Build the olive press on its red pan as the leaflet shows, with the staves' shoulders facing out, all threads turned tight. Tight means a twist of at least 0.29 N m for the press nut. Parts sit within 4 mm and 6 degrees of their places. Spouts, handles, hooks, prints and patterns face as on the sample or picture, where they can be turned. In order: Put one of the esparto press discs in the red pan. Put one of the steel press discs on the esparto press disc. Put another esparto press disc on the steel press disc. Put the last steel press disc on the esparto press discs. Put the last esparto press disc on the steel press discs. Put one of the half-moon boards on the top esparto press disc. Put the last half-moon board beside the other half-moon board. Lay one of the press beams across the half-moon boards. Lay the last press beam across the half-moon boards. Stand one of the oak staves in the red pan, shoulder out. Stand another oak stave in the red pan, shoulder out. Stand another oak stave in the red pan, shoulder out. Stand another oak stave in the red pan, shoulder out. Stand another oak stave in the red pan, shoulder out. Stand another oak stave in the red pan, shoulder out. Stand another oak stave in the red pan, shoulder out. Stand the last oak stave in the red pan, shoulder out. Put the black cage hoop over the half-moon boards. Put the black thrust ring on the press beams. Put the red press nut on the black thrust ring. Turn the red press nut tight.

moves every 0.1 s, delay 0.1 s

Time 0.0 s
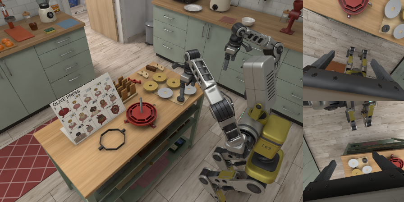C543 R616678515500600500440500420110e678657525 L549688468500600500559500580110e574658405

hold
R500499500 L500499500
R500495500e500495500 L500495500e500495500
R500489500e500489500 L500489500e500489500
R500485500e500484500 L500484500e500483500
R500481500e500481500 L500481500e500481500
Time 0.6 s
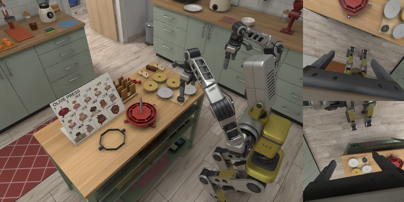C543 R616674515500600500440500420110e678653525 L549684468500600500560500580110e574654405

R500476500e499479499 L500477500e500480501
R500475500e498479499 L500476500e500480502
R500477500e499479498 L500477500e500480502
R500479500e500479498 L500479500e500480501
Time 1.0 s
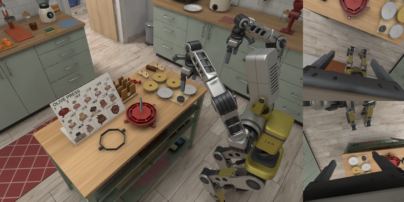C543 R616664515500600500440500420110e678644524 L549674468500600500559500580110e574645406

R500480500e500479499 L500480500e500480500
R500482500e500481502 L500481500e500480499
R500481500e500481501 L500481500e500480500
R500481500e500481501 L500481500e500480500
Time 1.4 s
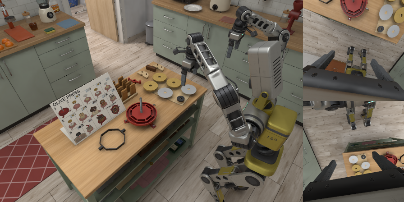C543 R616655515500600500440500420110e678635524 L549665468500600500560500580110e574636406

R500480500e500480499 L500480500e500480500
R500481500e500480501 L500481500e500480500
R500480500e500480500 L500480500e500480500
R500480500e500479499 L500480500e500480500
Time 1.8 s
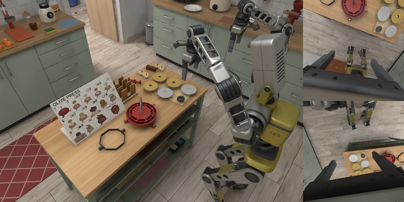C543 R616646515500600500440500420110e678626524 L549656468500600500560500580110e574627406

R500479500e500479499 L500480500e500480500
R500480500e500480500 L500480500e500480500
R500481500e500481501 L500481500e500480500
R500481500e500481501 L500481500e500480500
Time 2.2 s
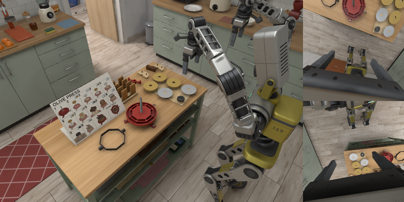C543 R616637515500600500440500420110e678617524 L549647468500600500559500580110e574618406

R500481500e500481501 L500480500e500480500
R500481500e500481501 L500480500e500480500
R500480500e500480500 L500481500e500480500
R500482500e501480501 L500483500e499480499
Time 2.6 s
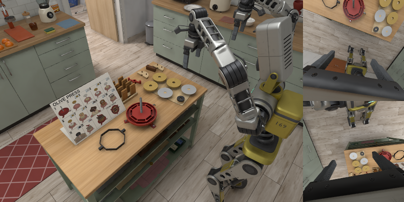C543 R616628515500600500440500420110e678608524 L549638468500600500559500580110e574609406

R500486500e503481502 L500486500e499480497
R500492500e502488502 L500491500e499487498
R500497500
hold
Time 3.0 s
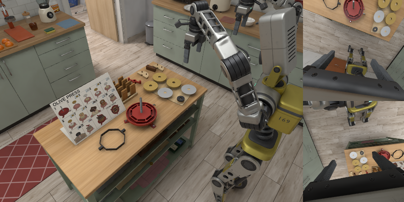C543 R616623515500600500440500420110e679603525 L549633468500600500559500580110e574603405

hold
hold
B501500500
B508500500
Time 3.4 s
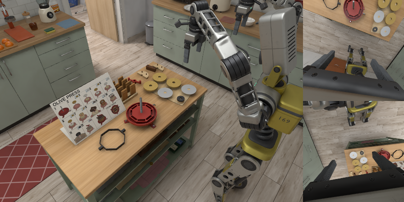C543 R616623515500600500440500420110e678603525 L549633468500600500560500580110e574603405

B520500500
B535500500
B547500500
B554500500
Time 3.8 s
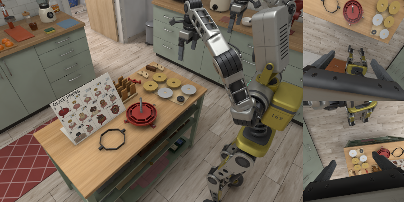C543 R605623524500600500440500420110e667603533 L538633476500600500560500580110e563603413

B557500500
B557500501
B553500501
B544500500
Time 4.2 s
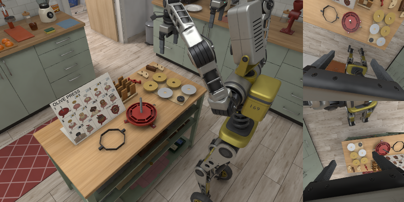C543 R584623539501600500440500420110e647603548 L518633491500600500559500580110e543603428

B532500500
B518500500
hold
hold
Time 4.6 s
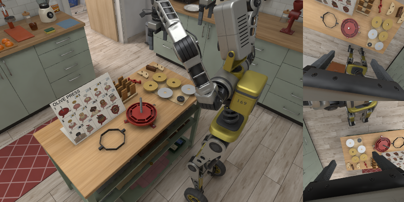C543 R576623545501600500440500420110e639603554 L510633497500600500559500580110e535603434

hold
hold
hold
hold
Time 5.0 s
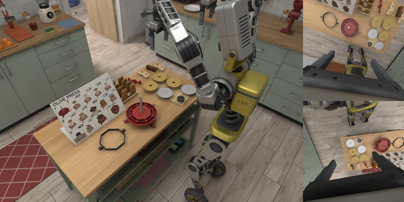C543 R577623544500600500440500420110e640603554 L511633497500600500559500580110e535603434

hold
R499509503499506502460e504505509 L497507494500497500500e493503492
R497521507497514504460e509512519 L492516488500494500500e486508482
R495534512494523505460e513520530 L486526480500491500500e478515473
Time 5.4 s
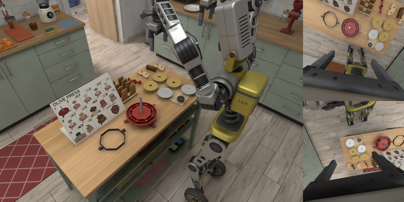C543 R577628546497600498433497426078e641605558 L509637494500600500556500583110e532605430

R494543516491531507460e516529538 L482534474500488500500e471522466
R493550518489535507460e517539543 L479539469500486500500e470528463
R493554520487538507500e516546543 L477542467500485500500e474531463
R493555520485539506500e520547535 L477543466500484500500e480532464
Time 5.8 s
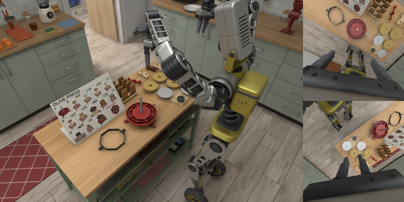C543 R574649553483598487406480471029e648622576 L500654481500600500537500593110e520617414

R493554520484538505500e523541523 L477543466500484500500e483534466
R493554520482537504500 L477543465500484500500e486535467
R493554520481537502500e522543516 L477543465500484500500e491534469
R493555521479536501500 L477543466500484500500e493537471
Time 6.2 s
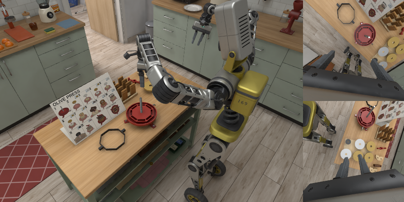C543 R570674562467591476409476533029e658640585 L490673465500600501513499599110e514632399

R493554521477535501500 L477543466499485500500
R493553520476534499500 L477543466499485500500e498538475
R494554520475533498500e514534502 L478543466500484500500
R494554521474531497500e509532502 L477544466500484500500
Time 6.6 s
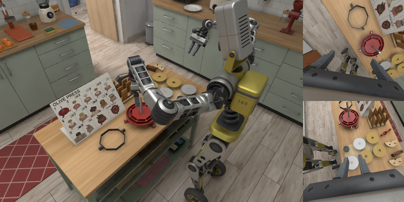C543 R567698571452581465440499580029e666657587 L480692450500600500489500599110e513649387

R494554522473530497500e506526501 L477543466500484500500e506532481
R494554521471529496500e499518502 L477543466500485500500e506531484
R494554520470527495500 L477543465500484500500e507524487
R494553521469526494500 L477543466499484501500e507518489
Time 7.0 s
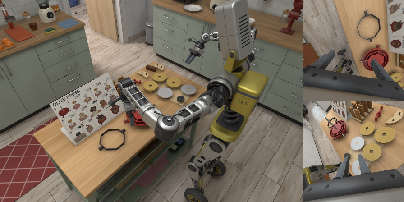C543 R564722580439566456480541589029e665665588 L470712435501600501465500594110e516661380

R494554521468525493500 L477543466499484501500e505515492
R494554521467523492500 L477543466500485500500
R494553521466521492500 L477542467500485500500
R494549519467518493500 L479540469500485500500
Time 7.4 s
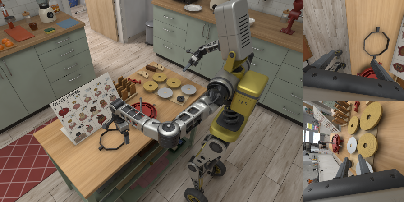C543 R562746590430550449515580558029e652675592 L459731419501600500444500583110e517666378

R495543517471515493500 L481535473500487501500
R497532513478511494500 L486525480500491501500
R498520509486507496500 L491516487500494501500
R499510505493504498500 L496508493
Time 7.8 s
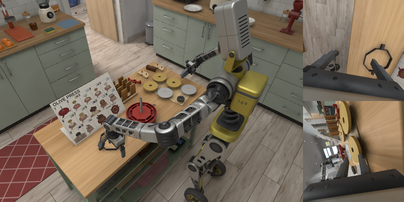C543 R560761595425538446530592524029e640689591 L453743410500600500432500573110e515667380

hold
hold
hold
R496506495
R491511490
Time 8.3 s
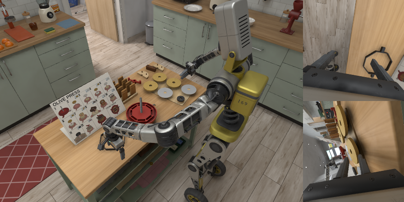C543 R560762596424537447531593521029e639690591 L453744409500600500431500573110e515667380

R488511489
R489508490
R490506492
R491504493
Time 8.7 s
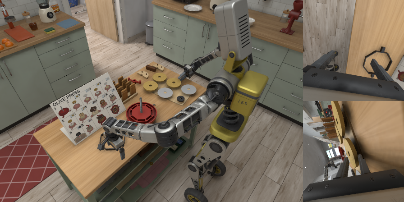C543 R555766591424538447531593522029e635693590 L453744410500600500431500573110e515667380

R494503496
hold
hold
R500499500500500500471
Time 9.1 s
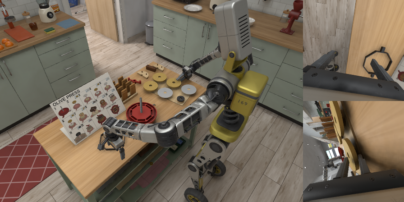C543 R553767589424538447531593522029e634694590 L453744410500600500431500573110e515667380

hold
hold
hold
R501502500
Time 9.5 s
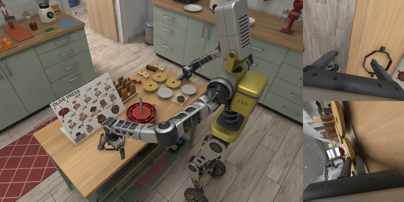C543 R553766589424536446530593521015e635694590 L453744409500600500431500573110e515667380

R501493500500500501500
R501483500498500503500e506490503
R501473500497500504500e508486505
R501467501497500505500 Le500502499
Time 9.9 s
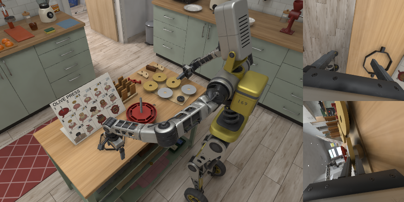C543 R553761589422532446526595519011e637690591 L453744409500600500431500573110e515667380

R500469500497499505500
R500477499497499503500
R499487500498500502500
hold
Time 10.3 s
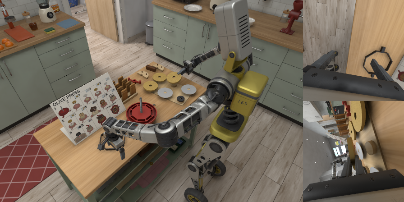C543 R553749589421525444520597515011e641686592 L453744410500600500431500573110e516667380

R500499500
hold
R499499499
R494496492500499500500
R487492484500498500500
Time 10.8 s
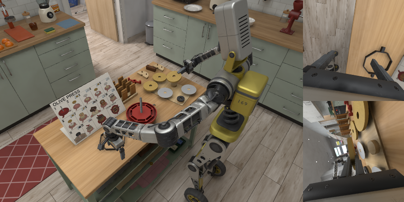C543 R552748589421524444520597514011e641686592 L453744410500600500431500573110e516667380

R479487473500497500500
R474484465500497500500
R472482462500497500500e488490502
R471481461500496500500
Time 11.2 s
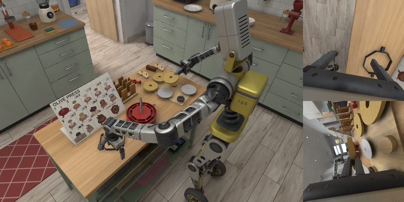C543 R543742576423525441519597515011e638683593 L453744410500600500431500573110e516667380

R471481461500496500500
R471481461500496500500
R471480462500496500500
R471481462500496500500
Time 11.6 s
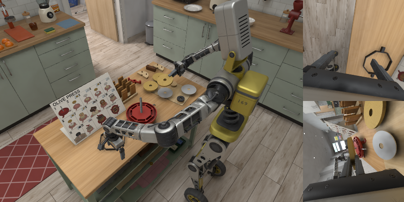C543 R530734558427525436519597517011e629680593 L453744410500600500431500573110e515667380

R471481461500497500500
R471481461500497500500e470491495
R471481462500496500500
R471481462500496500500
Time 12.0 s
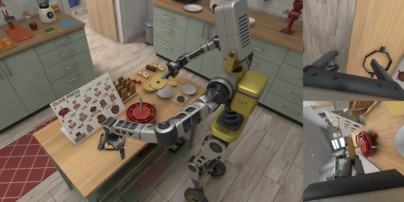C543 R517725541431525432518597518011e615677590 L453744410500600500431500573110e515667380

R471481462500497501500
R471480461499497501500
R470480461499496500500
R471481462500496500500
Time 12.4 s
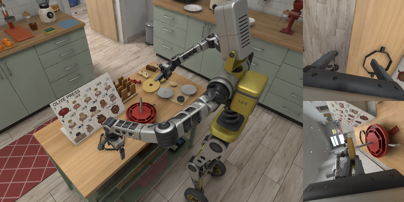C543 R504717524435524428516597518011e600674584 L453744410500600500431500573110e515667380

R473484465500497501500
R476488468499497501500
R481501474499497501500
R485515480499497501500e480512481
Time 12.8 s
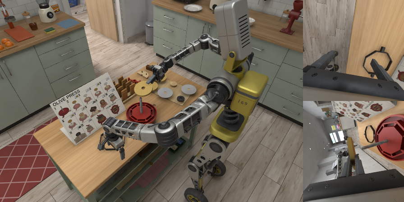C543 R492711508439524424515597518011e587673574 L453744410500600500431500573110e515667380

R492522489499497500500
R498521497500498500500
R501512500
R501504500
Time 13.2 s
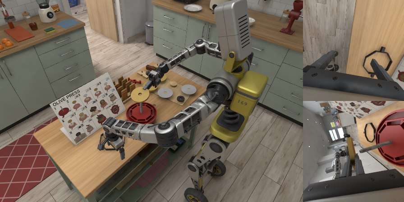C543 R489720504442523422514597518011e584679570 L453744410500600500431500573110e516668380

R500500500
hold
R500501500
R500508500
R500517500
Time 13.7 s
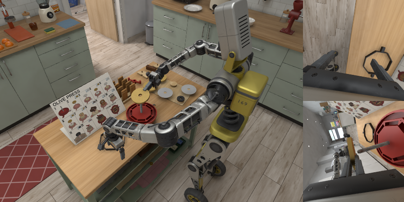C543 R489720504442523422514597519011e583680570 L453744410500600500431500573110e516668380

R500525500
R500532501
R500541500
R500546500
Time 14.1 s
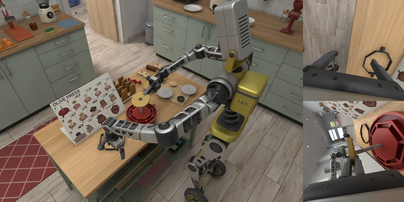C543 R489733504442523422513597518011e583690566 L453744410500600500431500573110e516668380

R500542500
R500535500
R500524499
R499515498
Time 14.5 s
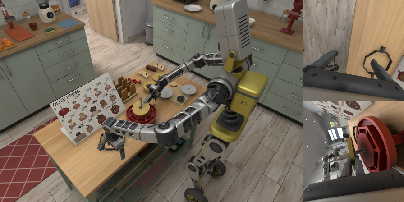C543 R489750504442523422513597518011e582701558 L453744410500600500431500573110e516668380

R499507499
hold
hold
hold
hold
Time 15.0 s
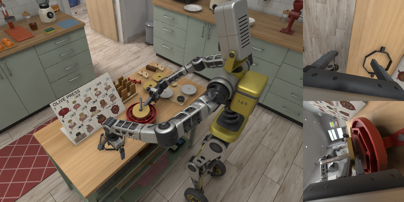C543 R489753504442523422514597519011e582702557 L453744410500600500431500573110e516668380

Re505510498
R500500500499500500500e508515497
Re507515496
Re507513496
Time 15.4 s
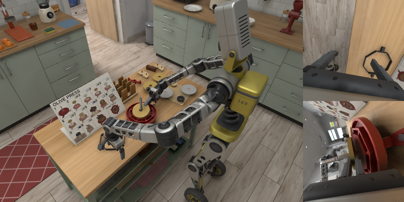C543 R489753504442522422514597518011e584707556 L453744410500600500431500573110e515667380

Re507513496
Re506513495
Re506513493
Re506513492
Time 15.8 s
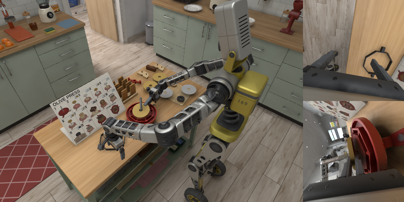C543 R489753504442522422514597518011e587712553 L453744410500600500431500573110e515667380

Re505513491
Re505512490
Re504511489
Re504511488
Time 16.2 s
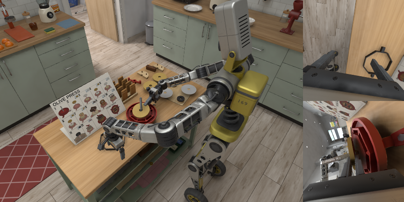C543 R489753504442522422514597518011e589718549 L453744410500600500431500573110e515667380

Re503511486
Re502510485
Re501509485
Re501508484
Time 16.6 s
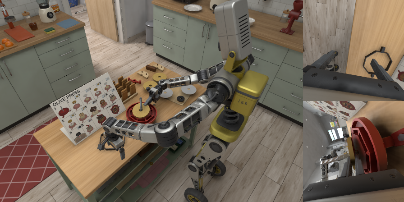C543 R489753504442522422514597518011e591722543 L453744410500600500431500573110e515667380

Re500507483
hold
hold
R499500500500500500518
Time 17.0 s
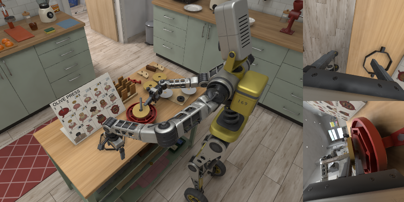C543 R489753504442523422514597518011e591724538 L453744410500600500431500573110e515667380

hold
hold
hold
hold
R500500500504500497500
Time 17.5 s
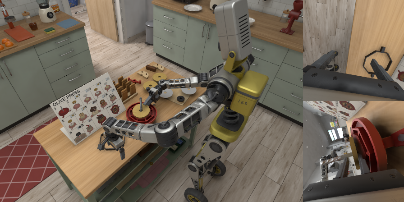C543 R489753504442522422514597518029e590724538 L453744410500600500431500573110e515667380

R500501500511500492500
R500501500515500489500e499495510
R500501500516500489500
R502501503512500492500
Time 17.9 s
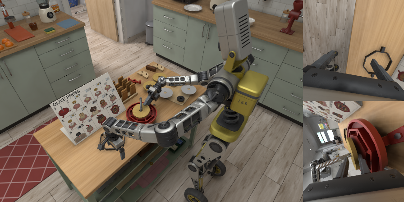C543 R489753504447546429527589537029e590721542 L453744410500600500431500573110e515667380

R505500508505500496500
R508499511
R509498512
R512496514
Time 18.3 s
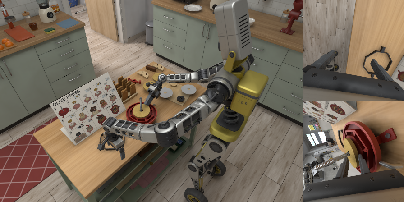C543 R492753508448551431530586541029e592722547 L453744410500600500431500573110e515667380

R517493517
R524494522
R531499526498499501500
R538503531498498501500
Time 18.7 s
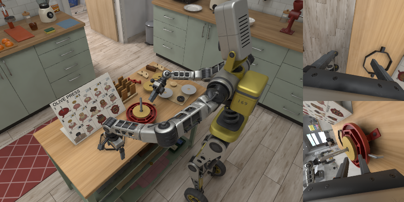C543 R502751518448550430530587540029e603725554 L453744410500600500431500573110e515667380

R544503535498498501500
R547503537498498501500
R549504538498498501500e543504515
R548503538498498501500
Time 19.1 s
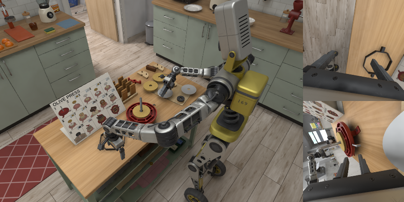C543 R523753534449547428527588539029e622727563 L453744410500600500431500573110e515667380

R548503538498498502500
R548504538498498502500
R549504538497498501500
R548504538497498501500
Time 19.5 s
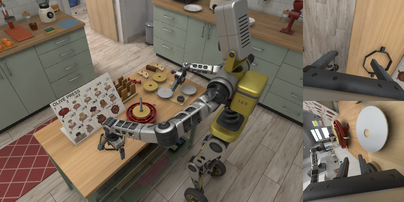C543 R544754551450544425524590536029e640725568 L453744410500600500431500573110e515667380

R548504538498498501500
R548503538498498501500
R548503538498498501500e521490506
R546504536498498501500
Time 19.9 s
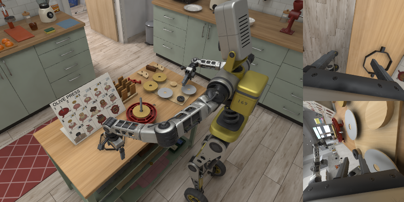C543 R566755568451540422521592534029e652720572 L453744410500600500431500573110e515667380

R542504533498498501500
R535505528
R526508521499499500489
R516512513
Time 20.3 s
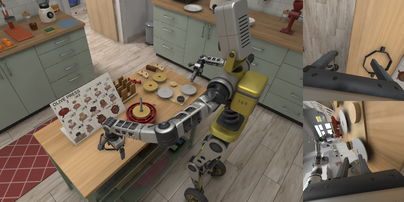C543 R582758581452538421520593532029e655716574 L453744410500600500431500573110e516667380

R507517505500499500500
R502515501
hold
hold
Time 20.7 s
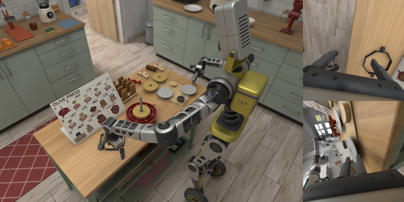C543 R584763582453538420519593532018e653717574 L453744410500600500431500573110e516667380

hold
hold
R496505494
R493510488
R492510486
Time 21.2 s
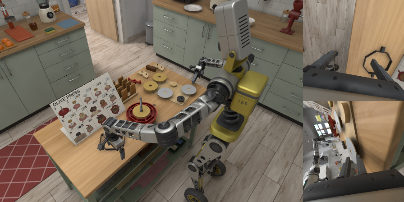C543 R582765580453538420519593532018e652718573 L453744410500600500431500573110e516667380

R492508488
R493506489
R494505490
R497503494
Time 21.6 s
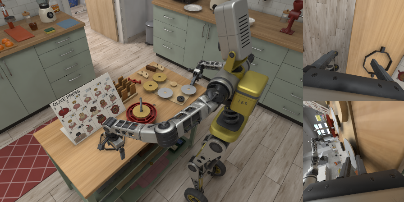C543 R579768575453538420519593532018e652720571 L453744410500600500431500573110e515667380

hold
hold
R500499500500500501482
hold
hold
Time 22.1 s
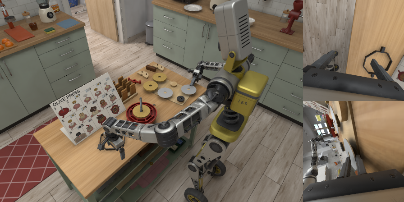C543 R579768574452537420518593532008e652720571 L453744410500600500431500573110e515667380

hold
R501501500
R500493500499500500500
R500483500497500501500
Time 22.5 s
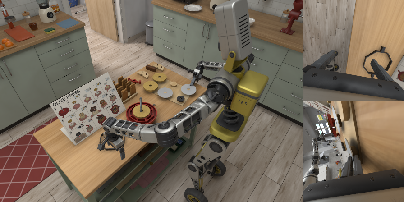C543 R579766574452535420517594531007e652720571 L453744409500600500431500573110e515667380

R500473500496500502500
R501467501495500502500
R500467500495500503500
R500475500496500503500
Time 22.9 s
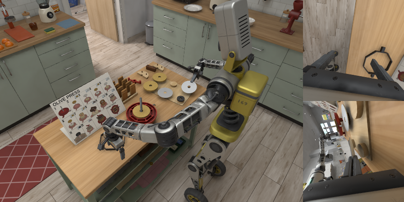C543 R579754574451528417514596524003e656718572 L453744410500600500431500573110e515667380

R500487500
hold
R500499500
L500500500
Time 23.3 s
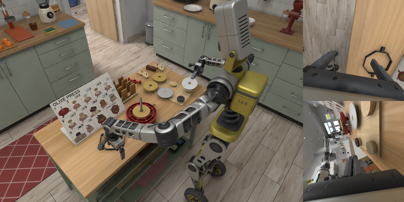C543 R579750574451525417513597522003e657717573 L453744410500600500431500573110e515667380

R499499499
R493496494499501501500
R485492487e499506495
R475488480499502500500e497507494
R467484475500503500500e495507495
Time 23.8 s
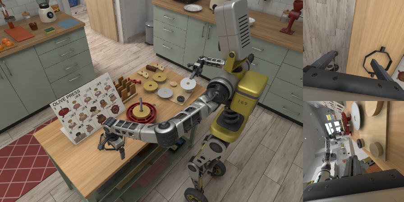C543 R572747569449524418513597521003e656719571 L453744410500600500431500573110e515667380

R464482471500504500500e493507495
R464481471499504500500e490508495
R463481471499503501500
R463482471499503501500
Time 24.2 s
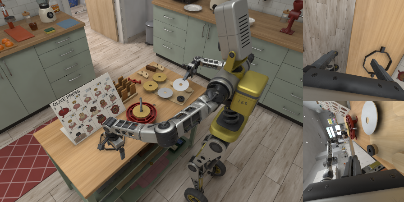C543 R556739556445525420514597520003e652722569 L453744410500600500431500573110e515667380

R463482470499504501500
R463482470499504501500
R463481471500503500500
R463481471500503500500
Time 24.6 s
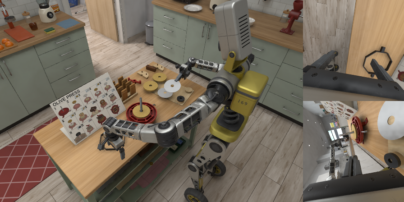C543 R540731542441525423515597520003e642725568 L453744410500600500431500573110e515667380

R463482471499504501500
R463482471499504501500e469505492
R463481471499503501500e466503492
R463481470499503501500e465501492
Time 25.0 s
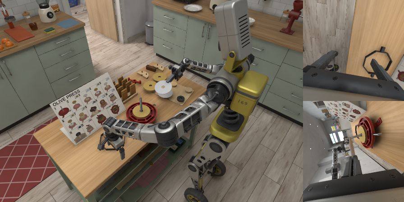C543 R523723529437524426516597518003e628726566 L453744410500600500431500573110e515667380

R463482470499504501500e465499491
R463482471499504501500e464497490
R463482471499503500500e463495488
R464482471499503500500e463493486
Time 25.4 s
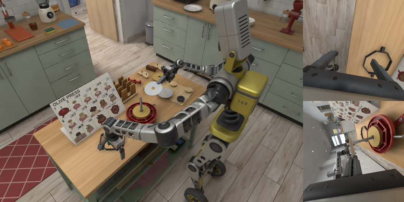C543 R507715516433523430516597516003e612725561 L453744410500600500431500573110e515667380

R466485473500504501500e467493485
R470491477500503501500
R475504481499502501500
R481517486499502501500
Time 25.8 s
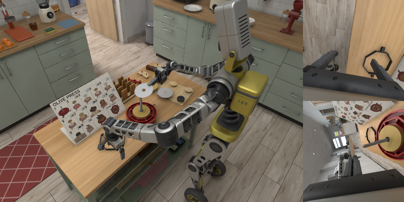C543 R494712505430522432516597515003e600723554 L453744410500600500431500573110e515667380

R490523493
R497520498
R500512500
hold
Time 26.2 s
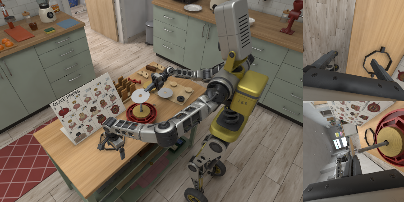C543 R491720503429522433516598515003e599725551 L453744410500600500431500573110e515667380

hold
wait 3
R501498500
hold
hold
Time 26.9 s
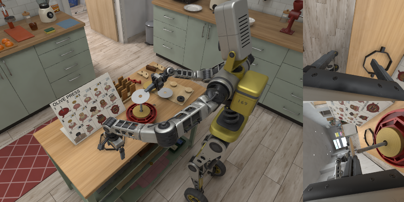C543 R491720503429522433516598515003e599725551 L453744410500600500431500573110e515667380

hold
R500507501
R500516502
R500523501
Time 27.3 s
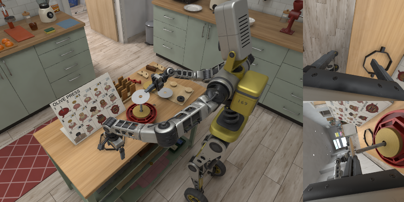C543 R491724504429522433516598515003e600726550 L453744410500600500431500573110e515667380

R500528500
R500536500
R500542500
R500539500500501500500
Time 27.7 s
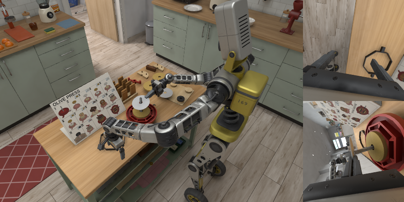C543 R491739504429522433516598515003e602729545 L453744410500600500431500573110e515667380

R500531500
R500521499
R500513499
R500506499
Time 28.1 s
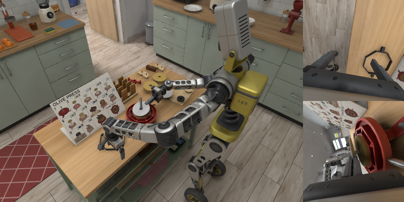C543 R491750504429522434516597515003e602731541 L453744410500600500431500573110e515667380

hold
hold
hold
R500500500500499500517
hold
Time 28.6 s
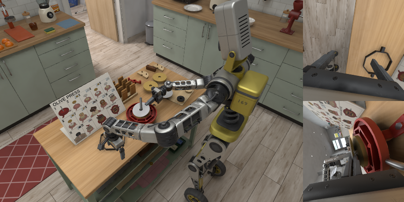C543 R491751503429523433517597515014e601730541 L453744410500600500431500573110e515667380

hold
hold
R500500500503501497500
R500501500508500491500
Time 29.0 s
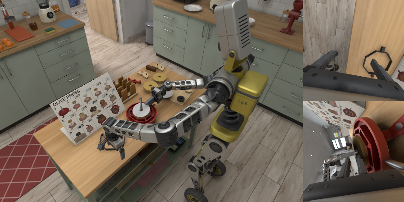C543 R491751503429525434518597517020e601730542 L453744410500600500431500573110e515667380

R500501500512500487500e491487517
R500502501514500486500
R503501503511500489500
R506500507505500494500
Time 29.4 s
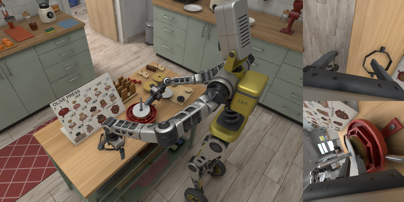C543 R491751504436549441535587534020e597724549 L453744410500600500431500573110e515667380

R510499509
R512496510
R513495514500501500508
R514495519500502500500
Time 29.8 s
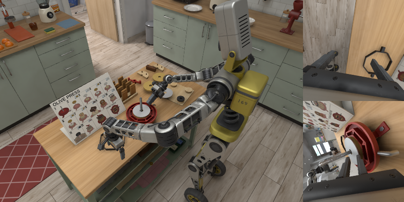C543 R496750509437551442537586535024e602725553 L453744410500600500431500573110e515667380

R516498527500505500500
R517503536501508499500
R519507545501511499500
R522509553501513500500
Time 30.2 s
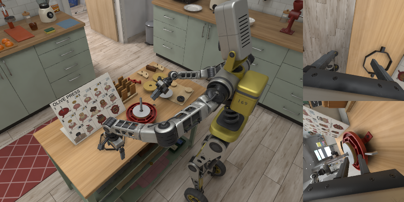C543 R504751524431552450542585531028e613726561 L453744410500600500431500573110e515667380

R523509557501514500500
R524509558501514501500
R524509558500514502500
R524509558499514502500
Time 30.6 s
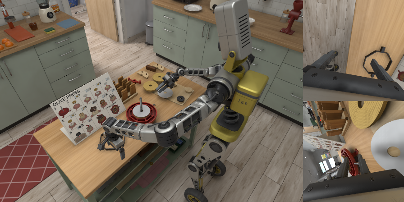C543 R514755550421552467547586522028e630725567 L453744410500600500431500573110e515667380

R524508558499514503500
R524508558500514504500
R524508557499514504500
R524508557498514505500
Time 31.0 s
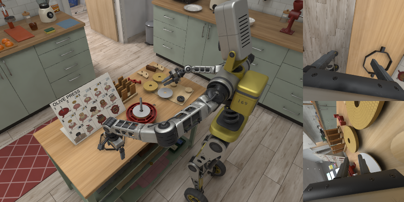C543 R525758576413547484546588511028e643724569 L453744410500600500431500573110e515667380

R524508556499513506500
R522507552499511505500
R518505541498509505500
R512504528499507504500
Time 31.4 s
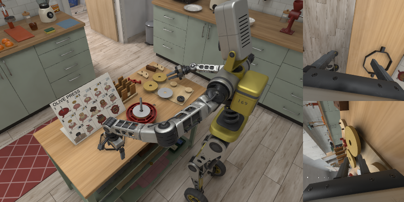C543 R535761598408539498539592501028e648724567 L453744410500600500431500573110e515667380

R507503516500504502500
hold
R500500501
hold
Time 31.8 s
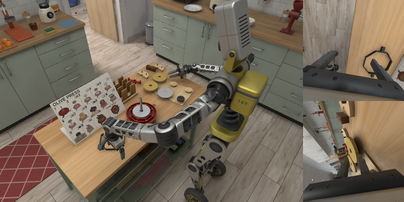C543 R536762603407537501537593500028e648725566 L453744410500600500431500573110e515667380

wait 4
R500501499
hold
hold
hold
R492505500
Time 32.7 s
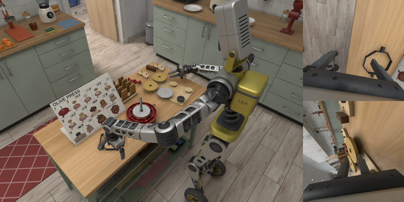C543 R536762602407537501537593500028e648725566 L453744410500600500431500573110e515667380

R485510500
R483510500
R485508501
R487506501
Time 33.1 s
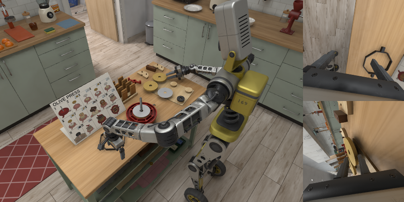C543 R530765602407537501537593500028e640727565 L453744410500600500431500573110e515667380

R489505501
R493503500
hold
hold
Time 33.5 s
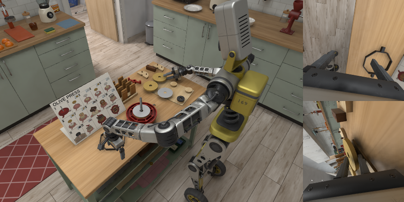C543 R526767602407537501537593500028e636728564 L453744410500600500431500573110e515667380

R500499500500500500472
hold
hold
R501505500
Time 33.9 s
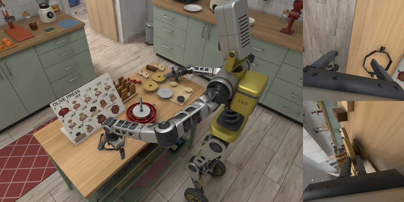C543 R526766602407536501536593500016e636728564 L453744409499600500431500573110e515667380

R501503500
R501495500499500501500
R501484500500500503500
R501474500500500505500
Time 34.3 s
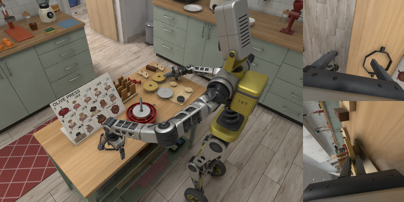C543 R526763602406533501533594499013e637728564 L453744409500600500431500573110e515667380

R501468500500500506500
R500469500500500506500
R499476500500500504500
R500487501500500502500
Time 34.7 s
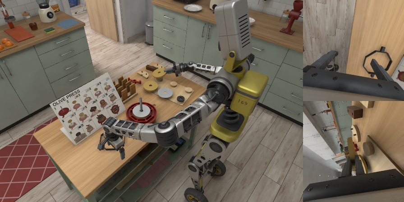C543 R526751602403525501525597499011e641726566 L453744410500600500431500573110e515667380

R500495500
hold
hold
R496497491500498499500e500501500
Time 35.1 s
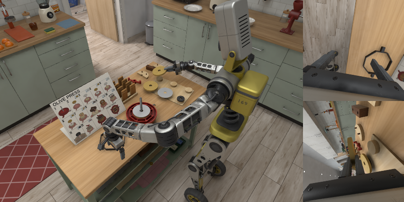C543 R526749602403524501524597499011e642726567 L453744410500600500431500573110e515667380

R492493480501495498500
R487487469501492496500
R484484461501489495500
R483483456501488495500
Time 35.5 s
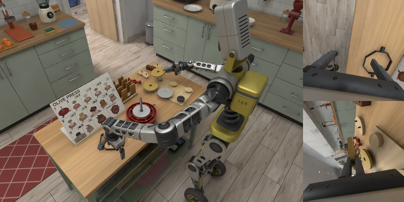C543 R522745592405529493529596503011e641723571 L453744410500600500431500573110e515667380

R483482454501488496500
R483481454500487496500
R482481454500487497500
R482481454500487498500
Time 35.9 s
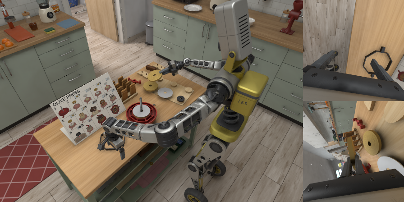C543 R514737572410535475534594510011e634720574 L453744410500600500431500573110e515667380

R483481454500486498500
R483481454499486499500
R483481455499487500500
R483480455499487501500
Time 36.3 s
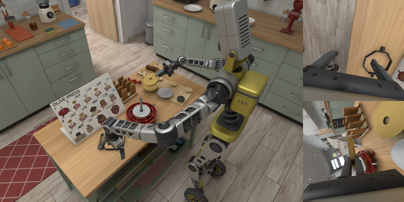C543 R507728551418537457533593516011e622718573 L453744410500600500431500573110e515667380

R483480455498487502500
R483480455497487502500
R484480455497487502500
R484480455498488503500
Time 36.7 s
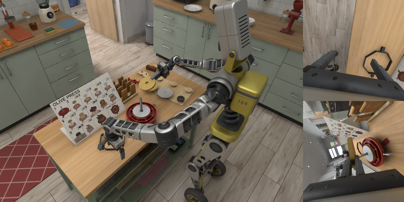C543 R499720531427534440527594520011e607716568 L453744410500600500431500573110e515667380

R484480456497488504500
R485482459496489505500
R486488464497491504500
R489502471497493503500
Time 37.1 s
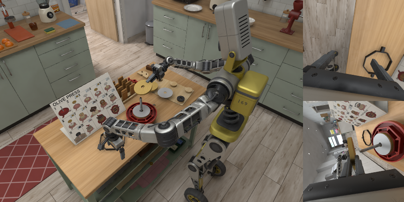C543 R492712512437526427518596519011e595714560 L453744410500600500431500573110e515667380

R492516478498495503500
R496522488499497502500
R499520497
R500511501
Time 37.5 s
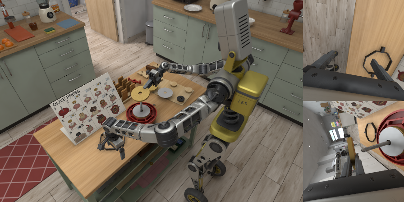C543 R489718504442523422513597518011e592717554 L453744410500600500431500573110e515667380

hold
R500500500
hold
R500501500
R500508500
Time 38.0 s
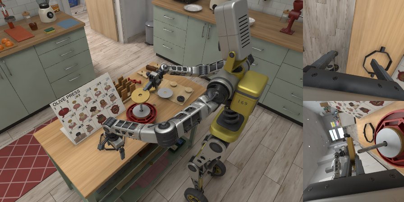C543 R489720504442523422513597518011e592718554 L453744410500600500431500573110e515667380

R500516500499500500500
R500522500
R500527500
R499536500
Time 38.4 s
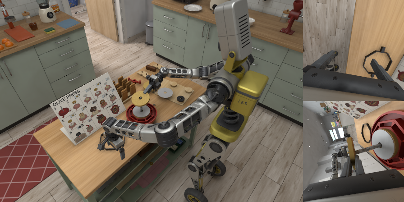C543 R489729504442522422513598518011e593720551 L453744410500600500431500573110e515667380

R499542500
R500538500
R501529500
R500521499
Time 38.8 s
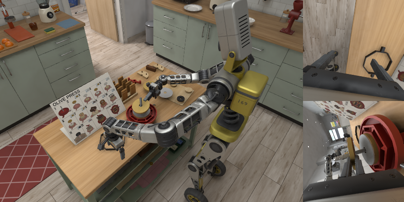C543 R489745504442522422513598517011e593723545 L453744410500600500431500573110e515667380

R499514499
R499507499
hold
hold
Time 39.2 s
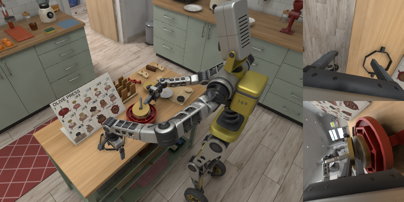C543 R489749504442522422513598517011e592723543 L453744410500600500431500573110e515667380

R500499500500500500518
hold
hold
hold
R500500500501500499500
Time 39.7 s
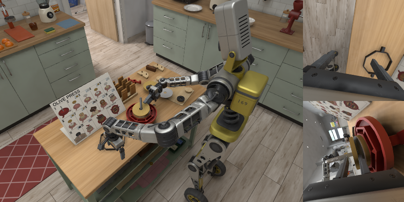C543 R489749504442522422513598517029e592723543 L453744410500600500431500573110e515667380

R500501500507500495500
R499501500514500490500e497492512
R500501501516500488500
R501501502514500489500
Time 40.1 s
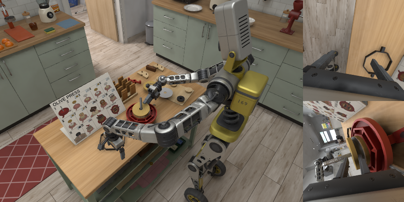C543 R489750504446542427525591534029e590720548 L453744410500600500431500573110e515667380

R504501506508500494500
R507500509503500498500
R510499511
R511497513
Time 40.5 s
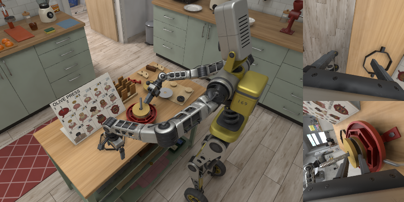C543 R492749508448551431530586541029e592718553 L453744410500600500431500573110e515667380

R513496517500501500500
R517496521500502500491
R524501527500504499500
R530507533500507499500
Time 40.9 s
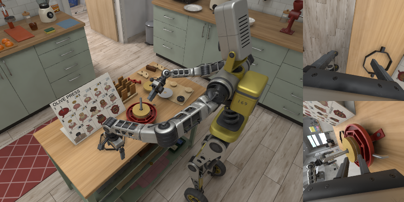C543 R500749517446551433532586540020e601720560 L453744410500600500431500573110e516667380

R536511540500509500500
R541513544500510500500
R542513546500510500500
R542513546500510500500
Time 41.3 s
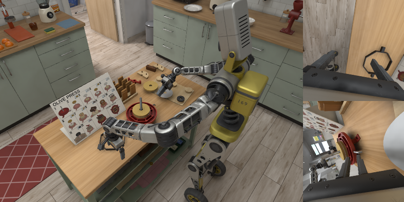C543 R517754536437552442538586535020e624722570 L453744410500600500431500573110e516667380

R542513546500510500500
R542513545500510501500
R539512542499510501500
R535511538499509501500
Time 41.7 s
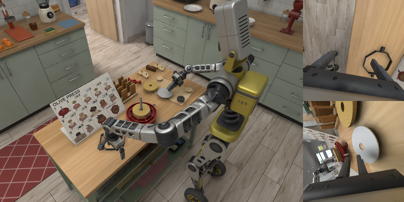C543 R535759556428551453543586528020e646720573 L453744410500600500431500573110e516667380

R526508529499506501500
R517506519499504501500
R508503509500502500500
R502501503
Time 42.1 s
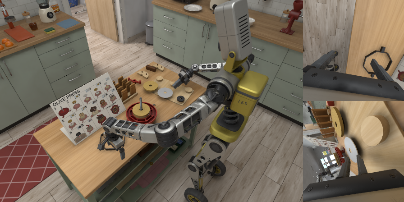C543 R544762565424550458543587524020e654718573 L453744410500600500431500573110e515667380

hold
hold
R494506496
R488512492
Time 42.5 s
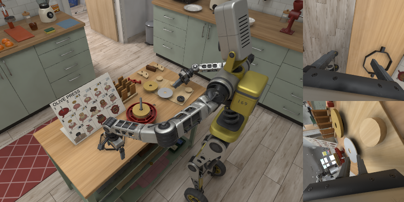C543 R543763565424550458544587524020e653719573 L453744410500600500431500573110e516667380

R486513492
R487510493
R489508494
R491506495
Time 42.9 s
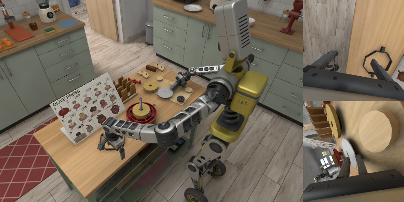C543 R537768561424550458544587524020e647722570 L453744410500600500431500573110e516667380

R495503497
hold
R500500500
R500500500500500500480
hold
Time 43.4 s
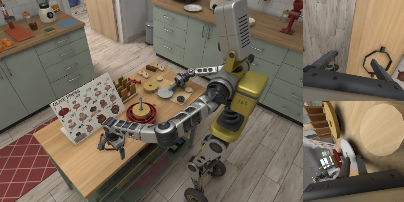C543 R536769561424550458544587524020e646723570 L453744410500600500431500573110e516667380

hold
hold
R501502500500500499500
R501493500499500502500
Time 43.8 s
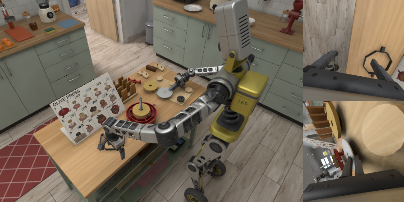C543 R535768561424549457542587524009e646723570 L453744410500600500431500573110e515667380

R500482500497500505500
R500473500495500508500
R501467501494500511500
R500467501494500511500e506504493
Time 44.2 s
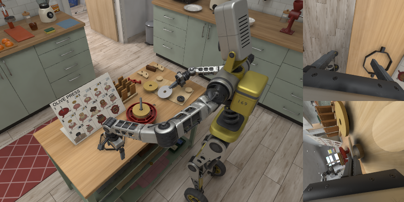C543 R535759560419538455533593518003e649724569 L453744410500600500431500573110e515667380

R499473500495500509500e503505493
R499485499497500505500
hold
R500498500
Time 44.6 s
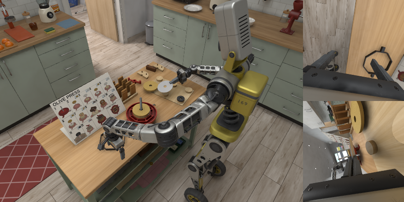C543 R535750560416526453523596513003e650725567 L453744410500600500431500573110e515667380

R500499500500500501500
hold
hold
R499493492499499501500
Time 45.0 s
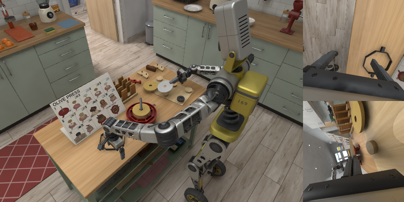C543 R535750560416526453523597513003e650725567 L453744410500600500431500573110e515667380

R497487482
R495480471500498501500
R493475463500496500500
R490472461500496501500
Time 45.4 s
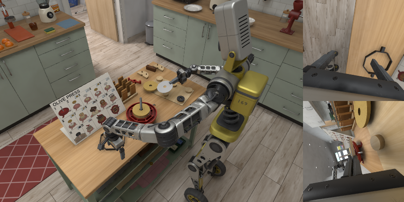C543 R533743551417526451522597513003e650723569 L453744410500600500431500573110e515667380

R487471460499496501500
R484472461499496501500
R480473463499496501500e471501502
R475473465499496501500e465503498
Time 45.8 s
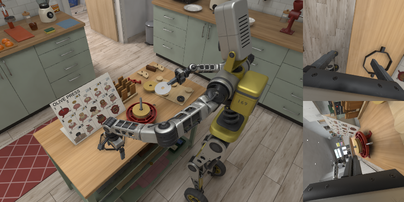C543 R527731534420526446521597514003e641722572 L453744410500600500431500573110e515667380

R472474467499496501500e460503496
R468476469499496501500
R466478472499497501500
R464478474499497501500
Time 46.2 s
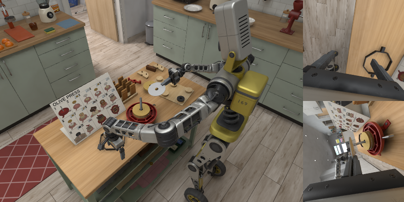C543 R514720519423525441520597515003e621722569 L453744410500600500431500573110e515667380

R463479475499496501500
R465482477499497501500
R470487480499497501500
R476502484499497502500
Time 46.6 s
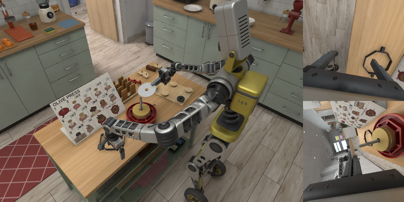C543 R498712508426524437518597515003e603719563 L453744410500600500431500573110e516667380

R481516489499497502500
R490521494499498501500
R497519498
R501511500500499501500
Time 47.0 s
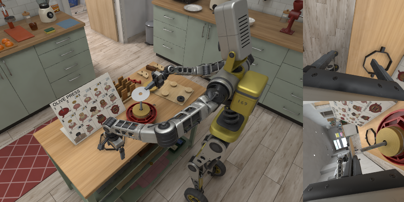C543 R491719504429522434516597515003e599721557 L453744410500600500431500573110e515667380

R501503500
hold
hold
hold
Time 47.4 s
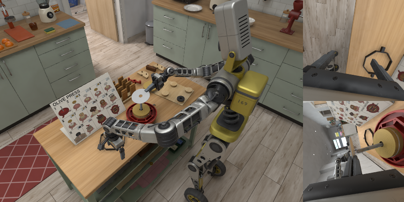C543 R491721504429522433516598515003e599721557 L453744410500600500431500573110e515667380

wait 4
R500506500
R500514499499501500500
R500520499
R500524500500500500500
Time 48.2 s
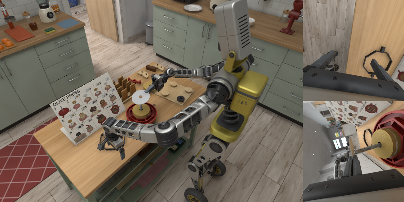C543 R491725503429522433516598515003e600723555 L453744410500600500431500573110e515667380

R500531500
R500537500
R500533500
R500526500
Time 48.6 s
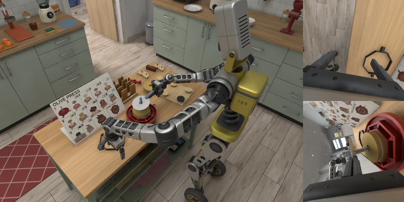C543 R491739503429522433516597515003e602727549 L453744410500600500431500573110e515667380

R500518499
R500512499
R500505499
hold
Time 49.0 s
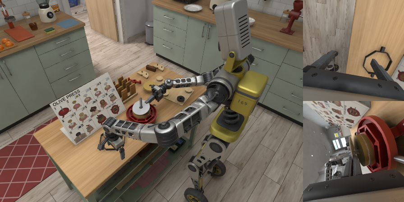C543 R491747503429522433516597515003e602729547 L453744410500600500431500573110e516667380

hold
R500500500500500500517
hold
hold
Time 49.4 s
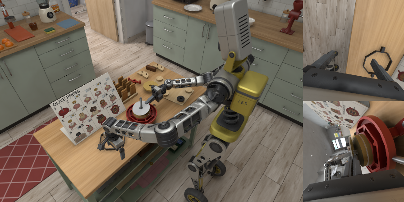C543 R491747503429523433517597515020e602728547 L453744410500600500431500573110e516667380

hold
R500500500501500499500
R500500499505500494500
R500501499510500488500
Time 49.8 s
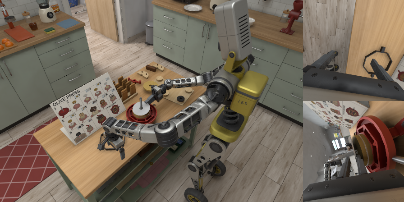C543 R491747503430528434520596519020e601727549 L453744410500600500431500573110e515667380

R500501501513500486500
R501501502513500487500
R505501505508500492500
R508500508
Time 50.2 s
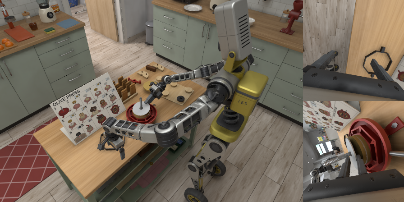C543 R492748504437550441536587535020e596719556 L453744410500600500431500573110e515667380

R511498511500500499500
R512495512
R513495516500501499500
R513497521500503499512
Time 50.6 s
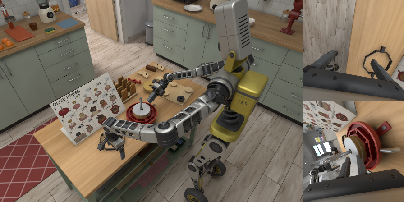C543 R497746510437551442538586534020e601719561 L453744410500600500431500573110e515667380

R513502530500506499500
R512508539501509499500
R514512550501511499500
R516514557501513499500
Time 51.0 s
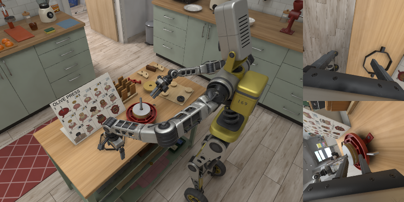C543 R503749527431553451543585530032e612719568 L453744410500600500431500573110e515667380

R517515560501514499500
R517514560500514500500
R517514560500515501500
R517514560500514501500
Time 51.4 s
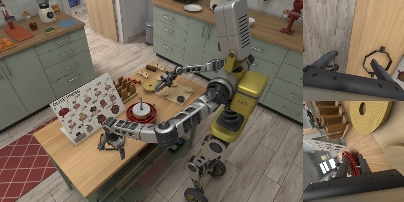C543 R510755554422553468549585520032e625719574 L453744410500600500431500573110e515667380

R516513556499513502500
R514511550499512502500
R510509537500509502500
R506505524500506501500
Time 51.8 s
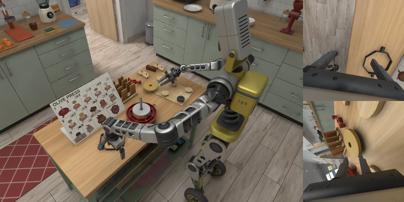C543 R516760575416550481549586511032e633719575 L453744410500600500431500573110e516667380

R503503512
hold
R500500500
hold
R499501499
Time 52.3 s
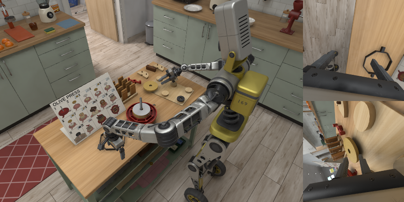C543 R517761578415550483550586510032e633719575 L453744410500600500431500573110e516667380

R493506498
R487512497500500501500
R485513497
R486510497
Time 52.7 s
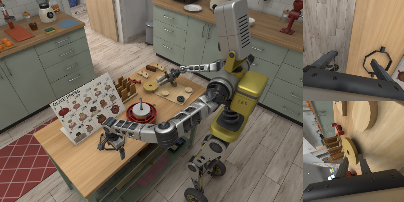C543 R513765577415550483549587510032e628721572 L453744410500600500431500573110e515667380

R488507497
R490507497
R494504498
R498501500
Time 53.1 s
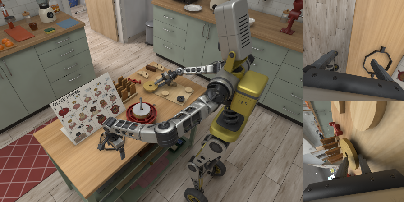C543 R508767576415550483549587509032e623722570 L453744410500600500431500573110e515667380

hold
hold
R500500500500500500468
hold
hold
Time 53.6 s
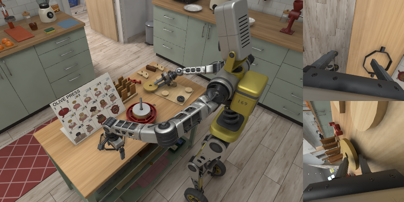C543 R508767576415549483548587509020e623722570 L453744410500600500431500573110e515667380

hold
R501504500
R501495500499500501500
R500484500499500505500
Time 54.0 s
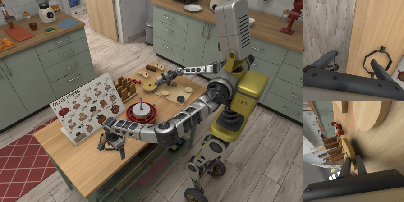C543 R508765576414547483547588509017e624722570 L453744410500600500431500573110e515667380

R500474500498500509500
R501468501498500512500
R500468501498500512500
R499475500498500510500
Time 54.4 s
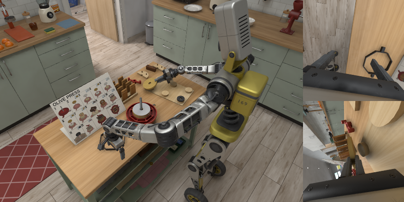C543 R508753576407533482532595506011e628724569 L453744410500600500431500573110e515667380

R499486500499500506500
hold
hold
hold
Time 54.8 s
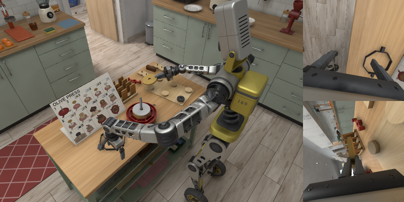C543 R507748576405526481525597505011e629725568 L453744410500600500431500573110e515667380

hold
hold
R500501499
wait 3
R498494491500498499500
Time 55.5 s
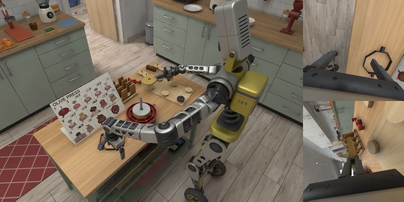C543 R507748576405526481525597505011e629725567 L453744410500600500431500573110e516667380

R495488481500495498500
R492481472501492497500
R490476464501489497500
R489472460501487498500
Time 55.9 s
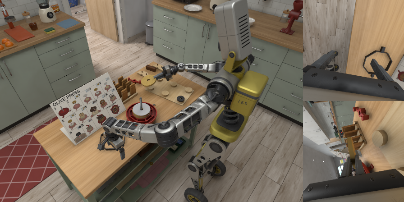C543 R504741564409530471528595509011e626720572 L453744410500600500431500573110e515667380

R490472458501487498500e482491503
R490472457500487498500
R489472457500487499500
R489471458500487500500
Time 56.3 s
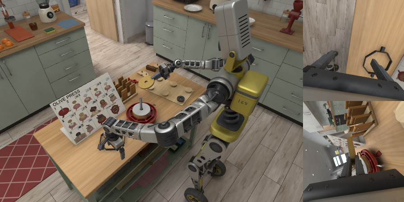C543 R500728545417532454528595516011e617716573 L453744410500600500431500573110e515667380

R490471458499487500500
R490471458498488501500
R490471459498488502500
R490471459498488502500
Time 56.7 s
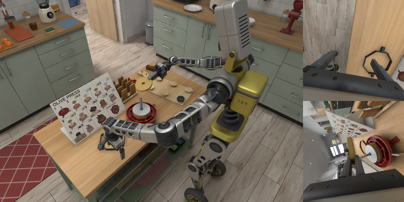C543 R495715527428530438524595519011e605712571 L453744410500600500431500573110e515667380

R490473460498488503500
R490480460497488504500
R490491462496489504500
R493512472497492503500
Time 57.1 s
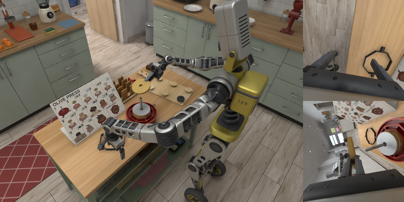C543 R491707509439524425516597518011e593710563 L453744410500600500431500573110e515667380

R496530484499496502500
R499531494
R500522498
R500512500500500500500
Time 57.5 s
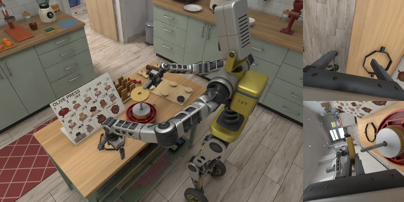C543 R490719505441522422513597518011e593715557 L453744410500600500431500573110e515667380

hold
hold
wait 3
R500499501
hold
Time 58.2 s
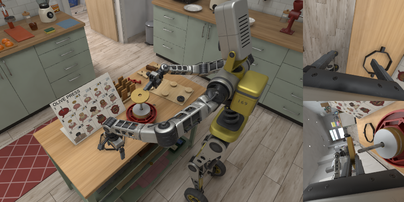C543 R490719505441522422513597518011e593715557 L453744410500600500431500573110e515667380

hold
hold
R501507501
R502515501
R502521500
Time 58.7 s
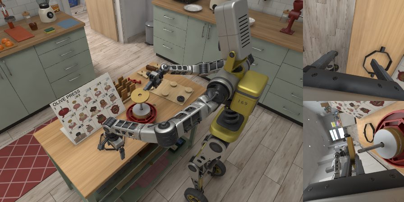C543 R490722505441522422513597518011e594717556 L453744410500600500431500573110e515667380

R500523499
R500531500
R500536500
R500533500500500499500
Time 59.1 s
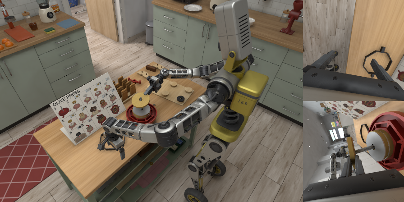C543 R490734505441522422513597518011e594721551 L453744410500600500431500573110e515667380

R500525499
R500519500
R499512499
R499506499
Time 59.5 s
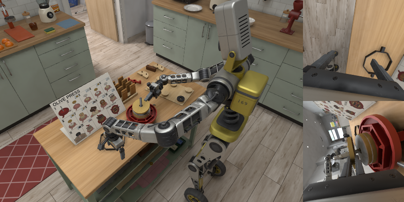C543 R490744505442523422514597518011e593722548 L453744410500600500431500573110e515667380

hold
hold
hold
R500500500500500500518 L507499507500501500500
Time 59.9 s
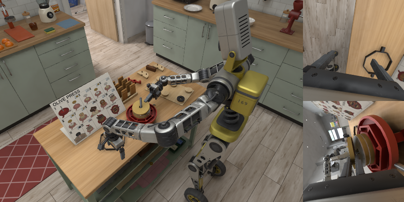C543 R490745505442523422514597518011e593722548 L453744410500600500431500573110e515667380

R500500500501500500500 L516498516500503499500
R500500500506500496500 L527497526500506500500
R499501500512500491500 L535497535500508500500
R499501500515500488500 L540496540500508500500
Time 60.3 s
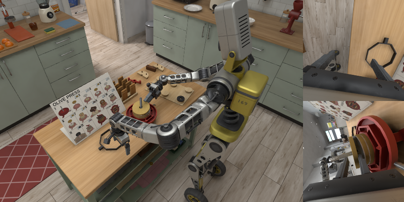C543 R490745504444534425520594527029e592719551 L464743421500600500438500578110e518668377

R500502501515500488500 L543496543500509500500
R504502505510500493500 L544496544500509500500
R507500509 L545496543500509499500
R509497512e509503508 L545496544501510499500
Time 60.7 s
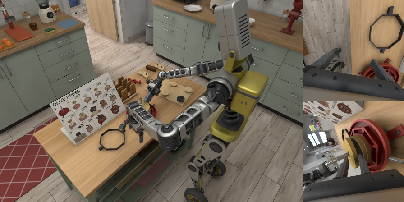C543 R491746506448551431530586541029e591713556 L483741440499600499449500586110e517668379

R511494514500500499500e511502510 L544497544501510499500
R513487515503500497500 L544496543500509499500
R514478517506500495500 L545496543500509500500
R517468519511500492500 L544496544500509500500e476490540
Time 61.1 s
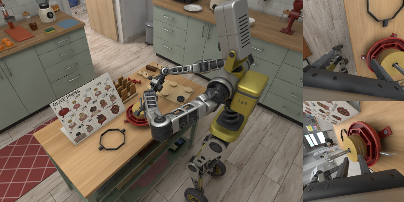C543 R497740513450556434534583544029e595711564 L503739459499600500462500592110e508665390

R520460520515499489500 L544496544501509499500e477488548
R522454522518499486500 L544496543501510499500e479488554
R523451523519500485500 L544496543500510499500
R524450524520500485500 L541497540500508500500
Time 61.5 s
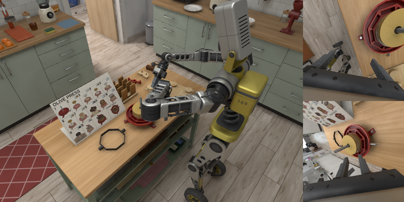C543 R506720523463579451548561563029e592692574 L523737479500600500476500597110e498660415

R525451525520500485500 L536497536500507500500
R523452523518499485500 L527497527501506499500
R520457520516499487500 L518498517501504499500
R515468515512500490500 L508499508
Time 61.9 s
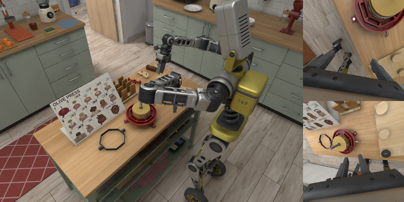C543 R516700534482595476557530576029e588671575 L535736491500600500485500599110e497659434

R510479509508500493500
R505490505
R501497501
hold
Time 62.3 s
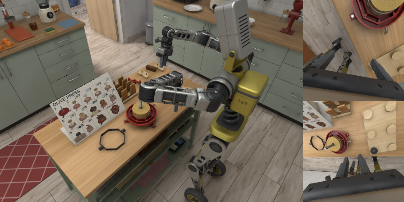C543 R519694536488598483559521578029e587665574 L536736491500600500485500599110e497659434

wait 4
R500500499
hold
hold
L500500501
hold
B500500499
B500500494
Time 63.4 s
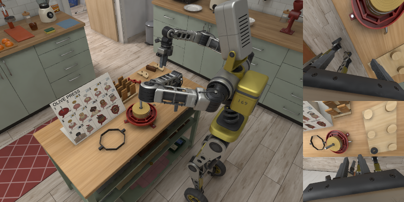C543 R519694536488598483559521578029e587665574 L535736492500600500485500599110e497659435

B500500488
B500500482
B500500476
R500500501 B500500469
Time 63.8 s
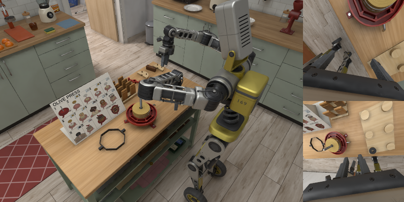C543 R523694541487598484563521575029e593665576 L537736496500600500490500600110e495659441

B500500464
B500500458
B500500453
B500500448
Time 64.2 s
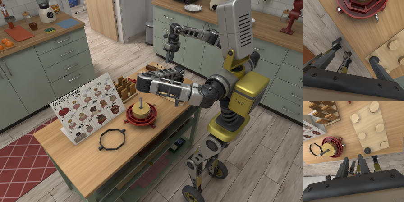C543 R533694552485598486572521566029e607665577 L541736505500600500503500600110e493659456

R501500500 B500500444
B500500439
L501500501500501500500 B500500435
B500500431
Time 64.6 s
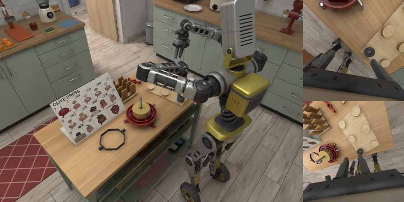C543 R550694566482598489583521552029e628665577 L550736519500600500522500598110e493659479

B500500427
B500500425
B500500423
B500500420
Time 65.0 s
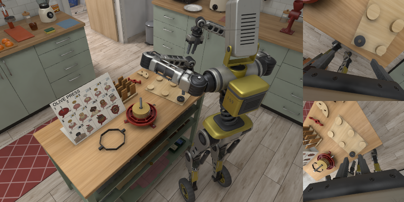C543 R575694578480598493593521531029e653665571 L563736532500600500544500590110e499659507

B500500418
R501500500 B500500418
B500500417
R500500500 B500500417
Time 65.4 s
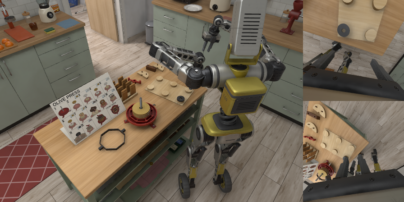C543 R604694584479598498598521506029e678666558 L582736543500600500566500575110e513659535

B500500417
B500500418
B500500419
B500500421
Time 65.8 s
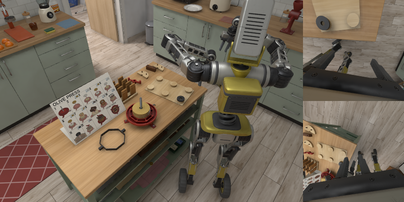C543 R634694583479598504596521481029e699666539 L602736549500600500583500556110e534659558

B500500423
B500500426
B500500429
B500500432
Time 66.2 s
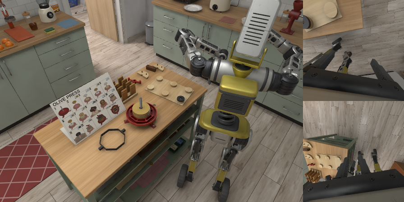C543 R661694575481598508589521460029e713666517 L621736549500600500593500536110e557659574

B500500436
B500500440
L499500500 B500500444
B500500449
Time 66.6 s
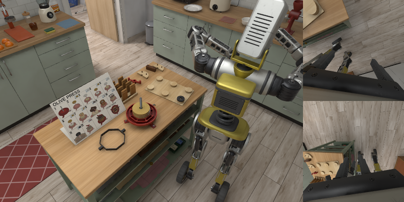C543 R680694565483598512580521444029e720666498 L636736546500600500598500517110e578659583

B500500455
R499500501 B500500460
B500500465
B500500471
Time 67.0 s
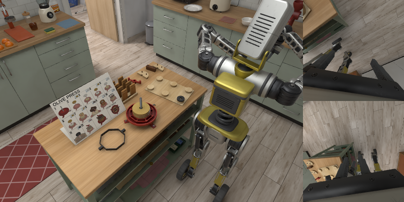C543 R692694555484598514572521434029e723665484 L646736543500600500600500505110e593659587

B500500478
B500500484
R499500501 L499500501500499500500 B500500489
hold
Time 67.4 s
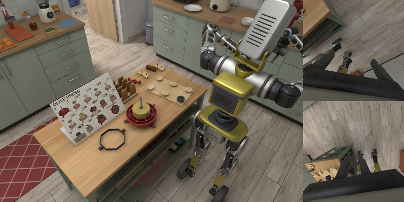C543 R697694551485598515568521430029e724665478 L650736541500600500600500500110e599659588

B505500500
B513500501
B523500500
B533500499
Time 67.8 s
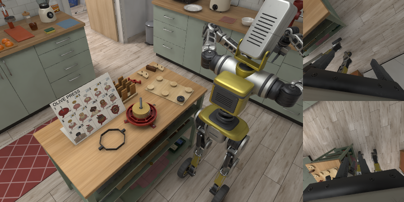C543 R700694555485598515568521430029e728665482 L653736545500600500600500500110e603659592

B542499499
B549500500
B555500500
B560500500
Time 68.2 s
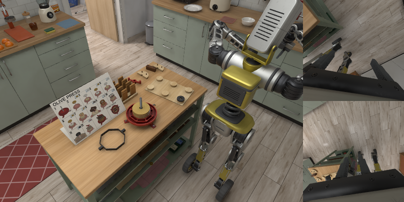C543 R715694570485598515568521430029e743665497 L669736560500600500600500500110e618659607

B563500500
B566500500
B567500499
B566500499
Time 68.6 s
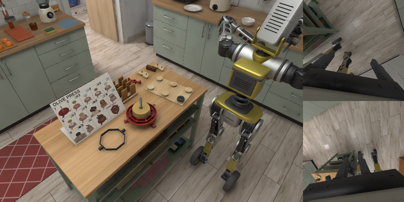C543 R736694590485598515568521430029e764665517 L690736580500600500600500500110e639659627

B563500500
B559500500
B554500500
B547500500
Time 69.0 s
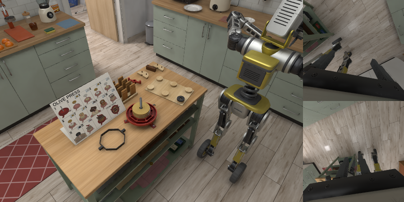C543 R756694609485598515568521430029e783665536 L709736599500600500600500500110e658659646

B540500500
B532500500
B522500500
B512500500
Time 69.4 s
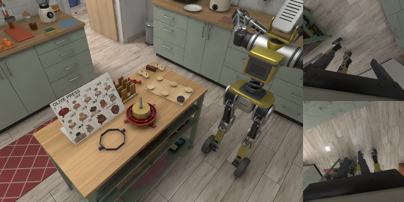C543 R766695620485598515568521430029e793665546 L720736610500600500600500500110e669659656

B504500501
B502500505
B505500511
B510500518
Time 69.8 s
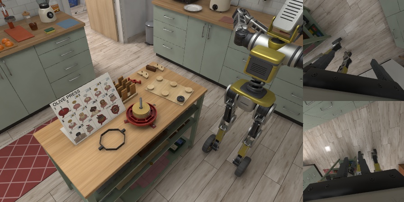C543 R766694622485598515569521431029e794665549 L719736611500600500600500501110e668659657

B514500524
B517500530
B520501537
B523501543
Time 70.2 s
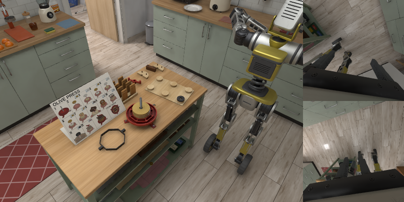C543 R763694634484598513575521438029e798665564 L717736619500600500599500511110e662659661

R499500501 B525501548
B528501553
R499500500500499500500 L499500500 B531502559
B533502563
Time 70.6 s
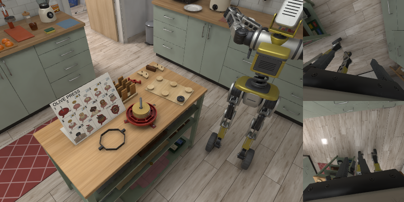C543 R753694655482598510585521451029e799665592 L711736633500600500596500527110e650659665

B535502567
B537502571
B538503574
B540503576
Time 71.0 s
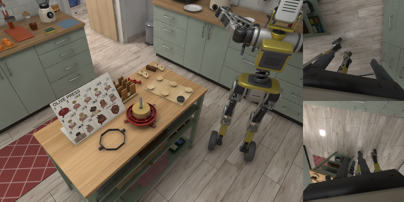C543 R736694680480598506593521471029e795665629 L700736649500600500588500547110e633659667

B541503579
B542503581
B543503582
R499500500 B543504582
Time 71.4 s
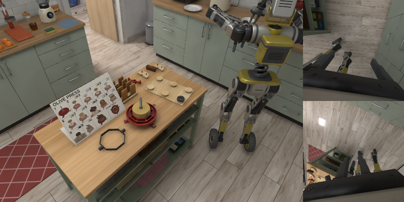C543 R711694703479598501598521495029e780665668 L683736664500600500574500567110e614659665

B543504582
B543503582
B543503582
B542503580
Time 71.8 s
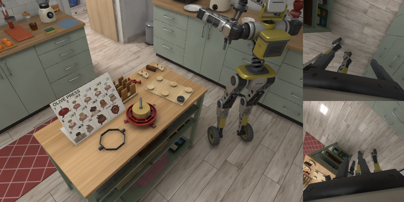C543 R679694720480598495596521520029e755665703 L662736675500600500554500584110e595659658

B540503578
B539503576
B538503573
B536502569
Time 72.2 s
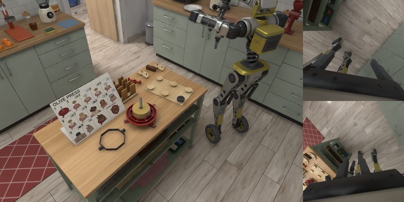C543 R647694727481598491588521542029e725665729 L641736680500600500533500594110e580659648

B534502565
B532502561
B530502557
B527501552
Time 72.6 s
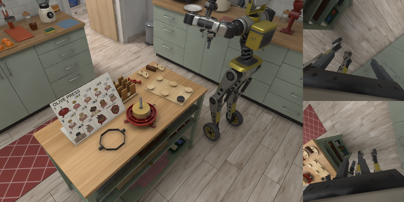C543 R620694728483598487579521558029e696665744 L623736680500600500514500599110e570659637

B524501546
B521501540
R501500500 B518500535
B515500529
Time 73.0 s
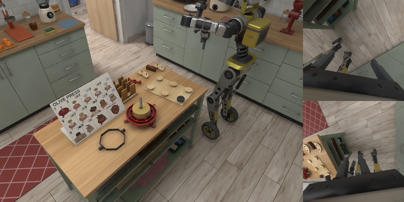C543 R602694725485598485570521568029e676665751 L612736678500600500501500600110e565659628

R501500501 B511500522
B508500515
R501499500500501500500 L501500501 B505500509
L501500501
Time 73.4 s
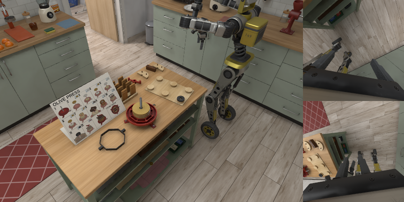C543 R596694724486598485567521571029e668665754 L607736677500600500496500600110e563659625

B504500500
B510500500
B517500500
B524500500
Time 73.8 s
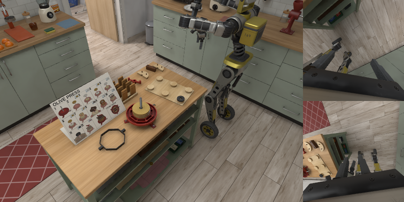C543 R593694726486598485567521571029e665665756 L605736680500600500496500600110e560659628

B530500500
B535500500
B540500500
B545500500
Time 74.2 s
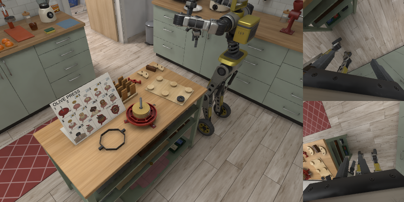C543 R582694737486598485567521571029e654665767 L594736690500600500496500600110e549659638

B550500500
B555500500
B559500500
B562500500
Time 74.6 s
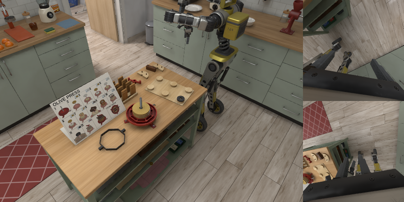C543 R564694753486598485567521571029e636665783 L576736707500600500496500600110e531659655

B564500500
B567500500
B569500500
B570500500
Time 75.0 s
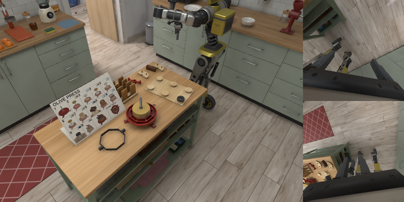C543 R543694774486598485567521571029e614665804 L554736727500600500496500600110e509659675

B571500500
R500500500 B571500500
B571500500
B570500500
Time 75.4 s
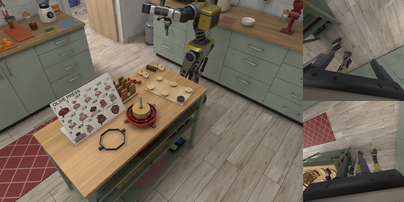C543 R519694795486598485567521571029e591665825 L531736749500600500496500600110e486659697

B568500500
B566500499
B563500499
B560500500
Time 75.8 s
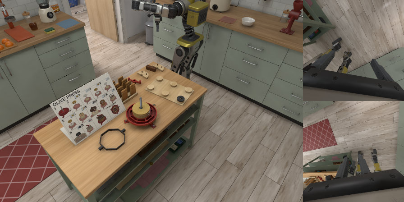C543 R498694816486598485567521571029e570665846 L509736770500600500496500600110e465659718

B557500500
B553500500
B548500500
B542500500
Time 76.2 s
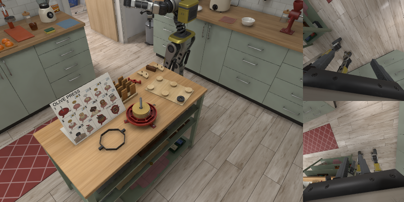C543 R480694832486598484567521571029e552665862 L492736786500600500496500600110e447659734

B537500500
B532500500
B526500500
B520500500
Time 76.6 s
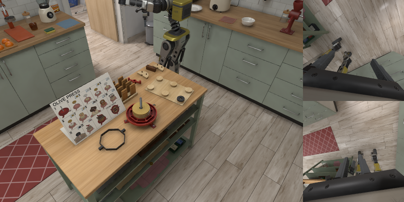C543 R470695842486598484567521571029e542665872 L481736796500600500496500600110e437659744

B514500500
B508500500
B503500501
B502500505
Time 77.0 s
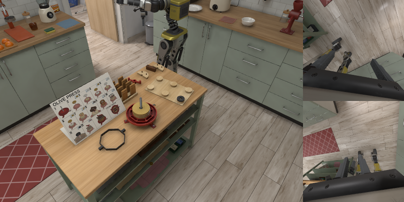C543 R467694845486598484567521571029e539665875 L478736799500600500496500600110e433659747

B505500511
B509500517
B512500523
B516500529
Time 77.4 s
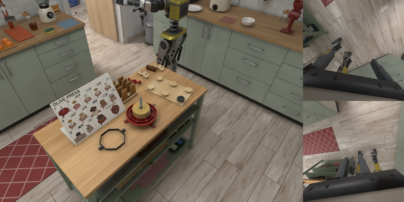C543 R460694843487598484564521574029e531665876 L474736797500600500491500600110e432659743

B519501534
L499500500 B521501539
R499500499 B523501545
B526501550
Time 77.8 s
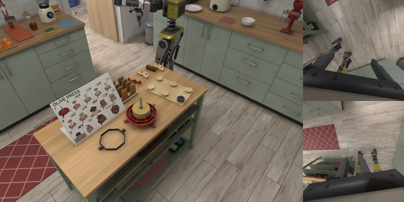C543 R445694837489598482554521581029e510665879 L464736793500600500479500598110e429659734

B529501554
R499501500 B531502559
R499501500500499500500 B533502563
L500500499 B535502567
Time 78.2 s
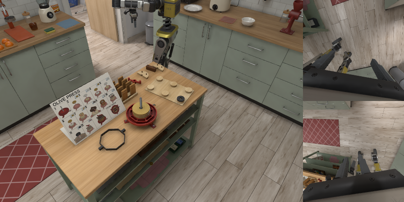C543 R423694824492598481538521590029e480665877 L450736785500600500462500593110e426659721

B537502570
B538503573
B540503576
L500500499 B541503578
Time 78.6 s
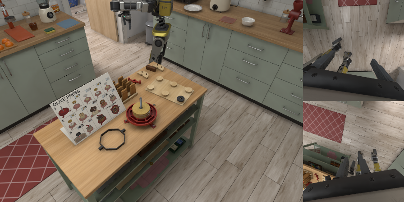C543 R399694803497598479517521596029e443665868 L434736771500600500442500582110e425659703

R500500499 B542503580
B543503581
B543503582
B543504583
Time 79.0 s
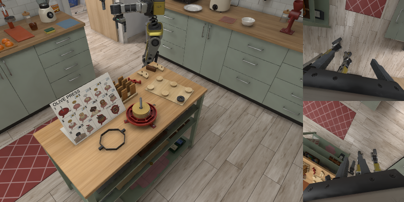C543 R379694775502598479492521597029e405665848 L421736752500600500424500565110e430659684

B544504584
B544503584
B543503582
B543503581
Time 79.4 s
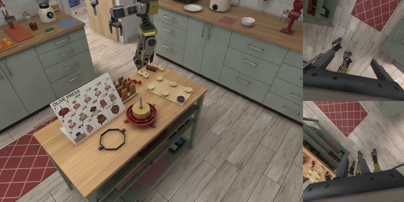C543 R367695741508598480467521592029e373665819 L413736730500600500410500543110e439659666

B542503580
B541503578
B539503575
B538503573
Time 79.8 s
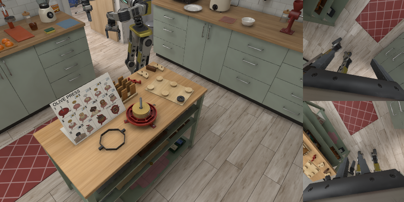C543 R363694707512598483446521582029e351665784 L411736708500600500402500520110e451659652

B536502570
B535502566
B533502562
B531502558
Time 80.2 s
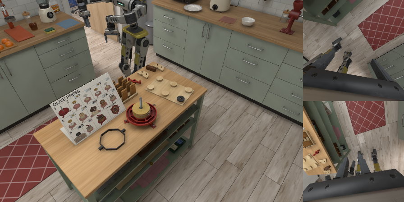C543 R367694679515598486430521569029e339665751 L413736689500600500400500499110e465659643

R500500500 B528501553
B525501549
B523501544
B520501539
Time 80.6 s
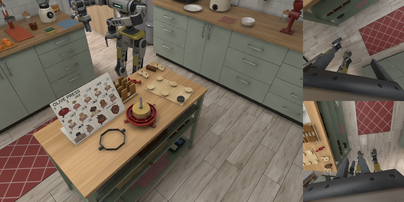C543 R374694658517598488421521557029e335665726 L418736676500600500401500484110e476659638

B517500533
R499499501 B515500527
L499500501 B512500522
B508500516
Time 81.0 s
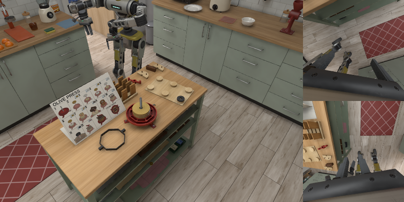C543 R378694647518598490416521550029e334665711 L421736668500600500403500475110e482659636

R500500501500501500500 B505500510
hold
hold
hold
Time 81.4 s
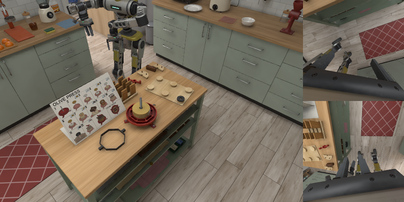C543 R379694645518598490415521549029e334665708 L422736667500600500404500473110e483659636

hold
hold
hold
B504500500
B512500500
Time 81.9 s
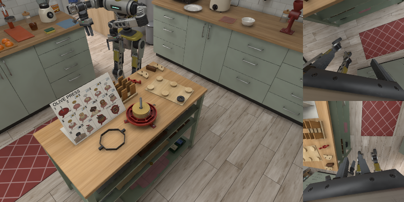C543 R379694645518598490415521549029e333665708 L422736667500600500404500473110e483659635

B521500500
B530500500
B538500500
B546500500
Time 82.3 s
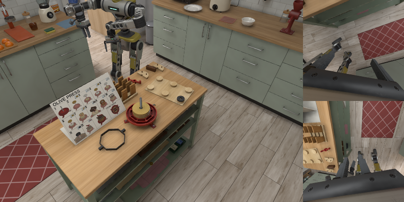C543 R373694634518598490415521549029e327665697 L415736656500600500404500473110e476659624

B552500500
B557500500
B561500499
B565500499
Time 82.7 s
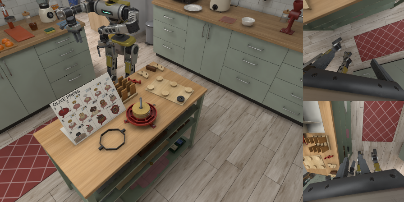C543 R361694612518598490416521549029e315665675 L403736634500600500404500473110e464659603

B567500500
B568500500
B567500500
B565500500
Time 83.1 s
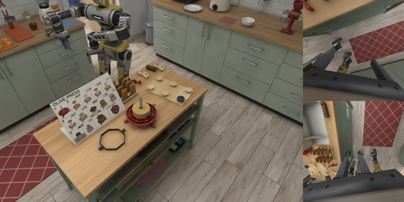C543 R345694586518598490416521549029e300665649 L388736608500600500404500473110e449659576

B563500500
B559500500
B554500500
B547500500
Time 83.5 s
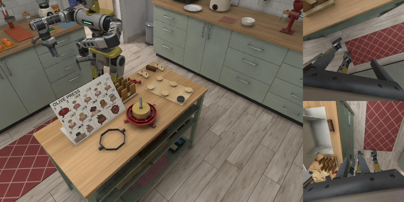C543 R332695563518598490416521549029e286665626 L374736585500600500404500473110e436659553

B540500499
B533500499
B525500500
B516500500
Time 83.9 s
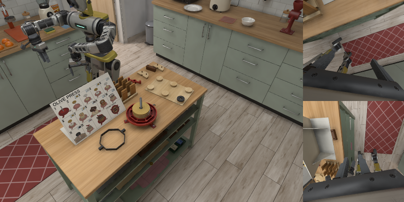C543 R324695550518598490416521549029e279665613 L367736572500600500404500474110e428659540

B507500500
B501500502
B499500507
B500500512
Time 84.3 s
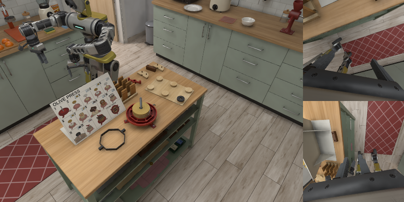C543 R324694548518598490415521549029e278665611 L367736570500600500404500473110e428659539

B501500517
B501500523
B500500528
R501500500 L501500500 B500500533
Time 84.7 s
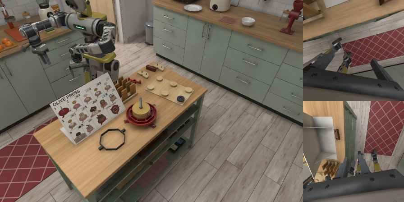C543 R331694544519598491412521543029e281665604 L372736569500600500406500466110e435659542

B500500537
B500500542
B500500547
B500500552
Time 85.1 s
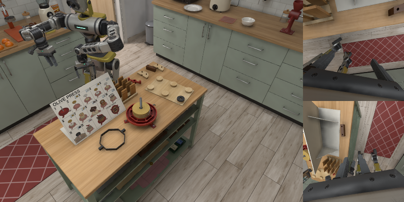C543 R346694539520598494407521531029e288665591 L383736569500600500411500454110e449659550

R501500500 B500500555
B500500559
B500500563
B500500567
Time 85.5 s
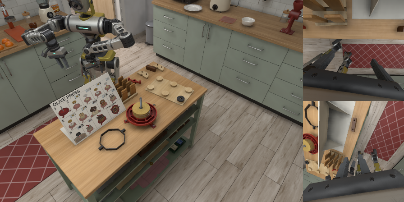C543 R367694534521598498403521514029e301665575 L398736571500600500421500439110e466659565

B500500570
B500500572
B500500575
B500500577
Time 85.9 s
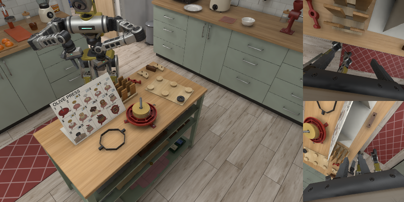C543 R393695534521598502403521492029e320665559 L415736576500600500436500423110e484659586

B500500579
B500500581
B500500582
R501499500 B500500583
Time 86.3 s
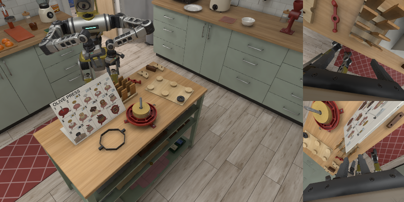C543 R422694541519598507408521468029e344665547 L433736587500600500458500409110e497659613

B500500584
B500500584
L500500501 B500500584
B500500584
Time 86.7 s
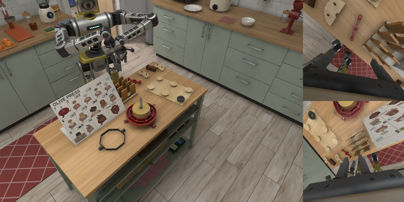C543 R450694555517598512419521445029e373665541 L448736603500600500483500402110e502659645

B500500583
B500500581
B500500580
B500500578
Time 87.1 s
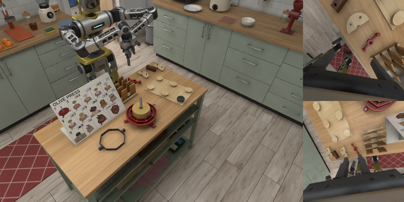C543 R471694576513598516436521426029e401665543 L457736622500600500508500400110e500659676

B500500576
B500500574
B500500572
B500500568
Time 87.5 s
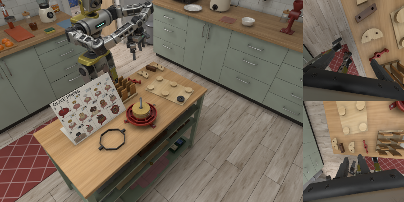C543 R486694599509598519454521413029e425665550 L462736640500600500531500405110e491659703

B500500565
R499500499 B500500561
B500500557
B500500553
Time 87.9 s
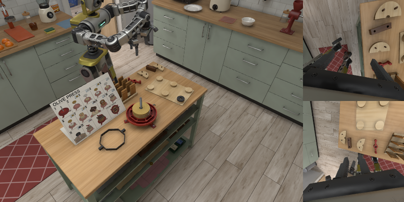C543 R494694620505598520472521406029e444665560 L463736656500600500548500412110e479659723

B500500550
B500500545
B500500540
L501500499 B500500535
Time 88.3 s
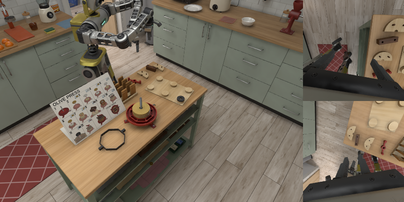C543 R497694636503598521485521403029e456665570 L461736667500600500560500420110e468659736

B500500531
B500500525
R500500499 B500500520
B500500515
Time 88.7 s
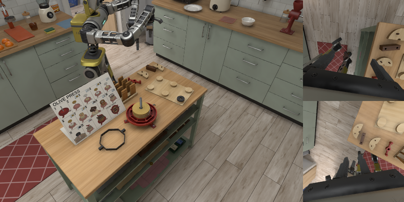C543 R498694646501598521493521402029e462665577 L460736674500600500567500425110e461659743

B500500510
hold
hold
hold
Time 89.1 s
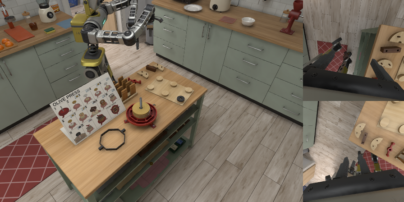C543 R498694648501598521495521402029e463665578 L460736675500600500568500427110e459659744

hold
hold
R498509497499497499540 L505501509500495500500
R496521492498493499540 L510503520500489500500
R493535488497488498527 L517505532500482500500
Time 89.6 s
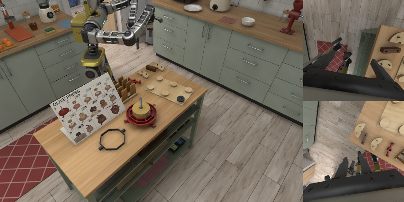C543 R498697646501598520499520402065e463668576 L461737678500600500572500430110e457660748

R490545484496483497500 L522506542500476500500
R489552481495481497500 L525507549500472500500
R488555479495480497500 L527508552500470500500
R488557479495479498500 L528508553501469500500e472502525
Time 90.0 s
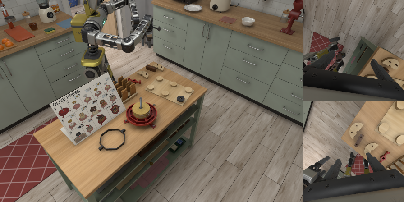C543 R493718639501599514524513404076e460678568 L471739697500600499593500462110e444663763

R488557479495479498500 L528507553501470500500
R488557479495480499500 L526507549501472500500
R488556479495480499500 L523507544500475500500
R489552480495481499500 L517504532500481499500
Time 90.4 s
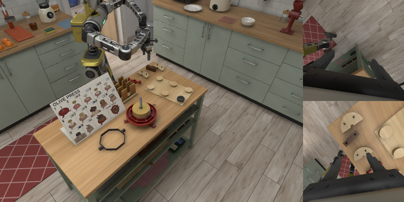C543 R488743630500600506554506416076e454688562 L482743720499600500600501506110e435665769

R490546483496483499500 L511502521501488499500
R493534488497487500500 L506501510501495500500
R495522491498492500500 L502500503500498500500
R498510496499496500500
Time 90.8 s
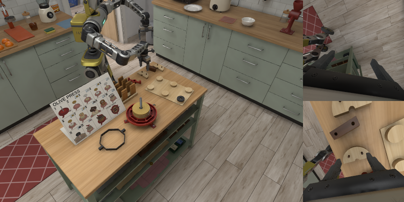C543 R484761623499600501572501431076e451694560 L487744728500600500598500522110e433665770

hold
hold
R500500500
R500501500
R500508499
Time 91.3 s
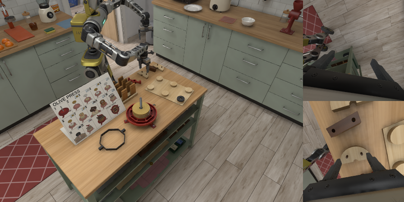C543 R484763622499600500573501432076e451694560 L487744728500600500597500522110e433665770

R501516499
R501517500
R500513500
R500507500
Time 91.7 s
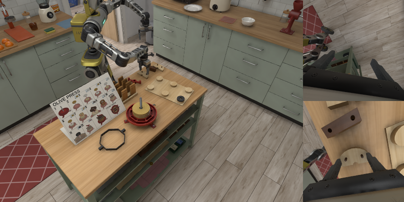C543 R484769622499600500573501432076e451697561 L487744728500600500597500522110e433665770

R500503500500501499460
R500501500500501499460
R499500500500500500460
R500500500500500501490
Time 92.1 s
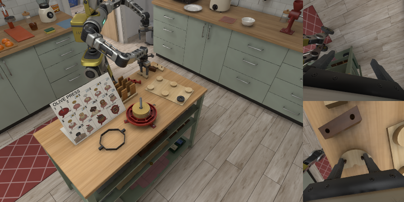C543 R484770622500600500573500431059e450697561 L487744728500600500597500522110e433665770

R500498500500500500490
R500491500500500500490
R500484498500501500500
R501483492500505500500
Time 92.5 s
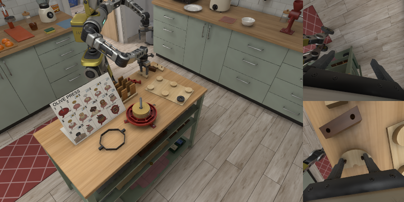C543 R484768622500600500573500431059e451695560 L487744728500600500597500522110e433665770

R503485483500511500500
R504484470500519500500
R505482457500526500500
R507478449500532500500
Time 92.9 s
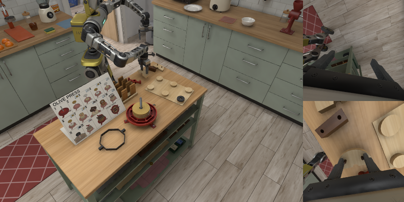C543 R485760612500600500556500417059e446691550 L487744728500600500597500522110e433665770

R507476444500536501500
R507476442500537501500
R507476442500536500500
R508476442499536500500
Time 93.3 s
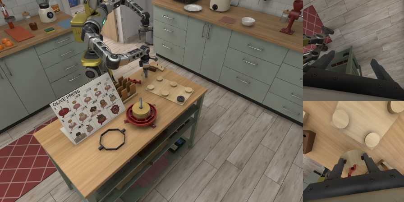C543 R489750587500600501504501400059e434685537 L487744728500600500597500522110e433665770

R507476442499537500500
R505476442500537500500
R503475442500537500500
R499474443500537500500
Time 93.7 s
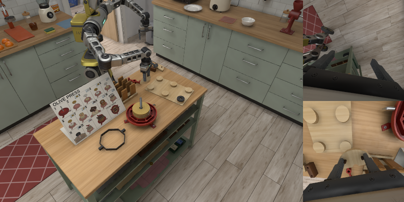C543 R491739561500600500449500414059e425679530 L487744728500600500597500522110e433665770

R496474443500537500500
R493474443500537500500
R489473444500537501500
R485473445499536501500
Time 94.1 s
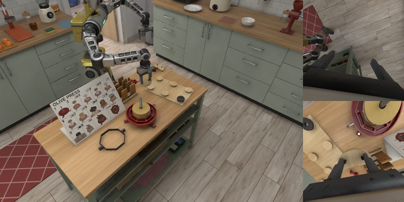C543 R489727536500600501410500456059e417674525 L487744728500600500597500522110e433665770

R483473446499536500500
R481472447500537500500
R481473447500536500500
R482475449499534500500
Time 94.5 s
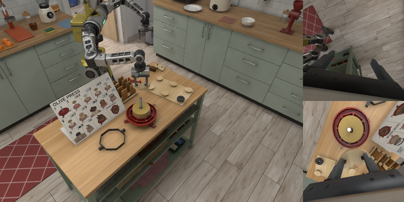C543 R481715512500600501401500511059e411671523 L487744728500600500597500522110e433665770

R482480452499533500500
R484493455500531500500
R485510460500528500500
R491529472499519500500
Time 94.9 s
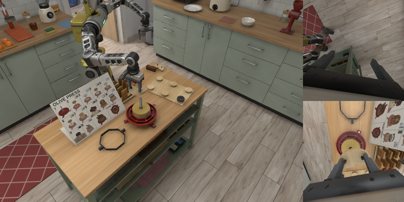C543 R474709491500600501418500557059e411669523 L487744728500600500597500522110e433665770

R495544485499509501500
R499551495
R501550500500501500500
R503540503e502507501
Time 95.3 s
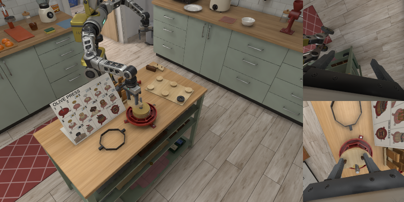C543 R472729485499600500427499568059e411675524 L487744728500600500597500522110e433665770

R505529506
R510516511 L500500500
R512507513
R508501509
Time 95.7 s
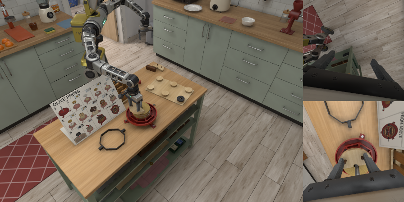C543 R475740488500600500427499568059e414676524 L487744728500600500597500522110e433666770

hold
hold
hold
hold
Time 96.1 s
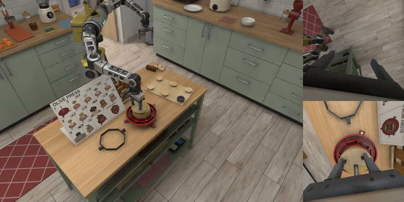C543 R476740490500600500427500568059e414676524 L487744728500600500597500522110e433666770

hold
R502505503
R504510505
R504511504
R502508502
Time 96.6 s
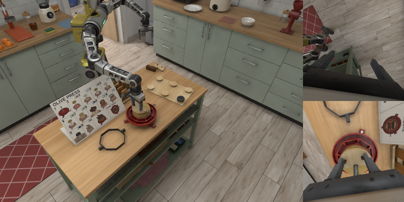C543 R477743491500600500427499568059e415678525 L487744728500600500597500522110e433666770

R500504501
hold
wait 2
R500501499499500500510
R500501499499500500509
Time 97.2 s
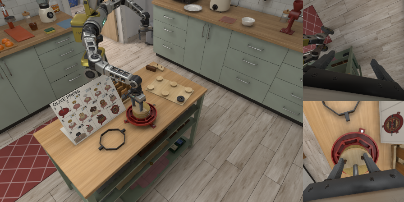C543 R477744491500600500427499568059e415678525 L487744728500600500597500522110e433666770

hold
hold
R500495501
R500488501
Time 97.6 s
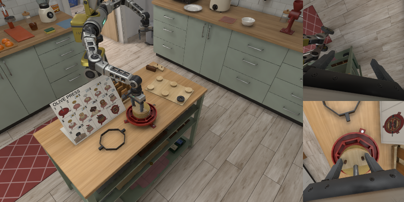C543 R477744491499600500427500568068e415678525 L487744728500600500597500522110e433666770

R501487505500497500508
R503492513501493500500
R507498523501487499500
R510503534500480499500
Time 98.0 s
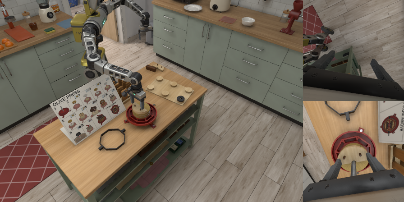C543 R478740495500600500422500563076e413676524 L487744728500600500597500522110e433666770

R512507544500474499500
R513509553501470499500
R515509557501468499500
R516508558501467499500
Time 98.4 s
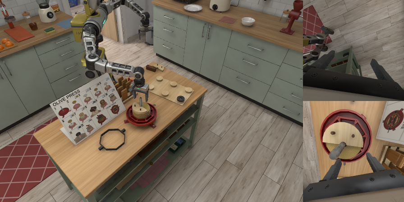C543 R484743516501600501403501526076e413678524 L487744728500600500597500522110e433666770

R515508558501467499500
R515509558501467498500
R515509558501467498500
R516509558500467498500e524506512
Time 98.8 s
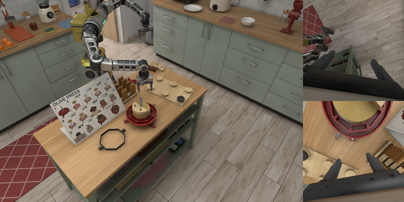C543 R490747542503600503403503475076e420681528 L487744728500600500597500522110e433666770

R516508558500467497500
R515508557500467497500
R515509557500467498500
R516508558500467497500
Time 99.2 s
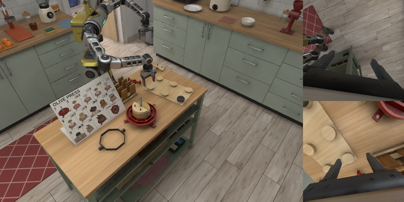C543 R497751568504600505429506430076e432685535 L487744728500600500597500522110e433666770

R516508558499467497500
R515508558499468497500
R515508557499468497500
R515509557499467496500
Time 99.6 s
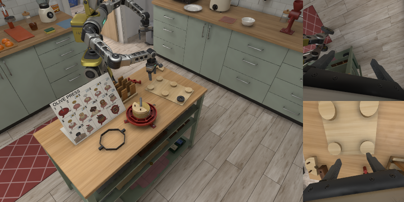C543 R504754594506600506472507404076e446689549 L487744728500600500597500522110e433665770

R515509557499467496500
R515508558499467496500
R516508558499467496500
R516508557499467496500
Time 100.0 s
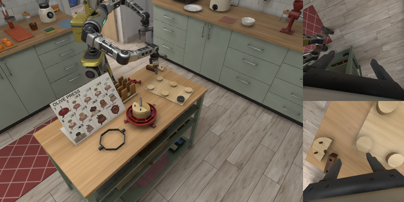C543 R511758619508599508523506403076e456692569 L487744728500600500597500522110e433665770

R514508554499469496500
R513507550499471496500
R511506541498476496500
R508504529499484497500
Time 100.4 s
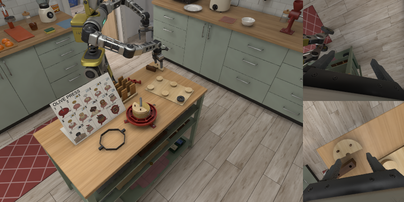C543 R517762643509599510564502424076e461693591 L487744728500600500597500522110e433665770

R504502516500491499500
hold
R500500501500499499500
hold
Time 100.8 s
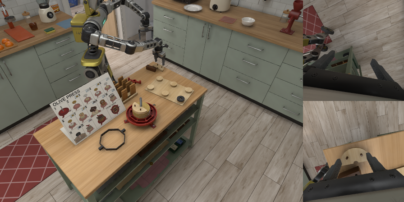C543 R518763649509599510573500432076e461693595 L487744728500600500597500522110e433665770

hold
R501508499
R501516499
R500518500
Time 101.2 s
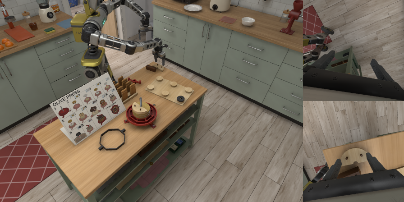C543 R518765648510599510573500432076e461694597 L487744728500600500597500522110e433666770

R500514500
R499507500
R500502500500500500460
R500500500500500500460
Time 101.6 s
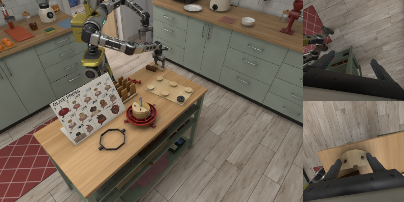C543 R518770649510599510573500432076e460696598 L487744728500600500597500522110e433666770

R500500500500500500460
R500500500500500500490
R500498500500500500490
R500489500500500500490
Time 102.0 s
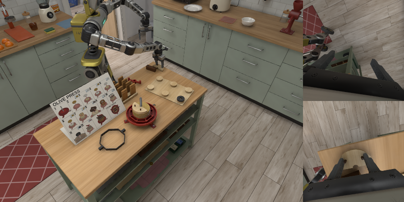C543 R518770649509599510573500432059e460696598 L487744728500600500597500522110e433666770

R501479499
R500474498 L500500500
R499475495
R497482485
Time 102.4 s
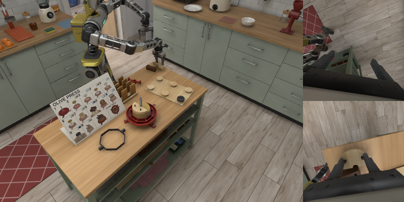C543 R518760647510599510573500432059e462691593 L487744728500600500597500522110e433666770

R496490474
R494494461
R492493450
R491492442
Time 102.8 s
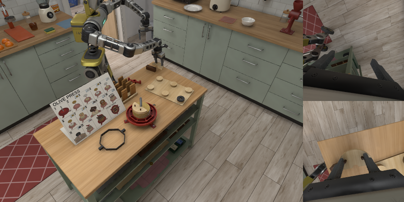C543 R516756631510599510573500432059e460690575 L487744728500600500597500522110e433666770

R490492439
R490492438
R490492438
R491492438
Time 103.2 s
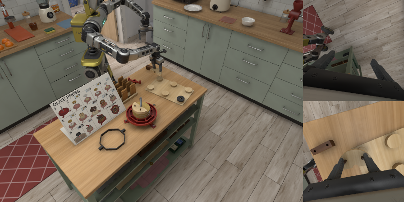C543 R511752603510599510573500432059e450687554 L487744728500600500597500522110e433666770

R490492438
R490492438
R490492438
R491492438
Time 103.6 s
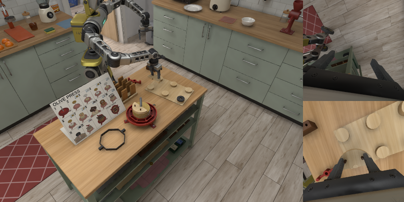C543 R507748576510599510573500432059e438683539 L487744728500600500597500522110e433666770

R491492438
R490491438
R490492438
R490492438
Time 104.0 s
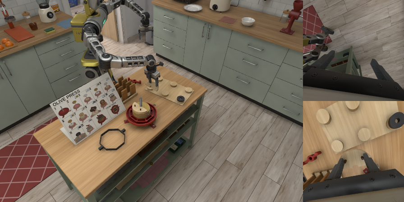C543 R503745548510599511573500432059e427680531 L487744728500600500597500522110e433666770

R490492438
R490491439
R489492441
R484494446
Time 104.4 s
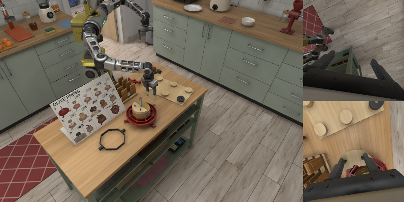C543 R498741521509599511573500432059e423678528 L487744728500600500597500522110e433666770

R479496454
R480498466
R485500480
R492500491
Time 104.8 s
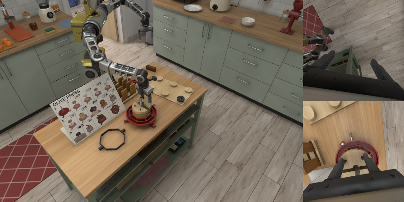C543 R490740505510599511573500432059e418677526 L487744728500600500597500522110e433666770

hold
hold
hold
R498504498
R495508496
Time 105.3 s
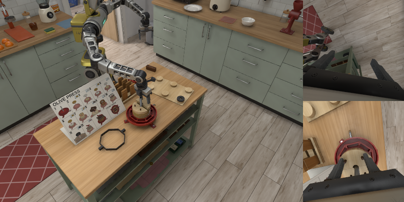C543 R490740505510599510573500432059e418677526 L487744728500600500597500522110e433666770

R496509496
R498508498
hold
hold
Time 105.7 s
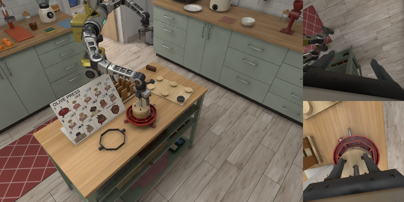C543 R488744503510599510573500432059e418678526 L487744728500600500597500522110e433666770

hold
R500500500499500500510
R500500500499500500509
hold
hold
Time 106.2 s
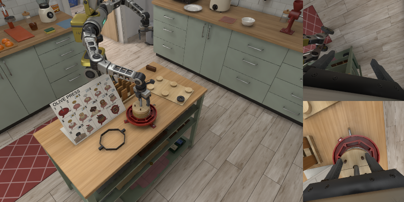C543 R488744503510599510573499432068e417678526 L487744728500600500597500522110e433666770

R500496500
R500489501
R501487506500500500539
R501492514500499501500e497493498
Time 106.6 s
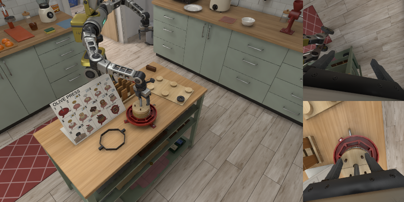C543 R488740504510599509573499432075e416677525 L487744728500600500597500522110e433666770

R502499525
R504505537499498500500
R504508547499498501500
R504509555499498501500
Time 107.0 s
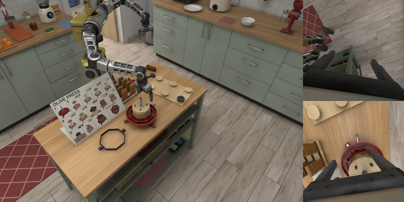C543 R490742520508599508575499434107e414676525 L487744728500600500597500522110e433665770

R505510559499497501500
R505510560499497501500
R505510560499498501500
R505510561499498501500
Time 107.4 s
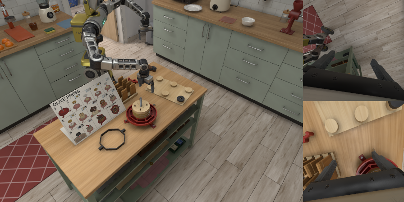C543 R492746546506600506578499437107e419678527 L487744728500600500597500522110e433665770

R505510560499497501500e524507512
R505510560499497501500e527507515
R505510560499498501500e530509519
R505510560499498501500e530510522
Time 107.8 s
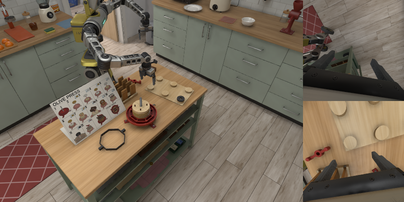C543 R494751573505600504580499440107e431682534 L487744728500600500597500522110e433666770

R505510560499497501500e532511527
R505510560499497501500e532511531
R505510559499498501500
R505510560499497501500
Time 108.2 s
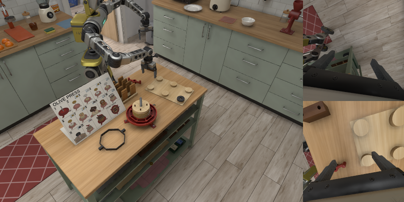C543 R496755600503600503582499443107e445687547 L487744728500600500597500522110e433665770

R505510560499497501500
R505509560499498501500
R504509557499498501500
R504509553499497501500
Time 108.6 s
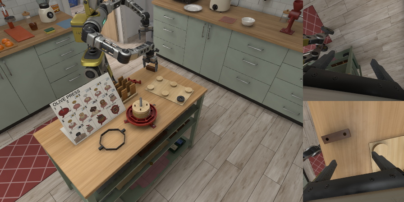C543 R498759626501600501584500446107e456692568 L487744728500600500597500522110e433665770

R503507543
R502505530500499500500
R502503517
hold
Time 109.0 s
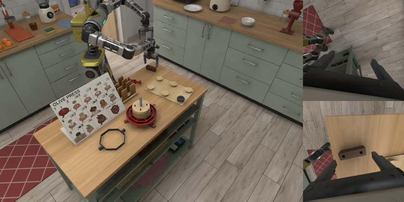C543 R499762641500600500585500448107e460693582 L487744728500600500597500522110e433665770

hold
hold
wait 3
R500500499
hold
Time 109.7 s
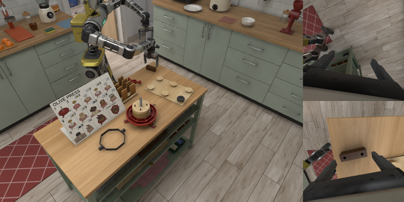C543 R499762641500600500586500448107e460693581 L487744728500600500597500522110e433665770

hold
hold
R500507500
R500514500500499500500
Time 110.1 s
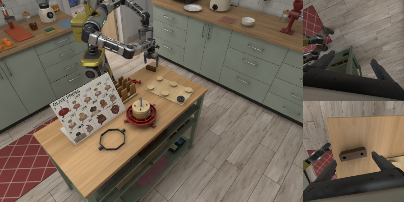C543 R499763640500600500586500448107e460694582 L487744728500600500597500522110e433665770

R499516500
R499515500
R500513500
R500510501
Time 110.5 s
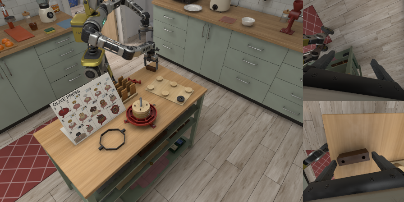C543 R499770640500600500586500449107e459697583 L487744728500600500597500522110e433665770

R500506501
R500502500500500500460
R500500500500500500460
R500500500500500500460
hold
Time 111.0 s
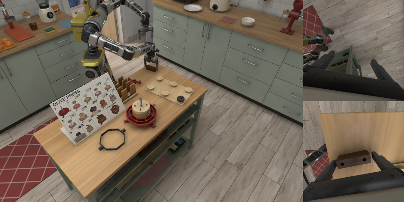C543 R499771641500600500586500449107e458698584 L487744728500600500597500522110e433665770

hold
R500500500500500500460
R500499500500500500490
R500491500500500500490
R500484498500501500490
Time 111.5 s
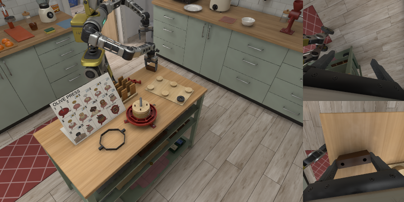C543 R499771641500600500586500449091e459697583 L487744728500600500597500522110e433665770

R499484492500503500500
R498487483500506500500
R496489469500511501500
R493489458500515501500
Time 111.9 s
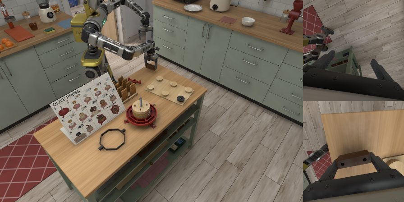C543 R498764635500600500582500443091e458694574 L487744728500600500597500522110e433665770

R492486449500518500500
R491484443500520500500
R491484440500521501500
R491484440500521501500
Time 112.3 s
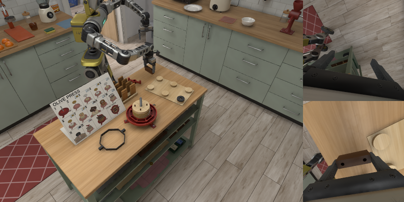C543 R494758612500600500563500422091e449690553 L487744728500600500597500522110e433665770

R491485440500521500500
R491485440499521500500
R491484440499520501500
R491484440500520500500
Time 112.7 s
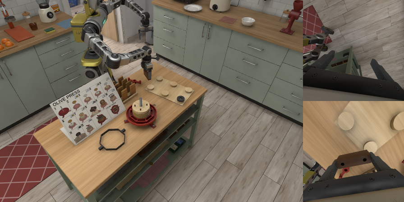C543 R491751585500600500534500406091e434685537 L487744728500600500597500522110e433665770

R491484440500521500500
R490484440500521500500
R491484440500521500500
R491485441500521500500
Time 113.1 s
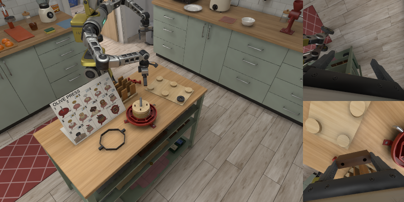C543 R486744558500600500503500400091e420679527 L487744728500600500597500522110e433665770

R491484441499521500500
R491484440499521501500
R491484440500521501500
R491484441500521500500
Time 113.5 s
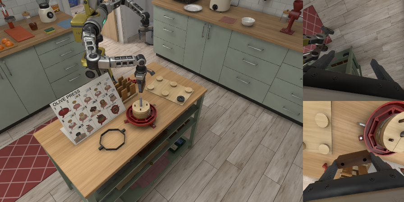C543 R482737531499600500470500405091e410675523 L487744728500600500597500522110e433665770

R492485444499519500500
R492488450499517500500
R494493461499515500500
R496500472500513500500
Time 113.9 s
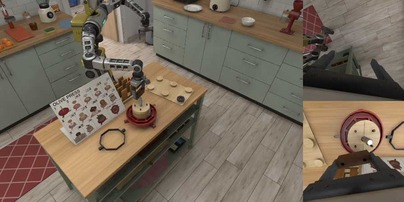C543 R479731508500600500444500417091e409673523 L487744728500600500597500522110e433665770

R498509484500510500500
R499514493499508500500e501499500
R500510498
R500503499
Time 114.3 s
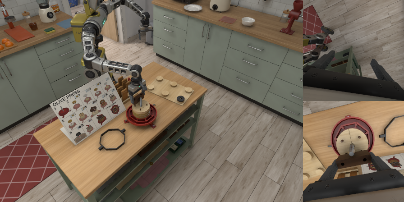C543 R478735502499600500433500426091e410673523 L487744728500600500597500522110e433666770

R500501500500500500500
hold
hold
R500502501
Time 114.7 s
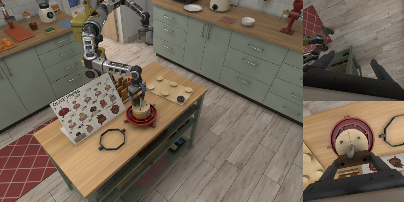C543 R478735501500600500433500426091e410674523 L487744728500600500597500522110e433666770

R499504501500500499500
R499505501
R500505500
R501505500
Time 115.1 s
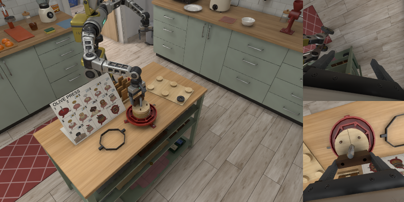C543 R478737502501600500433500426091e409674523 L487744728500600500597500522110e433666770

R500506500
R499506500
R500505500
R500505500
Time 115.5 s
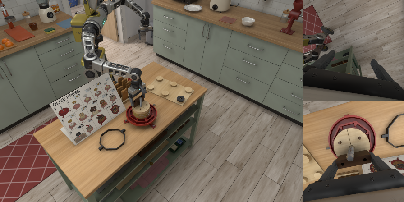C543 R478740502500600500433500426091e409675523 L487744728500600500597500522110e433666770

R500505500
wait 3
R500501500500500500510
R500501500500500500509
hold
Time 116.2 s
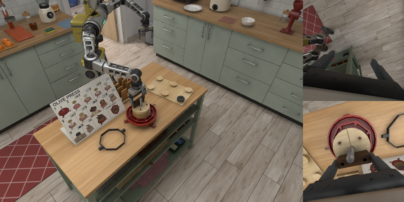C543 R478741502500600499433500426091e410675523 L487744728500600500597500522110e433666770

hold
hold
hold
R500495500
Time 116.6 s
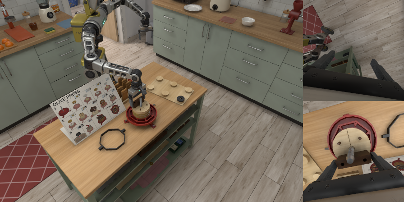C543 R478741502500600500433500426100e410675523 L487744728500600500597500522110e433666770

R500488500
R500480500
R500473500
R500473500
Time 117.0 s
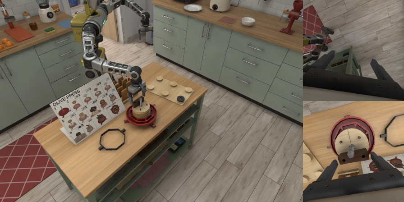C543 R478733502500600500433500426100e409673523 L487744728500600500597500522110e433666770

R500479500
R500487500
hold
hold
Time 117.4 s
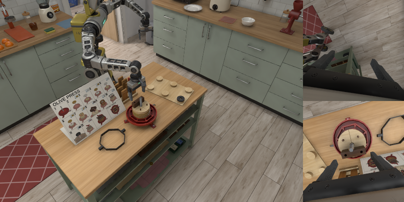C543 R478726502500600500433500426100e408672523 L487744728500600500597500522110e433666770

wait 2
B500500499
B500500491
B500500476
R499500499 L500500499 B500500460
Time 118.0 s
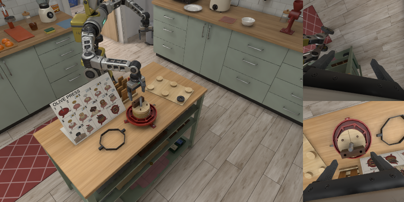C543 R475726500500600499431500427100e404672522 L488744726500600500598500520110e437666769

R499500498 B500500447
R499500499 L501500499 B500500438
L501500499500501500500 B500500434
R499500500 B500500435
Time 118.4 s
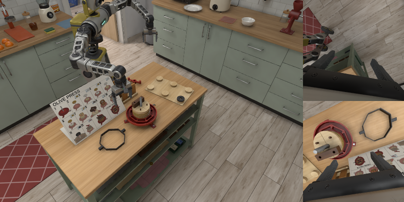C543 R448726486500600499420500440100e380672520 L500744706500600500600500503110e458666756

B500500440
B500500450
R501500500 L500500501 B500500463
B500500479
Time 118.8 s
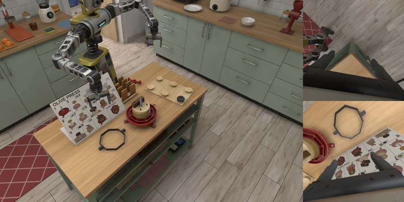C543 R418726477500600500411500455100e359672521 L507744685500600500599500485110e474666743

R502500501 L500500501
L500500502500499500500
L500500501
hold
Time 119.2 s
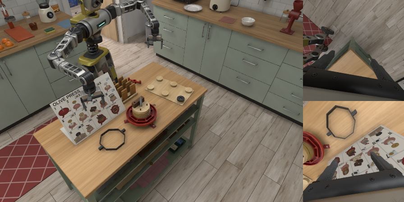C543 R415726476500600499410500457100e358672522 L508744682500600500599500484110e474666742

hold
R498493501497495496507 L500500500
R495484503493490492500
R490474504489484488500
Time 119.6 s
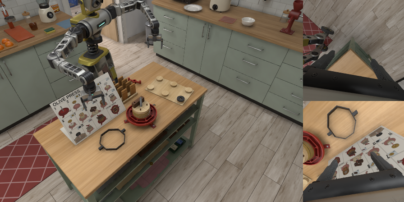C543 R414724477504600496412502452107e352670523 L508744682500600500599500484110e474666742

R488467505485478485500
R488463506482477484500
R489465506482479486500
R492473505486484490500
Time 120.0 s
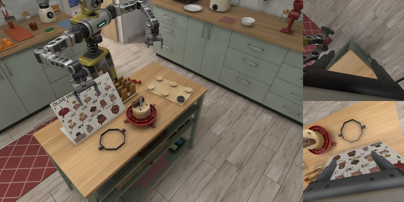C543 R409710479530593478432504426107e330665532 L508744682500600500599500484110e474666742

R495483503490490493500
R497492501
R499498500499499499500
hold
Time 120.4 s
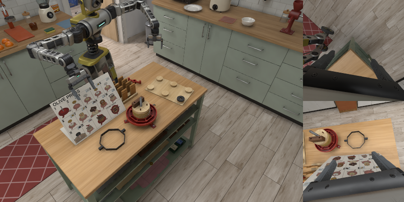C543 R407703480541587471443500418107e325663536 L508744682500600500599500484110e474666742

hold
R500500500
hold
Re500492501
Re501486501
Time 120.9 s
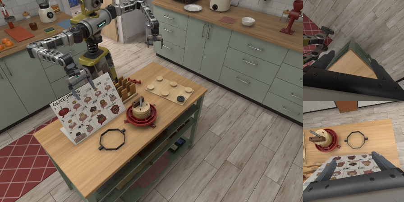C543 R407703480541586471443500418107e325662536 L508744682500600500599500484110e474666742

Re500485502
Re501484502
Re500484503
Re502485502
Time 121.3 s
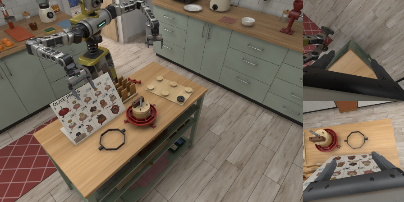C543 R407703480541587471443500418107e325655537 L508744682500600500599500484110e474666742

Re502483503
Re503482503
Re504481503
Re505481503
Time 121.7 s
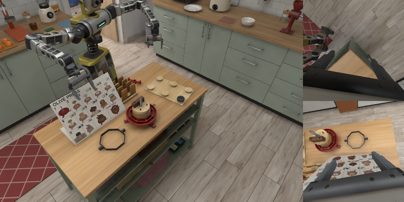C543 R407703480541587471443500418107e326647538 L508744682500600500599500484110e474665742

Re506480504
Re507480504
Re506485503
hold
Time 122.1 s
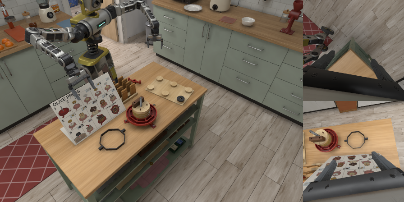C543 R407703480541587471443500418107e329639539 L508744682500600500599500484110e474666742

hold
R500498500
R499490500502505499500
R498481498505511496500
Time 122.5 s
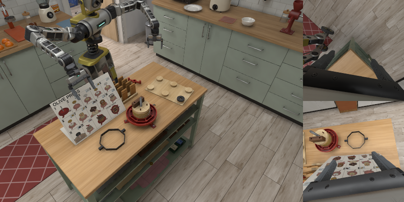C543 R407702480541587472442501418107e329638540 L508744682500600500599500484110e474666742

R494475492508517494500
R489475485511522493500
R483485476512523492500
R479496471511522492500
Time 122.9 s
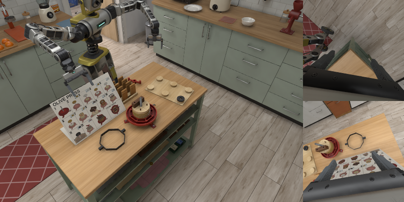C543 R403692475541587471422517439107e329637540 L508744682500600500599500484110e474666742

R476502469510522493500
R474504473510522493500
R473504486511523493500
R473503501511525492500
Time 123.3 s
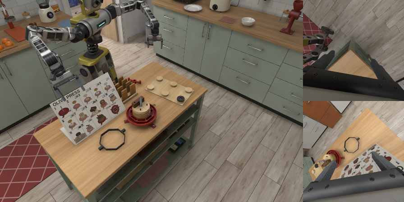C543 R392693463541587472410534473107e330639539 L508744682500600500599500484110e474666742

R475502518511524492500
R477502532511522493500
R475502542512524492500
R473502549513527491500
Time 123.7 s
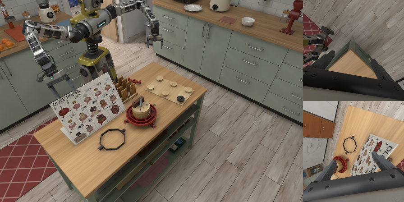C543 R381694473541587472412546513107e322630552 L508744682500600500599500484110e474666742

R472503550513528491500
R474503547513526492500e487482545
R480506537512522493500e481502534
R486509527510518494500e468530523
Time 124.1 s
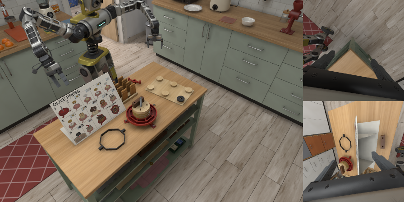C543 R370695494541586471434550555107e314624571 L508744682500600500599500484110e474666742

R488513521509517494500e463548517
R490523516510521493500e474541511
R494535511512524493500e488524502
R498545505512525492500e498509493
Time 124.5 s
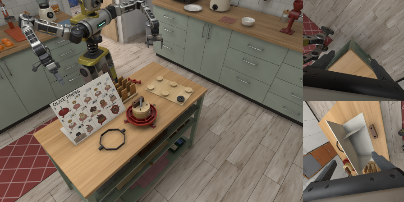C543 R365704502541586471460546579107e303640576 L508744682500600500599500484110e474666742

R499552501513526491500e505502483
R499557500514528491500e509500475
R500559500514529491500e512502468
R500559500514529491500e515505463
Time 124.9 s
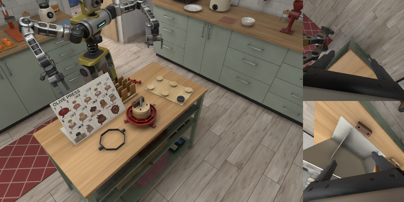C543 R364728503541587472502530595107e306642566 L508744682500600500599500484110e474666742

R500558500514529491500e518510461
R499554500513527491500
R499546500511524492500
R499533500507517495500
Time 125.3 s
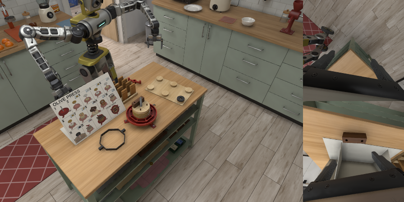C543 R364753503542587472544507589107e313649551 L508744682500600500599500484110e474666742

R500522500505511497500
R500510500
R500502500
hold
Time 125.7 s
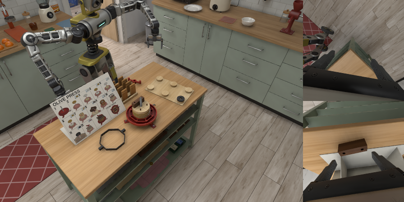C543 R364761503541587472557500582107e314653547 L508744682500600500599500484110e474666742

R500500500
R500502500500500500500
R501508501
R501514501500501500500
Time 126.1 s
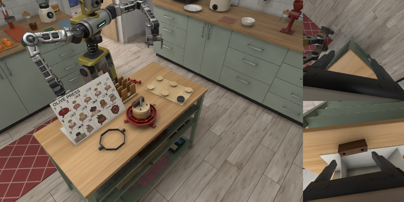C543 R364762504541587472557500582107e315654546 L508744682500600500599500484110e474666742

R501515500
R501514501
R500513500
R500511500
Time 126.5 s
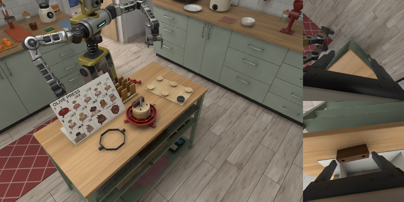C543 R365769504541587471558500582107e316658544 L508744682500600500599500484110e474666742

hold
hold
R500500500500500500460
R500500500500500500460
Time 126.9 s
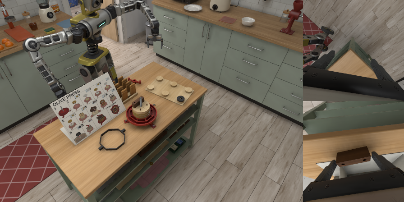C543 R365770504541587471558500582093e316660544 L508744682500600500599500484110e474666742

R500500500500500500460
R500500500500500500490
R500500500500500500490
R500497500500500500490
R500491500
R500487500
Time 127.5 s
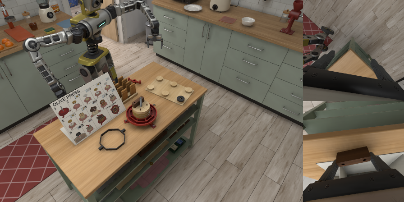C543 R365769504541587471557500582091e316658544 L508744682500600500599500484110e474666742

R500488500
R500491500
R500496500
hold
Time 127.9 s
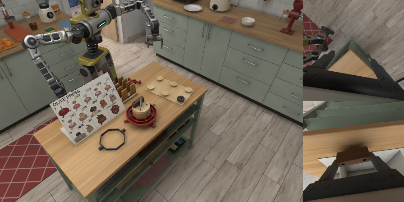C543 R365764504541587471557500582091e316655545 L508744682500600500599500484110e474666742

hold
R500498500
R500489500
R500477500
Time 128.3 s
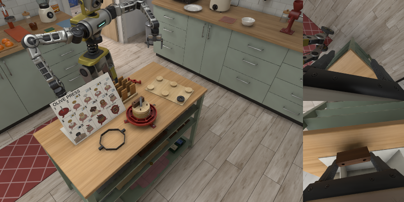C543 R365762504541587471558500582091e316653546 L508744682500600500599500484110e474666742

R499462500
R500450500e492467525
R500442501e489467534
R500438500e489471538
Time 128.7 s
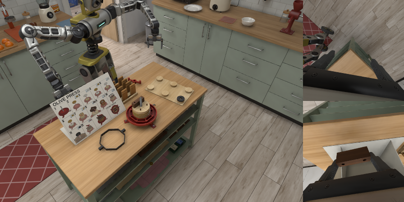C543 R365742504541587471558500582091e313639556 L508744682500600500599500484110e474666742

R501437500500499500500e491476538
R503439500499497500500e493481536
R507448501496493502500e495488528
R511458502494488503500e491501520
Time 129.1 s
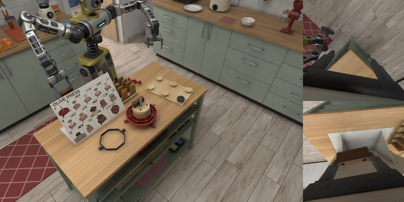C543 R366715504540587471553504585091e310630571 L508744682500600500599500484110e474666742

R513463502494485504500e482522514
R520466503489476508500e483529504
R529468504482464513500e494517493
R535478506479458515500e502508484
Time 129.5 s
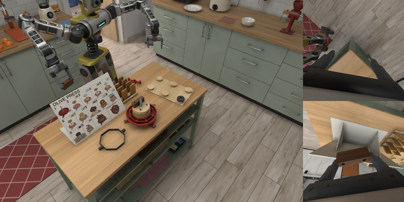C543 R375700505540587471516525596091e305638573 L508744682500600500599500484110e474666742

R537488506479456515500
R537493506479456515500
R536495507480456515500
R536495507480456515500
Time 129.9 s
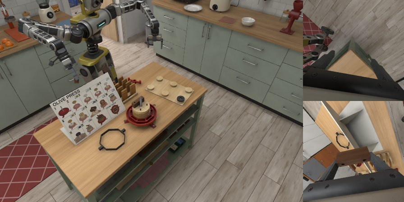C543 R391696508540587470447548570091e308640563 L508744682500600500599500484110e474666742

R536495506479456515500
R536495506479456515500e518509469
R536495505479456515500e521512467
R536495503479456516500
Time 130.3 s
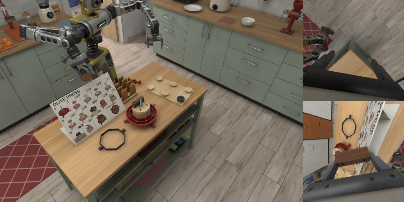C543 R407693511540587470409542503091e316643549 L508744682500600500599500484110e474666742

R536495502479456516500
R536495499480457515500
R535495497480457515500
R534496495480457515500
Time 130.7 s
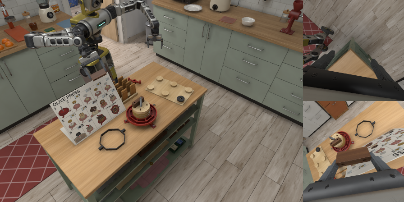C543 R423691511539587469425511435091e330652534 L508744682500600500599500484110e474666742

R533497493481459515500
R533497491481459515500e553563473
R534496491480457516500e556553483
R536495491479456516500e555532490
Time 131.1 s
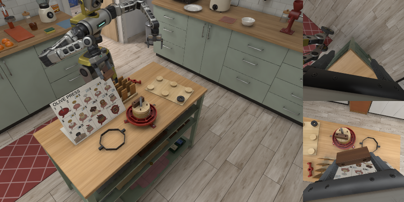C543 R438690507539587469481475405091e353675523 L508744682500600500599500484110e474665742

R536496491479456517500e548518495
R536495490479455517500e544508498
R536496490479455516500
R535497490480455516500
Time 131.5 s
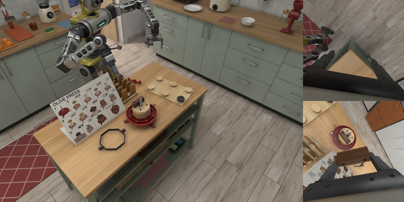C543 R454688503538587468551452429091e373680522 L508744682500600500599500484110e475665742

R535496490480456517500
R536495490479456517500
R536495490479455516500
R534498490480456516500
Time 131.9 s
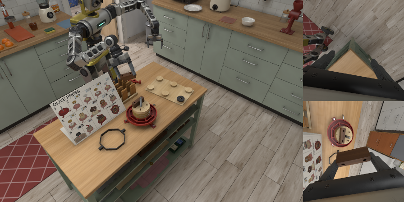C543 R470686498537587467591459494091e388675524 L508744682500600500599500484110e475665742

R533501490481457516500
R531509490482460515500
R529520491484464513500
R523529493488472511500
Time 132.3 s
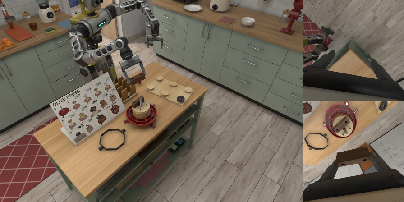C543 R484690494537587467582487556091e399672527 L508744682500600500599500484110e475665742

R515534495491480507500
R509535497494487504500
R504532498497493502500
R502529500499497501500
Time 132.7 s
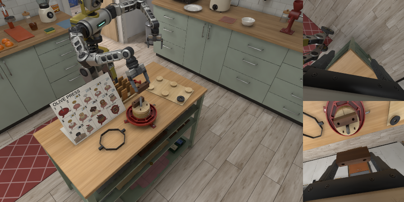C543 R488705493537586466568499574091e400676528 L508744682500600500599500484110e475665742

R501528500
R500526500
R500525500500500500500
R500524500
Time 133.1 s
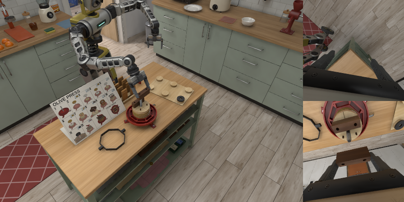C543 R489717493537587467567500574091e399681529 L508744682500600500599500484110e475665742

R500524500
R500524500e499513502
R500525500
R500523500
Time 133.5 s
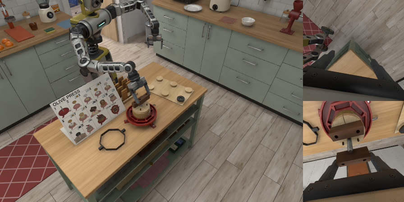C543 R489728493537587467567500574091e399687529 L508744682500600500599500484110e474666742

R500520500
R499514501
R500506500
R500501500
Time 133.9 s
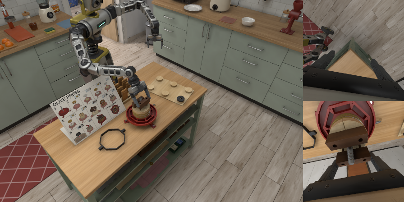C543 R489734493537587467567500574091e399689530 L508744682500600500599500484110e474666742

hold
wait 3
R500502498
R500504497
R500505498
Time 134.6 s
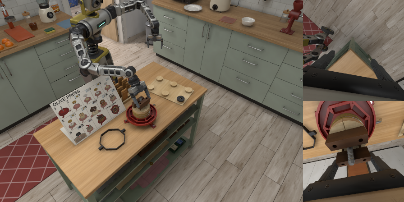C543 R489735492537587467567500574091e399689530 L508744682500600500599500484110e474666742

R500505499
R500505500
R500505500
R500505500
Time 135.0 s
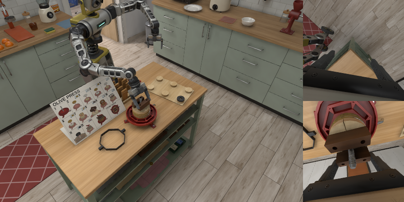C543 R489737492537587467567500574091e399690531 L508744682500600500599500484110e474666742

R500506500
R500506500
R500505500
hold
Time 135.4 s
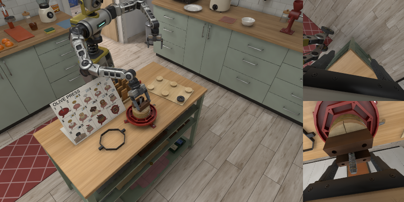C543 R489740492537587467567500574091e399691531 L508744682500600500599500484110e474666742

hold
R500501501500500500510
R500501501500500500509
hold
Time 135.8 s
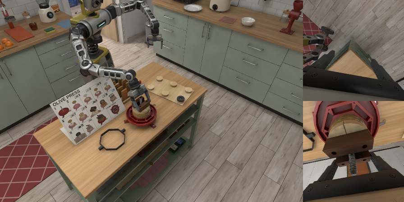C543 R489740492537587466567500574101e399691531 L508744682500600500599500484110e474666742

hold
R500497499
R500488499
R500478500501502500500
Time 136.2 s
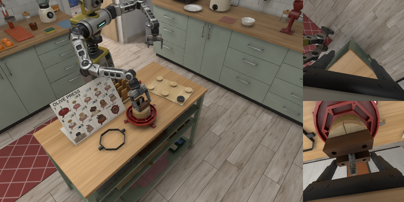C543 R489738492537587466567500574100e399690531 L508744682500600500599500484110e474666742

R499473501505508498500
R498475503508514497462
R495484508508516496500
R492493515509518496500
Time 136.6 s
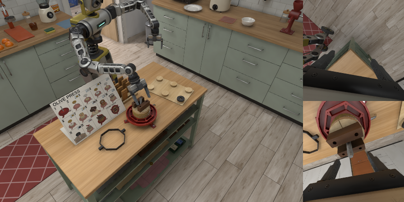C543 R488728494535588468579490561062e399686529 L508744682500600500599500484110e474666742

R486500525512524495500
R481504536515531494500
R474506545518538494500e482515498
R471507552520544493500
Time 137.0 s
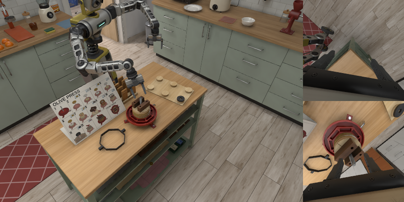C543 R479729509529592473595474515062e392691528 L508744682500600500599500484110e474666742

R470507554519547494500
R469507554519548495500
R469507555518549496500
R469507556517550498500
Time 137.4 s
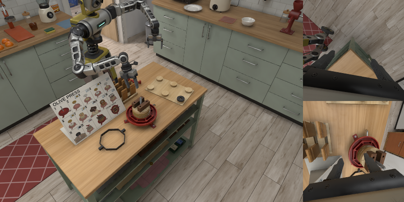C543 R465731532520596481576472441062e386698529 L508744682500600500599500484110e474666742

R470507556515550499500e499524512
R470507555514549499500e500527515
R471506552512547500500e502527517
R473506549511545502500e504519513
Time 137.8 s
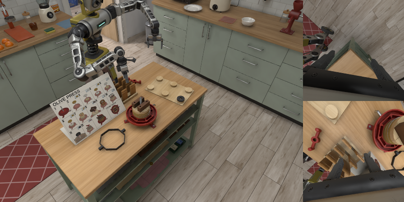C543 R452734556511599490515488402062e385709535 L508744682500600500599500484110e474666742

R475505546509542503500e504506505
R476505543508539503500e504499501
R481508534506534503500e503498499
R487511524505528503500e501497498
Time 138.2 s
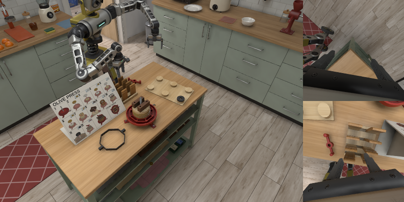C543 R442737574504600496457498410062e387710536 L508744682500600500599500484110e474666742

R493514514504523503500e498496497
R497516507503519502500e497496497
R499512502502511501500e497498498
Re499499499
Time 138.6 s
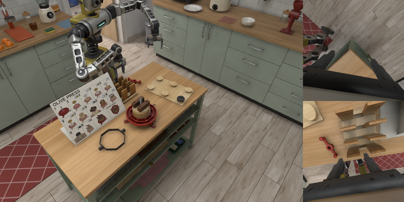C543 R440742578500600500434500425062e386708535 L508744682500600500599500484110e474666742

hold
R500500501500500500500
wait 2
R500506500e498497498
R500514499e497494496
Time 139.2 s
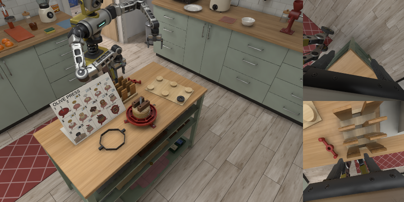C543 R440743578500600500434500425062e386708534 L508744682500600500599500484110e474666742

R500517499e496496497
R500515499
R500513500
R500512500
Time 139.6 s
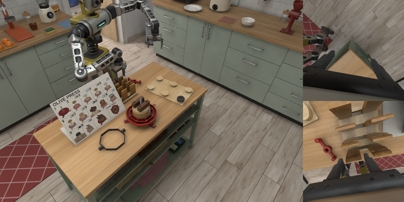C543 R440750578500600500434500425062e384708534 L508744682500600500599500484110e474665742

R500508500
R500503500500500500460
R500500500500500500460
R500499500500500500460
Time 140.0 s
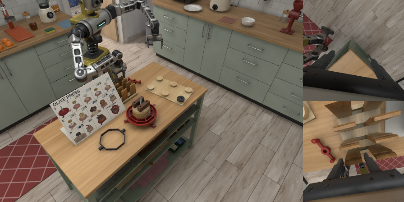C543 R440753578500600500434500425048e383708534 L508744682500600500599500484110e474665742

R500499500500500500490
R500499500500500500490
R500491500500500500490
R500480500500498500500e506490495
R500465500500488500500e512474488
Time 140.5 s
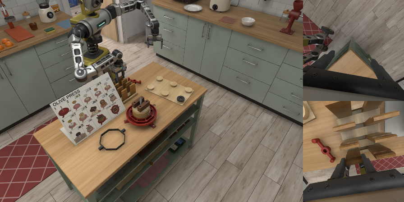C543 R440750578500600500434500425047e384706533 L508744682500600500599500484110e474666742

R500452500500476500500e516459483
R500448500500469501500e516452483
R500450500500468501500e514453488
R502459498500473500500e508462492
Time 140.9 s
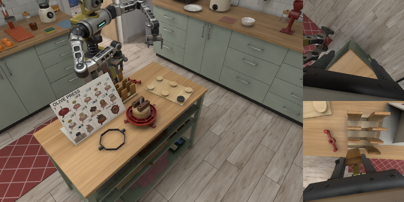C543 R440729577500600500466500406047e391687527 L508744682500600500599500484110e474666742

R505471496500478500500e505470495
R511485489500480500500e502479497
R518496482500479500500e501489499
R528503473500474500500
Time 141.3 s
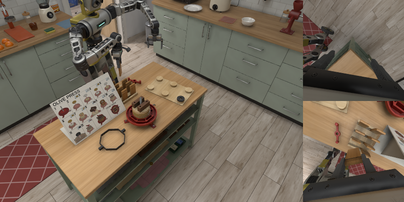C543 R443718574500600500501500400047e392677525 L508744682500600500599500484110e474666742

R537506465500468500500
R541508460500464500500
R544508457500461499500
R543507458499461499500
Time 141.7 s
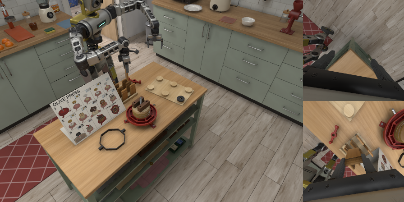C543 R459721558499600501549501413047e397678527 L508744682500600500599500484110e474666742

R541507460499463499500
R534509461499467499500
R525511462500470499500
R517512460499470499500
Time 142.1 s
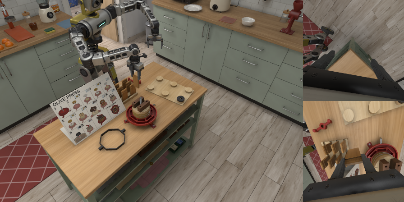C543 R476725541499600501586501450047e406677531 L508744682500600500599500484110e474666742

R513514459499471499500
R510516467499475500500
R507517478499479500500
R504517485499483500500
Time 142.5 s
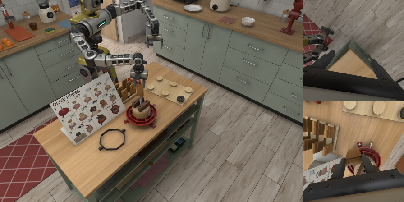C543 R481731525499600500599501488047e410678534 L508744682500600500599500484110e474666742

R501517487500487500500
R500512486500492499500
R500504484
R501500488500500500500
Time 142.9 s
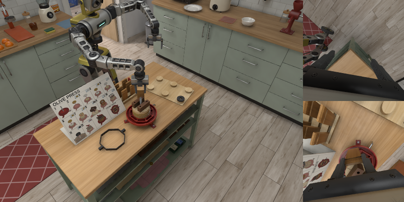C543 R482737519500600500600500504047e411679535 L508744682500600500599500484110e474666742

hold
R500500500
hold
hold
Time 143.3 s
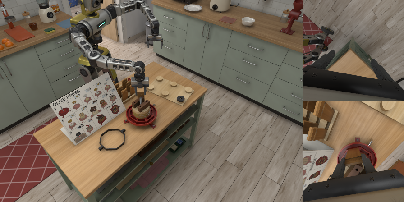C543 R482737517500600500600500504047e412679536 L508744682500600500599500484110e474666742

R500501498
R500501496
R500502496
R501502496
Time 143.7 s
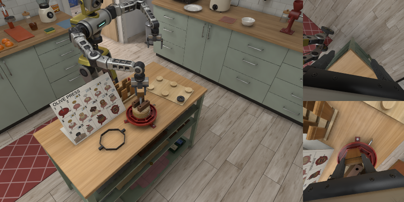C543 R482737516500600500600500504047e413679536 L508744682500600500599500484110e474666742

R501503497
R500504498
R500505499
R500505499
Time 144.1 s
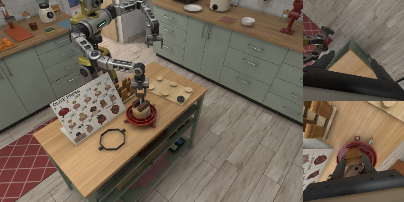C543 R482739515500600500600500504047e414680537 L508744682500600500599500484110e474666742

R500505500
R500505500
R500505500
R500505500
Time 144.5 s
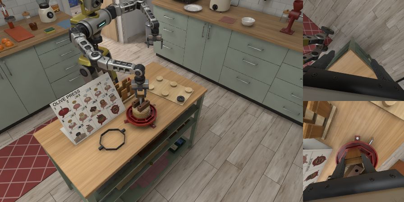C543 R482741514500600500600500504047e414681537 L508744682500600500599500484110e474666742

R500505500
R500505500
R500505500
R500505500
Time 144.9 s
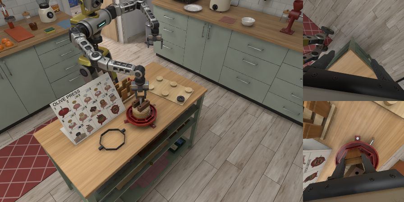C543 R482744514500600500600500504047e414682537 L508744682500600500599500484110e474666742

R500503500
R500501500
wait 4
R500501501
hold
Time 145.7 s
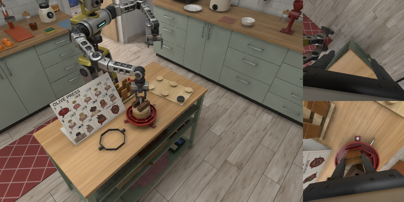C543 R482745514500600500600500504047e414682538 L508744682500600500599500484110e474666742

hold
R500501500500500500510
R500501500500500500509
hold
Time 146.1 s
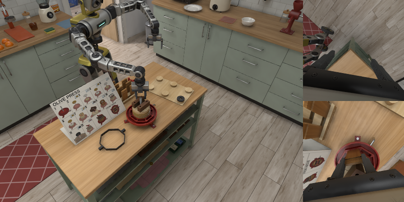C543 R482745515500600500600500504057e414682538 L508744682500600500599500484110e474666742

hold
R500499500
R500492500
R500483500
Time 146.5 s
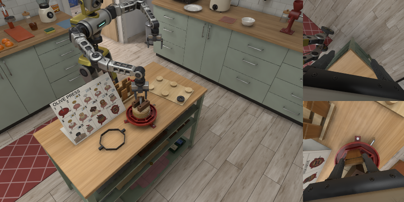C543 R482745515500600500600500504056e414682537 L508744682500600500599500484110e474666742

R497481503500503500500
R493484506500507500500
R486488512501513500500
R478491518501521500500
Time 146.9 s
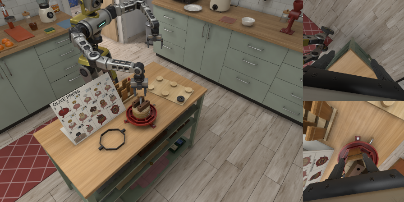C543 R480737517500600500600500496056e408679533 L508744682500600500599500484110e474666742

R468492526500530500500
R460490533500537500500
R456489537501541500500
R455489539501542500500
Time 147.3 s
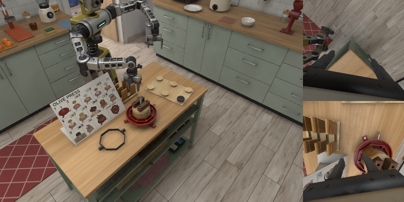C543 R465733529501600499587499450056e390679525 L508744682500600500599500484110e474666742

R455489539501542501500
R456488539501543501500
R456489538501542501500
R457490537501540500500
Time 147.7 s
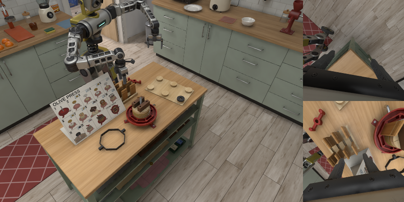C543 R445727546500600499539499408056e376678522 L508744682500600500599500484110e474666742

R463493532501537500500e478493498
R469497527501534501506e485494499
R477507520501532501500
R483517514501531500500
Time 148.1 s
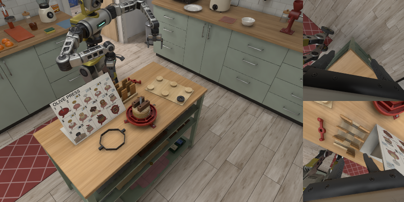C543 R429725559500600499486499401062e368676521 L508744682500600500599500484110e474666742

R490527509501530500500
R496534504501529500500
R499531501501524500500
R500523500500517500500
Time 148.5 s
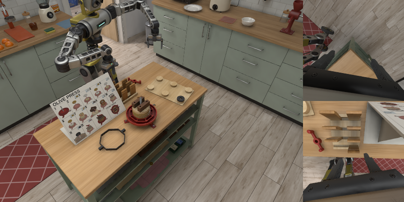C543 R426738562500600500444500417062e366680522 L508744682500600500599500484110e474666742

R500513500500510500500
hold
R500500500
R500500500
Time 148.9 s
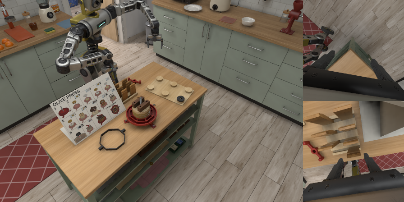C543 R426743562500600500434500425062e366682522 L508744682500600500599500484110e474666742

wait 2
R500506500
R500514499500500501500
R501517499
R501515500
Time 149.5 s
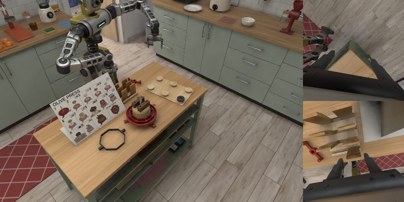C543 R426747562499600500434500425062e366683522 L508744682500600500599500484110e474666742

R500513500
R499512500
R500508500
R500503500500500500460
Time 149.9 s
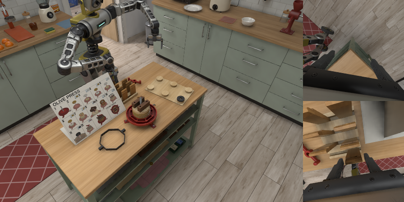C543 R426752562499600500434500425062e367685523 L508744682500600500599500484110e474666742

R500500500499500500460
R500499500499500500460
R500500500500500500490
R500499500500500500490
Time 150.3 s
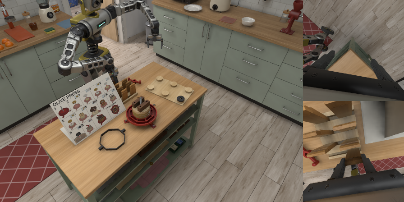C543 R426752562499600500434499425047e367685523 L508744682500600500599500484110e474666742

R500492499500500500490
R500481500
R500468500
R500455500e499484497
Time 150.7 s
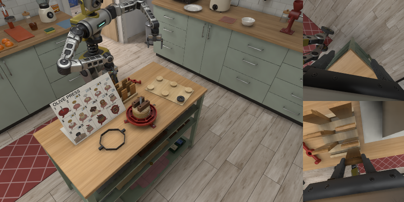C543 R426744562500600500434499425047e366683522 L508744682500600500599500484110e474666742

R500447500e502480497
R500443500
R500441501
R500440500
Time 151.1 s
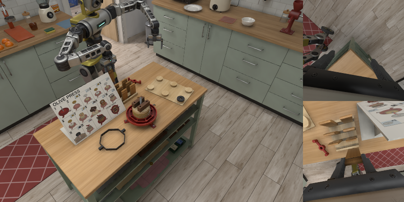C543 R426719562500600499434499425047e367674521 L508744682500600500599500484110e474666742

R502441498501503500500
R505444494501507500500e514480499
R513453483500517501500e511476500 Le500498499
R521465471500528501500e507475501
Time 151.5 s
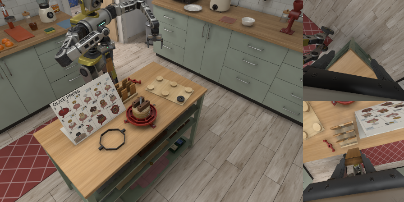C543 R428695558499600500425500434047e372665521 L508744682500600500599500484110e475665742

R528486462500537500500e504484501
R531506457499542499500e506494501
R532519455499543499500
R531527455499543500500
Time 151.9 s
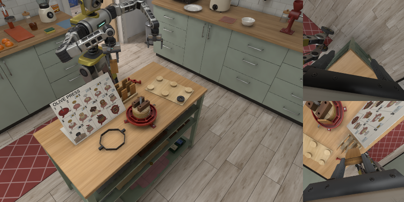C543 R441695540500600500401500489047e376662521 L508744682500600500599500484110e474665742

R529532456499543500500
R528534457499544499500
R525536457499544499500
R522539457499544500500
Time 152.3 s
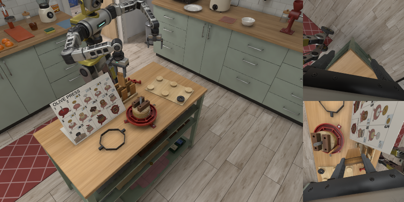C543 R453709521499600500415499553047e383666522 L508744682500600500599500484110e474665742

R520542459499544500500
R517544460499544499500
R513543464499541499500
R509541468499536499500
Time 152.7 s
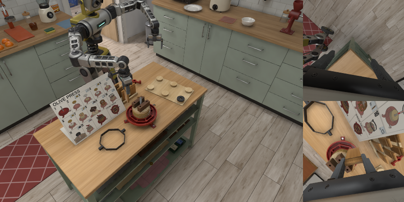C543 R461727504499600500466499594047e392672524 L508744682500600500599500484110e474665742

R506533476499527500500
R504523484500519500500
R502513492500510500500
hold
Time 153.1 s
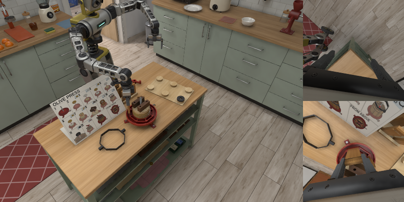C543 R463737496500600500496499600047e398676527 L508744682500600500599500484110e474665742

R500501500
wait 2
R502501501
R504502501
R505502500
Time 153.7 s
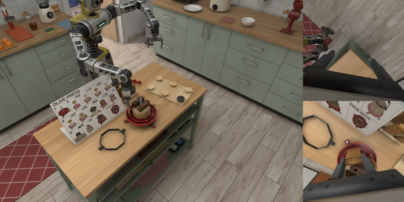C543 R463737496500600500496500600047e399676528 L508744682500600500599500484110e474665742

R505502500
R504502500
R503504500
R502505501
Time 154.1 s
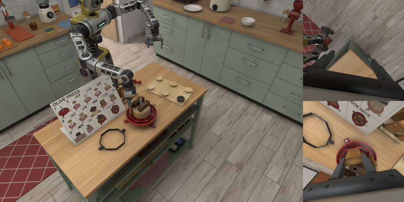C543 R465738496499600500496500600047e402677529 L508744682500600500599500484110e474665742

R501505500
R500505499
R500505500
R500505500
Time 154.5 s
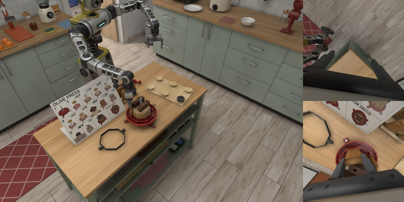C543 R466741496500600500496500600047e402678529 L508744682500600500599500484110e474665742

R500505500
R500505500
R500505500
R500505500
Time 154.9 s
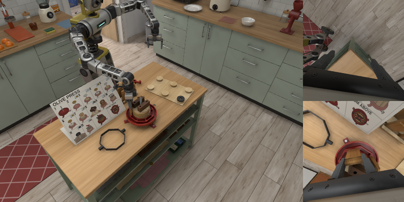C543 R466743496500600500496500600047e403679530 L508744682500600500599500484110e474665742

R500505500
R500503500
hold
hold
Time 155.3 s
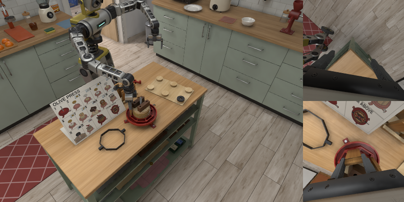C543 R466745496500600500496500600047e403680530 L508744682500600500599500484110e474665742

R500501500500500499510
R500501500500500499509
R500500500500500500500
hold
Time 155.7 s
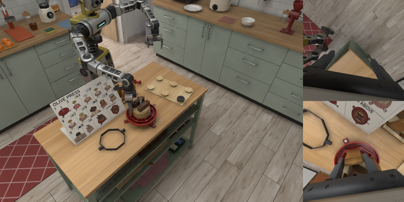C543 R466745496500600500496500600056e402680530 L508744682500600500599500484110e474665742

R500496500
R500486500
R500477500500496500500
R500472501499486501500
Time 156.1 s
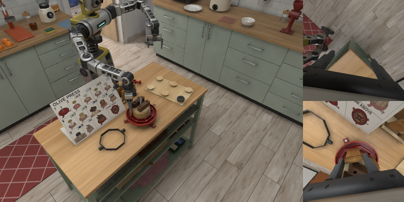C543 R466739497500600500493500600056e402677529 L508744682500600500599500484110e474665742

R498473504499477501469
R494480510499474501500
R490487516499471502500
R486490525499464502500
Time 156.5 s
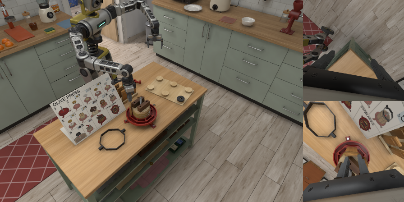C543 R463730501498600498455501589025e396673526 L508744682500600500599500484110e474665742

R483489533500457503500
R480489538500452504500
R479489540500450504500
R479489540500450504500
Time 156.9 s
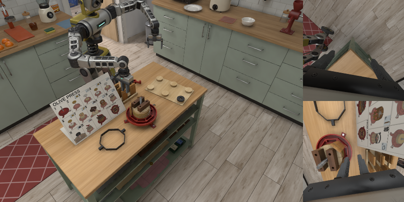C543 R455725517496600495408499538025e385672523 L508744682500600500599500484110e474665742

R479488539501450505500
R479488540501449506500e489493498
R479488540502449506500e491492498
R479490539502450506500e494494499
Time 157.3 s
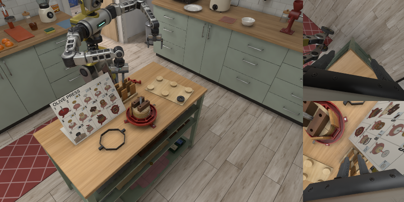C543 R445720534494599492408491462025e379669521 L508744682500600500599500484110e475665742

R480493537502450507500
R483498533502450507500
R486505528503450507500
R487513523503450508500
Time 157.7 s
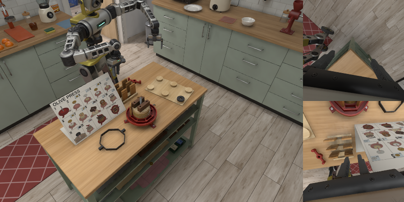C543 R437719549491599489462486409025e378669521 L508744682500600500599500484110e475665742

R490520518504450509500
R493527513504450509500
R495533508504451508500e505507501
R498536503504455508500
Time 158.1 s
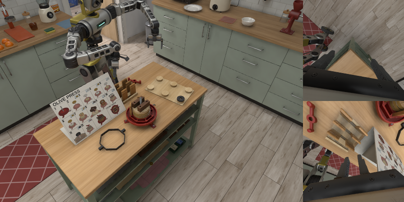C543 R434730555488598486537491408025e381672522 L508744682500600500599500484110e474665742

R500533501504462507500
R500525500503472505500
R499515499502483503500
R500506500501492501500
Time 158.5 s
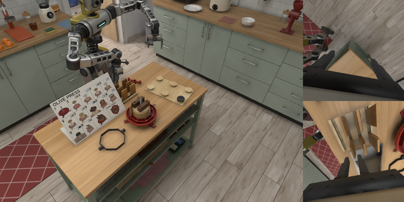C543 R433742555486598485574500432025e383676522 L508744682500600500599500484110e474666742

R500502500
hold
hold
R500509500500501500500
R500518500
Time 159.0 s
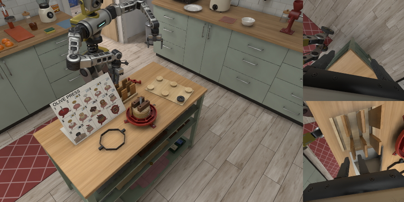C543 R433743555486598485575500434025e383677523 L508744682500600500599500484110e474666742

R500519500499501500500
R500515500
R500508500
R500503500500500500475
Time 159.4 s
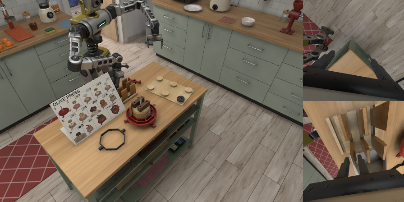C543 R433750555486598484574500433025e384679523 L508744682500600500599500484110e474666742

hold
hold
hold
R500498499
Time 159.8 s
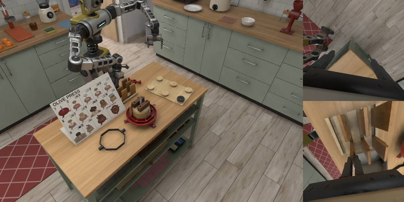C543 R433750555486598484574500433008e384679523 L508744682500600500599500484110e474666742

R500489499
R500478500
R500464501
R500453500
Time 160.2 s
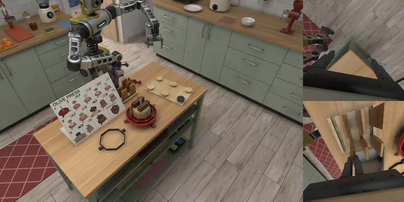C543 R433741555486598484574500433008e383676522 L508744682500600500599500484110e474666742

R501449499500503499500
R503450497500507498500e497479498
R509460491500519496500
R515473485500531494500
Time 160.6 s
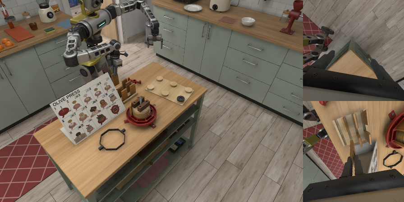C543 R435720553488598486563497423008e381668522 L508744682500600500599500484110e474665742

R518489481500539492500
R521500479499544491500
R522504478500546492500
R522505478501547492500
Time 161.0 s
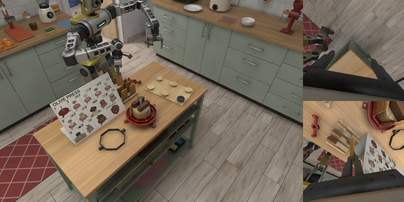C543 R444718544492599492503493400008e381668522 L508744682500600500599500484110e474665742

R522505477502548492500e503501500
R523505477503549493500e504501501
R523504478504549494500e507501501
R522505478504548496500
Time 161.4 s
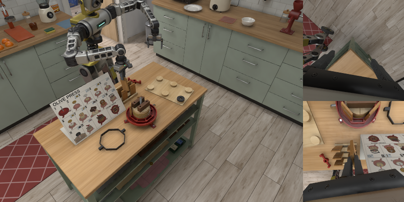C543 R454720534500600500433500425008e383669522 L508744682500600500599500484110e474665742

R522505477505548497500
R522505477506549497500
R519506477507549498500
R516508476508548498500
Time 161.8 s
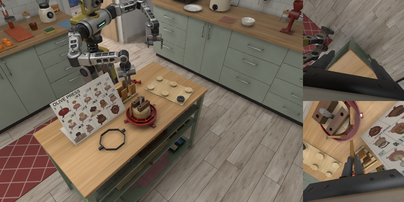C543 R464722524506600507401507491008e389671523 L508744682500600500599500484110e474665742

R512511475508547500500
R509512476508545501500
R506514479508538501500
R504516484506529501500
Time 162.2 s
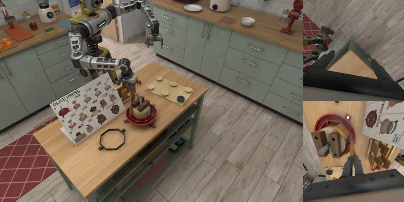C543 R468728513512598514417503555008e392674525 L508744682500600500599500484110e474665742

R502519490504517500500
R501518496501507500500
R500511499
hold
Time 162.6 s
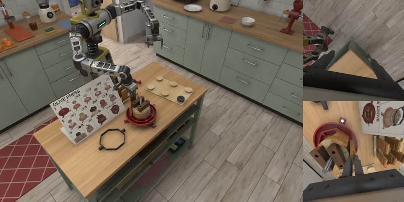C543 R469735511514598515427500568008e393677525 L508744682500600500599500484110e474665742

R500500500
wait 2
R501501499
R503502498501500500500
R503502497
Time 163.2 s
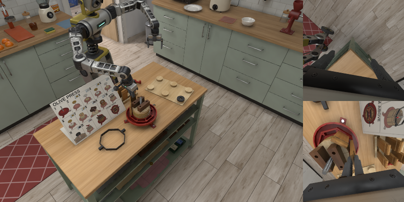C543 R469735510514598515427500568008e394677526 L508744682500600500599500484110e474665742

R503502496
R502503497
R501505499
R501505500
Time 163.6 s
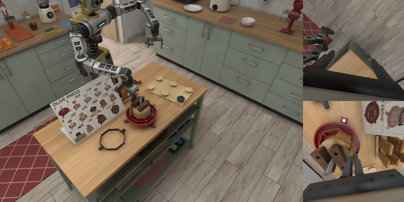C543 R470737509514598516427500568008e395678526 L508744682500600500599500484110e474665742

R500505500
R500505500
R500505499
R500505500
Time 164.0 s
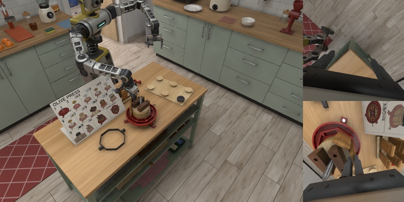C543 R471739509514598516427500568008e396679527 L508744682500600500599500484110e474665742

R500505500
R500505500
R500505500
R500505500
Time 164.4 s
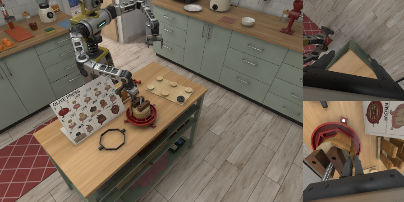C543 R470742509514598516427500568008e396680527 L508744682500600500599500484110e474665742

R500505500
hold
hold
R500502500500500500510 L496500492
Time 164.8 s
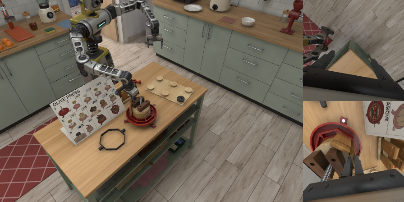C543 R470743509514598515427500568008e396680527 L508744682500600500599500484110e474665742

R500500500500500500509 L490500483
R500493500 L484500472
R499484501 L479500463
R495480504 L474500456
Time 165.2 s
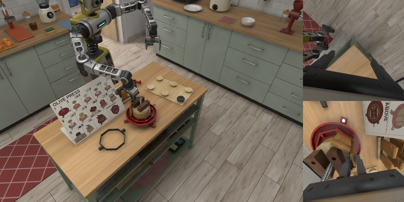C543 R470739509514598515427500568017e395679526 L501744671500600500599500484110e479665735

R489480508499500501500 L472500452
R481478514498500502500e476486491 L472500451e518498459
R473475520497500503500 L472501452e516497455
R467470525497500503500 L474500456
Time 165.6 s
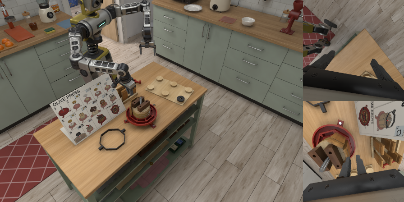C543 R462729515512599512427500568017e385673523 L489744649500600500599500484110e487665717

R464467528497500504500 L477500461
R463466529497500504500 L484500472
R463466529497500504500 L490500482
R465468527497500504500 L495499491
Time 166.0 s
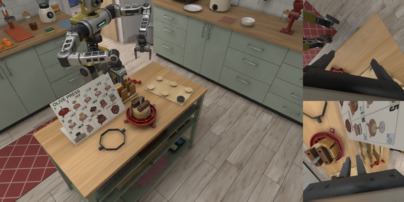C543 R446715527507600506427501568017e371668521 L481744636500600500599500484110e490666704

R469472524498500503500
R478479518499500503500
R486486511499500502500
R493494505
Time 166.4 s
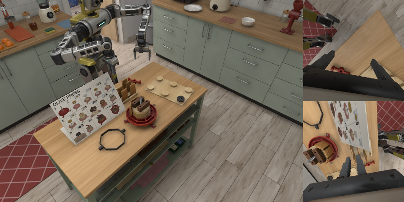C543 R436705535503600503427501568017e365665521 L481744635500600500599500484110e490666703

R498498502
hold
hold
hold
B500500504
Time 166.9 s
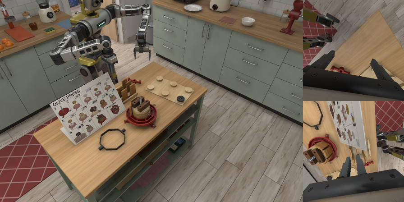C543 R435704536503600503427500568017e364665521 L481744635500600500599500484110e490666703

B500500511
B500500519
B500500527
B500500534
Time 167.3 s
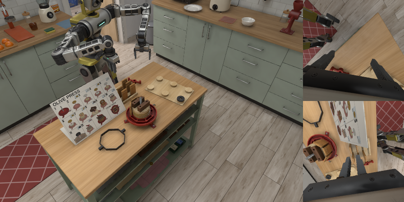C543 R440704538503600503424500565017e372665520 L482744640500600500599500488110e487666709

B500500541
R501500500 L500501501 B500500547
R501500501 B500500553
B500500559
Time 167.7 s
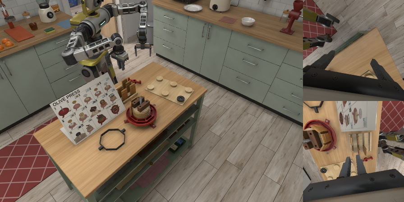C543 R455704547503600504416500554017e391665520 L482744653500600500600500502110e477666724

B500500564
B500500569
B500500572
B500500575
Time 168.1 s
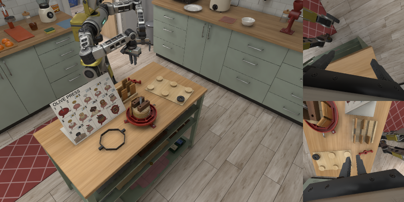C543 R474705565502600504407500536017e418665525 L480744674500600500598500522110e460666742

B500500578
B500500580
B500500581
B500500582
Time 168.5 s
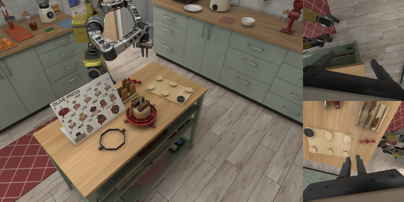C543 R493705590501600504401500513017e448665538 L471744697500600500589500545110e435666759

B500500581
B500500579
R500500500 B500500577
B500500575
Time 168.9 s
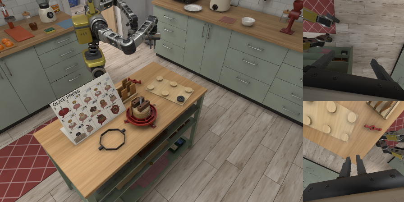C543 R504705619499600504401500488017e473665558 L457744718500600500575500566110e407666769

B500500572
B500500568
B500500563
B500500557
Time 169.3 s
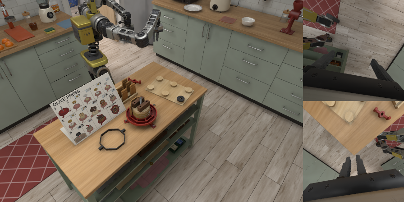C543 R508705647499600504406500466017e491665580 L440744733500600500559500581110e381666772

B500500551
B500500545
B500500539
R500500499 B500500532
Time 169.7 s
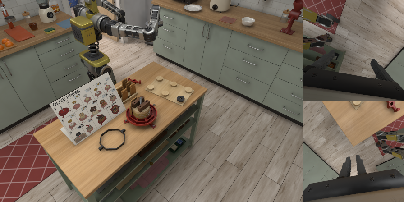C543 R507705667498600504412500452017e500665596 L427744741500600500546500589110e364666771

B500500525
B500500517
R501500499 L501499499 B500500509
B502500502
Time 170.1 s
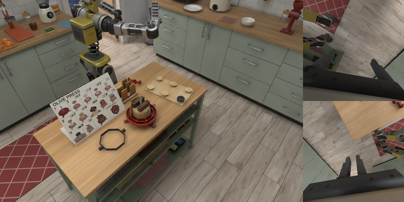C543 R506705675498600504416500446017e503665603 L421744744500600500540500592110e357666769

B507500500
B515500500
B525500500
B533500499
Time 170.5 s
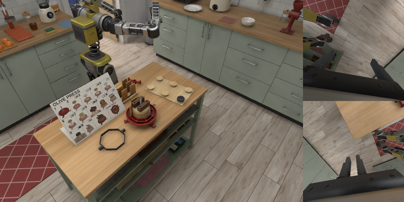C543 R509704678498600504416500446017e507665608 L424744747500600500540500592110e361666774

L501501501 B540500500
B547500500
B553500500
B558500499
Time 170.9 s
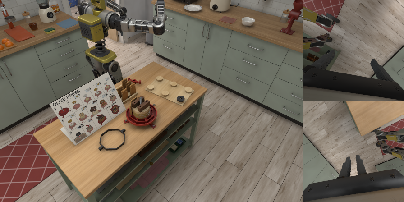C543 R521704693498600504416500446017e520665623 L436744762500600500540500592110e374666790

B563500499
B566500500
B567500500
B568500500
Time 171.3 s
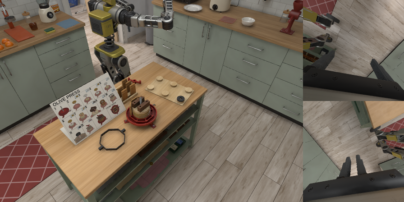C543 R539705715498600504416500446017e538665646 L454744784500600500540500592110e393666813

B568500500
B567500499
B565500499
B561500500
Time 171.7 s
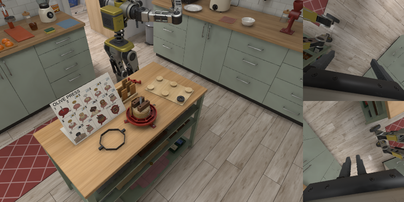C543 R558705738498600504415500447017e557665669 L473744808500600500540500591110e412666836

B556500500
B551500500
B545500500
B538500500
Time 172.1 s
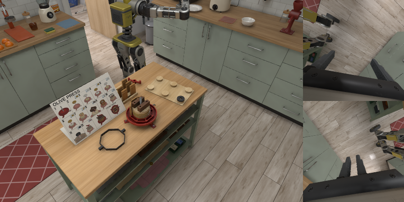C543 R574705757498600504415500447017e571665687 L489744827500600500540500592110e427666854

B530500499
B522500499
B513500500
B505500500
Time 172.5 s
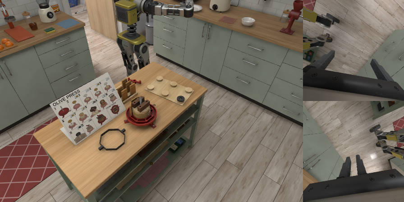C543 R582705767498600504415500447017e578665695 L497744836500600500540500591110e433666862

B502500497
B504500491
B508500484
B512500478
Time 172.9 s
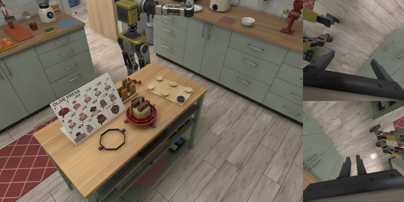C543 R583704766498600504414500448017e578665693 L499744837500600500542500591110e438666864

B516499472
R500500499 B519499466
B521499460
L501500500 B524499454
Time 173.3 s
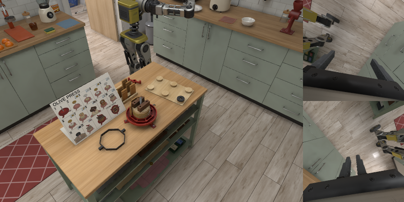C543 R589705759498600504410500457017e577665686 L513744838500600500550500586110e456666871

B527499449
B529499444
B531498439
R500500499 B533498435
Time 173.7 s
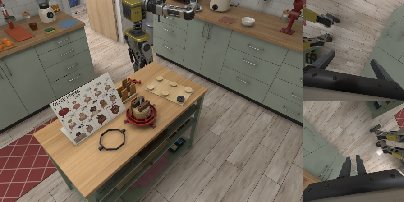C543 R598704746499600504404500472017e574665676 L536744836500600500564500577110e487666878

B536498431
B538498428
B539497425
L500500499 B540497423
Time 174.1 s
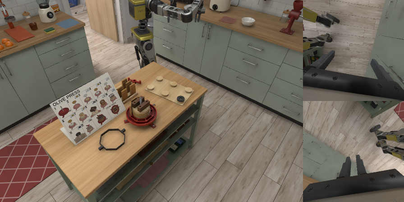C543 R607704726500600504400500493017e568665663 L566744828500600500579500561110e528666880

B541497421
B542497419
B542497418
B543496417
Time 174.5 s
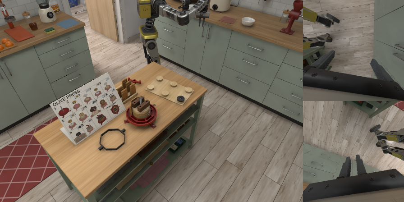C543 R611704702501600504402500518017e558665650 L597744811500600500592500540110e573666871

B543496417
B543497418
B542497419
R499500500 L500500500 B541497420
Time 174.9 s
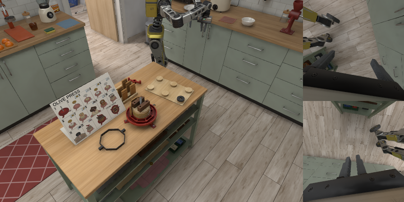C543 R610704677502600504410500543017e545665641 L623744786500600500599500515110e615666850

B540497422
B539497425
B537498428
B535498432
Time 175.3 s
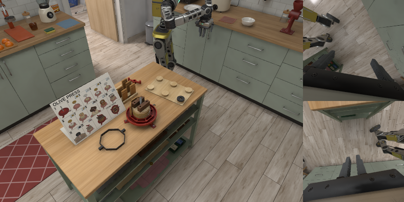C543 R602705655503600503422500563017e531665635 L641744757500600500600500491110e648666822

B533498435
R500500500 B532498439
B529498444
B527499449
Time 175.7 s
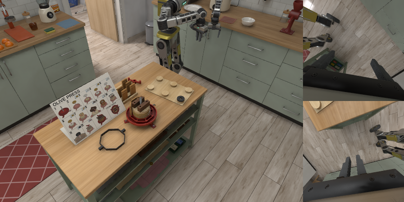C543 R592705638504600503436500577017e519665633 L651744731500600500596500472110e670666794

L500500501 B524499454
B521499460
R501500500 B518499466
B514500471
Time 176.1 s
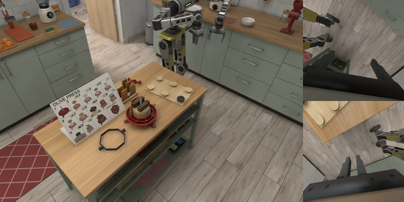C543 R584705628504600502447500585017e511665633 L654744712500600500591500459110e681666773

B511500477
B508500484
R501500501 L500500501 B505500491
B503500497
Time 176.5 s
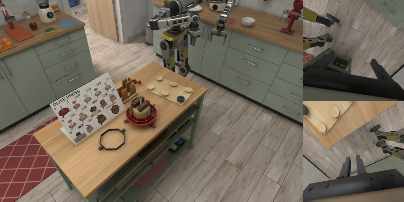C543 R579705624504600502453500588017e507665633 L655744703500600500588500453110e685666765

B504500500
B509500500
R500500499 B516500500
L501500499 B523500500
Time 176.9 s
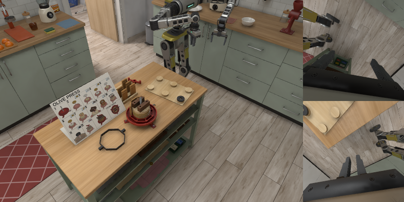C543 R581704622504600502453500588017e510665630 L657744702500600500588500453110e688666762

B529500500
B534500500
B540500500
B545500500
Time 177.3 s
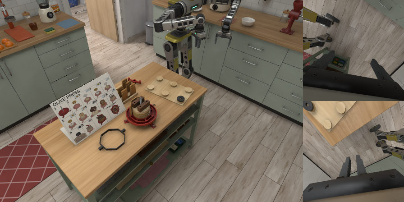C543 R591704613504600502453500588017e521665620 L667744692500600500588500453110e698666752

B550500501
B554500501
B558500500
B561500500
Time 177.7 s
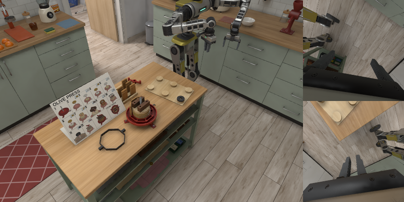C543 R608704597504600502453500588017e539665603 L683744677500600500588500453110e716666736

B564500500
B567500500
B569500501
B570500501
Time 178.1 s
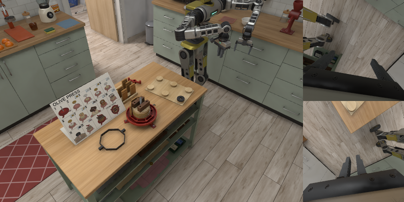C543 R629704577504600502453500588017e560665583 L705744657500600500588500453110e737666715

B571500500
B571500500
B571500500
B570500501
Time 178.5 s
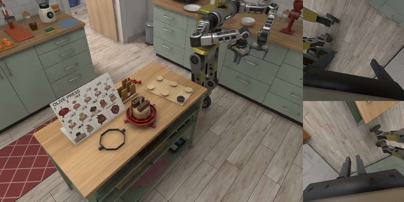C543 R653705555504600502453500588017e584665561 L728744635500600500588500453110e760666694

B569500501
B567500500
B565500500
B562500500
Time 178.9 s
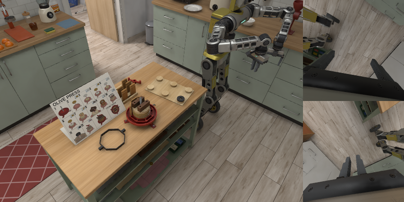C543 R675705534504600502453500588017e606665540 L750744614500600500589500453110e782666673

B558500500
B554500500
B549500501
B544501501
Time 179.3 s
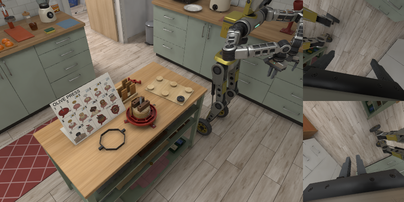C543 R694705517504600502452500588017e624665524 L769744597500600500589500454110e800666657

B539501500
B534500500
B529499500
B523500500
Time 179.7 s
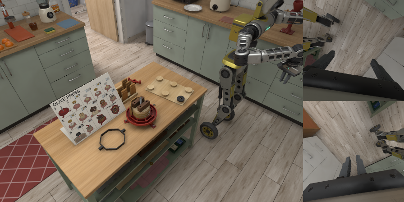C543 R706705506504600502452500588017e635665513 L781744585500600500589500454110e812666646

B516500500
B510500500
hold
B502500497
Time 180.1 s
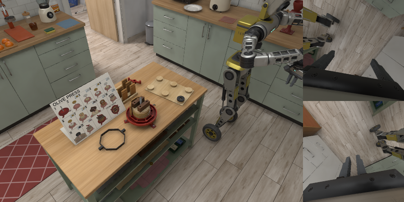C543 R711705501504600502452500588017e639665510 L786744581500600500589500454110e815666643

B504500492
B508500486
B511500480
B514500473
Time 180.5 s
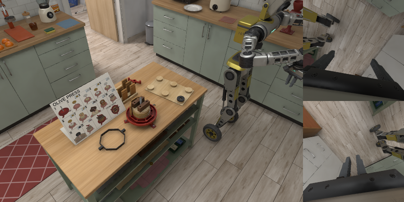C543 R709704499504600502455500589017e636665510 L786744577500600500587500451110e818666636

R499500500 B517499468
L500500499 B520499463
B523499458
B525499452
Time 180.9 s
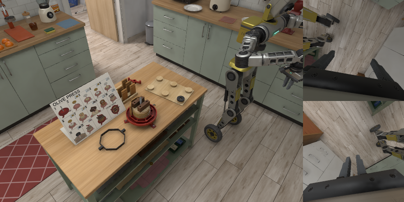C543 R700704493504600501465500594017e629665511 L786744562500600500581500442110e824666615

B527499447
L499500500 B530499443
R499500500 B532498439
B534498435
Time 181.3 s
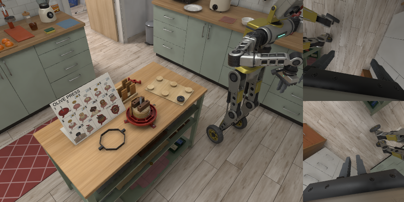C543 R686704485504600501481500598017e618665515 L782744538500600500571500429110e829666583

B536498432
B538497428
B539497425
L499500499 B540497423
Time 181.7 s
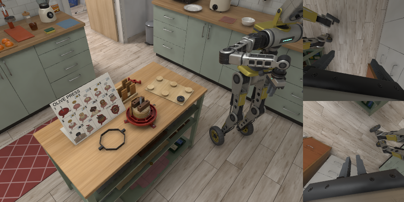C543 R666704478504600500503500600017e606665522 L771744509500600500554500416110e826666542

B542497421
B543497419
B543497418
R499501500 B543497417
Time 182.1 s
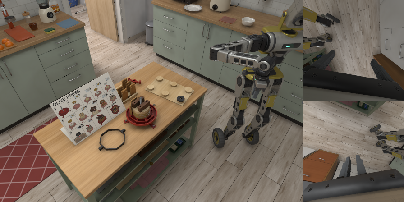C543 R642704475504600499527500596017e595665533 L751744480500600500531500405110e813666498

B544496417
B544496417
B543497417
B543497418
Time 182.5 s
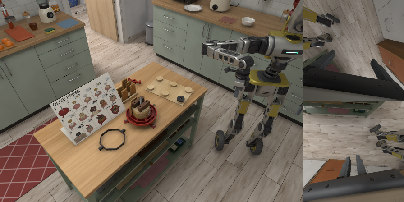C543 R617705479504600498551500586017e586665547 L724744455500600500506500400110e788666457

B542497419
R500500500 B541497421
B540497423
B539497426
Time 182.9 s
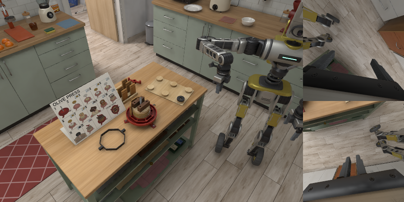C543 R594705489503600497571500571017e582665562 L692744439500600500481500402110e755666425

B538497429
B536498432
B534498436
B531498440
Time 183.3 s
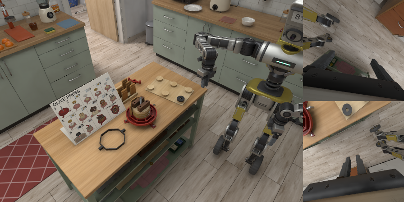C543 R577705502502600496584500554017e581665576 L662744432500600500460500408110e721666405

R500500500 B529499444
B527499448
L501500500 B525499453
B522499458
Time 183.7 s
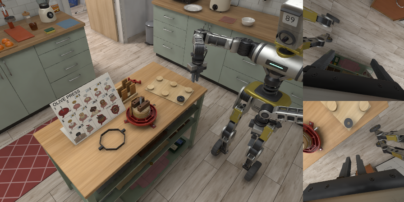C543 R566705514501600496592500539017e582665586 L638744431500600500445500417110e693666395

R500500500 B519499464
B516500469
B513500475
L501500499 B510500481
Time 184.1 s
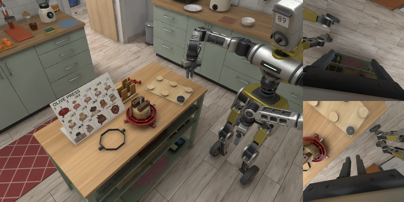C543 R560705523501600496596500528017e584665592 L623744433500600500436500423110e675666391

B507500487
R500500499 B504500492
hold
hold
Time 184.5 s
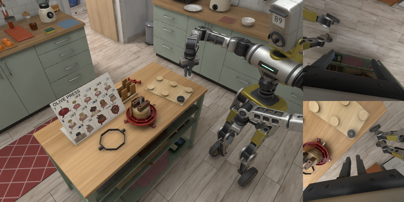C543 R559705525501600496597500525017e584665593 L618744433500600500434500425110e671666390

hold
B504500499
B513500498
B525500496
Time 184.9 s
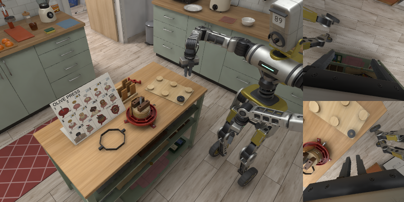C543 R558704525501600496597500525017e583665592 L617744433500600500433500425110e669666389

B535500495
B544500494
B551500493
B557499493
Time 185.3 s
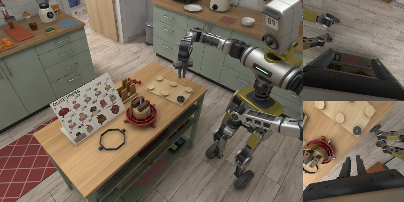C543 R544705518501600496597500523017e568665584 L602744425500600500432500426110e651666379

B561499492
B564499491
B565500491
B564500492
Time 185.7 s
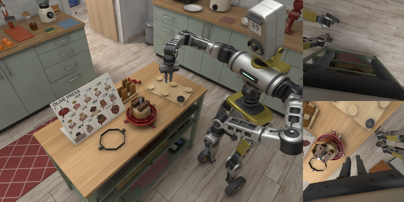C543 R521705507501600496598500521017e547665572 L576744413500600500430500428110e623666365

B562500492
B557499492
B550499493
B542500494
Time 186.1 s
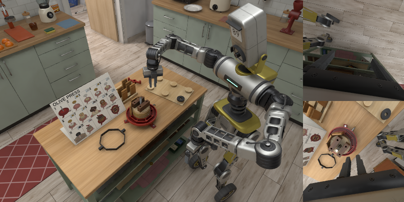C543 R498705497501600496598500518017e526665562 L551744401500600500429500430110e598666353

B534500495
B524500497
B514500498
B504500496
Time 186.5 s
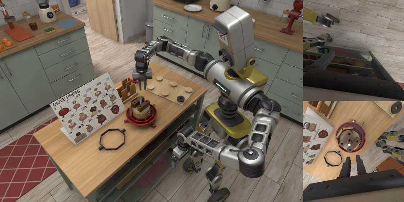C543 R486705492501600496599500517017e517665557 L538744395500600500428500431110e587666347

B500500484
B499500467
L499500501 B500500453
R500500502 B500500448
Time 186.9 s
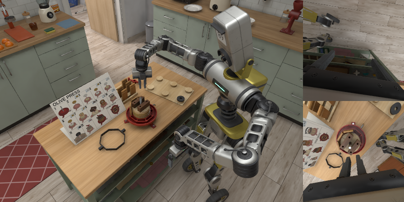C543 R488705500500600496599500510017e526665565 L533744400500600500423500436110e576666350

B501500453
R500500500 B501500467
B500500486
R499500498
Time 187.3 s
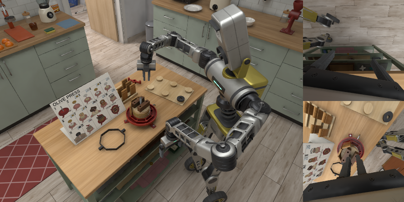C543 R493705516500600495600500498017e537665574 L526744411500600500416500446110e564666355

L501500499
hold
hold
hold
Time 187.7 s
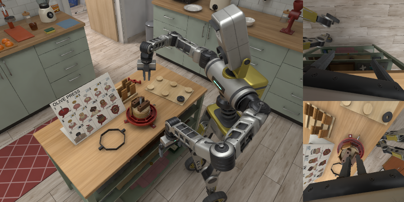C543 R493705515500600496600500498017e536665573 L526744410500600500416500446110e565666354

hold
R498503503500492500540 L502500491500497500500
R495506506500482501540 L504500481500493500500
R493510510501471502534 L507500468500488500500
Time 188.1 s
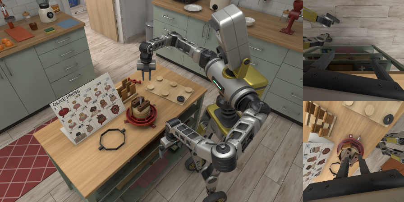C543 R492706517500600495599501511057e537666574 L527744406500600500419500442110e568666352

R491513514501461502500 L509500458500484500500
R489515516501454502500 L510500451500481500500
R488516517501451502500 L511500447500480500500
R488516518501450502500 L512500444500479500500e541498481
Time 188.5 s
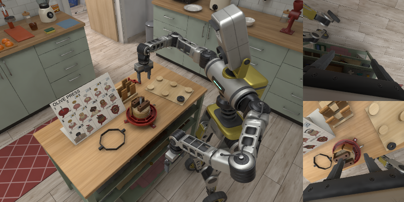C543 R488712523500600496571503570062e539668575 L531744385500600500438500422110e584666341

R488516518501450502500 L512500445499479500500e538499485
R488517517501450502500 L510500450499481500500e531501490
R488517517501449502500 L508501457500484500500e526500493
R488517518501449502500 L506500468500488500500
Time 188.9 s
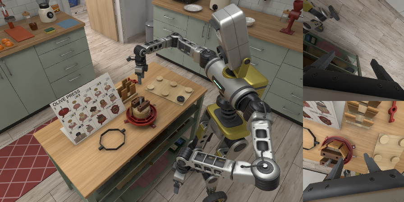C543 R482720531500600497502503600062e540669576 L536744363500600500463500407110e599666336

R487516518501450502500 L505500480500492500500
R488516518501450501500 L502500490
R488516517501449501500 L500500497499499499500
R488517517501449502500 L500500500
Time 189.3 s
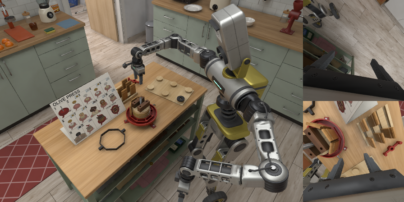C543 R477727539500600498432502574062e539671576 L537744358500600500470500404110e602666336

R487516517501450502500 L500500500500500500500
R488516517501450501500e495500497
R488516517501449501500
R487516518501449501500
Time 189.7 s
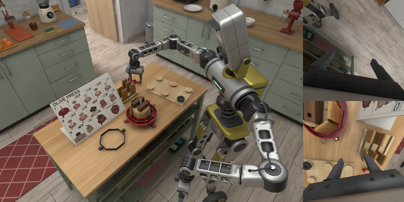C543 R471734547500600499400500506062e538672574 L537744358500600500470500404110e602666336

R488516517501450500500
R489515516501454500500
R490513514501459501500
R493510511501468501500
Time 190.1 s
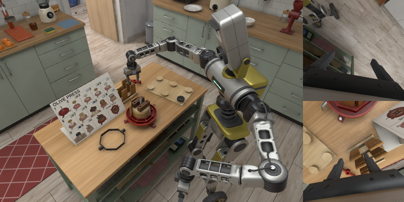C543 R466741554500600500420500440062e535674572 L537744358500600500470500404110e602666336

R496506507500479500500
R498503503500490500500
hold
hold
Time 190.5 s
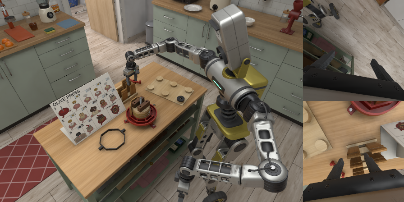C543 R465743556500600500433500426062e534675571 L537744358500600500470500404110e602666336

R500508500500500500500
R499515500
R500516500
R500514500501499500500
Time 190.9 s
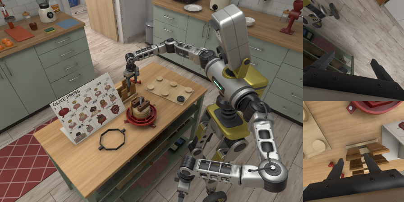C543 R465748556500600500433500425062e534676571 L537744358500600500470500404110e602666336

R500513500
R500511500500500500500
R500506500
R500502500500500500460
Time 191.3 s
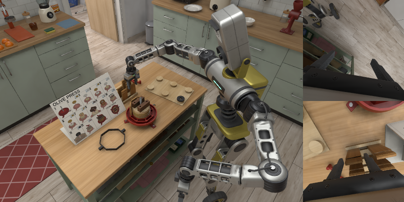C543 R465752556500600500434500425062e533678570 L537744358500600500470500404110e602666336

R500500500500500500460
R500500500500500500460
R500500500500500500490
R500498500500500500490
R500490500500500500490
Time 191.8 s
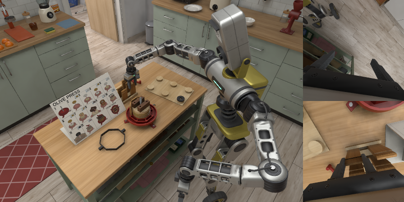C543 R465752556500600500434500425047e533678570 L537744358500600500470500404110e602666336

R500479500
R500464500
R500453500
R500446500
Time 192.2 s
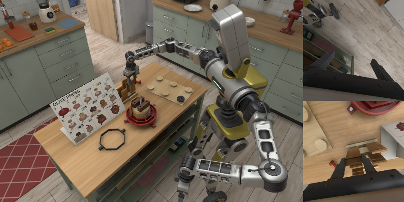C543 R465738556500600500434500425047e535674572 L537744358500600500470500404110e602666336

R500443500
R501447499500501500500e500484501 Le500500501
R502455494500502500500
R504465484500505500500
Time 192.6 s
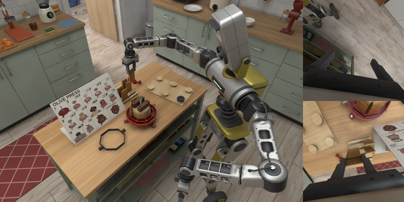C543 R465714555500600500433500426047e535667572 L537744358500600500470500405110e602666336

R506473473500508500500
R508482463500510500500
R510490456500513499500
R512493449499515499500
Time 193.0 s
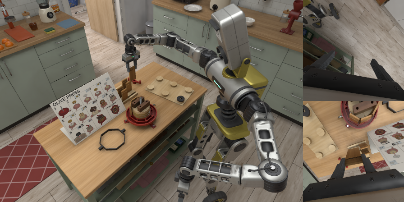C543 R469706539500600501422500437047e532666570 L537744358500600500470500404110e602666336

R514493444499516500500
R514494442500517500500e484495483
R514494441499518500500
R514493441499518500500
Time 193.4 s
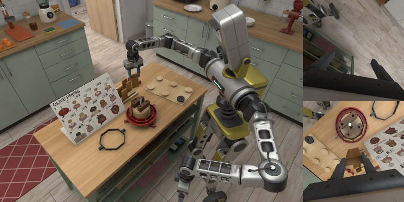C543 R475703514500600500409500459047e526664563 L537744358500600500470500404110e602666336

R514493442499518500500
R513494445499517500500
R512495449500515500500
R511501456500513500500
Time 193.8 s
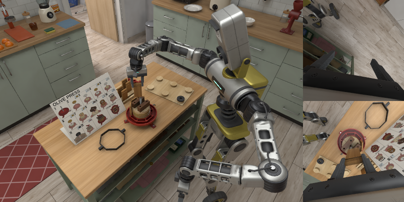C543 R481700489500600501401500483047e517663550 L537744358500600500470500404110e602666336

R509509463499512500500e489500477
R506522475499508500500e494505487
R503533486500504500500
R501544494500502500500
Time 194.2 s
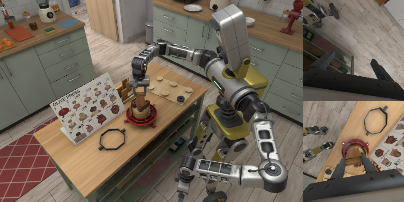C543 R484709478500600501400500496047e513665542 L537744358500600500470500404110e602666336

R500550498
R500551501
R500546501
R500535500
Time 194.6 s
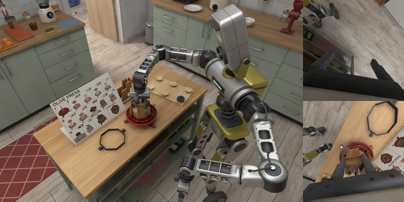C543 R484731477500600500400500497047e514674543 L537744358500600500470500405110e602666336

R500523500
R500511500
R500503500
hold
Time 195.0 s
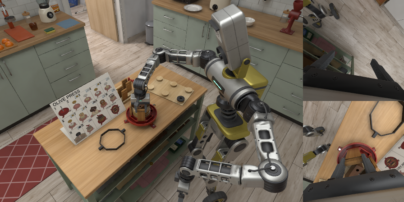C543 R484737477500600500400500496047e514677543 L537744358500600500470500404110e602666336

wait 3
R499499501
hold
R500499500
hold
hold
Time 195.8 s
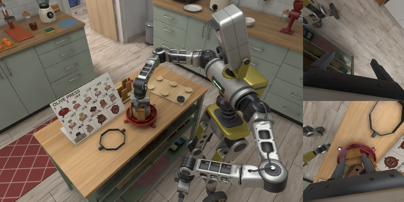C543 R484737477500600500400500496047e514677543 L537744358500600500470500404110e602666336

R500500500
R500501502
R500502504
R500502505
R500502505
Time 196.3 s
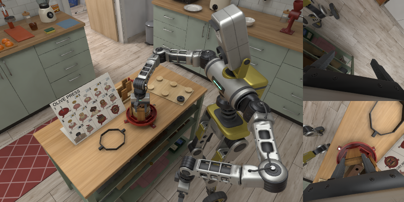C543 R484738479500600500400500496047e515677544 L537744358500600500470500404110e602666336

R500503504
R500504503
R501505501
R501505500
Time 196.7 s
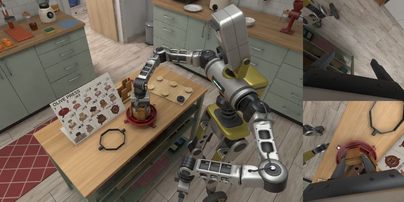C543 R484739480499600500400499496047e515678545 L537744358500600500470500404110e602666336

R500505500
R500505500
R500505500
R500505500
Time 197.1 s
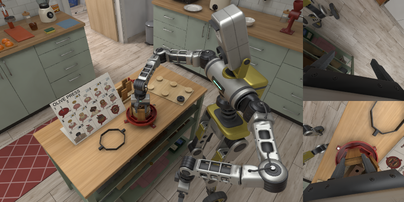C543 R484742480500600500400500496047e515679545 L537744358500600500470500404110e602666336

R500505500
R500506500
R500506501
R500505501
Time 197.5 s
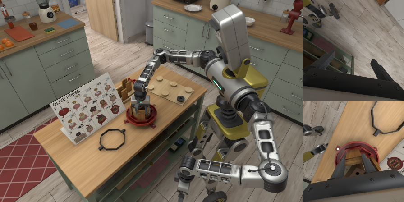C543 R484744480500600500400500496047e515680544 L537744358500600500470500404110e602666336

hold
hold
R500501500501500499510
R500501500501500499509
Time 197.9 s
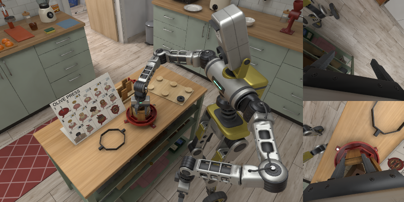C543 R484745480500600500400500496058e515680544 L537744358500600500470500404110e602666336

R500500500500500500500
R500500500
R500498500
R500489500
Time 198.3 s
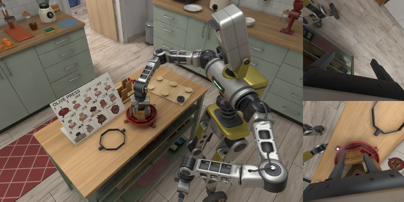C543 R484745480500600500400500496056e515680544 L537744358500600500470500404110e602666336

R499478500
R500468500500497501500
R500463501501494501500
R500469509502493501500
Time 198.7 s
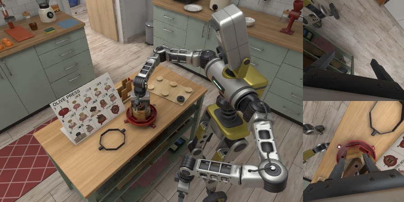C543 R484732480499600501400499492056e515675545 L537744358500600500470500404110e602666336

R500479518502492501506
R500492529501491501500e511492522
R499503538502491502500e516494529
R499510549502490502500
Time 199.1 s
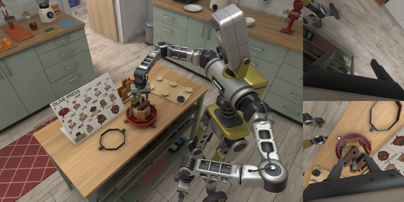C543 R484727492496600503402497479062e519671554 L537744358500600500470500405110e602666336

R498512558503488501500
R494512563503487502500
R490513562503487502500
R483512560504487502500
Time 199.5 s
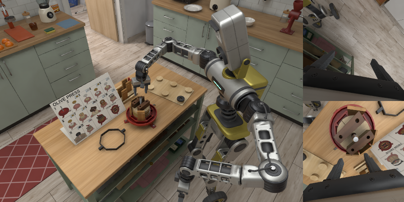C543 R481733519493600506408496460062e532672570 L537744358500600500470500404110e602667335

R476512559504487501500
R469511556504486501500
R465510553504486502500
R463509552504487502500e495500496
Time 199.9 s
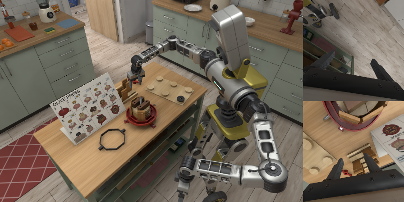C543 R468738544489599510418497442062e537672574 L537744358500600500470500404110e602667335

R462509551504487501500e490500491
R463508547504488501500
R467508542504489501500
R475505530503492502500
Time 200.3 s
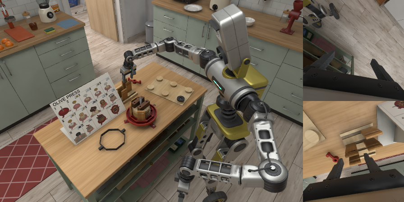C543 R453741566486598512430499429062e531674568 L537744358500600500470500404110e602666336

R483503519502495501500
R491501509501497501500
L500500500
hold
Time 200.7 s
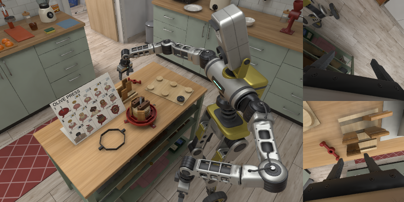C543 R449742571484598513434500425062e528675565 L537744358500600500470500404110e602666336

hold
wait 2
R499501499
hold
hold
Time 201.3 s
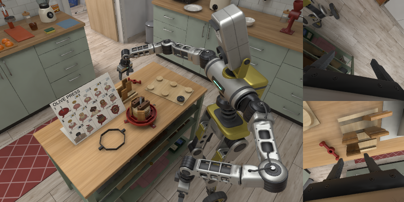C543 R448742571484598513434500425062e528675565 L537744358500600500470500404110e602666336

hold
R500508499
R500515499
R500517500501499499500
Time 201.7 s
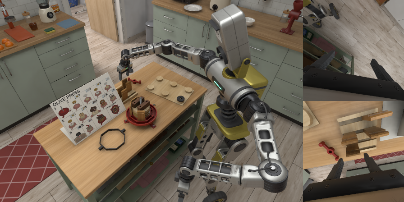C543 R448745570484598513434499425062e527676564 L537744358500600500470500404110e602666336

R500515500
R501513500500500500500
R500511500
R500506500
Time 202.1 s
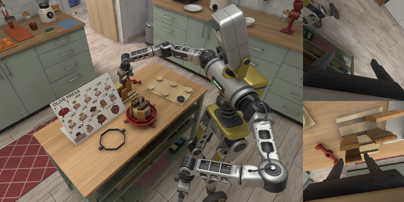C543 R448751570485598514434500425062e526679563 L537744358500600500470500404110e602666336

R500502500500500500460
R500500501500500500460
R500500500500500500460
R500500500500500500490
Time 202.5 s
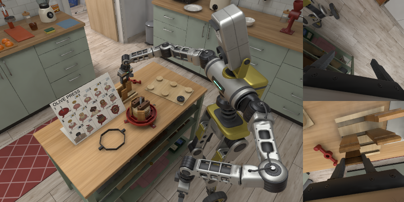C543 R448752570485598514434500425047e526679562 L537744358500600500470500404110e602666336

R500498500500500500490
R500490500500500500490
R500479500
R500464500
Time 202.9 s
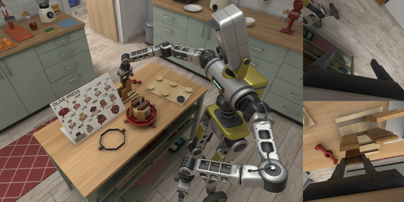C543 R448748571484598514434500425047e527677564 L537744358500600500470500404110e602666336

R500453499
R501451500
R502455499
R508463493500498500500
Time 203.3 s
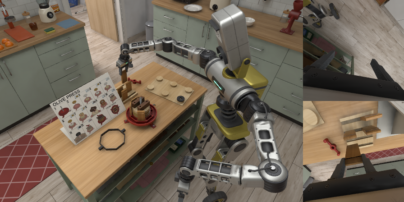C543 R449727570484598514434500425047e529670567 L537744358500600500470500404110e602666336

R516471486500495499500
R525485480500493499500
R531498475499491499500
R537506469499489499500
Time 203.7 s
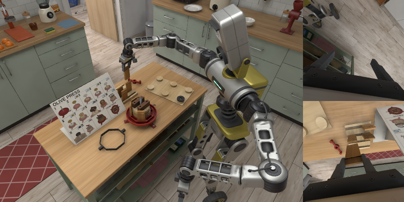C543 R459719562484598512442501418047e537668574 L537744358500600500470500404110e602666336

R542509464499488499500
R545510462499487499500
R546510461499487499500
R546511460499487499500
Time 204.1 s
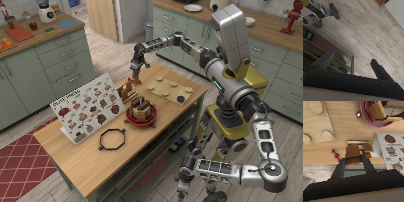C543 R478723546482598509459501409047e548668581 L537744358500600500470500404110e602666336

R545511459499487499500
R542512457499486499500
R537513453499486500500
R531515448500487500500
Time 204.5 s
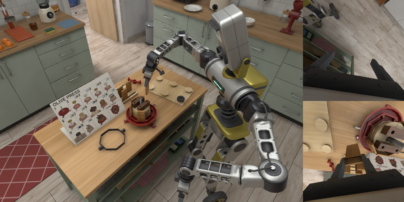C543 R497728527480598504479500402047e550669582 L537744358500600500470500404110e602666336

R525516447500487500500e470504484
R521515450499488500500e468503480
R517512456499489500500
R510510465500491500500
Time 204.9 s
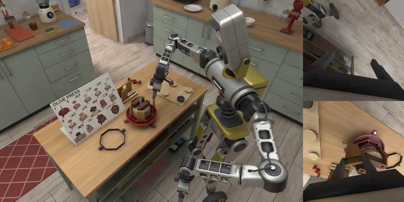C543 R506734505480598501497500400047e537671574 L537744358500600500470500404110e602666336

R502507474500494500500
R492504485499497500500
R486501494
R490500499500499500500
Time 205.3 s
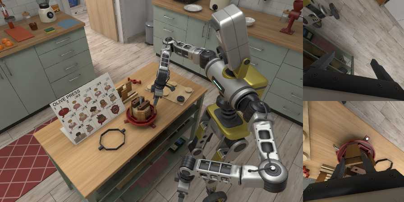C543 R504737498480598499503500400047e531673568 L537744358500600500470500405110e602666336

R496500500
hold
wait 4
R501500501
hold
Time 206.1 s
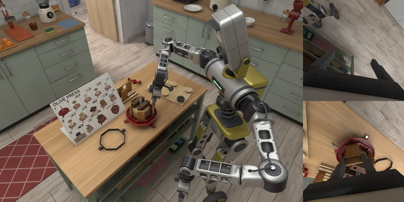C543 R503737498480598499504500400047e530673568 L537744358500600500470500404110e602666336

hold
hold
R499500500
R497501500
R495502499
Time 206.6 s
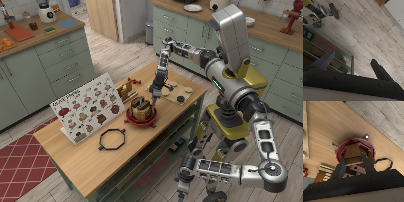C543 R503737498480598499504500400047e530673568 L537744358500600500470500404110e602666336

R495502499
R496502500
R497503500
R498504500
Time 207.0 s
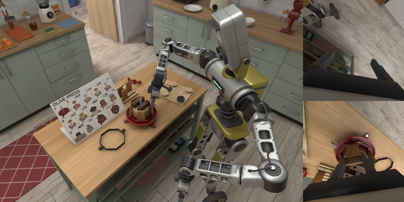C543 R501738498480598499504500400047e530673567 L537744358500600500470500404110e602666336

R499505500
R500505500
R500505500
R500505500
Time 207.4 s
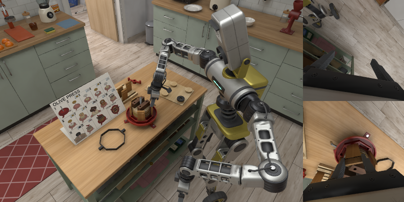C543 R500740498480598499504500400047e530674567 L537744358500600500470500404110e602666336

R500505500
R500506500
R500506500
R500505500
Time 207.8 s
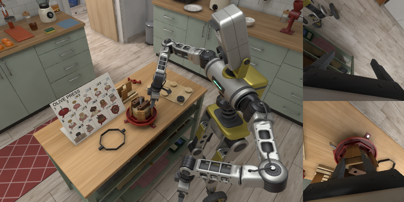C543 R500743498480598499504500400047e529675567 L537744358500600500470500404110e602666336

R500505500
R500504500
hold
hold
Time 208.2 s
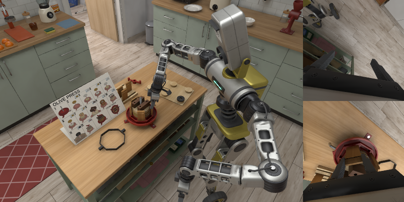C543 R500744498480598499504500400047e529676567 L537744358500600500470500404110e602666336

R500501500500500500510
R500501500500500500509
hold
hold
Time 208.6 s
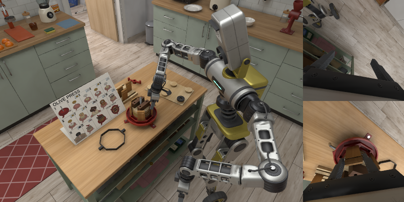C543 R500744498480598499504500400056e529676566 L537744358500600500470500404110e602666336

R500494500
R500485500
R500477500499503500500
R500472500498509499500
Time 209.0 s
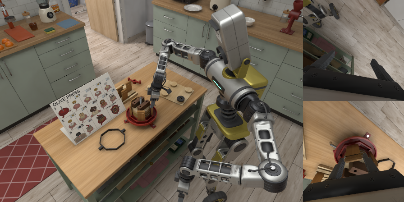C543 R500739498479598499502499400056e530674567 L537744358500600500470500404110e602666336

R498476503497514498469
R495485508497516498500
R490493516497519498500
R484499524496523498500
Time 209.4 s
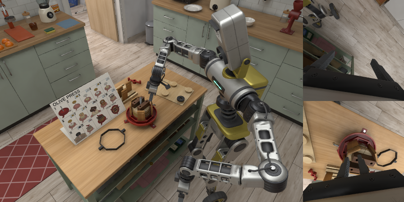C543 R498731501482598499477495403025e532671570 L537744358500600500470500404110e602666336

R478503533495529497500
R472504543494536497500
R468505548494541496500
R467505550495543496500
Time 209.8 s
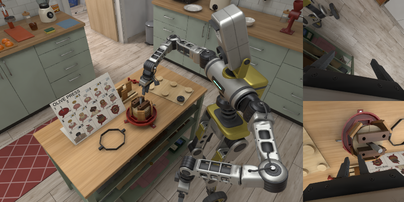C543 R486733519487599499430490429025e539671575 L537744358500600500470500404110e602666336

R467504549495544496500e503496503
R467504549496544497500
R466504550497543497500
R467506550497543496500
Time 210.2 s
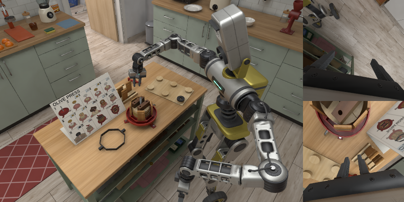C543 R471735541493600500401493489025e538671575 L537744358500600500470500404110e602666336

R469505546498541497500
R473503541499536497500
R479505532500530497500
R485509523500525498500
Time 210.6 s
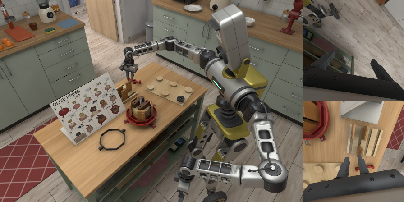C543 R460737559498600499410499544025e531673569 L537744358500600500470500404110e602666336

R490513514500521499500
R495516506501517499500
R498513502501511499500
R499506501
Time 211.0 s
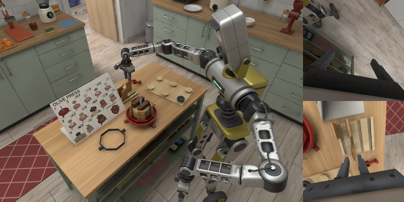C543 R457743563500600500425500566025e528675565 L537744358500600500470500404110e602666336

R500501500500501500500
hold
hold
R500510499
R499518498500500501500
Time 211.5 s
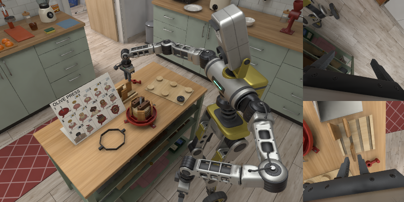C543 R457743563500600500426500567025e527676564 L537744358500600500470500404110e602666336

R499519499
R500515500
R500509500
R500503500500500500475
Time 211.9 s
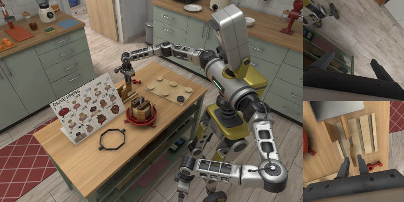C543 R457751563500600500426500567025e527679563 L537744358500600500470500405110e602666336

hold
hold
hold
R500498500
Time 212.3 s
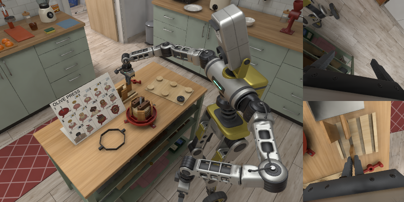C543 R457751563500600500426500567008e527679563 L537744358500600500470500404110e602666336

R500490500
R500478500
R500464499
R500453500
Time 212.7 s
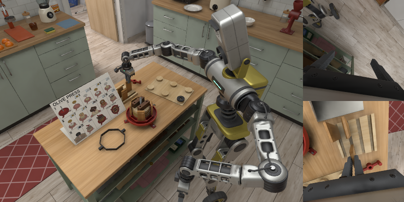C543 R457744563500600500426500567008e528675565 L537744358500600500470500404110e602666336

R500450498500501500500
R501452494500503500500
R502458483500509500500e500483501 Le500500501
R503466471500515499500
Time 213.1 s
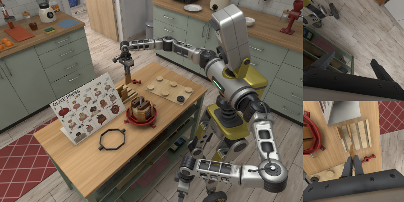C543 R457723561499600500429499570008e529668567 L537744358500600500470500405110e602666336

R504478460500521499500
R505488453500525500500
R505492446499529500500
R506493442499532500500
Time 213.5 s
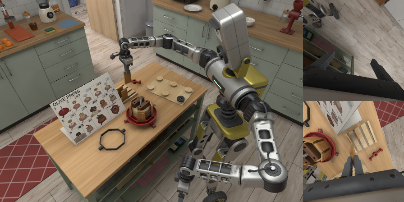C543 R459714542500600501456499590008e527666564 L537744358500600500470500404110e602666336

R506493439499532500500
R506493439499533500500
R507493440499533500500e484494476
R507494441500533499500 Le499498501
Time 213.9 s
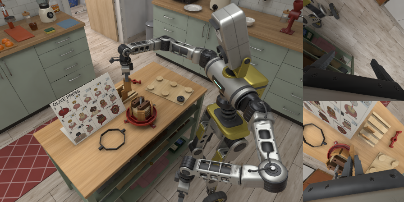C543 R462711515500600500504500600008e520664555 L537744358500600500470500404110e602667335

R506493443500532499500
R505494445499530500500
R505502450499527500500
R505510457499524500500
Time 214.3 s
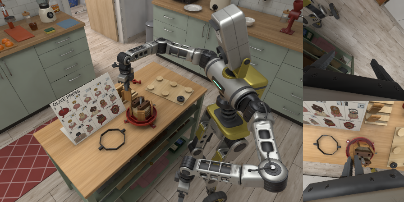C543 R464709491500600500549500587008e513662541 L537744358500600500470500404110e602666336

R503523469500518500500
R502535480500511500500
R501542491500506500500
R500543498
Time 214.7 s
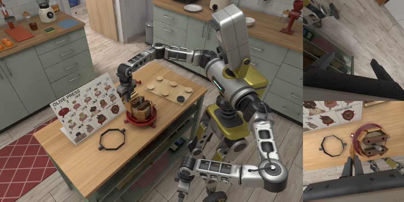C543 R466721478500600500568500574008e511668534 L537744358500600500470500404110e602666336

R503536503
R506526507
R509515511
R511506512
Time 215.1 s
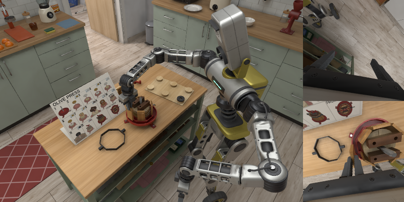C543 R468735480500600500568500573008e512674538 L537744358500600500470500405110e602666336

R508501508
hold
hold
hold
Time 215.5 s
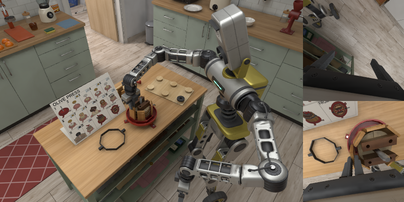C543 R470736483500600500568500573008e513674541 L537744358500600500470500404110e602666336

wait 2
R501501501
R502502503
R503502504500501500500
R503502504
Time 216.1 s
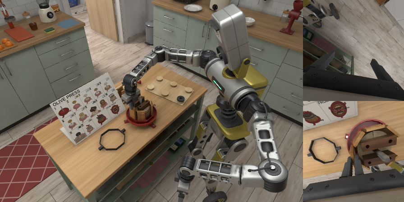C543 R471736484500600500568500573008e513674542 L537744358500600500470500404110e602666336

R502503503
R502504502
R501505501
R500505500
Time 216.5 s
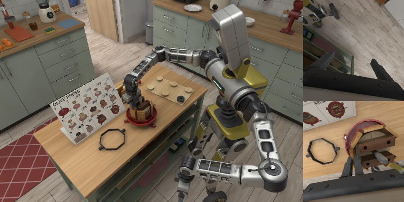C543 R472738485500600500569500572008e514675543 L537744358500600500470500404110e602666336

R500505500
R500505500
R500505500
R500505500
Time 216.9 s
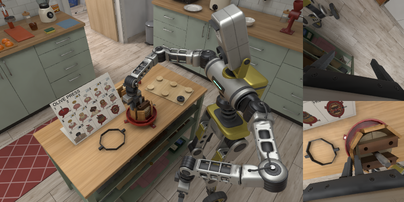C543 R472740485500600500569500572008e514676542 L537744358500600500470500404110e602666336

R500505500
R500505500
R500505500
R500505500
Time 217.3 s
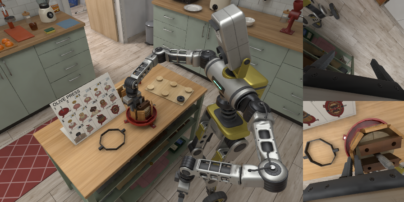C543 R472742485500600500569500572008e514677542 L537744358500600500470500404110e602666336

hold
hold
hold
R500500500500500501510
R500500500500500501509
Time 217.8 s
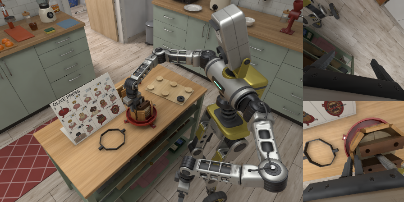C543 R472743485500600500569500572008e514677542 L537744358500600500470500404110e602666336

hold
hold
R500495500
R500485500
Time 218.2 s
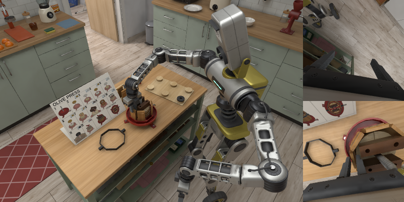C543 R472743485499600500569500573017e514676542 L537744358500600500470500404110e602666336

R500477501
R500474502
R498479506499495500508
R495489514499488501500
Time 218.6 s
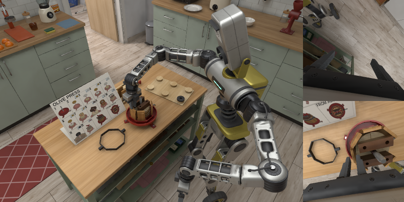C543 R472733485499600500568501573017e514673544 L537744358500600500470500404110e602666336

R491497525499479502500
R486502535498470503500
R483504544498464504500
R481505550498459505500
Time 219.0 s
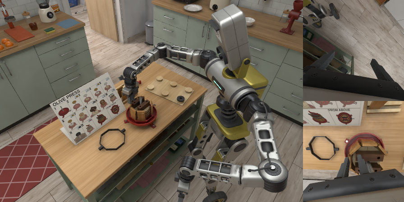C543 R467732498496600496537505593025e519672554 L537744358500600500470500404110e602666336

R480505552498456507500
R480505552499456508500
R480505550501457508500
R481504547501459508500
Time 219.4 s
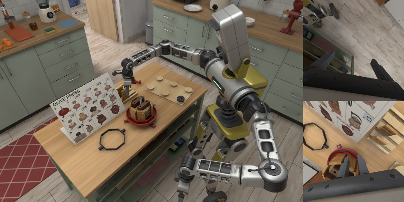C543 R458734521491599489473508596025e526673563 L537744358500600500470500404110e602666336

R484505543501463508500
R487508534501471507500
R491512523501480505500
R495515512501489503500
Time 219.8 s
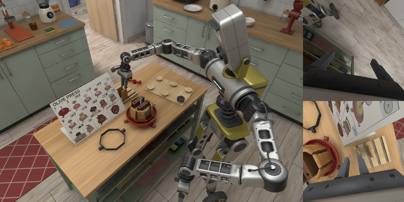C543 R451737538487598485430502571025e528675565 L537744358500600500470500404110e602666336

R498515504501496501500
R500509501
R500503500500500500500
hold
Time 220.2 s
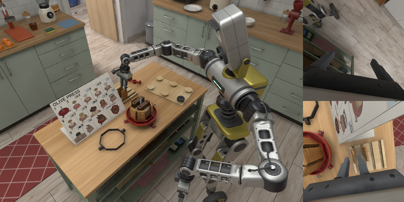C543 R450742540486598484425500566025e527677564 L537744358500600500470500404110e602666336

hold
hold
R500509500
R500518500
R501519499
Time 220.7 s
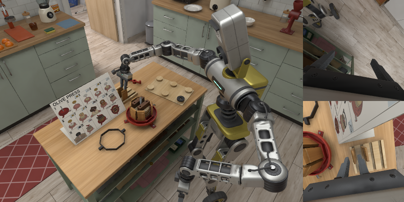C543 R451745540486598484425500566025e527678564 L537744358500600500470500404110e602666336

R500515499
R500509500
R500503500500501500475
hold
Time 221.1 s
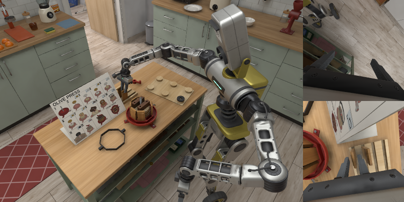C543 R451751540486598484425500567025e527680563 L537744358500600500470500404110e602666336

hold
hold
R500498500
R500489500
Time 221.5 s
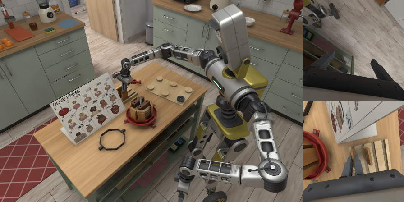C543 R451751540486598484426500567008e527680563 L537744358500600500470500404110e602666336

R500478500
R500464500e503484506
R500452500e503481506
R501445500e502480505
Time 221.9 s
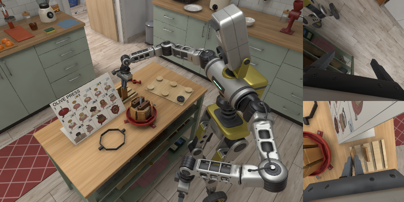C543 R450738540486598484426500567008e528674565 L537744358500600500470500404110e602666336

R503444498
R509447494
R517453488
R529466480
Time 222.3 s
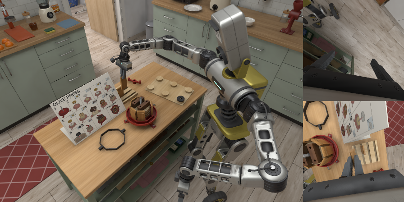C543 R453714538486598485426500567008e530667568 L537744358500600500470500404110e602666336

R538478474
R543489470
R547497467
R549501464
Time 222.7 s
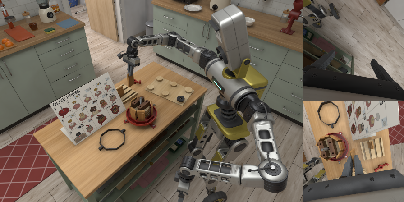C543 R470706526485598485426499567008e538666575 L537744358500600500470500404110e602666336

R549502462
R544501457499501499500
R538501452
R531502448e477495481
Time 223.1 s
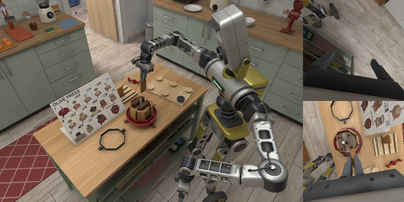C543 R491706509485598485427499568008e538666575 L537744358500600500470500404110e602666336

R524503447e471494475
R517506450e470498472
R512514457e473500470
R508527468e481508479
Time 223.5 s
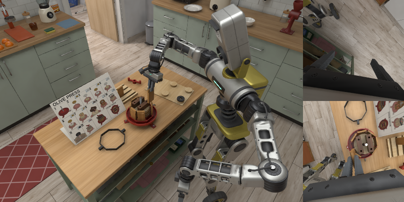C543 R501708487486598485427500568008e525664563 L537744358500600500470500404110e602666336

R505537479e487513486
R503543490
R501543498
R497536503
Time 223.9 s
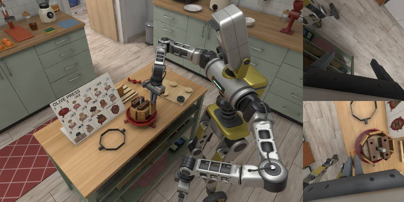C543 R503725479486598485427500568008e522671558 L537744358500600500470500404110e602666336

R493527507
R489515510
R488506511
R492501508
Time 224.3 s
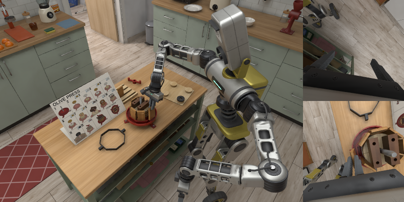C543 R499735482486598485427500568008e524674561 L537744358500600500470500405110e602666336

hold
hold
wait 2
R500500500
R498501501
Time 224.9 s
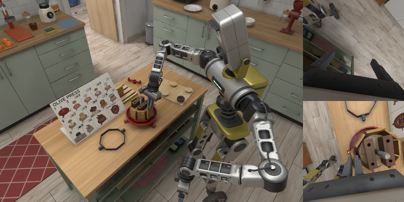C543 R498735484486598485427500568008e524674561 L537744358500600500470500404110e602666336

R497502502500501500500
R496502503
R496502503
R497503502
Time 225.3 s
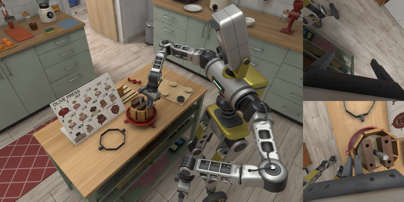C543 R496736485486598485427500569008e525674562 L537744358500600500470500404110e602666336

R499504502
R499504501
R500505500
R500505500
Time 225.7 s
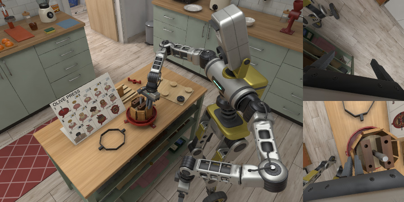C543 R496738485486598485427500568008e525675562 L537744358500600500470500404110e602666336

R500505500
R500505500
R500505500
R500505500
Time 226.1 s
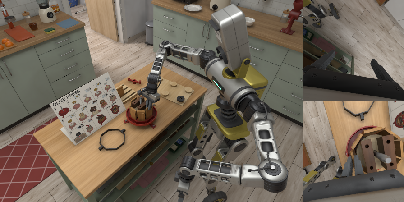C543 R496740485486598485427500569008e525676562 L537744358500600500470500404110e602666336

R500505500
R500505500
R500505500
R500503500
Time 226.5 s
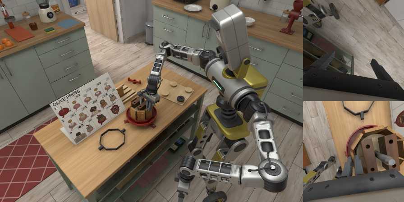C543 R496742485486598485427500569008e525677561 L537744358500600500470500404110e602666336

R500501500
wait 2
R500501500500500500510
R500501500500500500509
hold
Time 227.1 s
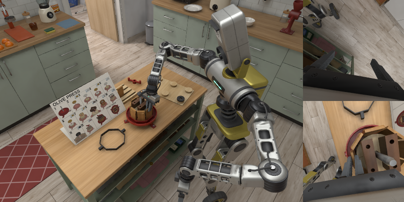C543 R496743485486598485427500568018e525677561 L537744358500600500470500404110e602666336

hold
R500494500
R500484500500501500500
R500472500499509499500
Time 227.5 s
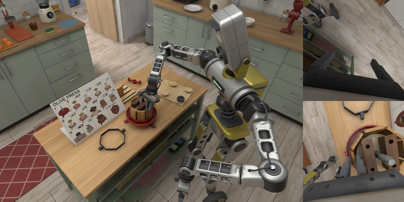C543 R496740485486598485428500569017e525676562 L537744358500600500470500404110e602666336

R500460500497521497500e500484502
R499458502496529495500
R496464504495531495500
R492474509495530495508
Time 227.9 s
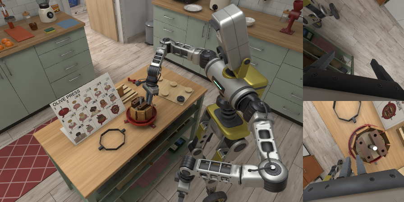C543 R495723486486598485460508591017e525670563 L537744358500600500470500404110e602666336

R487483515496530495500
R482493522496531495500
R476501528495533495500
R469507536494537494500
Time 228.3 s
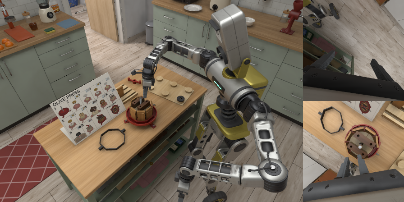C543 R487719495486598485508516598025e529669567 L537744358500600500470500404110e602666336

R464509542494542493500
R461510546493545493500
R460510547493546493500e504500504
R460510547494547493500e500499500
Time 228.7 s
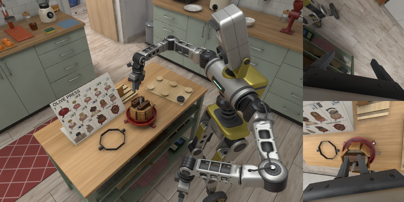C543 R470723515486598484569521569025e533670570 L537744358500600500470500404110e602666336

R460509546494547493500
R461509545493546493500
R462509544494545493500
R466510539495541494500
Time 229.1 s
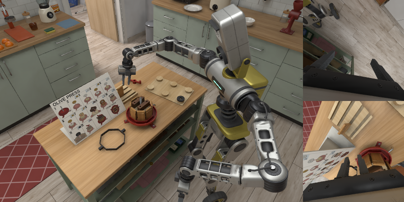C543 R453727535487598484599514504025e529671566 L537744358500600500470500404110e602666336

R472512531495536495500
R479517523496533495500
R486524515496532495500
R492527509496528496500
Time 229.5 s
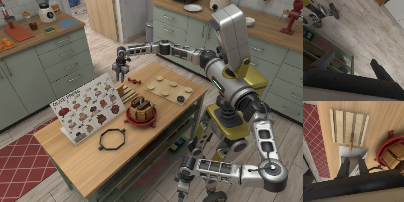C543 R443735546487598484588504452025e523675559 L537744358500600500470500404110e602666336

R496524504497521497500
R499517500499513498500
hold
R500501500500501500500
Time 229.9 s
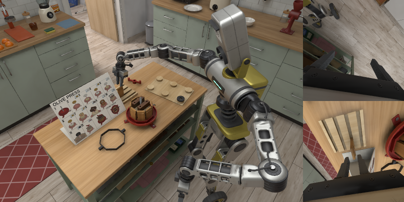C543 R443742547487598485575500434025e521678556 L537744358500600500470500404110e602666336

hold
hold
R499509499
R499518499500501500500
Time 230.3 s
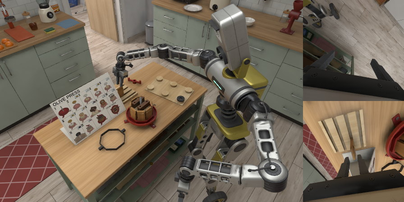C543 R442744547487598484575500434025e521678556 L537744358500600500470500404110e602666336

R500520500
R500516501
R500509500
R500502499500500500475
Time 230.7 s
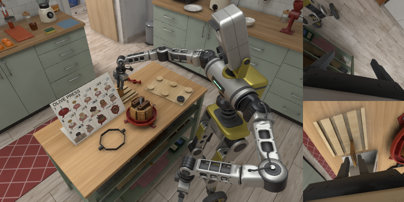C543 R442751547486598484574500433025e520682553 L537744358500600500470500404110e602666336

hold
hold
hold
R500498500
R500489500
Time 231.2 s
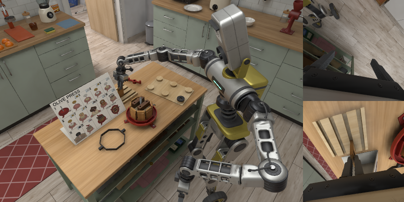C543 R442750547486598485574500433008e520681554 L537744358500600500470500404110e602666336

R500479500500498500500
R502474499501492500500
R506475498502486500500
R514483495502483500500
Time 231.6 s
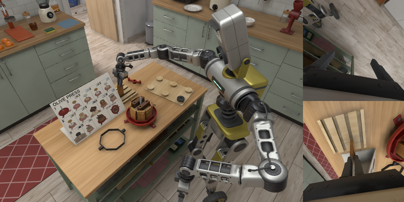C543 R443741547488598485579501439008e522677557 L537744358500600500470500404110e602666336

R523492491502481499500
R537497486502475499500
R549499482502469499500
R557499479502465498500
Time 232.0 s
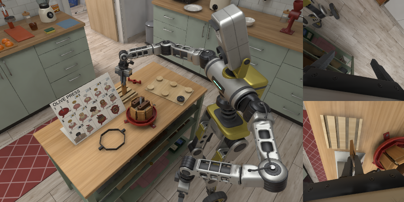C543 R456738542493599485595502470008e531675568 L537744358500600500470500404110e602666336

R560498476501462498500
R561498474500460498500
R560498473499460497500
R553497469497462497500
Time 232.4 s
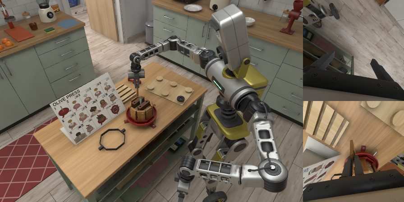C543 R482737532504599486596500528008e542672577 L537744358500600500470500404110e602666336

R544496465496466498500e502496502
R530497467497473498500
R516497471498481499500
R502499476498489499500
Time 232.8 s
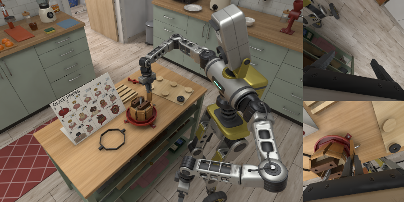C543 R499735518513598486573500568008e541672576 L537744358500600500470500404110e602666336

R493499481499495499500
R493499489
hold
hold
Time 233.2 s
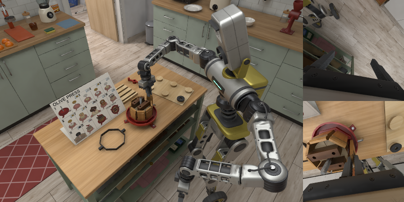C543 R497735511516598486568500573008e536673573 L537744358500600500470500405110e602666336

hold
hold
R499501499
R497502497
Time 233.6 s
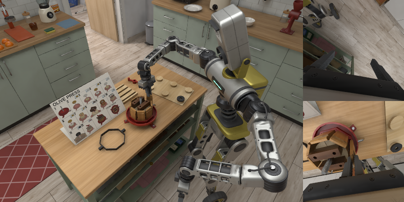C543 R497735511515598486568500573008e536673573 L537744358500600500470500404110e602666336

R496503496
R497503497
R498503498
R498504498
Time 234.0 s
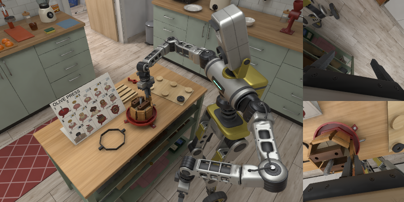C543 R496736510515598486568500573008e534674571 L537744358500600500470500404110e602666336

R499505499
R500505500
R500505500
R500505500
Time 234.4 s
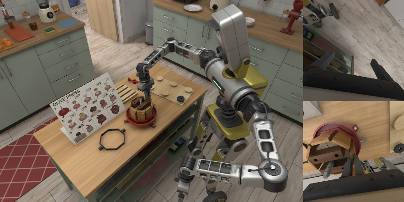C543 R496739509515598486568500573008e534674571 L537744358500600500470500404110e602666336

R500505500
R500505500
R500505500
R500505500
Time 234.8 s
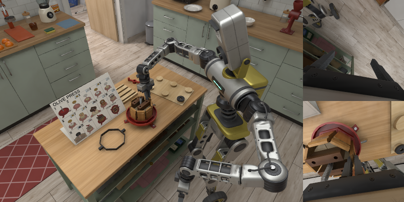C543 R496741509515598486568500573008e534675571 L537744358500600500470500404110e602666336

R500505500
R500505500
R500503500
hold
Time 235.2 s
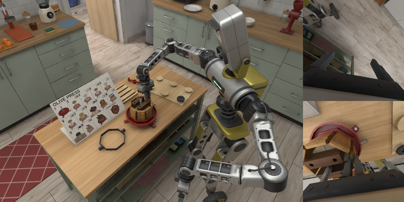C543 R496742509515598486568500573008e534676571 L537744358500600500470500404110e602666336

hold
R500500500
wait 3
R500500500500500500510
R500500500500500500508
hold
hold
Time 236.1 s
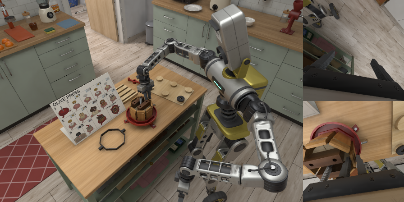C543 R496742509515598486568500573016e534676571 L537744358500600500470500404110e602666336

R500497500
R500489500
R500477500
R500465500501501502500
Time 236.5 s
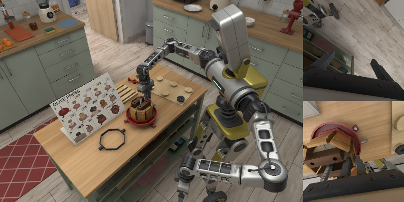C543 R496739509515598486568500573016e534674571 L537744358500600500470500404110e602666336

R498459499503501503500
R496461496503500503500
R490469491503499503531
R483482483504500503500
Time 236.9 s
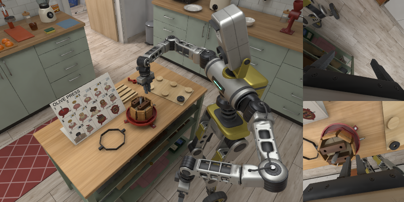C543 R494722508511599489569500573016e532670570 L537744358500600500470500404110e602666336

R475494475504500503500
R469504468503500504500
R465509464503500504500e471499461
R462511461504500504500
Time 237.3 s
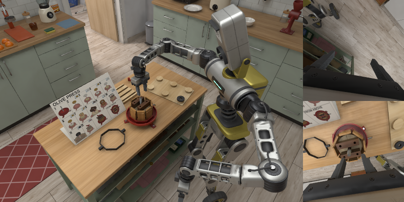C543 R482720496506600495569500573047e520670555 L537744358500600500470500404110e602666336

R460513459504500505500
R460519459505500506500 L500500500
R462527462505500506500
R467536467505500506500
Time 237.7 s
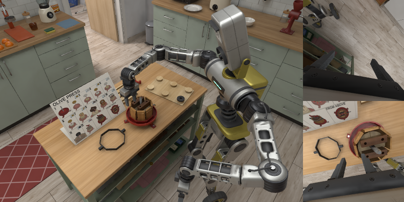C543 R465727478499600502569499573047e510672531 L537744358500600500470500404110e602666336

R473545474505500507500
R480553483505499507500
R487557491504499506500
R494554497504500505500
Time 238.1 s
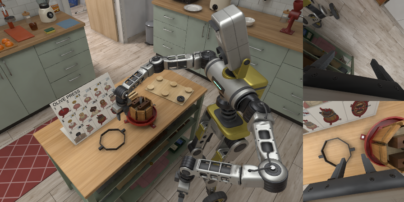C543 R455748468490599510568499573047e509682513 L537744358500600500470500404110e602666336

R498546500503500505500
R499534501502500503500
R499521501501500502500
R500509500
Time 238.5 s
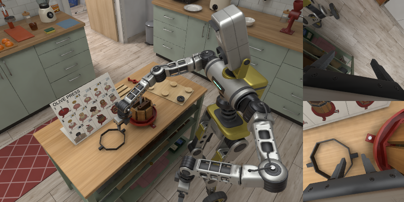C543 R454765468485598514568500573047e512689507 L537744358500600500470500404110e602666336

R500502500
hold
hold
R500507500
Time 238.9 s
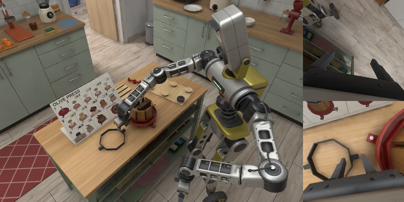C543 R453767468484598514568501573047e512690507 L537744358500600500470500404110e602666336

R500514500
R500516500
R500513500
R500507500
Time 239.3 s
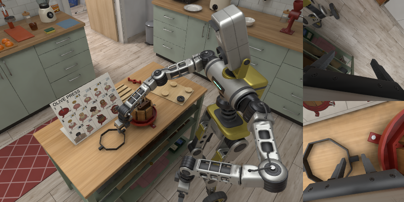C543 R453773468485598514568500573047e513693504 L537744358500600500470500404110e602666336

hold
hold
R500500500501500500460
R500500500501500500460
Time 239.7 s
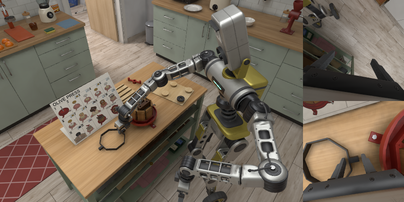C543 R453773468484598514568500573031e513693503 L537744358500600500470500404110e602666336

R500500500500500500469
hold
R500498500
R500491500
R500482500
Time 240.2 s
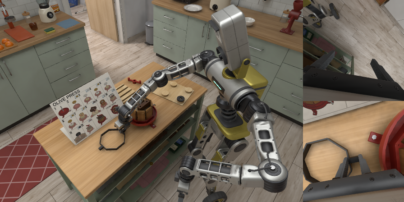C543 R454772468485598515568499573031e513693504 L537744358500600500470500404110e602666336

R499478499
R499479499
R500487499
R499495499
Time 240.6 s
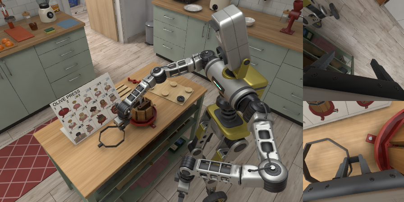C543 R454764468485598515568499573031e511688508 L537744358500600500470500404110e602666336

hold
hold
R500493499499492499500
R500485499499482497500
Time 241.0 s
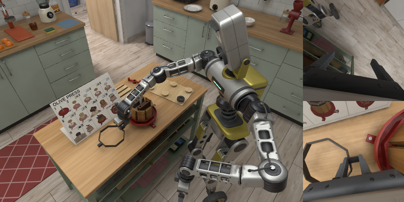C543 R454763468486598514564498576031e511688508 L537744358500600500470500404110e602666336

R500475499500472496500
R500468499500463494500
R500463499500456493500
R501461498499453494500
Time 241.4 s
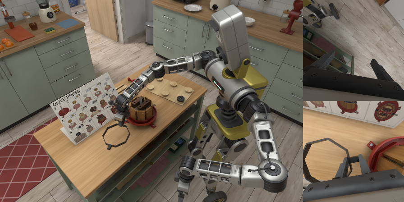C543 R454751468490599508514494599031e509681514 L537744358500600500470500404110e602666336

R501460498499452495500
R501460499498452495500
R503462501497451495500
R506466504497451497500
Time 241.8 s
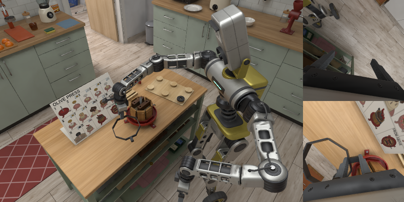C543 R455733467495600499442498582031e508673519 L537744358500600500470500404110e602666336

R511471509496451498500
R516476514495452498500
R520482519494453499500
R522488521494453500500
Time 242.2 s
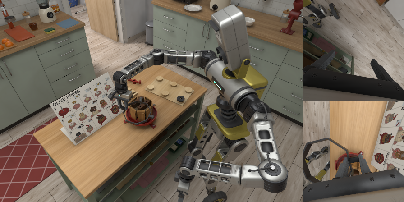C543 R461723473500600491402502520031e510670531 L537744358500600500470500404110e602666336

R520498519494454501500
R516507514493455501500
R511515509493458502500
R506520505494462502500
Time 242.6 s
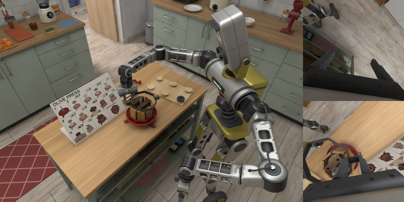C543 R468725480506598483412497453031e514673543 L537744358500600500470500404110e602666336

R503518502495471501500
R501513500497481500500
R501506500499491500500
hold
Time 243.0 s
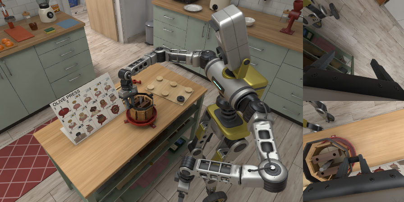C543 R469731480510597479431492428031e514677543 L537744358500600500470500404110e602666336

R501499500501500499500
R500499500
hold
hold
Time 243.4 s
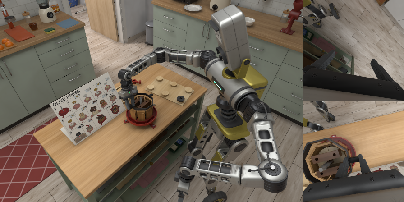C543 R469731480510597480432492428031e514677543 L537744358500600500470500404110e602666336

R501501501502499499500
R501503501
R500504500
R500504501501500499500
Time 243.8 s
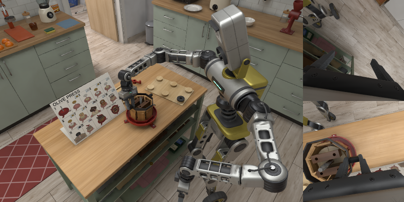C543 R469733480511598481432493427031e514677542 L537744358500600500470500404110e602666336

R500504501
R500504500
R501504500
R501504500
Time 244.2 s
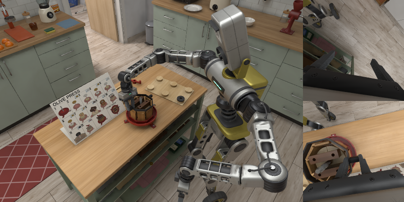C543 R469735480511598481432493427031e514678542 L537744358500600500470500404110e602666336

R500504501
R500504500
R501504500
R501503500
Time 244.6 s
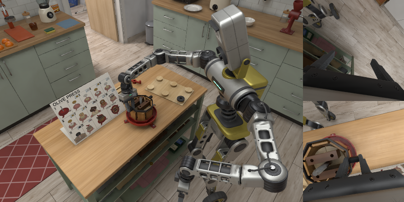C543 R469737480511598481432493427031e514679542 L537744358500600500470500404110e602666336

hold
R500500500
hold
hold
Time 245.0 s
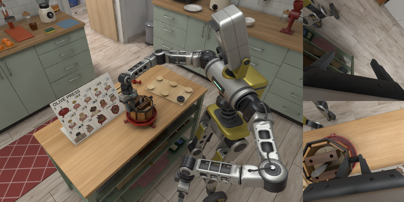C543 R469738480512598481432494427031e514679541 L537744358500600500470500404110e602666336

R500500500500500500510
R500500500500500500508
hold
hold
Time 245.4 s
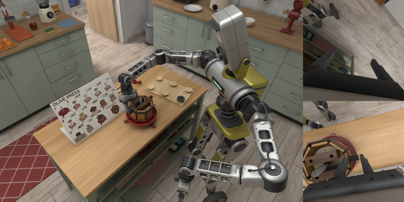C543 R469738480512598481432494427039e514679541 L537744358500600500470500404110e602666336

R500499500
R500490500500501500500
R500478500500505499500e499487502
R501464501502515497500
R502454501503524494500
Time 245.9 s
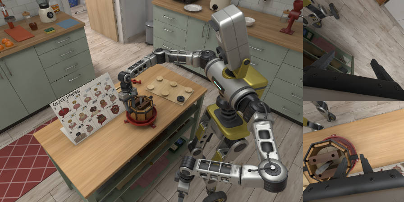C543 R469731480512598481428495431039e513674542 L537744358500600500470500404110e602666336

R503453501504529493500
R507459503504531493535
R516471508504532493500
R526485513505533493500
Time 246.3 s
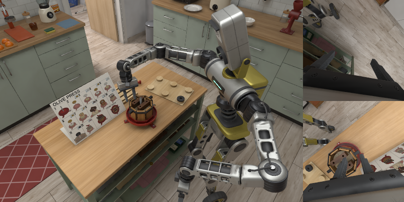C543 R472712481513597481405507470065e514667545 L537744358500600500470500404110e602666336

R534501517505532493500
R539513519504530493500
R544520522505532492500
R549523524505535492500
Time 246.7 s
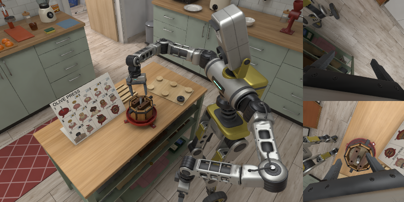C543 R487714489514597482403517518074e523669559 L537744358500600500470500405110e602666336

R552524525506536492500
R552524525506535492500
R550525526506535492500
R549527527506536492500
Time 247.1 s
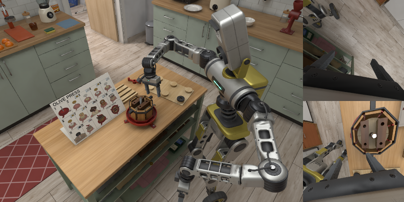C543 R510724501515597483429523567074e538671575 L537744358500600500470500404110e602666336

R547528529506537491500
R545530530507536492500
R543532532507536492500
R541533533507536492500
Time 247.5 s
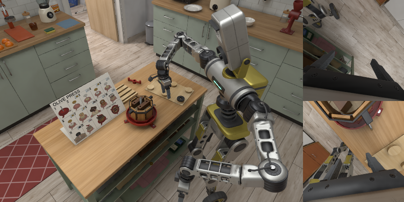C543 R531737514518597484478520596074e558668585 L537744358500600500470500404110e602666336

R538534534507536493500e542489512
R535535535507535493500e537488507
R531533533507532493500e528490504
R528530531507529494500
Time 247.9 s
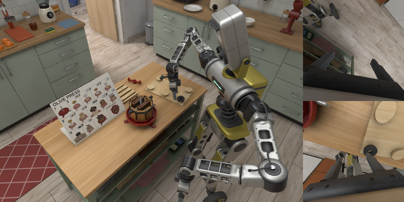C543 R547753529520597484533509594074e574663589 L537744358500600500470500404110e602666336

R520522522505522496500
R513515515503514497500
R506507508502506499500
R502502502
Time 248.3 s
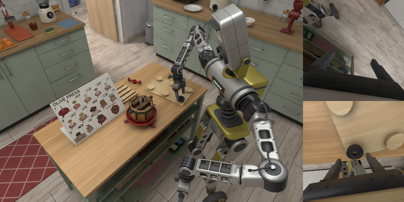C543 R555761538520597484560501580074e578661589 L537744358500600500470500404110e602666336

hold
hold
hold
hold
R500507500500500499500
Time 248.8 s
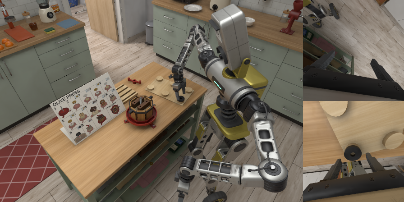C543 R556761538520597485559500580074e578661589 L537744358500600500470500404110e602666336

R500514499
R500514499
R500511500
R500506500
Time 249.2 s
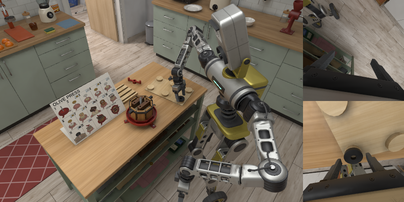C543 R555767537521597485560500580074e573664589 L537744358500600500470500405110e602666336

R500502501500500500460
R500500500500500500460
R500500500500500500460
R500500500500500500490
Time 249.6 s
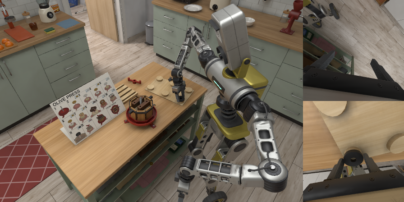C543 R556768538521597485560500580057e572664589 L537744358500600500470500404110e602666336

R500499500500500500490
R499491499500500500490
R497483497
R493479491500501500500
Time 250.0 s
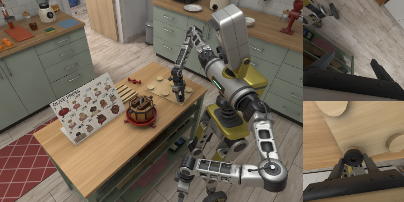C543 R555764537521597485560500580057e575662589 L537744358500600500470500404110e602666336

R487477484
R479471476500501500500
R471466469500502500500
R466463466500502500500
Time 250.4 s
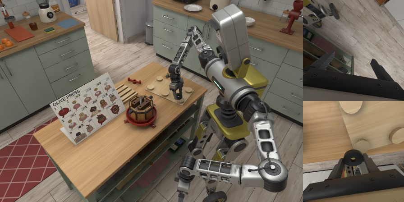C543 R546751527521597485561500579057e570665588 L537744358500600500470500404110e602666336

R462463466499502500500
R457466469499502500500
R452469473500502500500
R448472476500502500500
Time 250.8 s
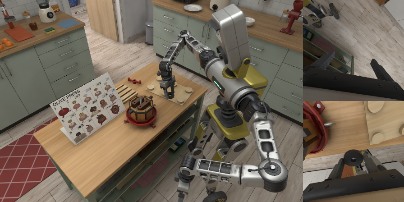C543 R527736513520597484564500577057e552669583 L537744358500600500470500404110e602666336

R446474478500502500500
R445476479500503501500e460498475
R445476480e462495472
R448477482500502501500e466493472
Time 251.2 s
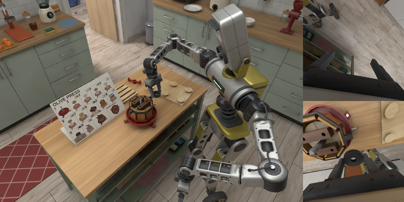C543 R503725504520597483566500575057e534669572 L537744358500600500470500404110e602665336

R453480483500502500500
R462487487
R472495490499501501500
R483506495
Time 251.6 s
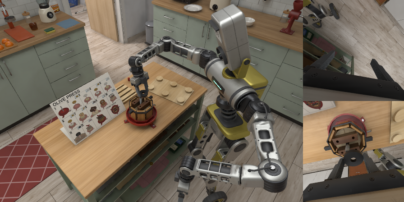C543 R486719498520596482568500574057e524668561 L537744358500600500470500405110e602666336

R493514498
R498511500
hold
hold
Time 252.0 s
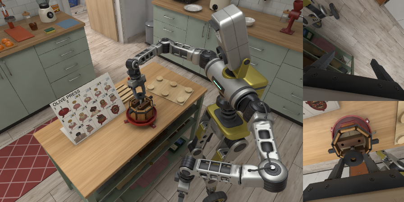C543 R484723497519597482568500574057e523669559 L537744358500600500470500404110e602666336

hold
R501501500
R501503499
R501504499501500500500
R500504500
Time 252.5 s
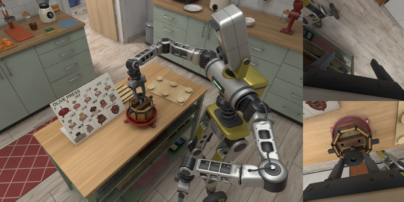C543 R484724497519597482568500573057e523670559 L537744358500600500470500404110e602666336

R500505500
R500505500
R500505500
R500505500
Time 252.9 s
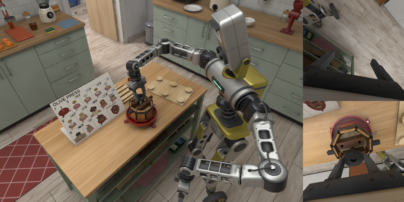C543 R484727497519597483568500574057e523671559 L537744358500600500470500404110e602666336

R500505500
R500504500
R500504500
R500504500
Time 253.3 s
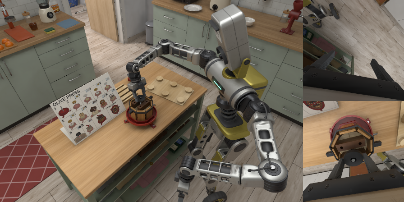C543 R484729497519597483568500574057e523671559 L537744358500600500470500404110e602666336

R500505500
R500505500
R500505500
R500504500
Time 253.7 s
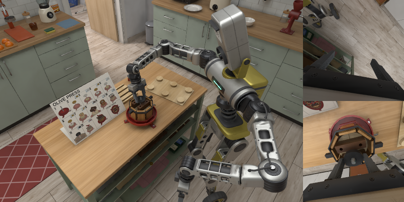C543 R484731497519597483568500573057e522672559 L537744358500600500470500404110e602666336

R500504500
R500505500
R501505500
R501505500
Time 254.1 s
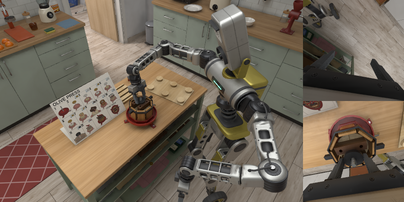C543 R484734497519597483568500573057e522673559 L537744358500600500470500404110e602666336

R500503500
R500501500
hold
hold
R500501500500500500510
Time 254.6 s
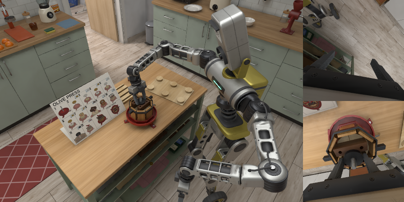C543 R484735497519597483568500574057e522673559 L537744358500600500470500404110e602666336

R500501500500500500509
hold
hold
R500494500
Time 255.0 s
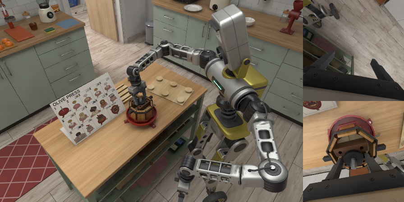C543 R484735497519597483568500574066e522673559 L537744358500600500470500404110e602666336

R500485500
R500479502
R499478505500500501500
R498486511501499503484
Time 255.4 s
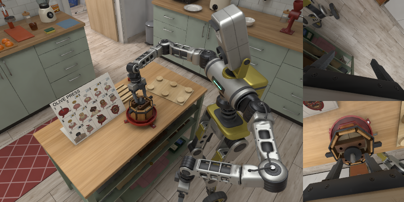C543 R484727498518597483568500574066e523671560 L537744358500600500470500404110e602666336

R496499519502498505500
R493510531504497508500
R491517543505496510500
R490520552506495513500
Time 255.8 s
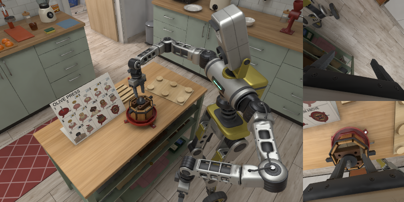C543 R481730511507599489564504577050e529671567 L537744358500600500470500405110e602666336

R489522557508495514500
R489522559508495514500
R489521559508495514500
R488521559509495515500
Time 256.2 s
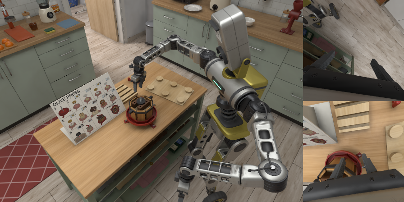C543 R476740537486599500556508582050e542672577 L537744358500600500470500404110e602666336

R488521559509495515500
R488521559509495514500
R488520559510495514500
R489520558510495514500
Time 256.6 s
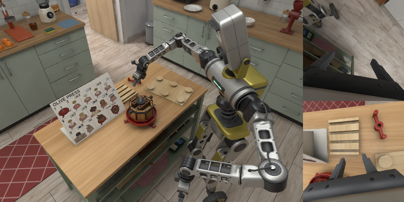C543 R470749563465593512548507588050e552671583 L537744358500600500470500404110e602666336

R489520558510495513500
R489519556510496512500
R490517552509496512500
R492514542508497510500
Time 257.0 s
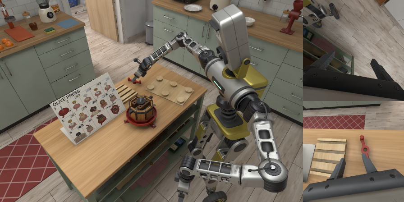C543 R466757588447582521540502592050e554672584 L537744358500600500470500404110e602666336

R494510529506498507500
R496506515503499504500
R498502506
hold
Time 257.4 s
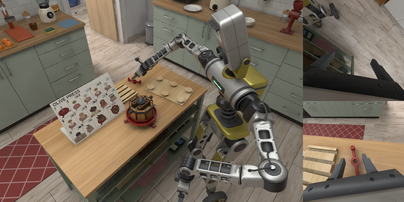C543 R464760597441577525538500593050e553673583 L537744358500600500470500404110e602666336

hold
R500500499
hold
R500505500
R500515500
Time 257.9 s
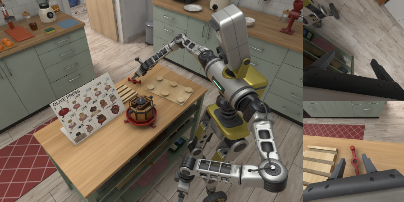C543 R464761596441577525538500592050e553674583 L537744358500600500470500404110e602666336

R499520499
R500519500
R500516500
R500514500
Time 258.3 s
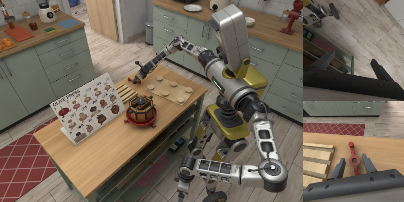C543 R464769596441577525538500592050e549678581 L537744358500600500470500405110e602666336

R500510500
hold
R500501501500500501460
R500500500500500501460
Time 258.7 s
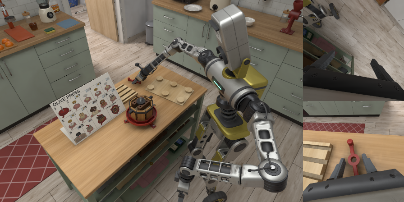C543 R464772596440576525538500592040e548679580 L537744358500600500470500404110e602666336

R500500500500500500460
hold
R500495500
R500486499
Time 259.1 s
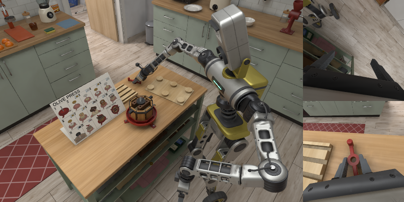C543 R464772596441577524538500592034e548679580 L537744358500600500470500404110e602666336

R501480495500498499500
R503481486500495498500
R504481474500490496500
R506478461500485494500
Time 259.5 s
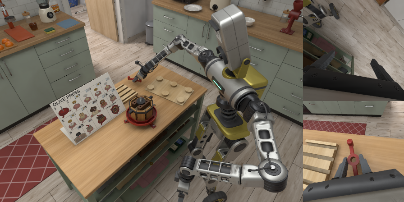C543 R465764590442579520530499595034e553674583 L537744358500600500470500404110e602666336

R508474450500481493500
R510471444500478493500
R511470441500476493500
R511470440499475495500
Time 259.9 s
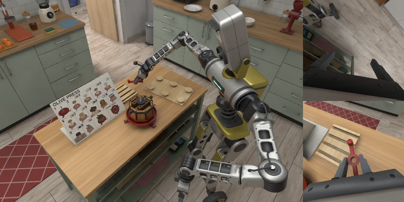C543 R470752566448585502498497600034e558669585 L537744358500600500470500404110e602666336

R510469439498475496500
R511469439498475497500
R511469440498475499500
R511469440497475500500
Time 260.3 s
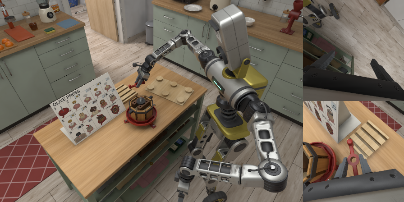C543 R475738540455587481461500592034e559668586 L537744358500600500470500404110e602666336

R510468439496476501500
R510468439496476503500
R511469442495476504500
R511471446495478505500
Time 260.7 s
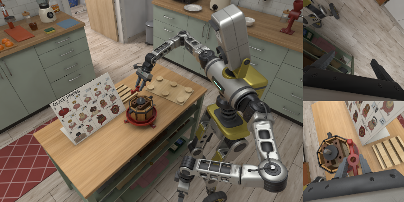C543 R480725514463584460430503571034e553669583 L537744358500600500470500404110e602666336

R509476453495481505500e484501493
R506484463496484505500e485500494
R504496476496488505500e491501496
R503509488497490504500
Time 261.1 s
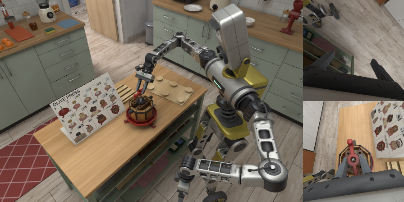C543 R483718497469578447414501551034e547670581 L537744358500600500470500404110e602666336

R501512496498493503500
hold
hold
R501499500
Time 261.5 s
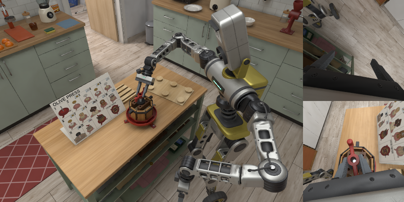C543 R483721496470577443411499546034e547671581 L537744358500600500470500404110e602666336

hold
R501501500
R501503500
R501504501500499499500
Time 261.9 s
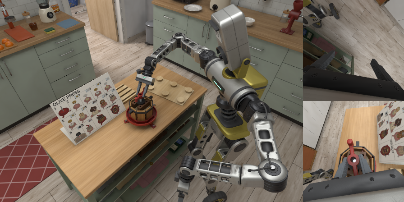C543 R483722496470577443411499546034e547671581 L537744358500600500470500404110e602666336

R500504501
R500505500
R500505500
R500504500
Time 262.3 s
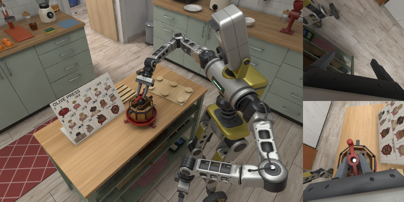C543 R483725496471577443411500545034e547671580 L537744358500600500470500404110e602666336

R500504500
R500505500
hold
hold
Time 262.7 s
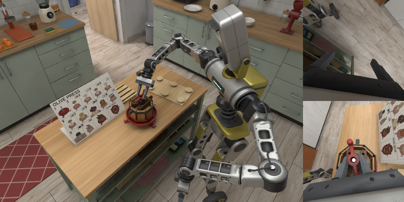C543 R483726496471577443411500545034e547672580 L537744358500600500470500404110e602666336

R501501500500506500500
R501502500501513500500
R501502501501520500500
R501502501500525500500
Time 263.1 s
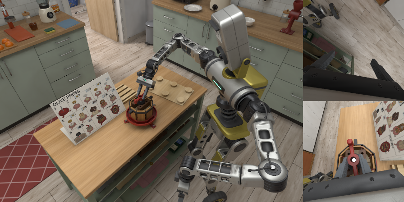C543 R483726496461577450421500561034e547672581 L537744358500600500470500404110e602666336

R501502501500527499500
R501502501500527499500
R501502501500527499500
R501502501500528499500
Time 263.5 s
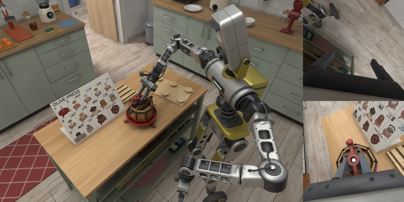C543 R482726496444577470452500588034e543674578 L537744358500600500470500404110e602666336

R501502501500528499500e477507484
R501502501500526499500
R501502501500521499500
R501502500499514500510
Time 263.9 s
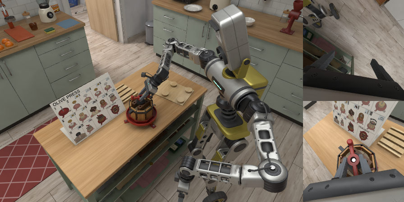C543 R482726497436577493488500599034e534677571 L537744358500600500470500405110e602666336

R501502500499507500500
hold
R500500501500501500500
R500499500
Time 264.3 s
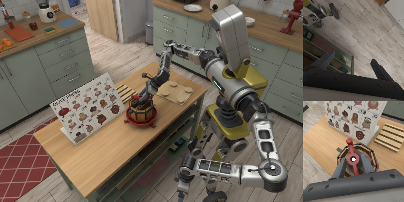C543 R483727497436577497495500600044e533678569 L537744358500600500470500405110e602666336

R500494500
R500488500
R500487500
R500489500
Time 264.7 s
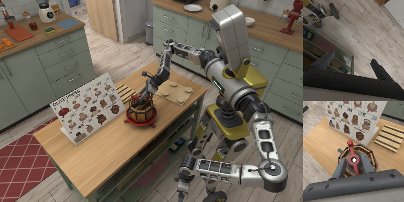C543 R483723497436577497495500600044e532677569 L537744358500600500470500404110e602666336

R500493500
hold
hold
hold
R499502491500501494460
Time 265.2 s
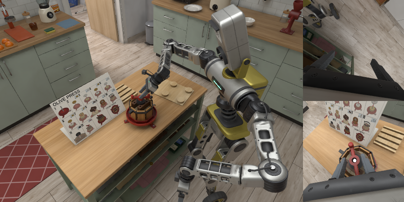C543 R483721497436577497495500600044e532676569 L537744358500600500470500404110e602666336

R499503482499502488460
R499503476499503485473
R499503476499504484500
R500503483499503484500
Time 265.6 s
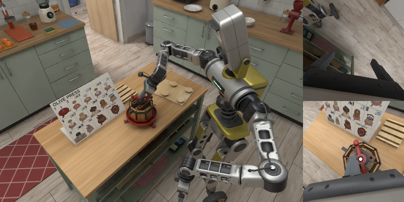C543 R482722489451587498499502600000e523677559 L537744358500600500470500404110e602666336

R500502492499503484500
R500502498499505479500
R500503500499506474500e490495485
R500502500500506477500
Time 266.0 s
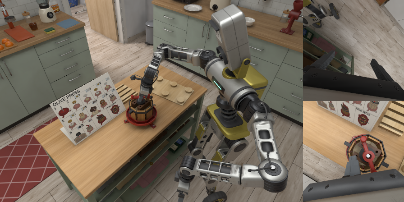C543 R482723486479598499506502600000e519676552 L537744358500600500470500404110e602666336

R501503500500504483500
R501508500500502491500
R499512501
R493509502
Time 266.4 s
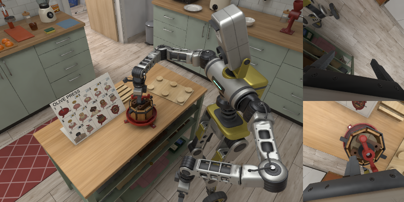C543 R482726486500600500512500599000e517677549 L537744358500600500470500404110e602666336

R487503505500500500500
R481500512
R479500520
R485500531
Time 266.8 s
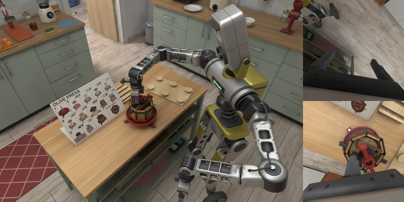C543 R476727489500600500512500599000e517677549 L537744358500600500470500404110e602666336

R496500539
R513500540
R531501532
R542501513
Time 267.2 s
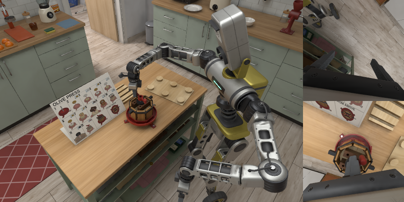C543 R478727505500600500512500599000e526676563 L537744358500600500470500404110e602666336

R544501492
R534501472
R518501459
R495501456
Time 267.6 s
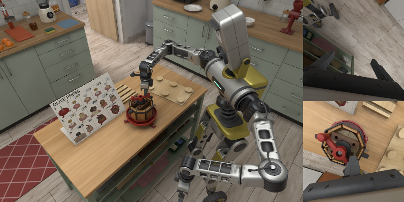C543 R493728499499600500512500599000e525677562 L537744358500600500470500404110e602666336

R477500462
R462500479
R456501500e489496482
R462501521
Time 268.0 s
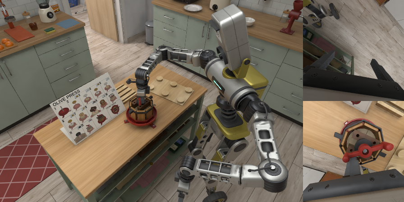C543 R482728487501600500512500599000e517678549 L537744358500600500470500405110e602666336

R474500537
R496501544
R517501543
R535501527
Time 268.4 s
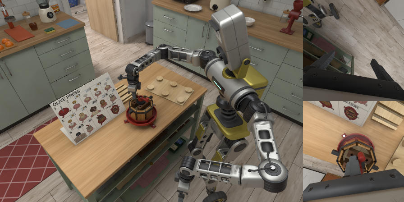C543 R475729502500600500512500599000e524677560 L537744358500600500470500404110e602666336

R544500507
R541501486
R531501468
R511501457
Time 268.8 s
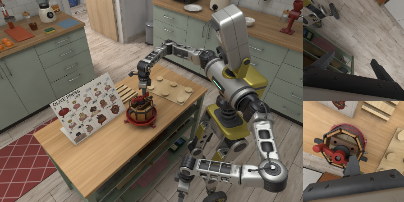C543 R492729503500600500512500599000e527677564 L537744358500600500470500404110e602666336

R492501456
R471500467e476500465
R458500484
R457500507
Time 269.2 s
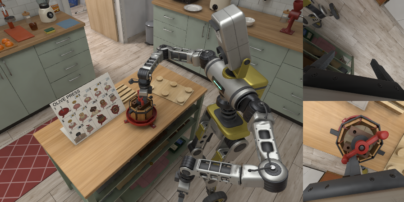C543 R486729487500600500512500599000e518678550 L537744358500600500470500404110e602666336

R464501527
R482501541
R503501545
R523501538
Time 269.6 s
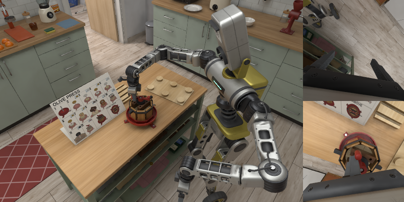C543 R474729499500600500512500599000e522677557 L537744358500600500470500404110e602666336

R539501522
R544500500
R540501480
R524501463
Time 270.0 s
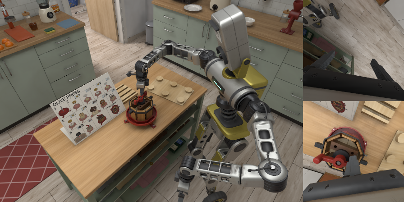C543 R490730505500600500512500599000e529677566 L537744358500600500470500404110e602666336

R505501455
R486501459
R466500471
R457500492e486498477
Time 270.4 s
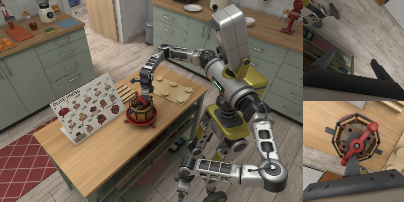C543 R489730488500600500512500599000e519679551 L537744358500600500470500404110e602666336

R457500512e494494491
R469500532
R487501543
R510501543
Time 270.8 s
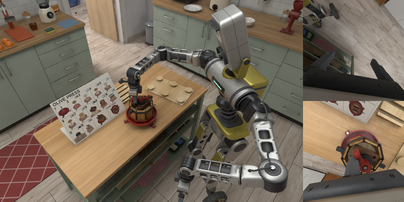C543 R474730496501600500512500599000e520677554 L537744358500600500470500404110e602666336

R529501535
R541501515
R545501494
R536501474
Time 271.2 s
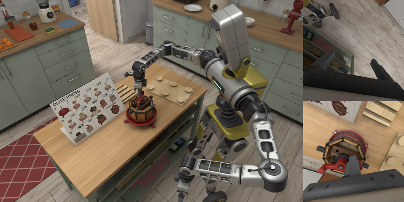C543 R487731507500600500512500599000e529677566 L537744358500600500470500404110e602666336

R521500461
R502501459
R489500465
R480500476
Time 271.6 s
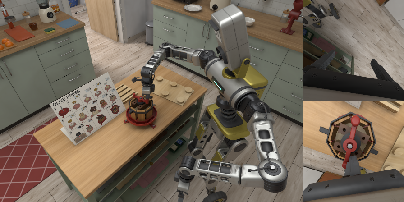C543 R493731491500600500512500599000e521679556 L537744358500600500470500404110e602666336

R478500485
R481500491
R483499496
R486500500
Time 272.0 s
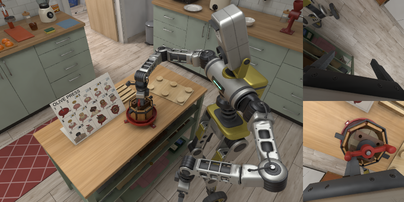C543 R484731486501600500512500599000e517680549 L537744358500600500470500404110e602666336

R488500502
R489500503
R489500503
hold
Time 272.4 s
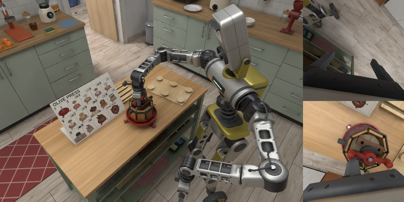C543 R481731486501600500512500599000e517680548 L538744358500600500470500405110e602666336

hold
hold
R500500499
R506498497e501494504
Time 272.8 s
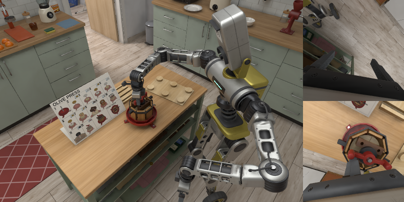C543 R481731486502600500512500599000e517680548 L538744358500600500470500404110e602666336

R507491498e500494502
R505483500e500493502
R503476500
R504472499500500500540
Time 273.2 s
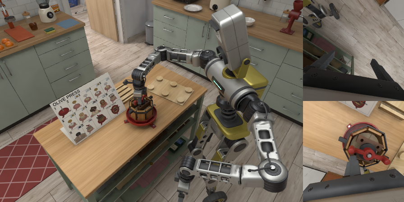C543 R483726486500600500512500599000e517676549 L537744358500600500470500404110e602666336

R510476496500500500540
R519482492500500500540
R531484487500500500540
R542481482500500499540
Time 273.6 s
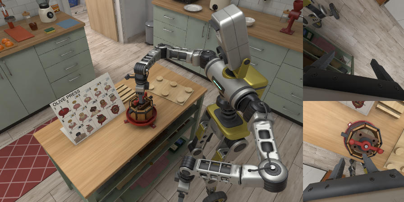C543 R489716483500600500512500599072e516673549 L537744358500600500470500404110e602666336

R549478479500500499529e495488491
R552478477e493480487
R551479478e492479482 Le500499501
R546481481e494475481
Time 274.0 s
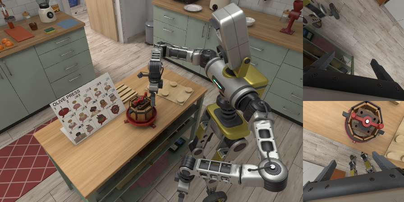C543 R511706474500600500512500599110e514666543 L537744358500600500470500404110e602665336

R535485486e496478484
R523490490e497487487
R512496495500500499500e498495492
Re499500497 Le501504499
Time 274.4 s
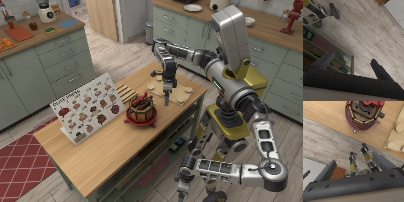C543 R524700468500600500512500599110e512659538 L537744358500600500470500404110e602665336

hold
hold
hold
hold
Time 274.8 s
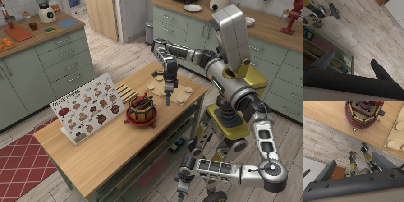C543 R525700468500600500512500599110e512660538 L537744358500600500470500405110e602666336

hold
hold
hold
hold
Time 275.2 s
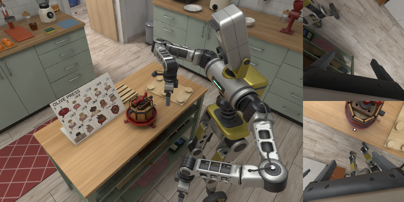C543 R525700468500600500512500599110e512660538 L537744358500600500470500404110e602666336

hold
hold
hold
hold
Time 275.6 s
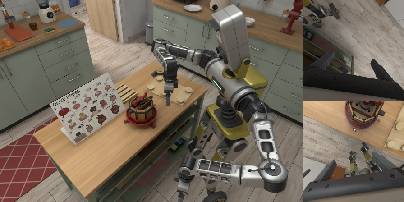C543 R525700468500600500512500599110e512660538 L537744358500600500470500404110e602666336

done
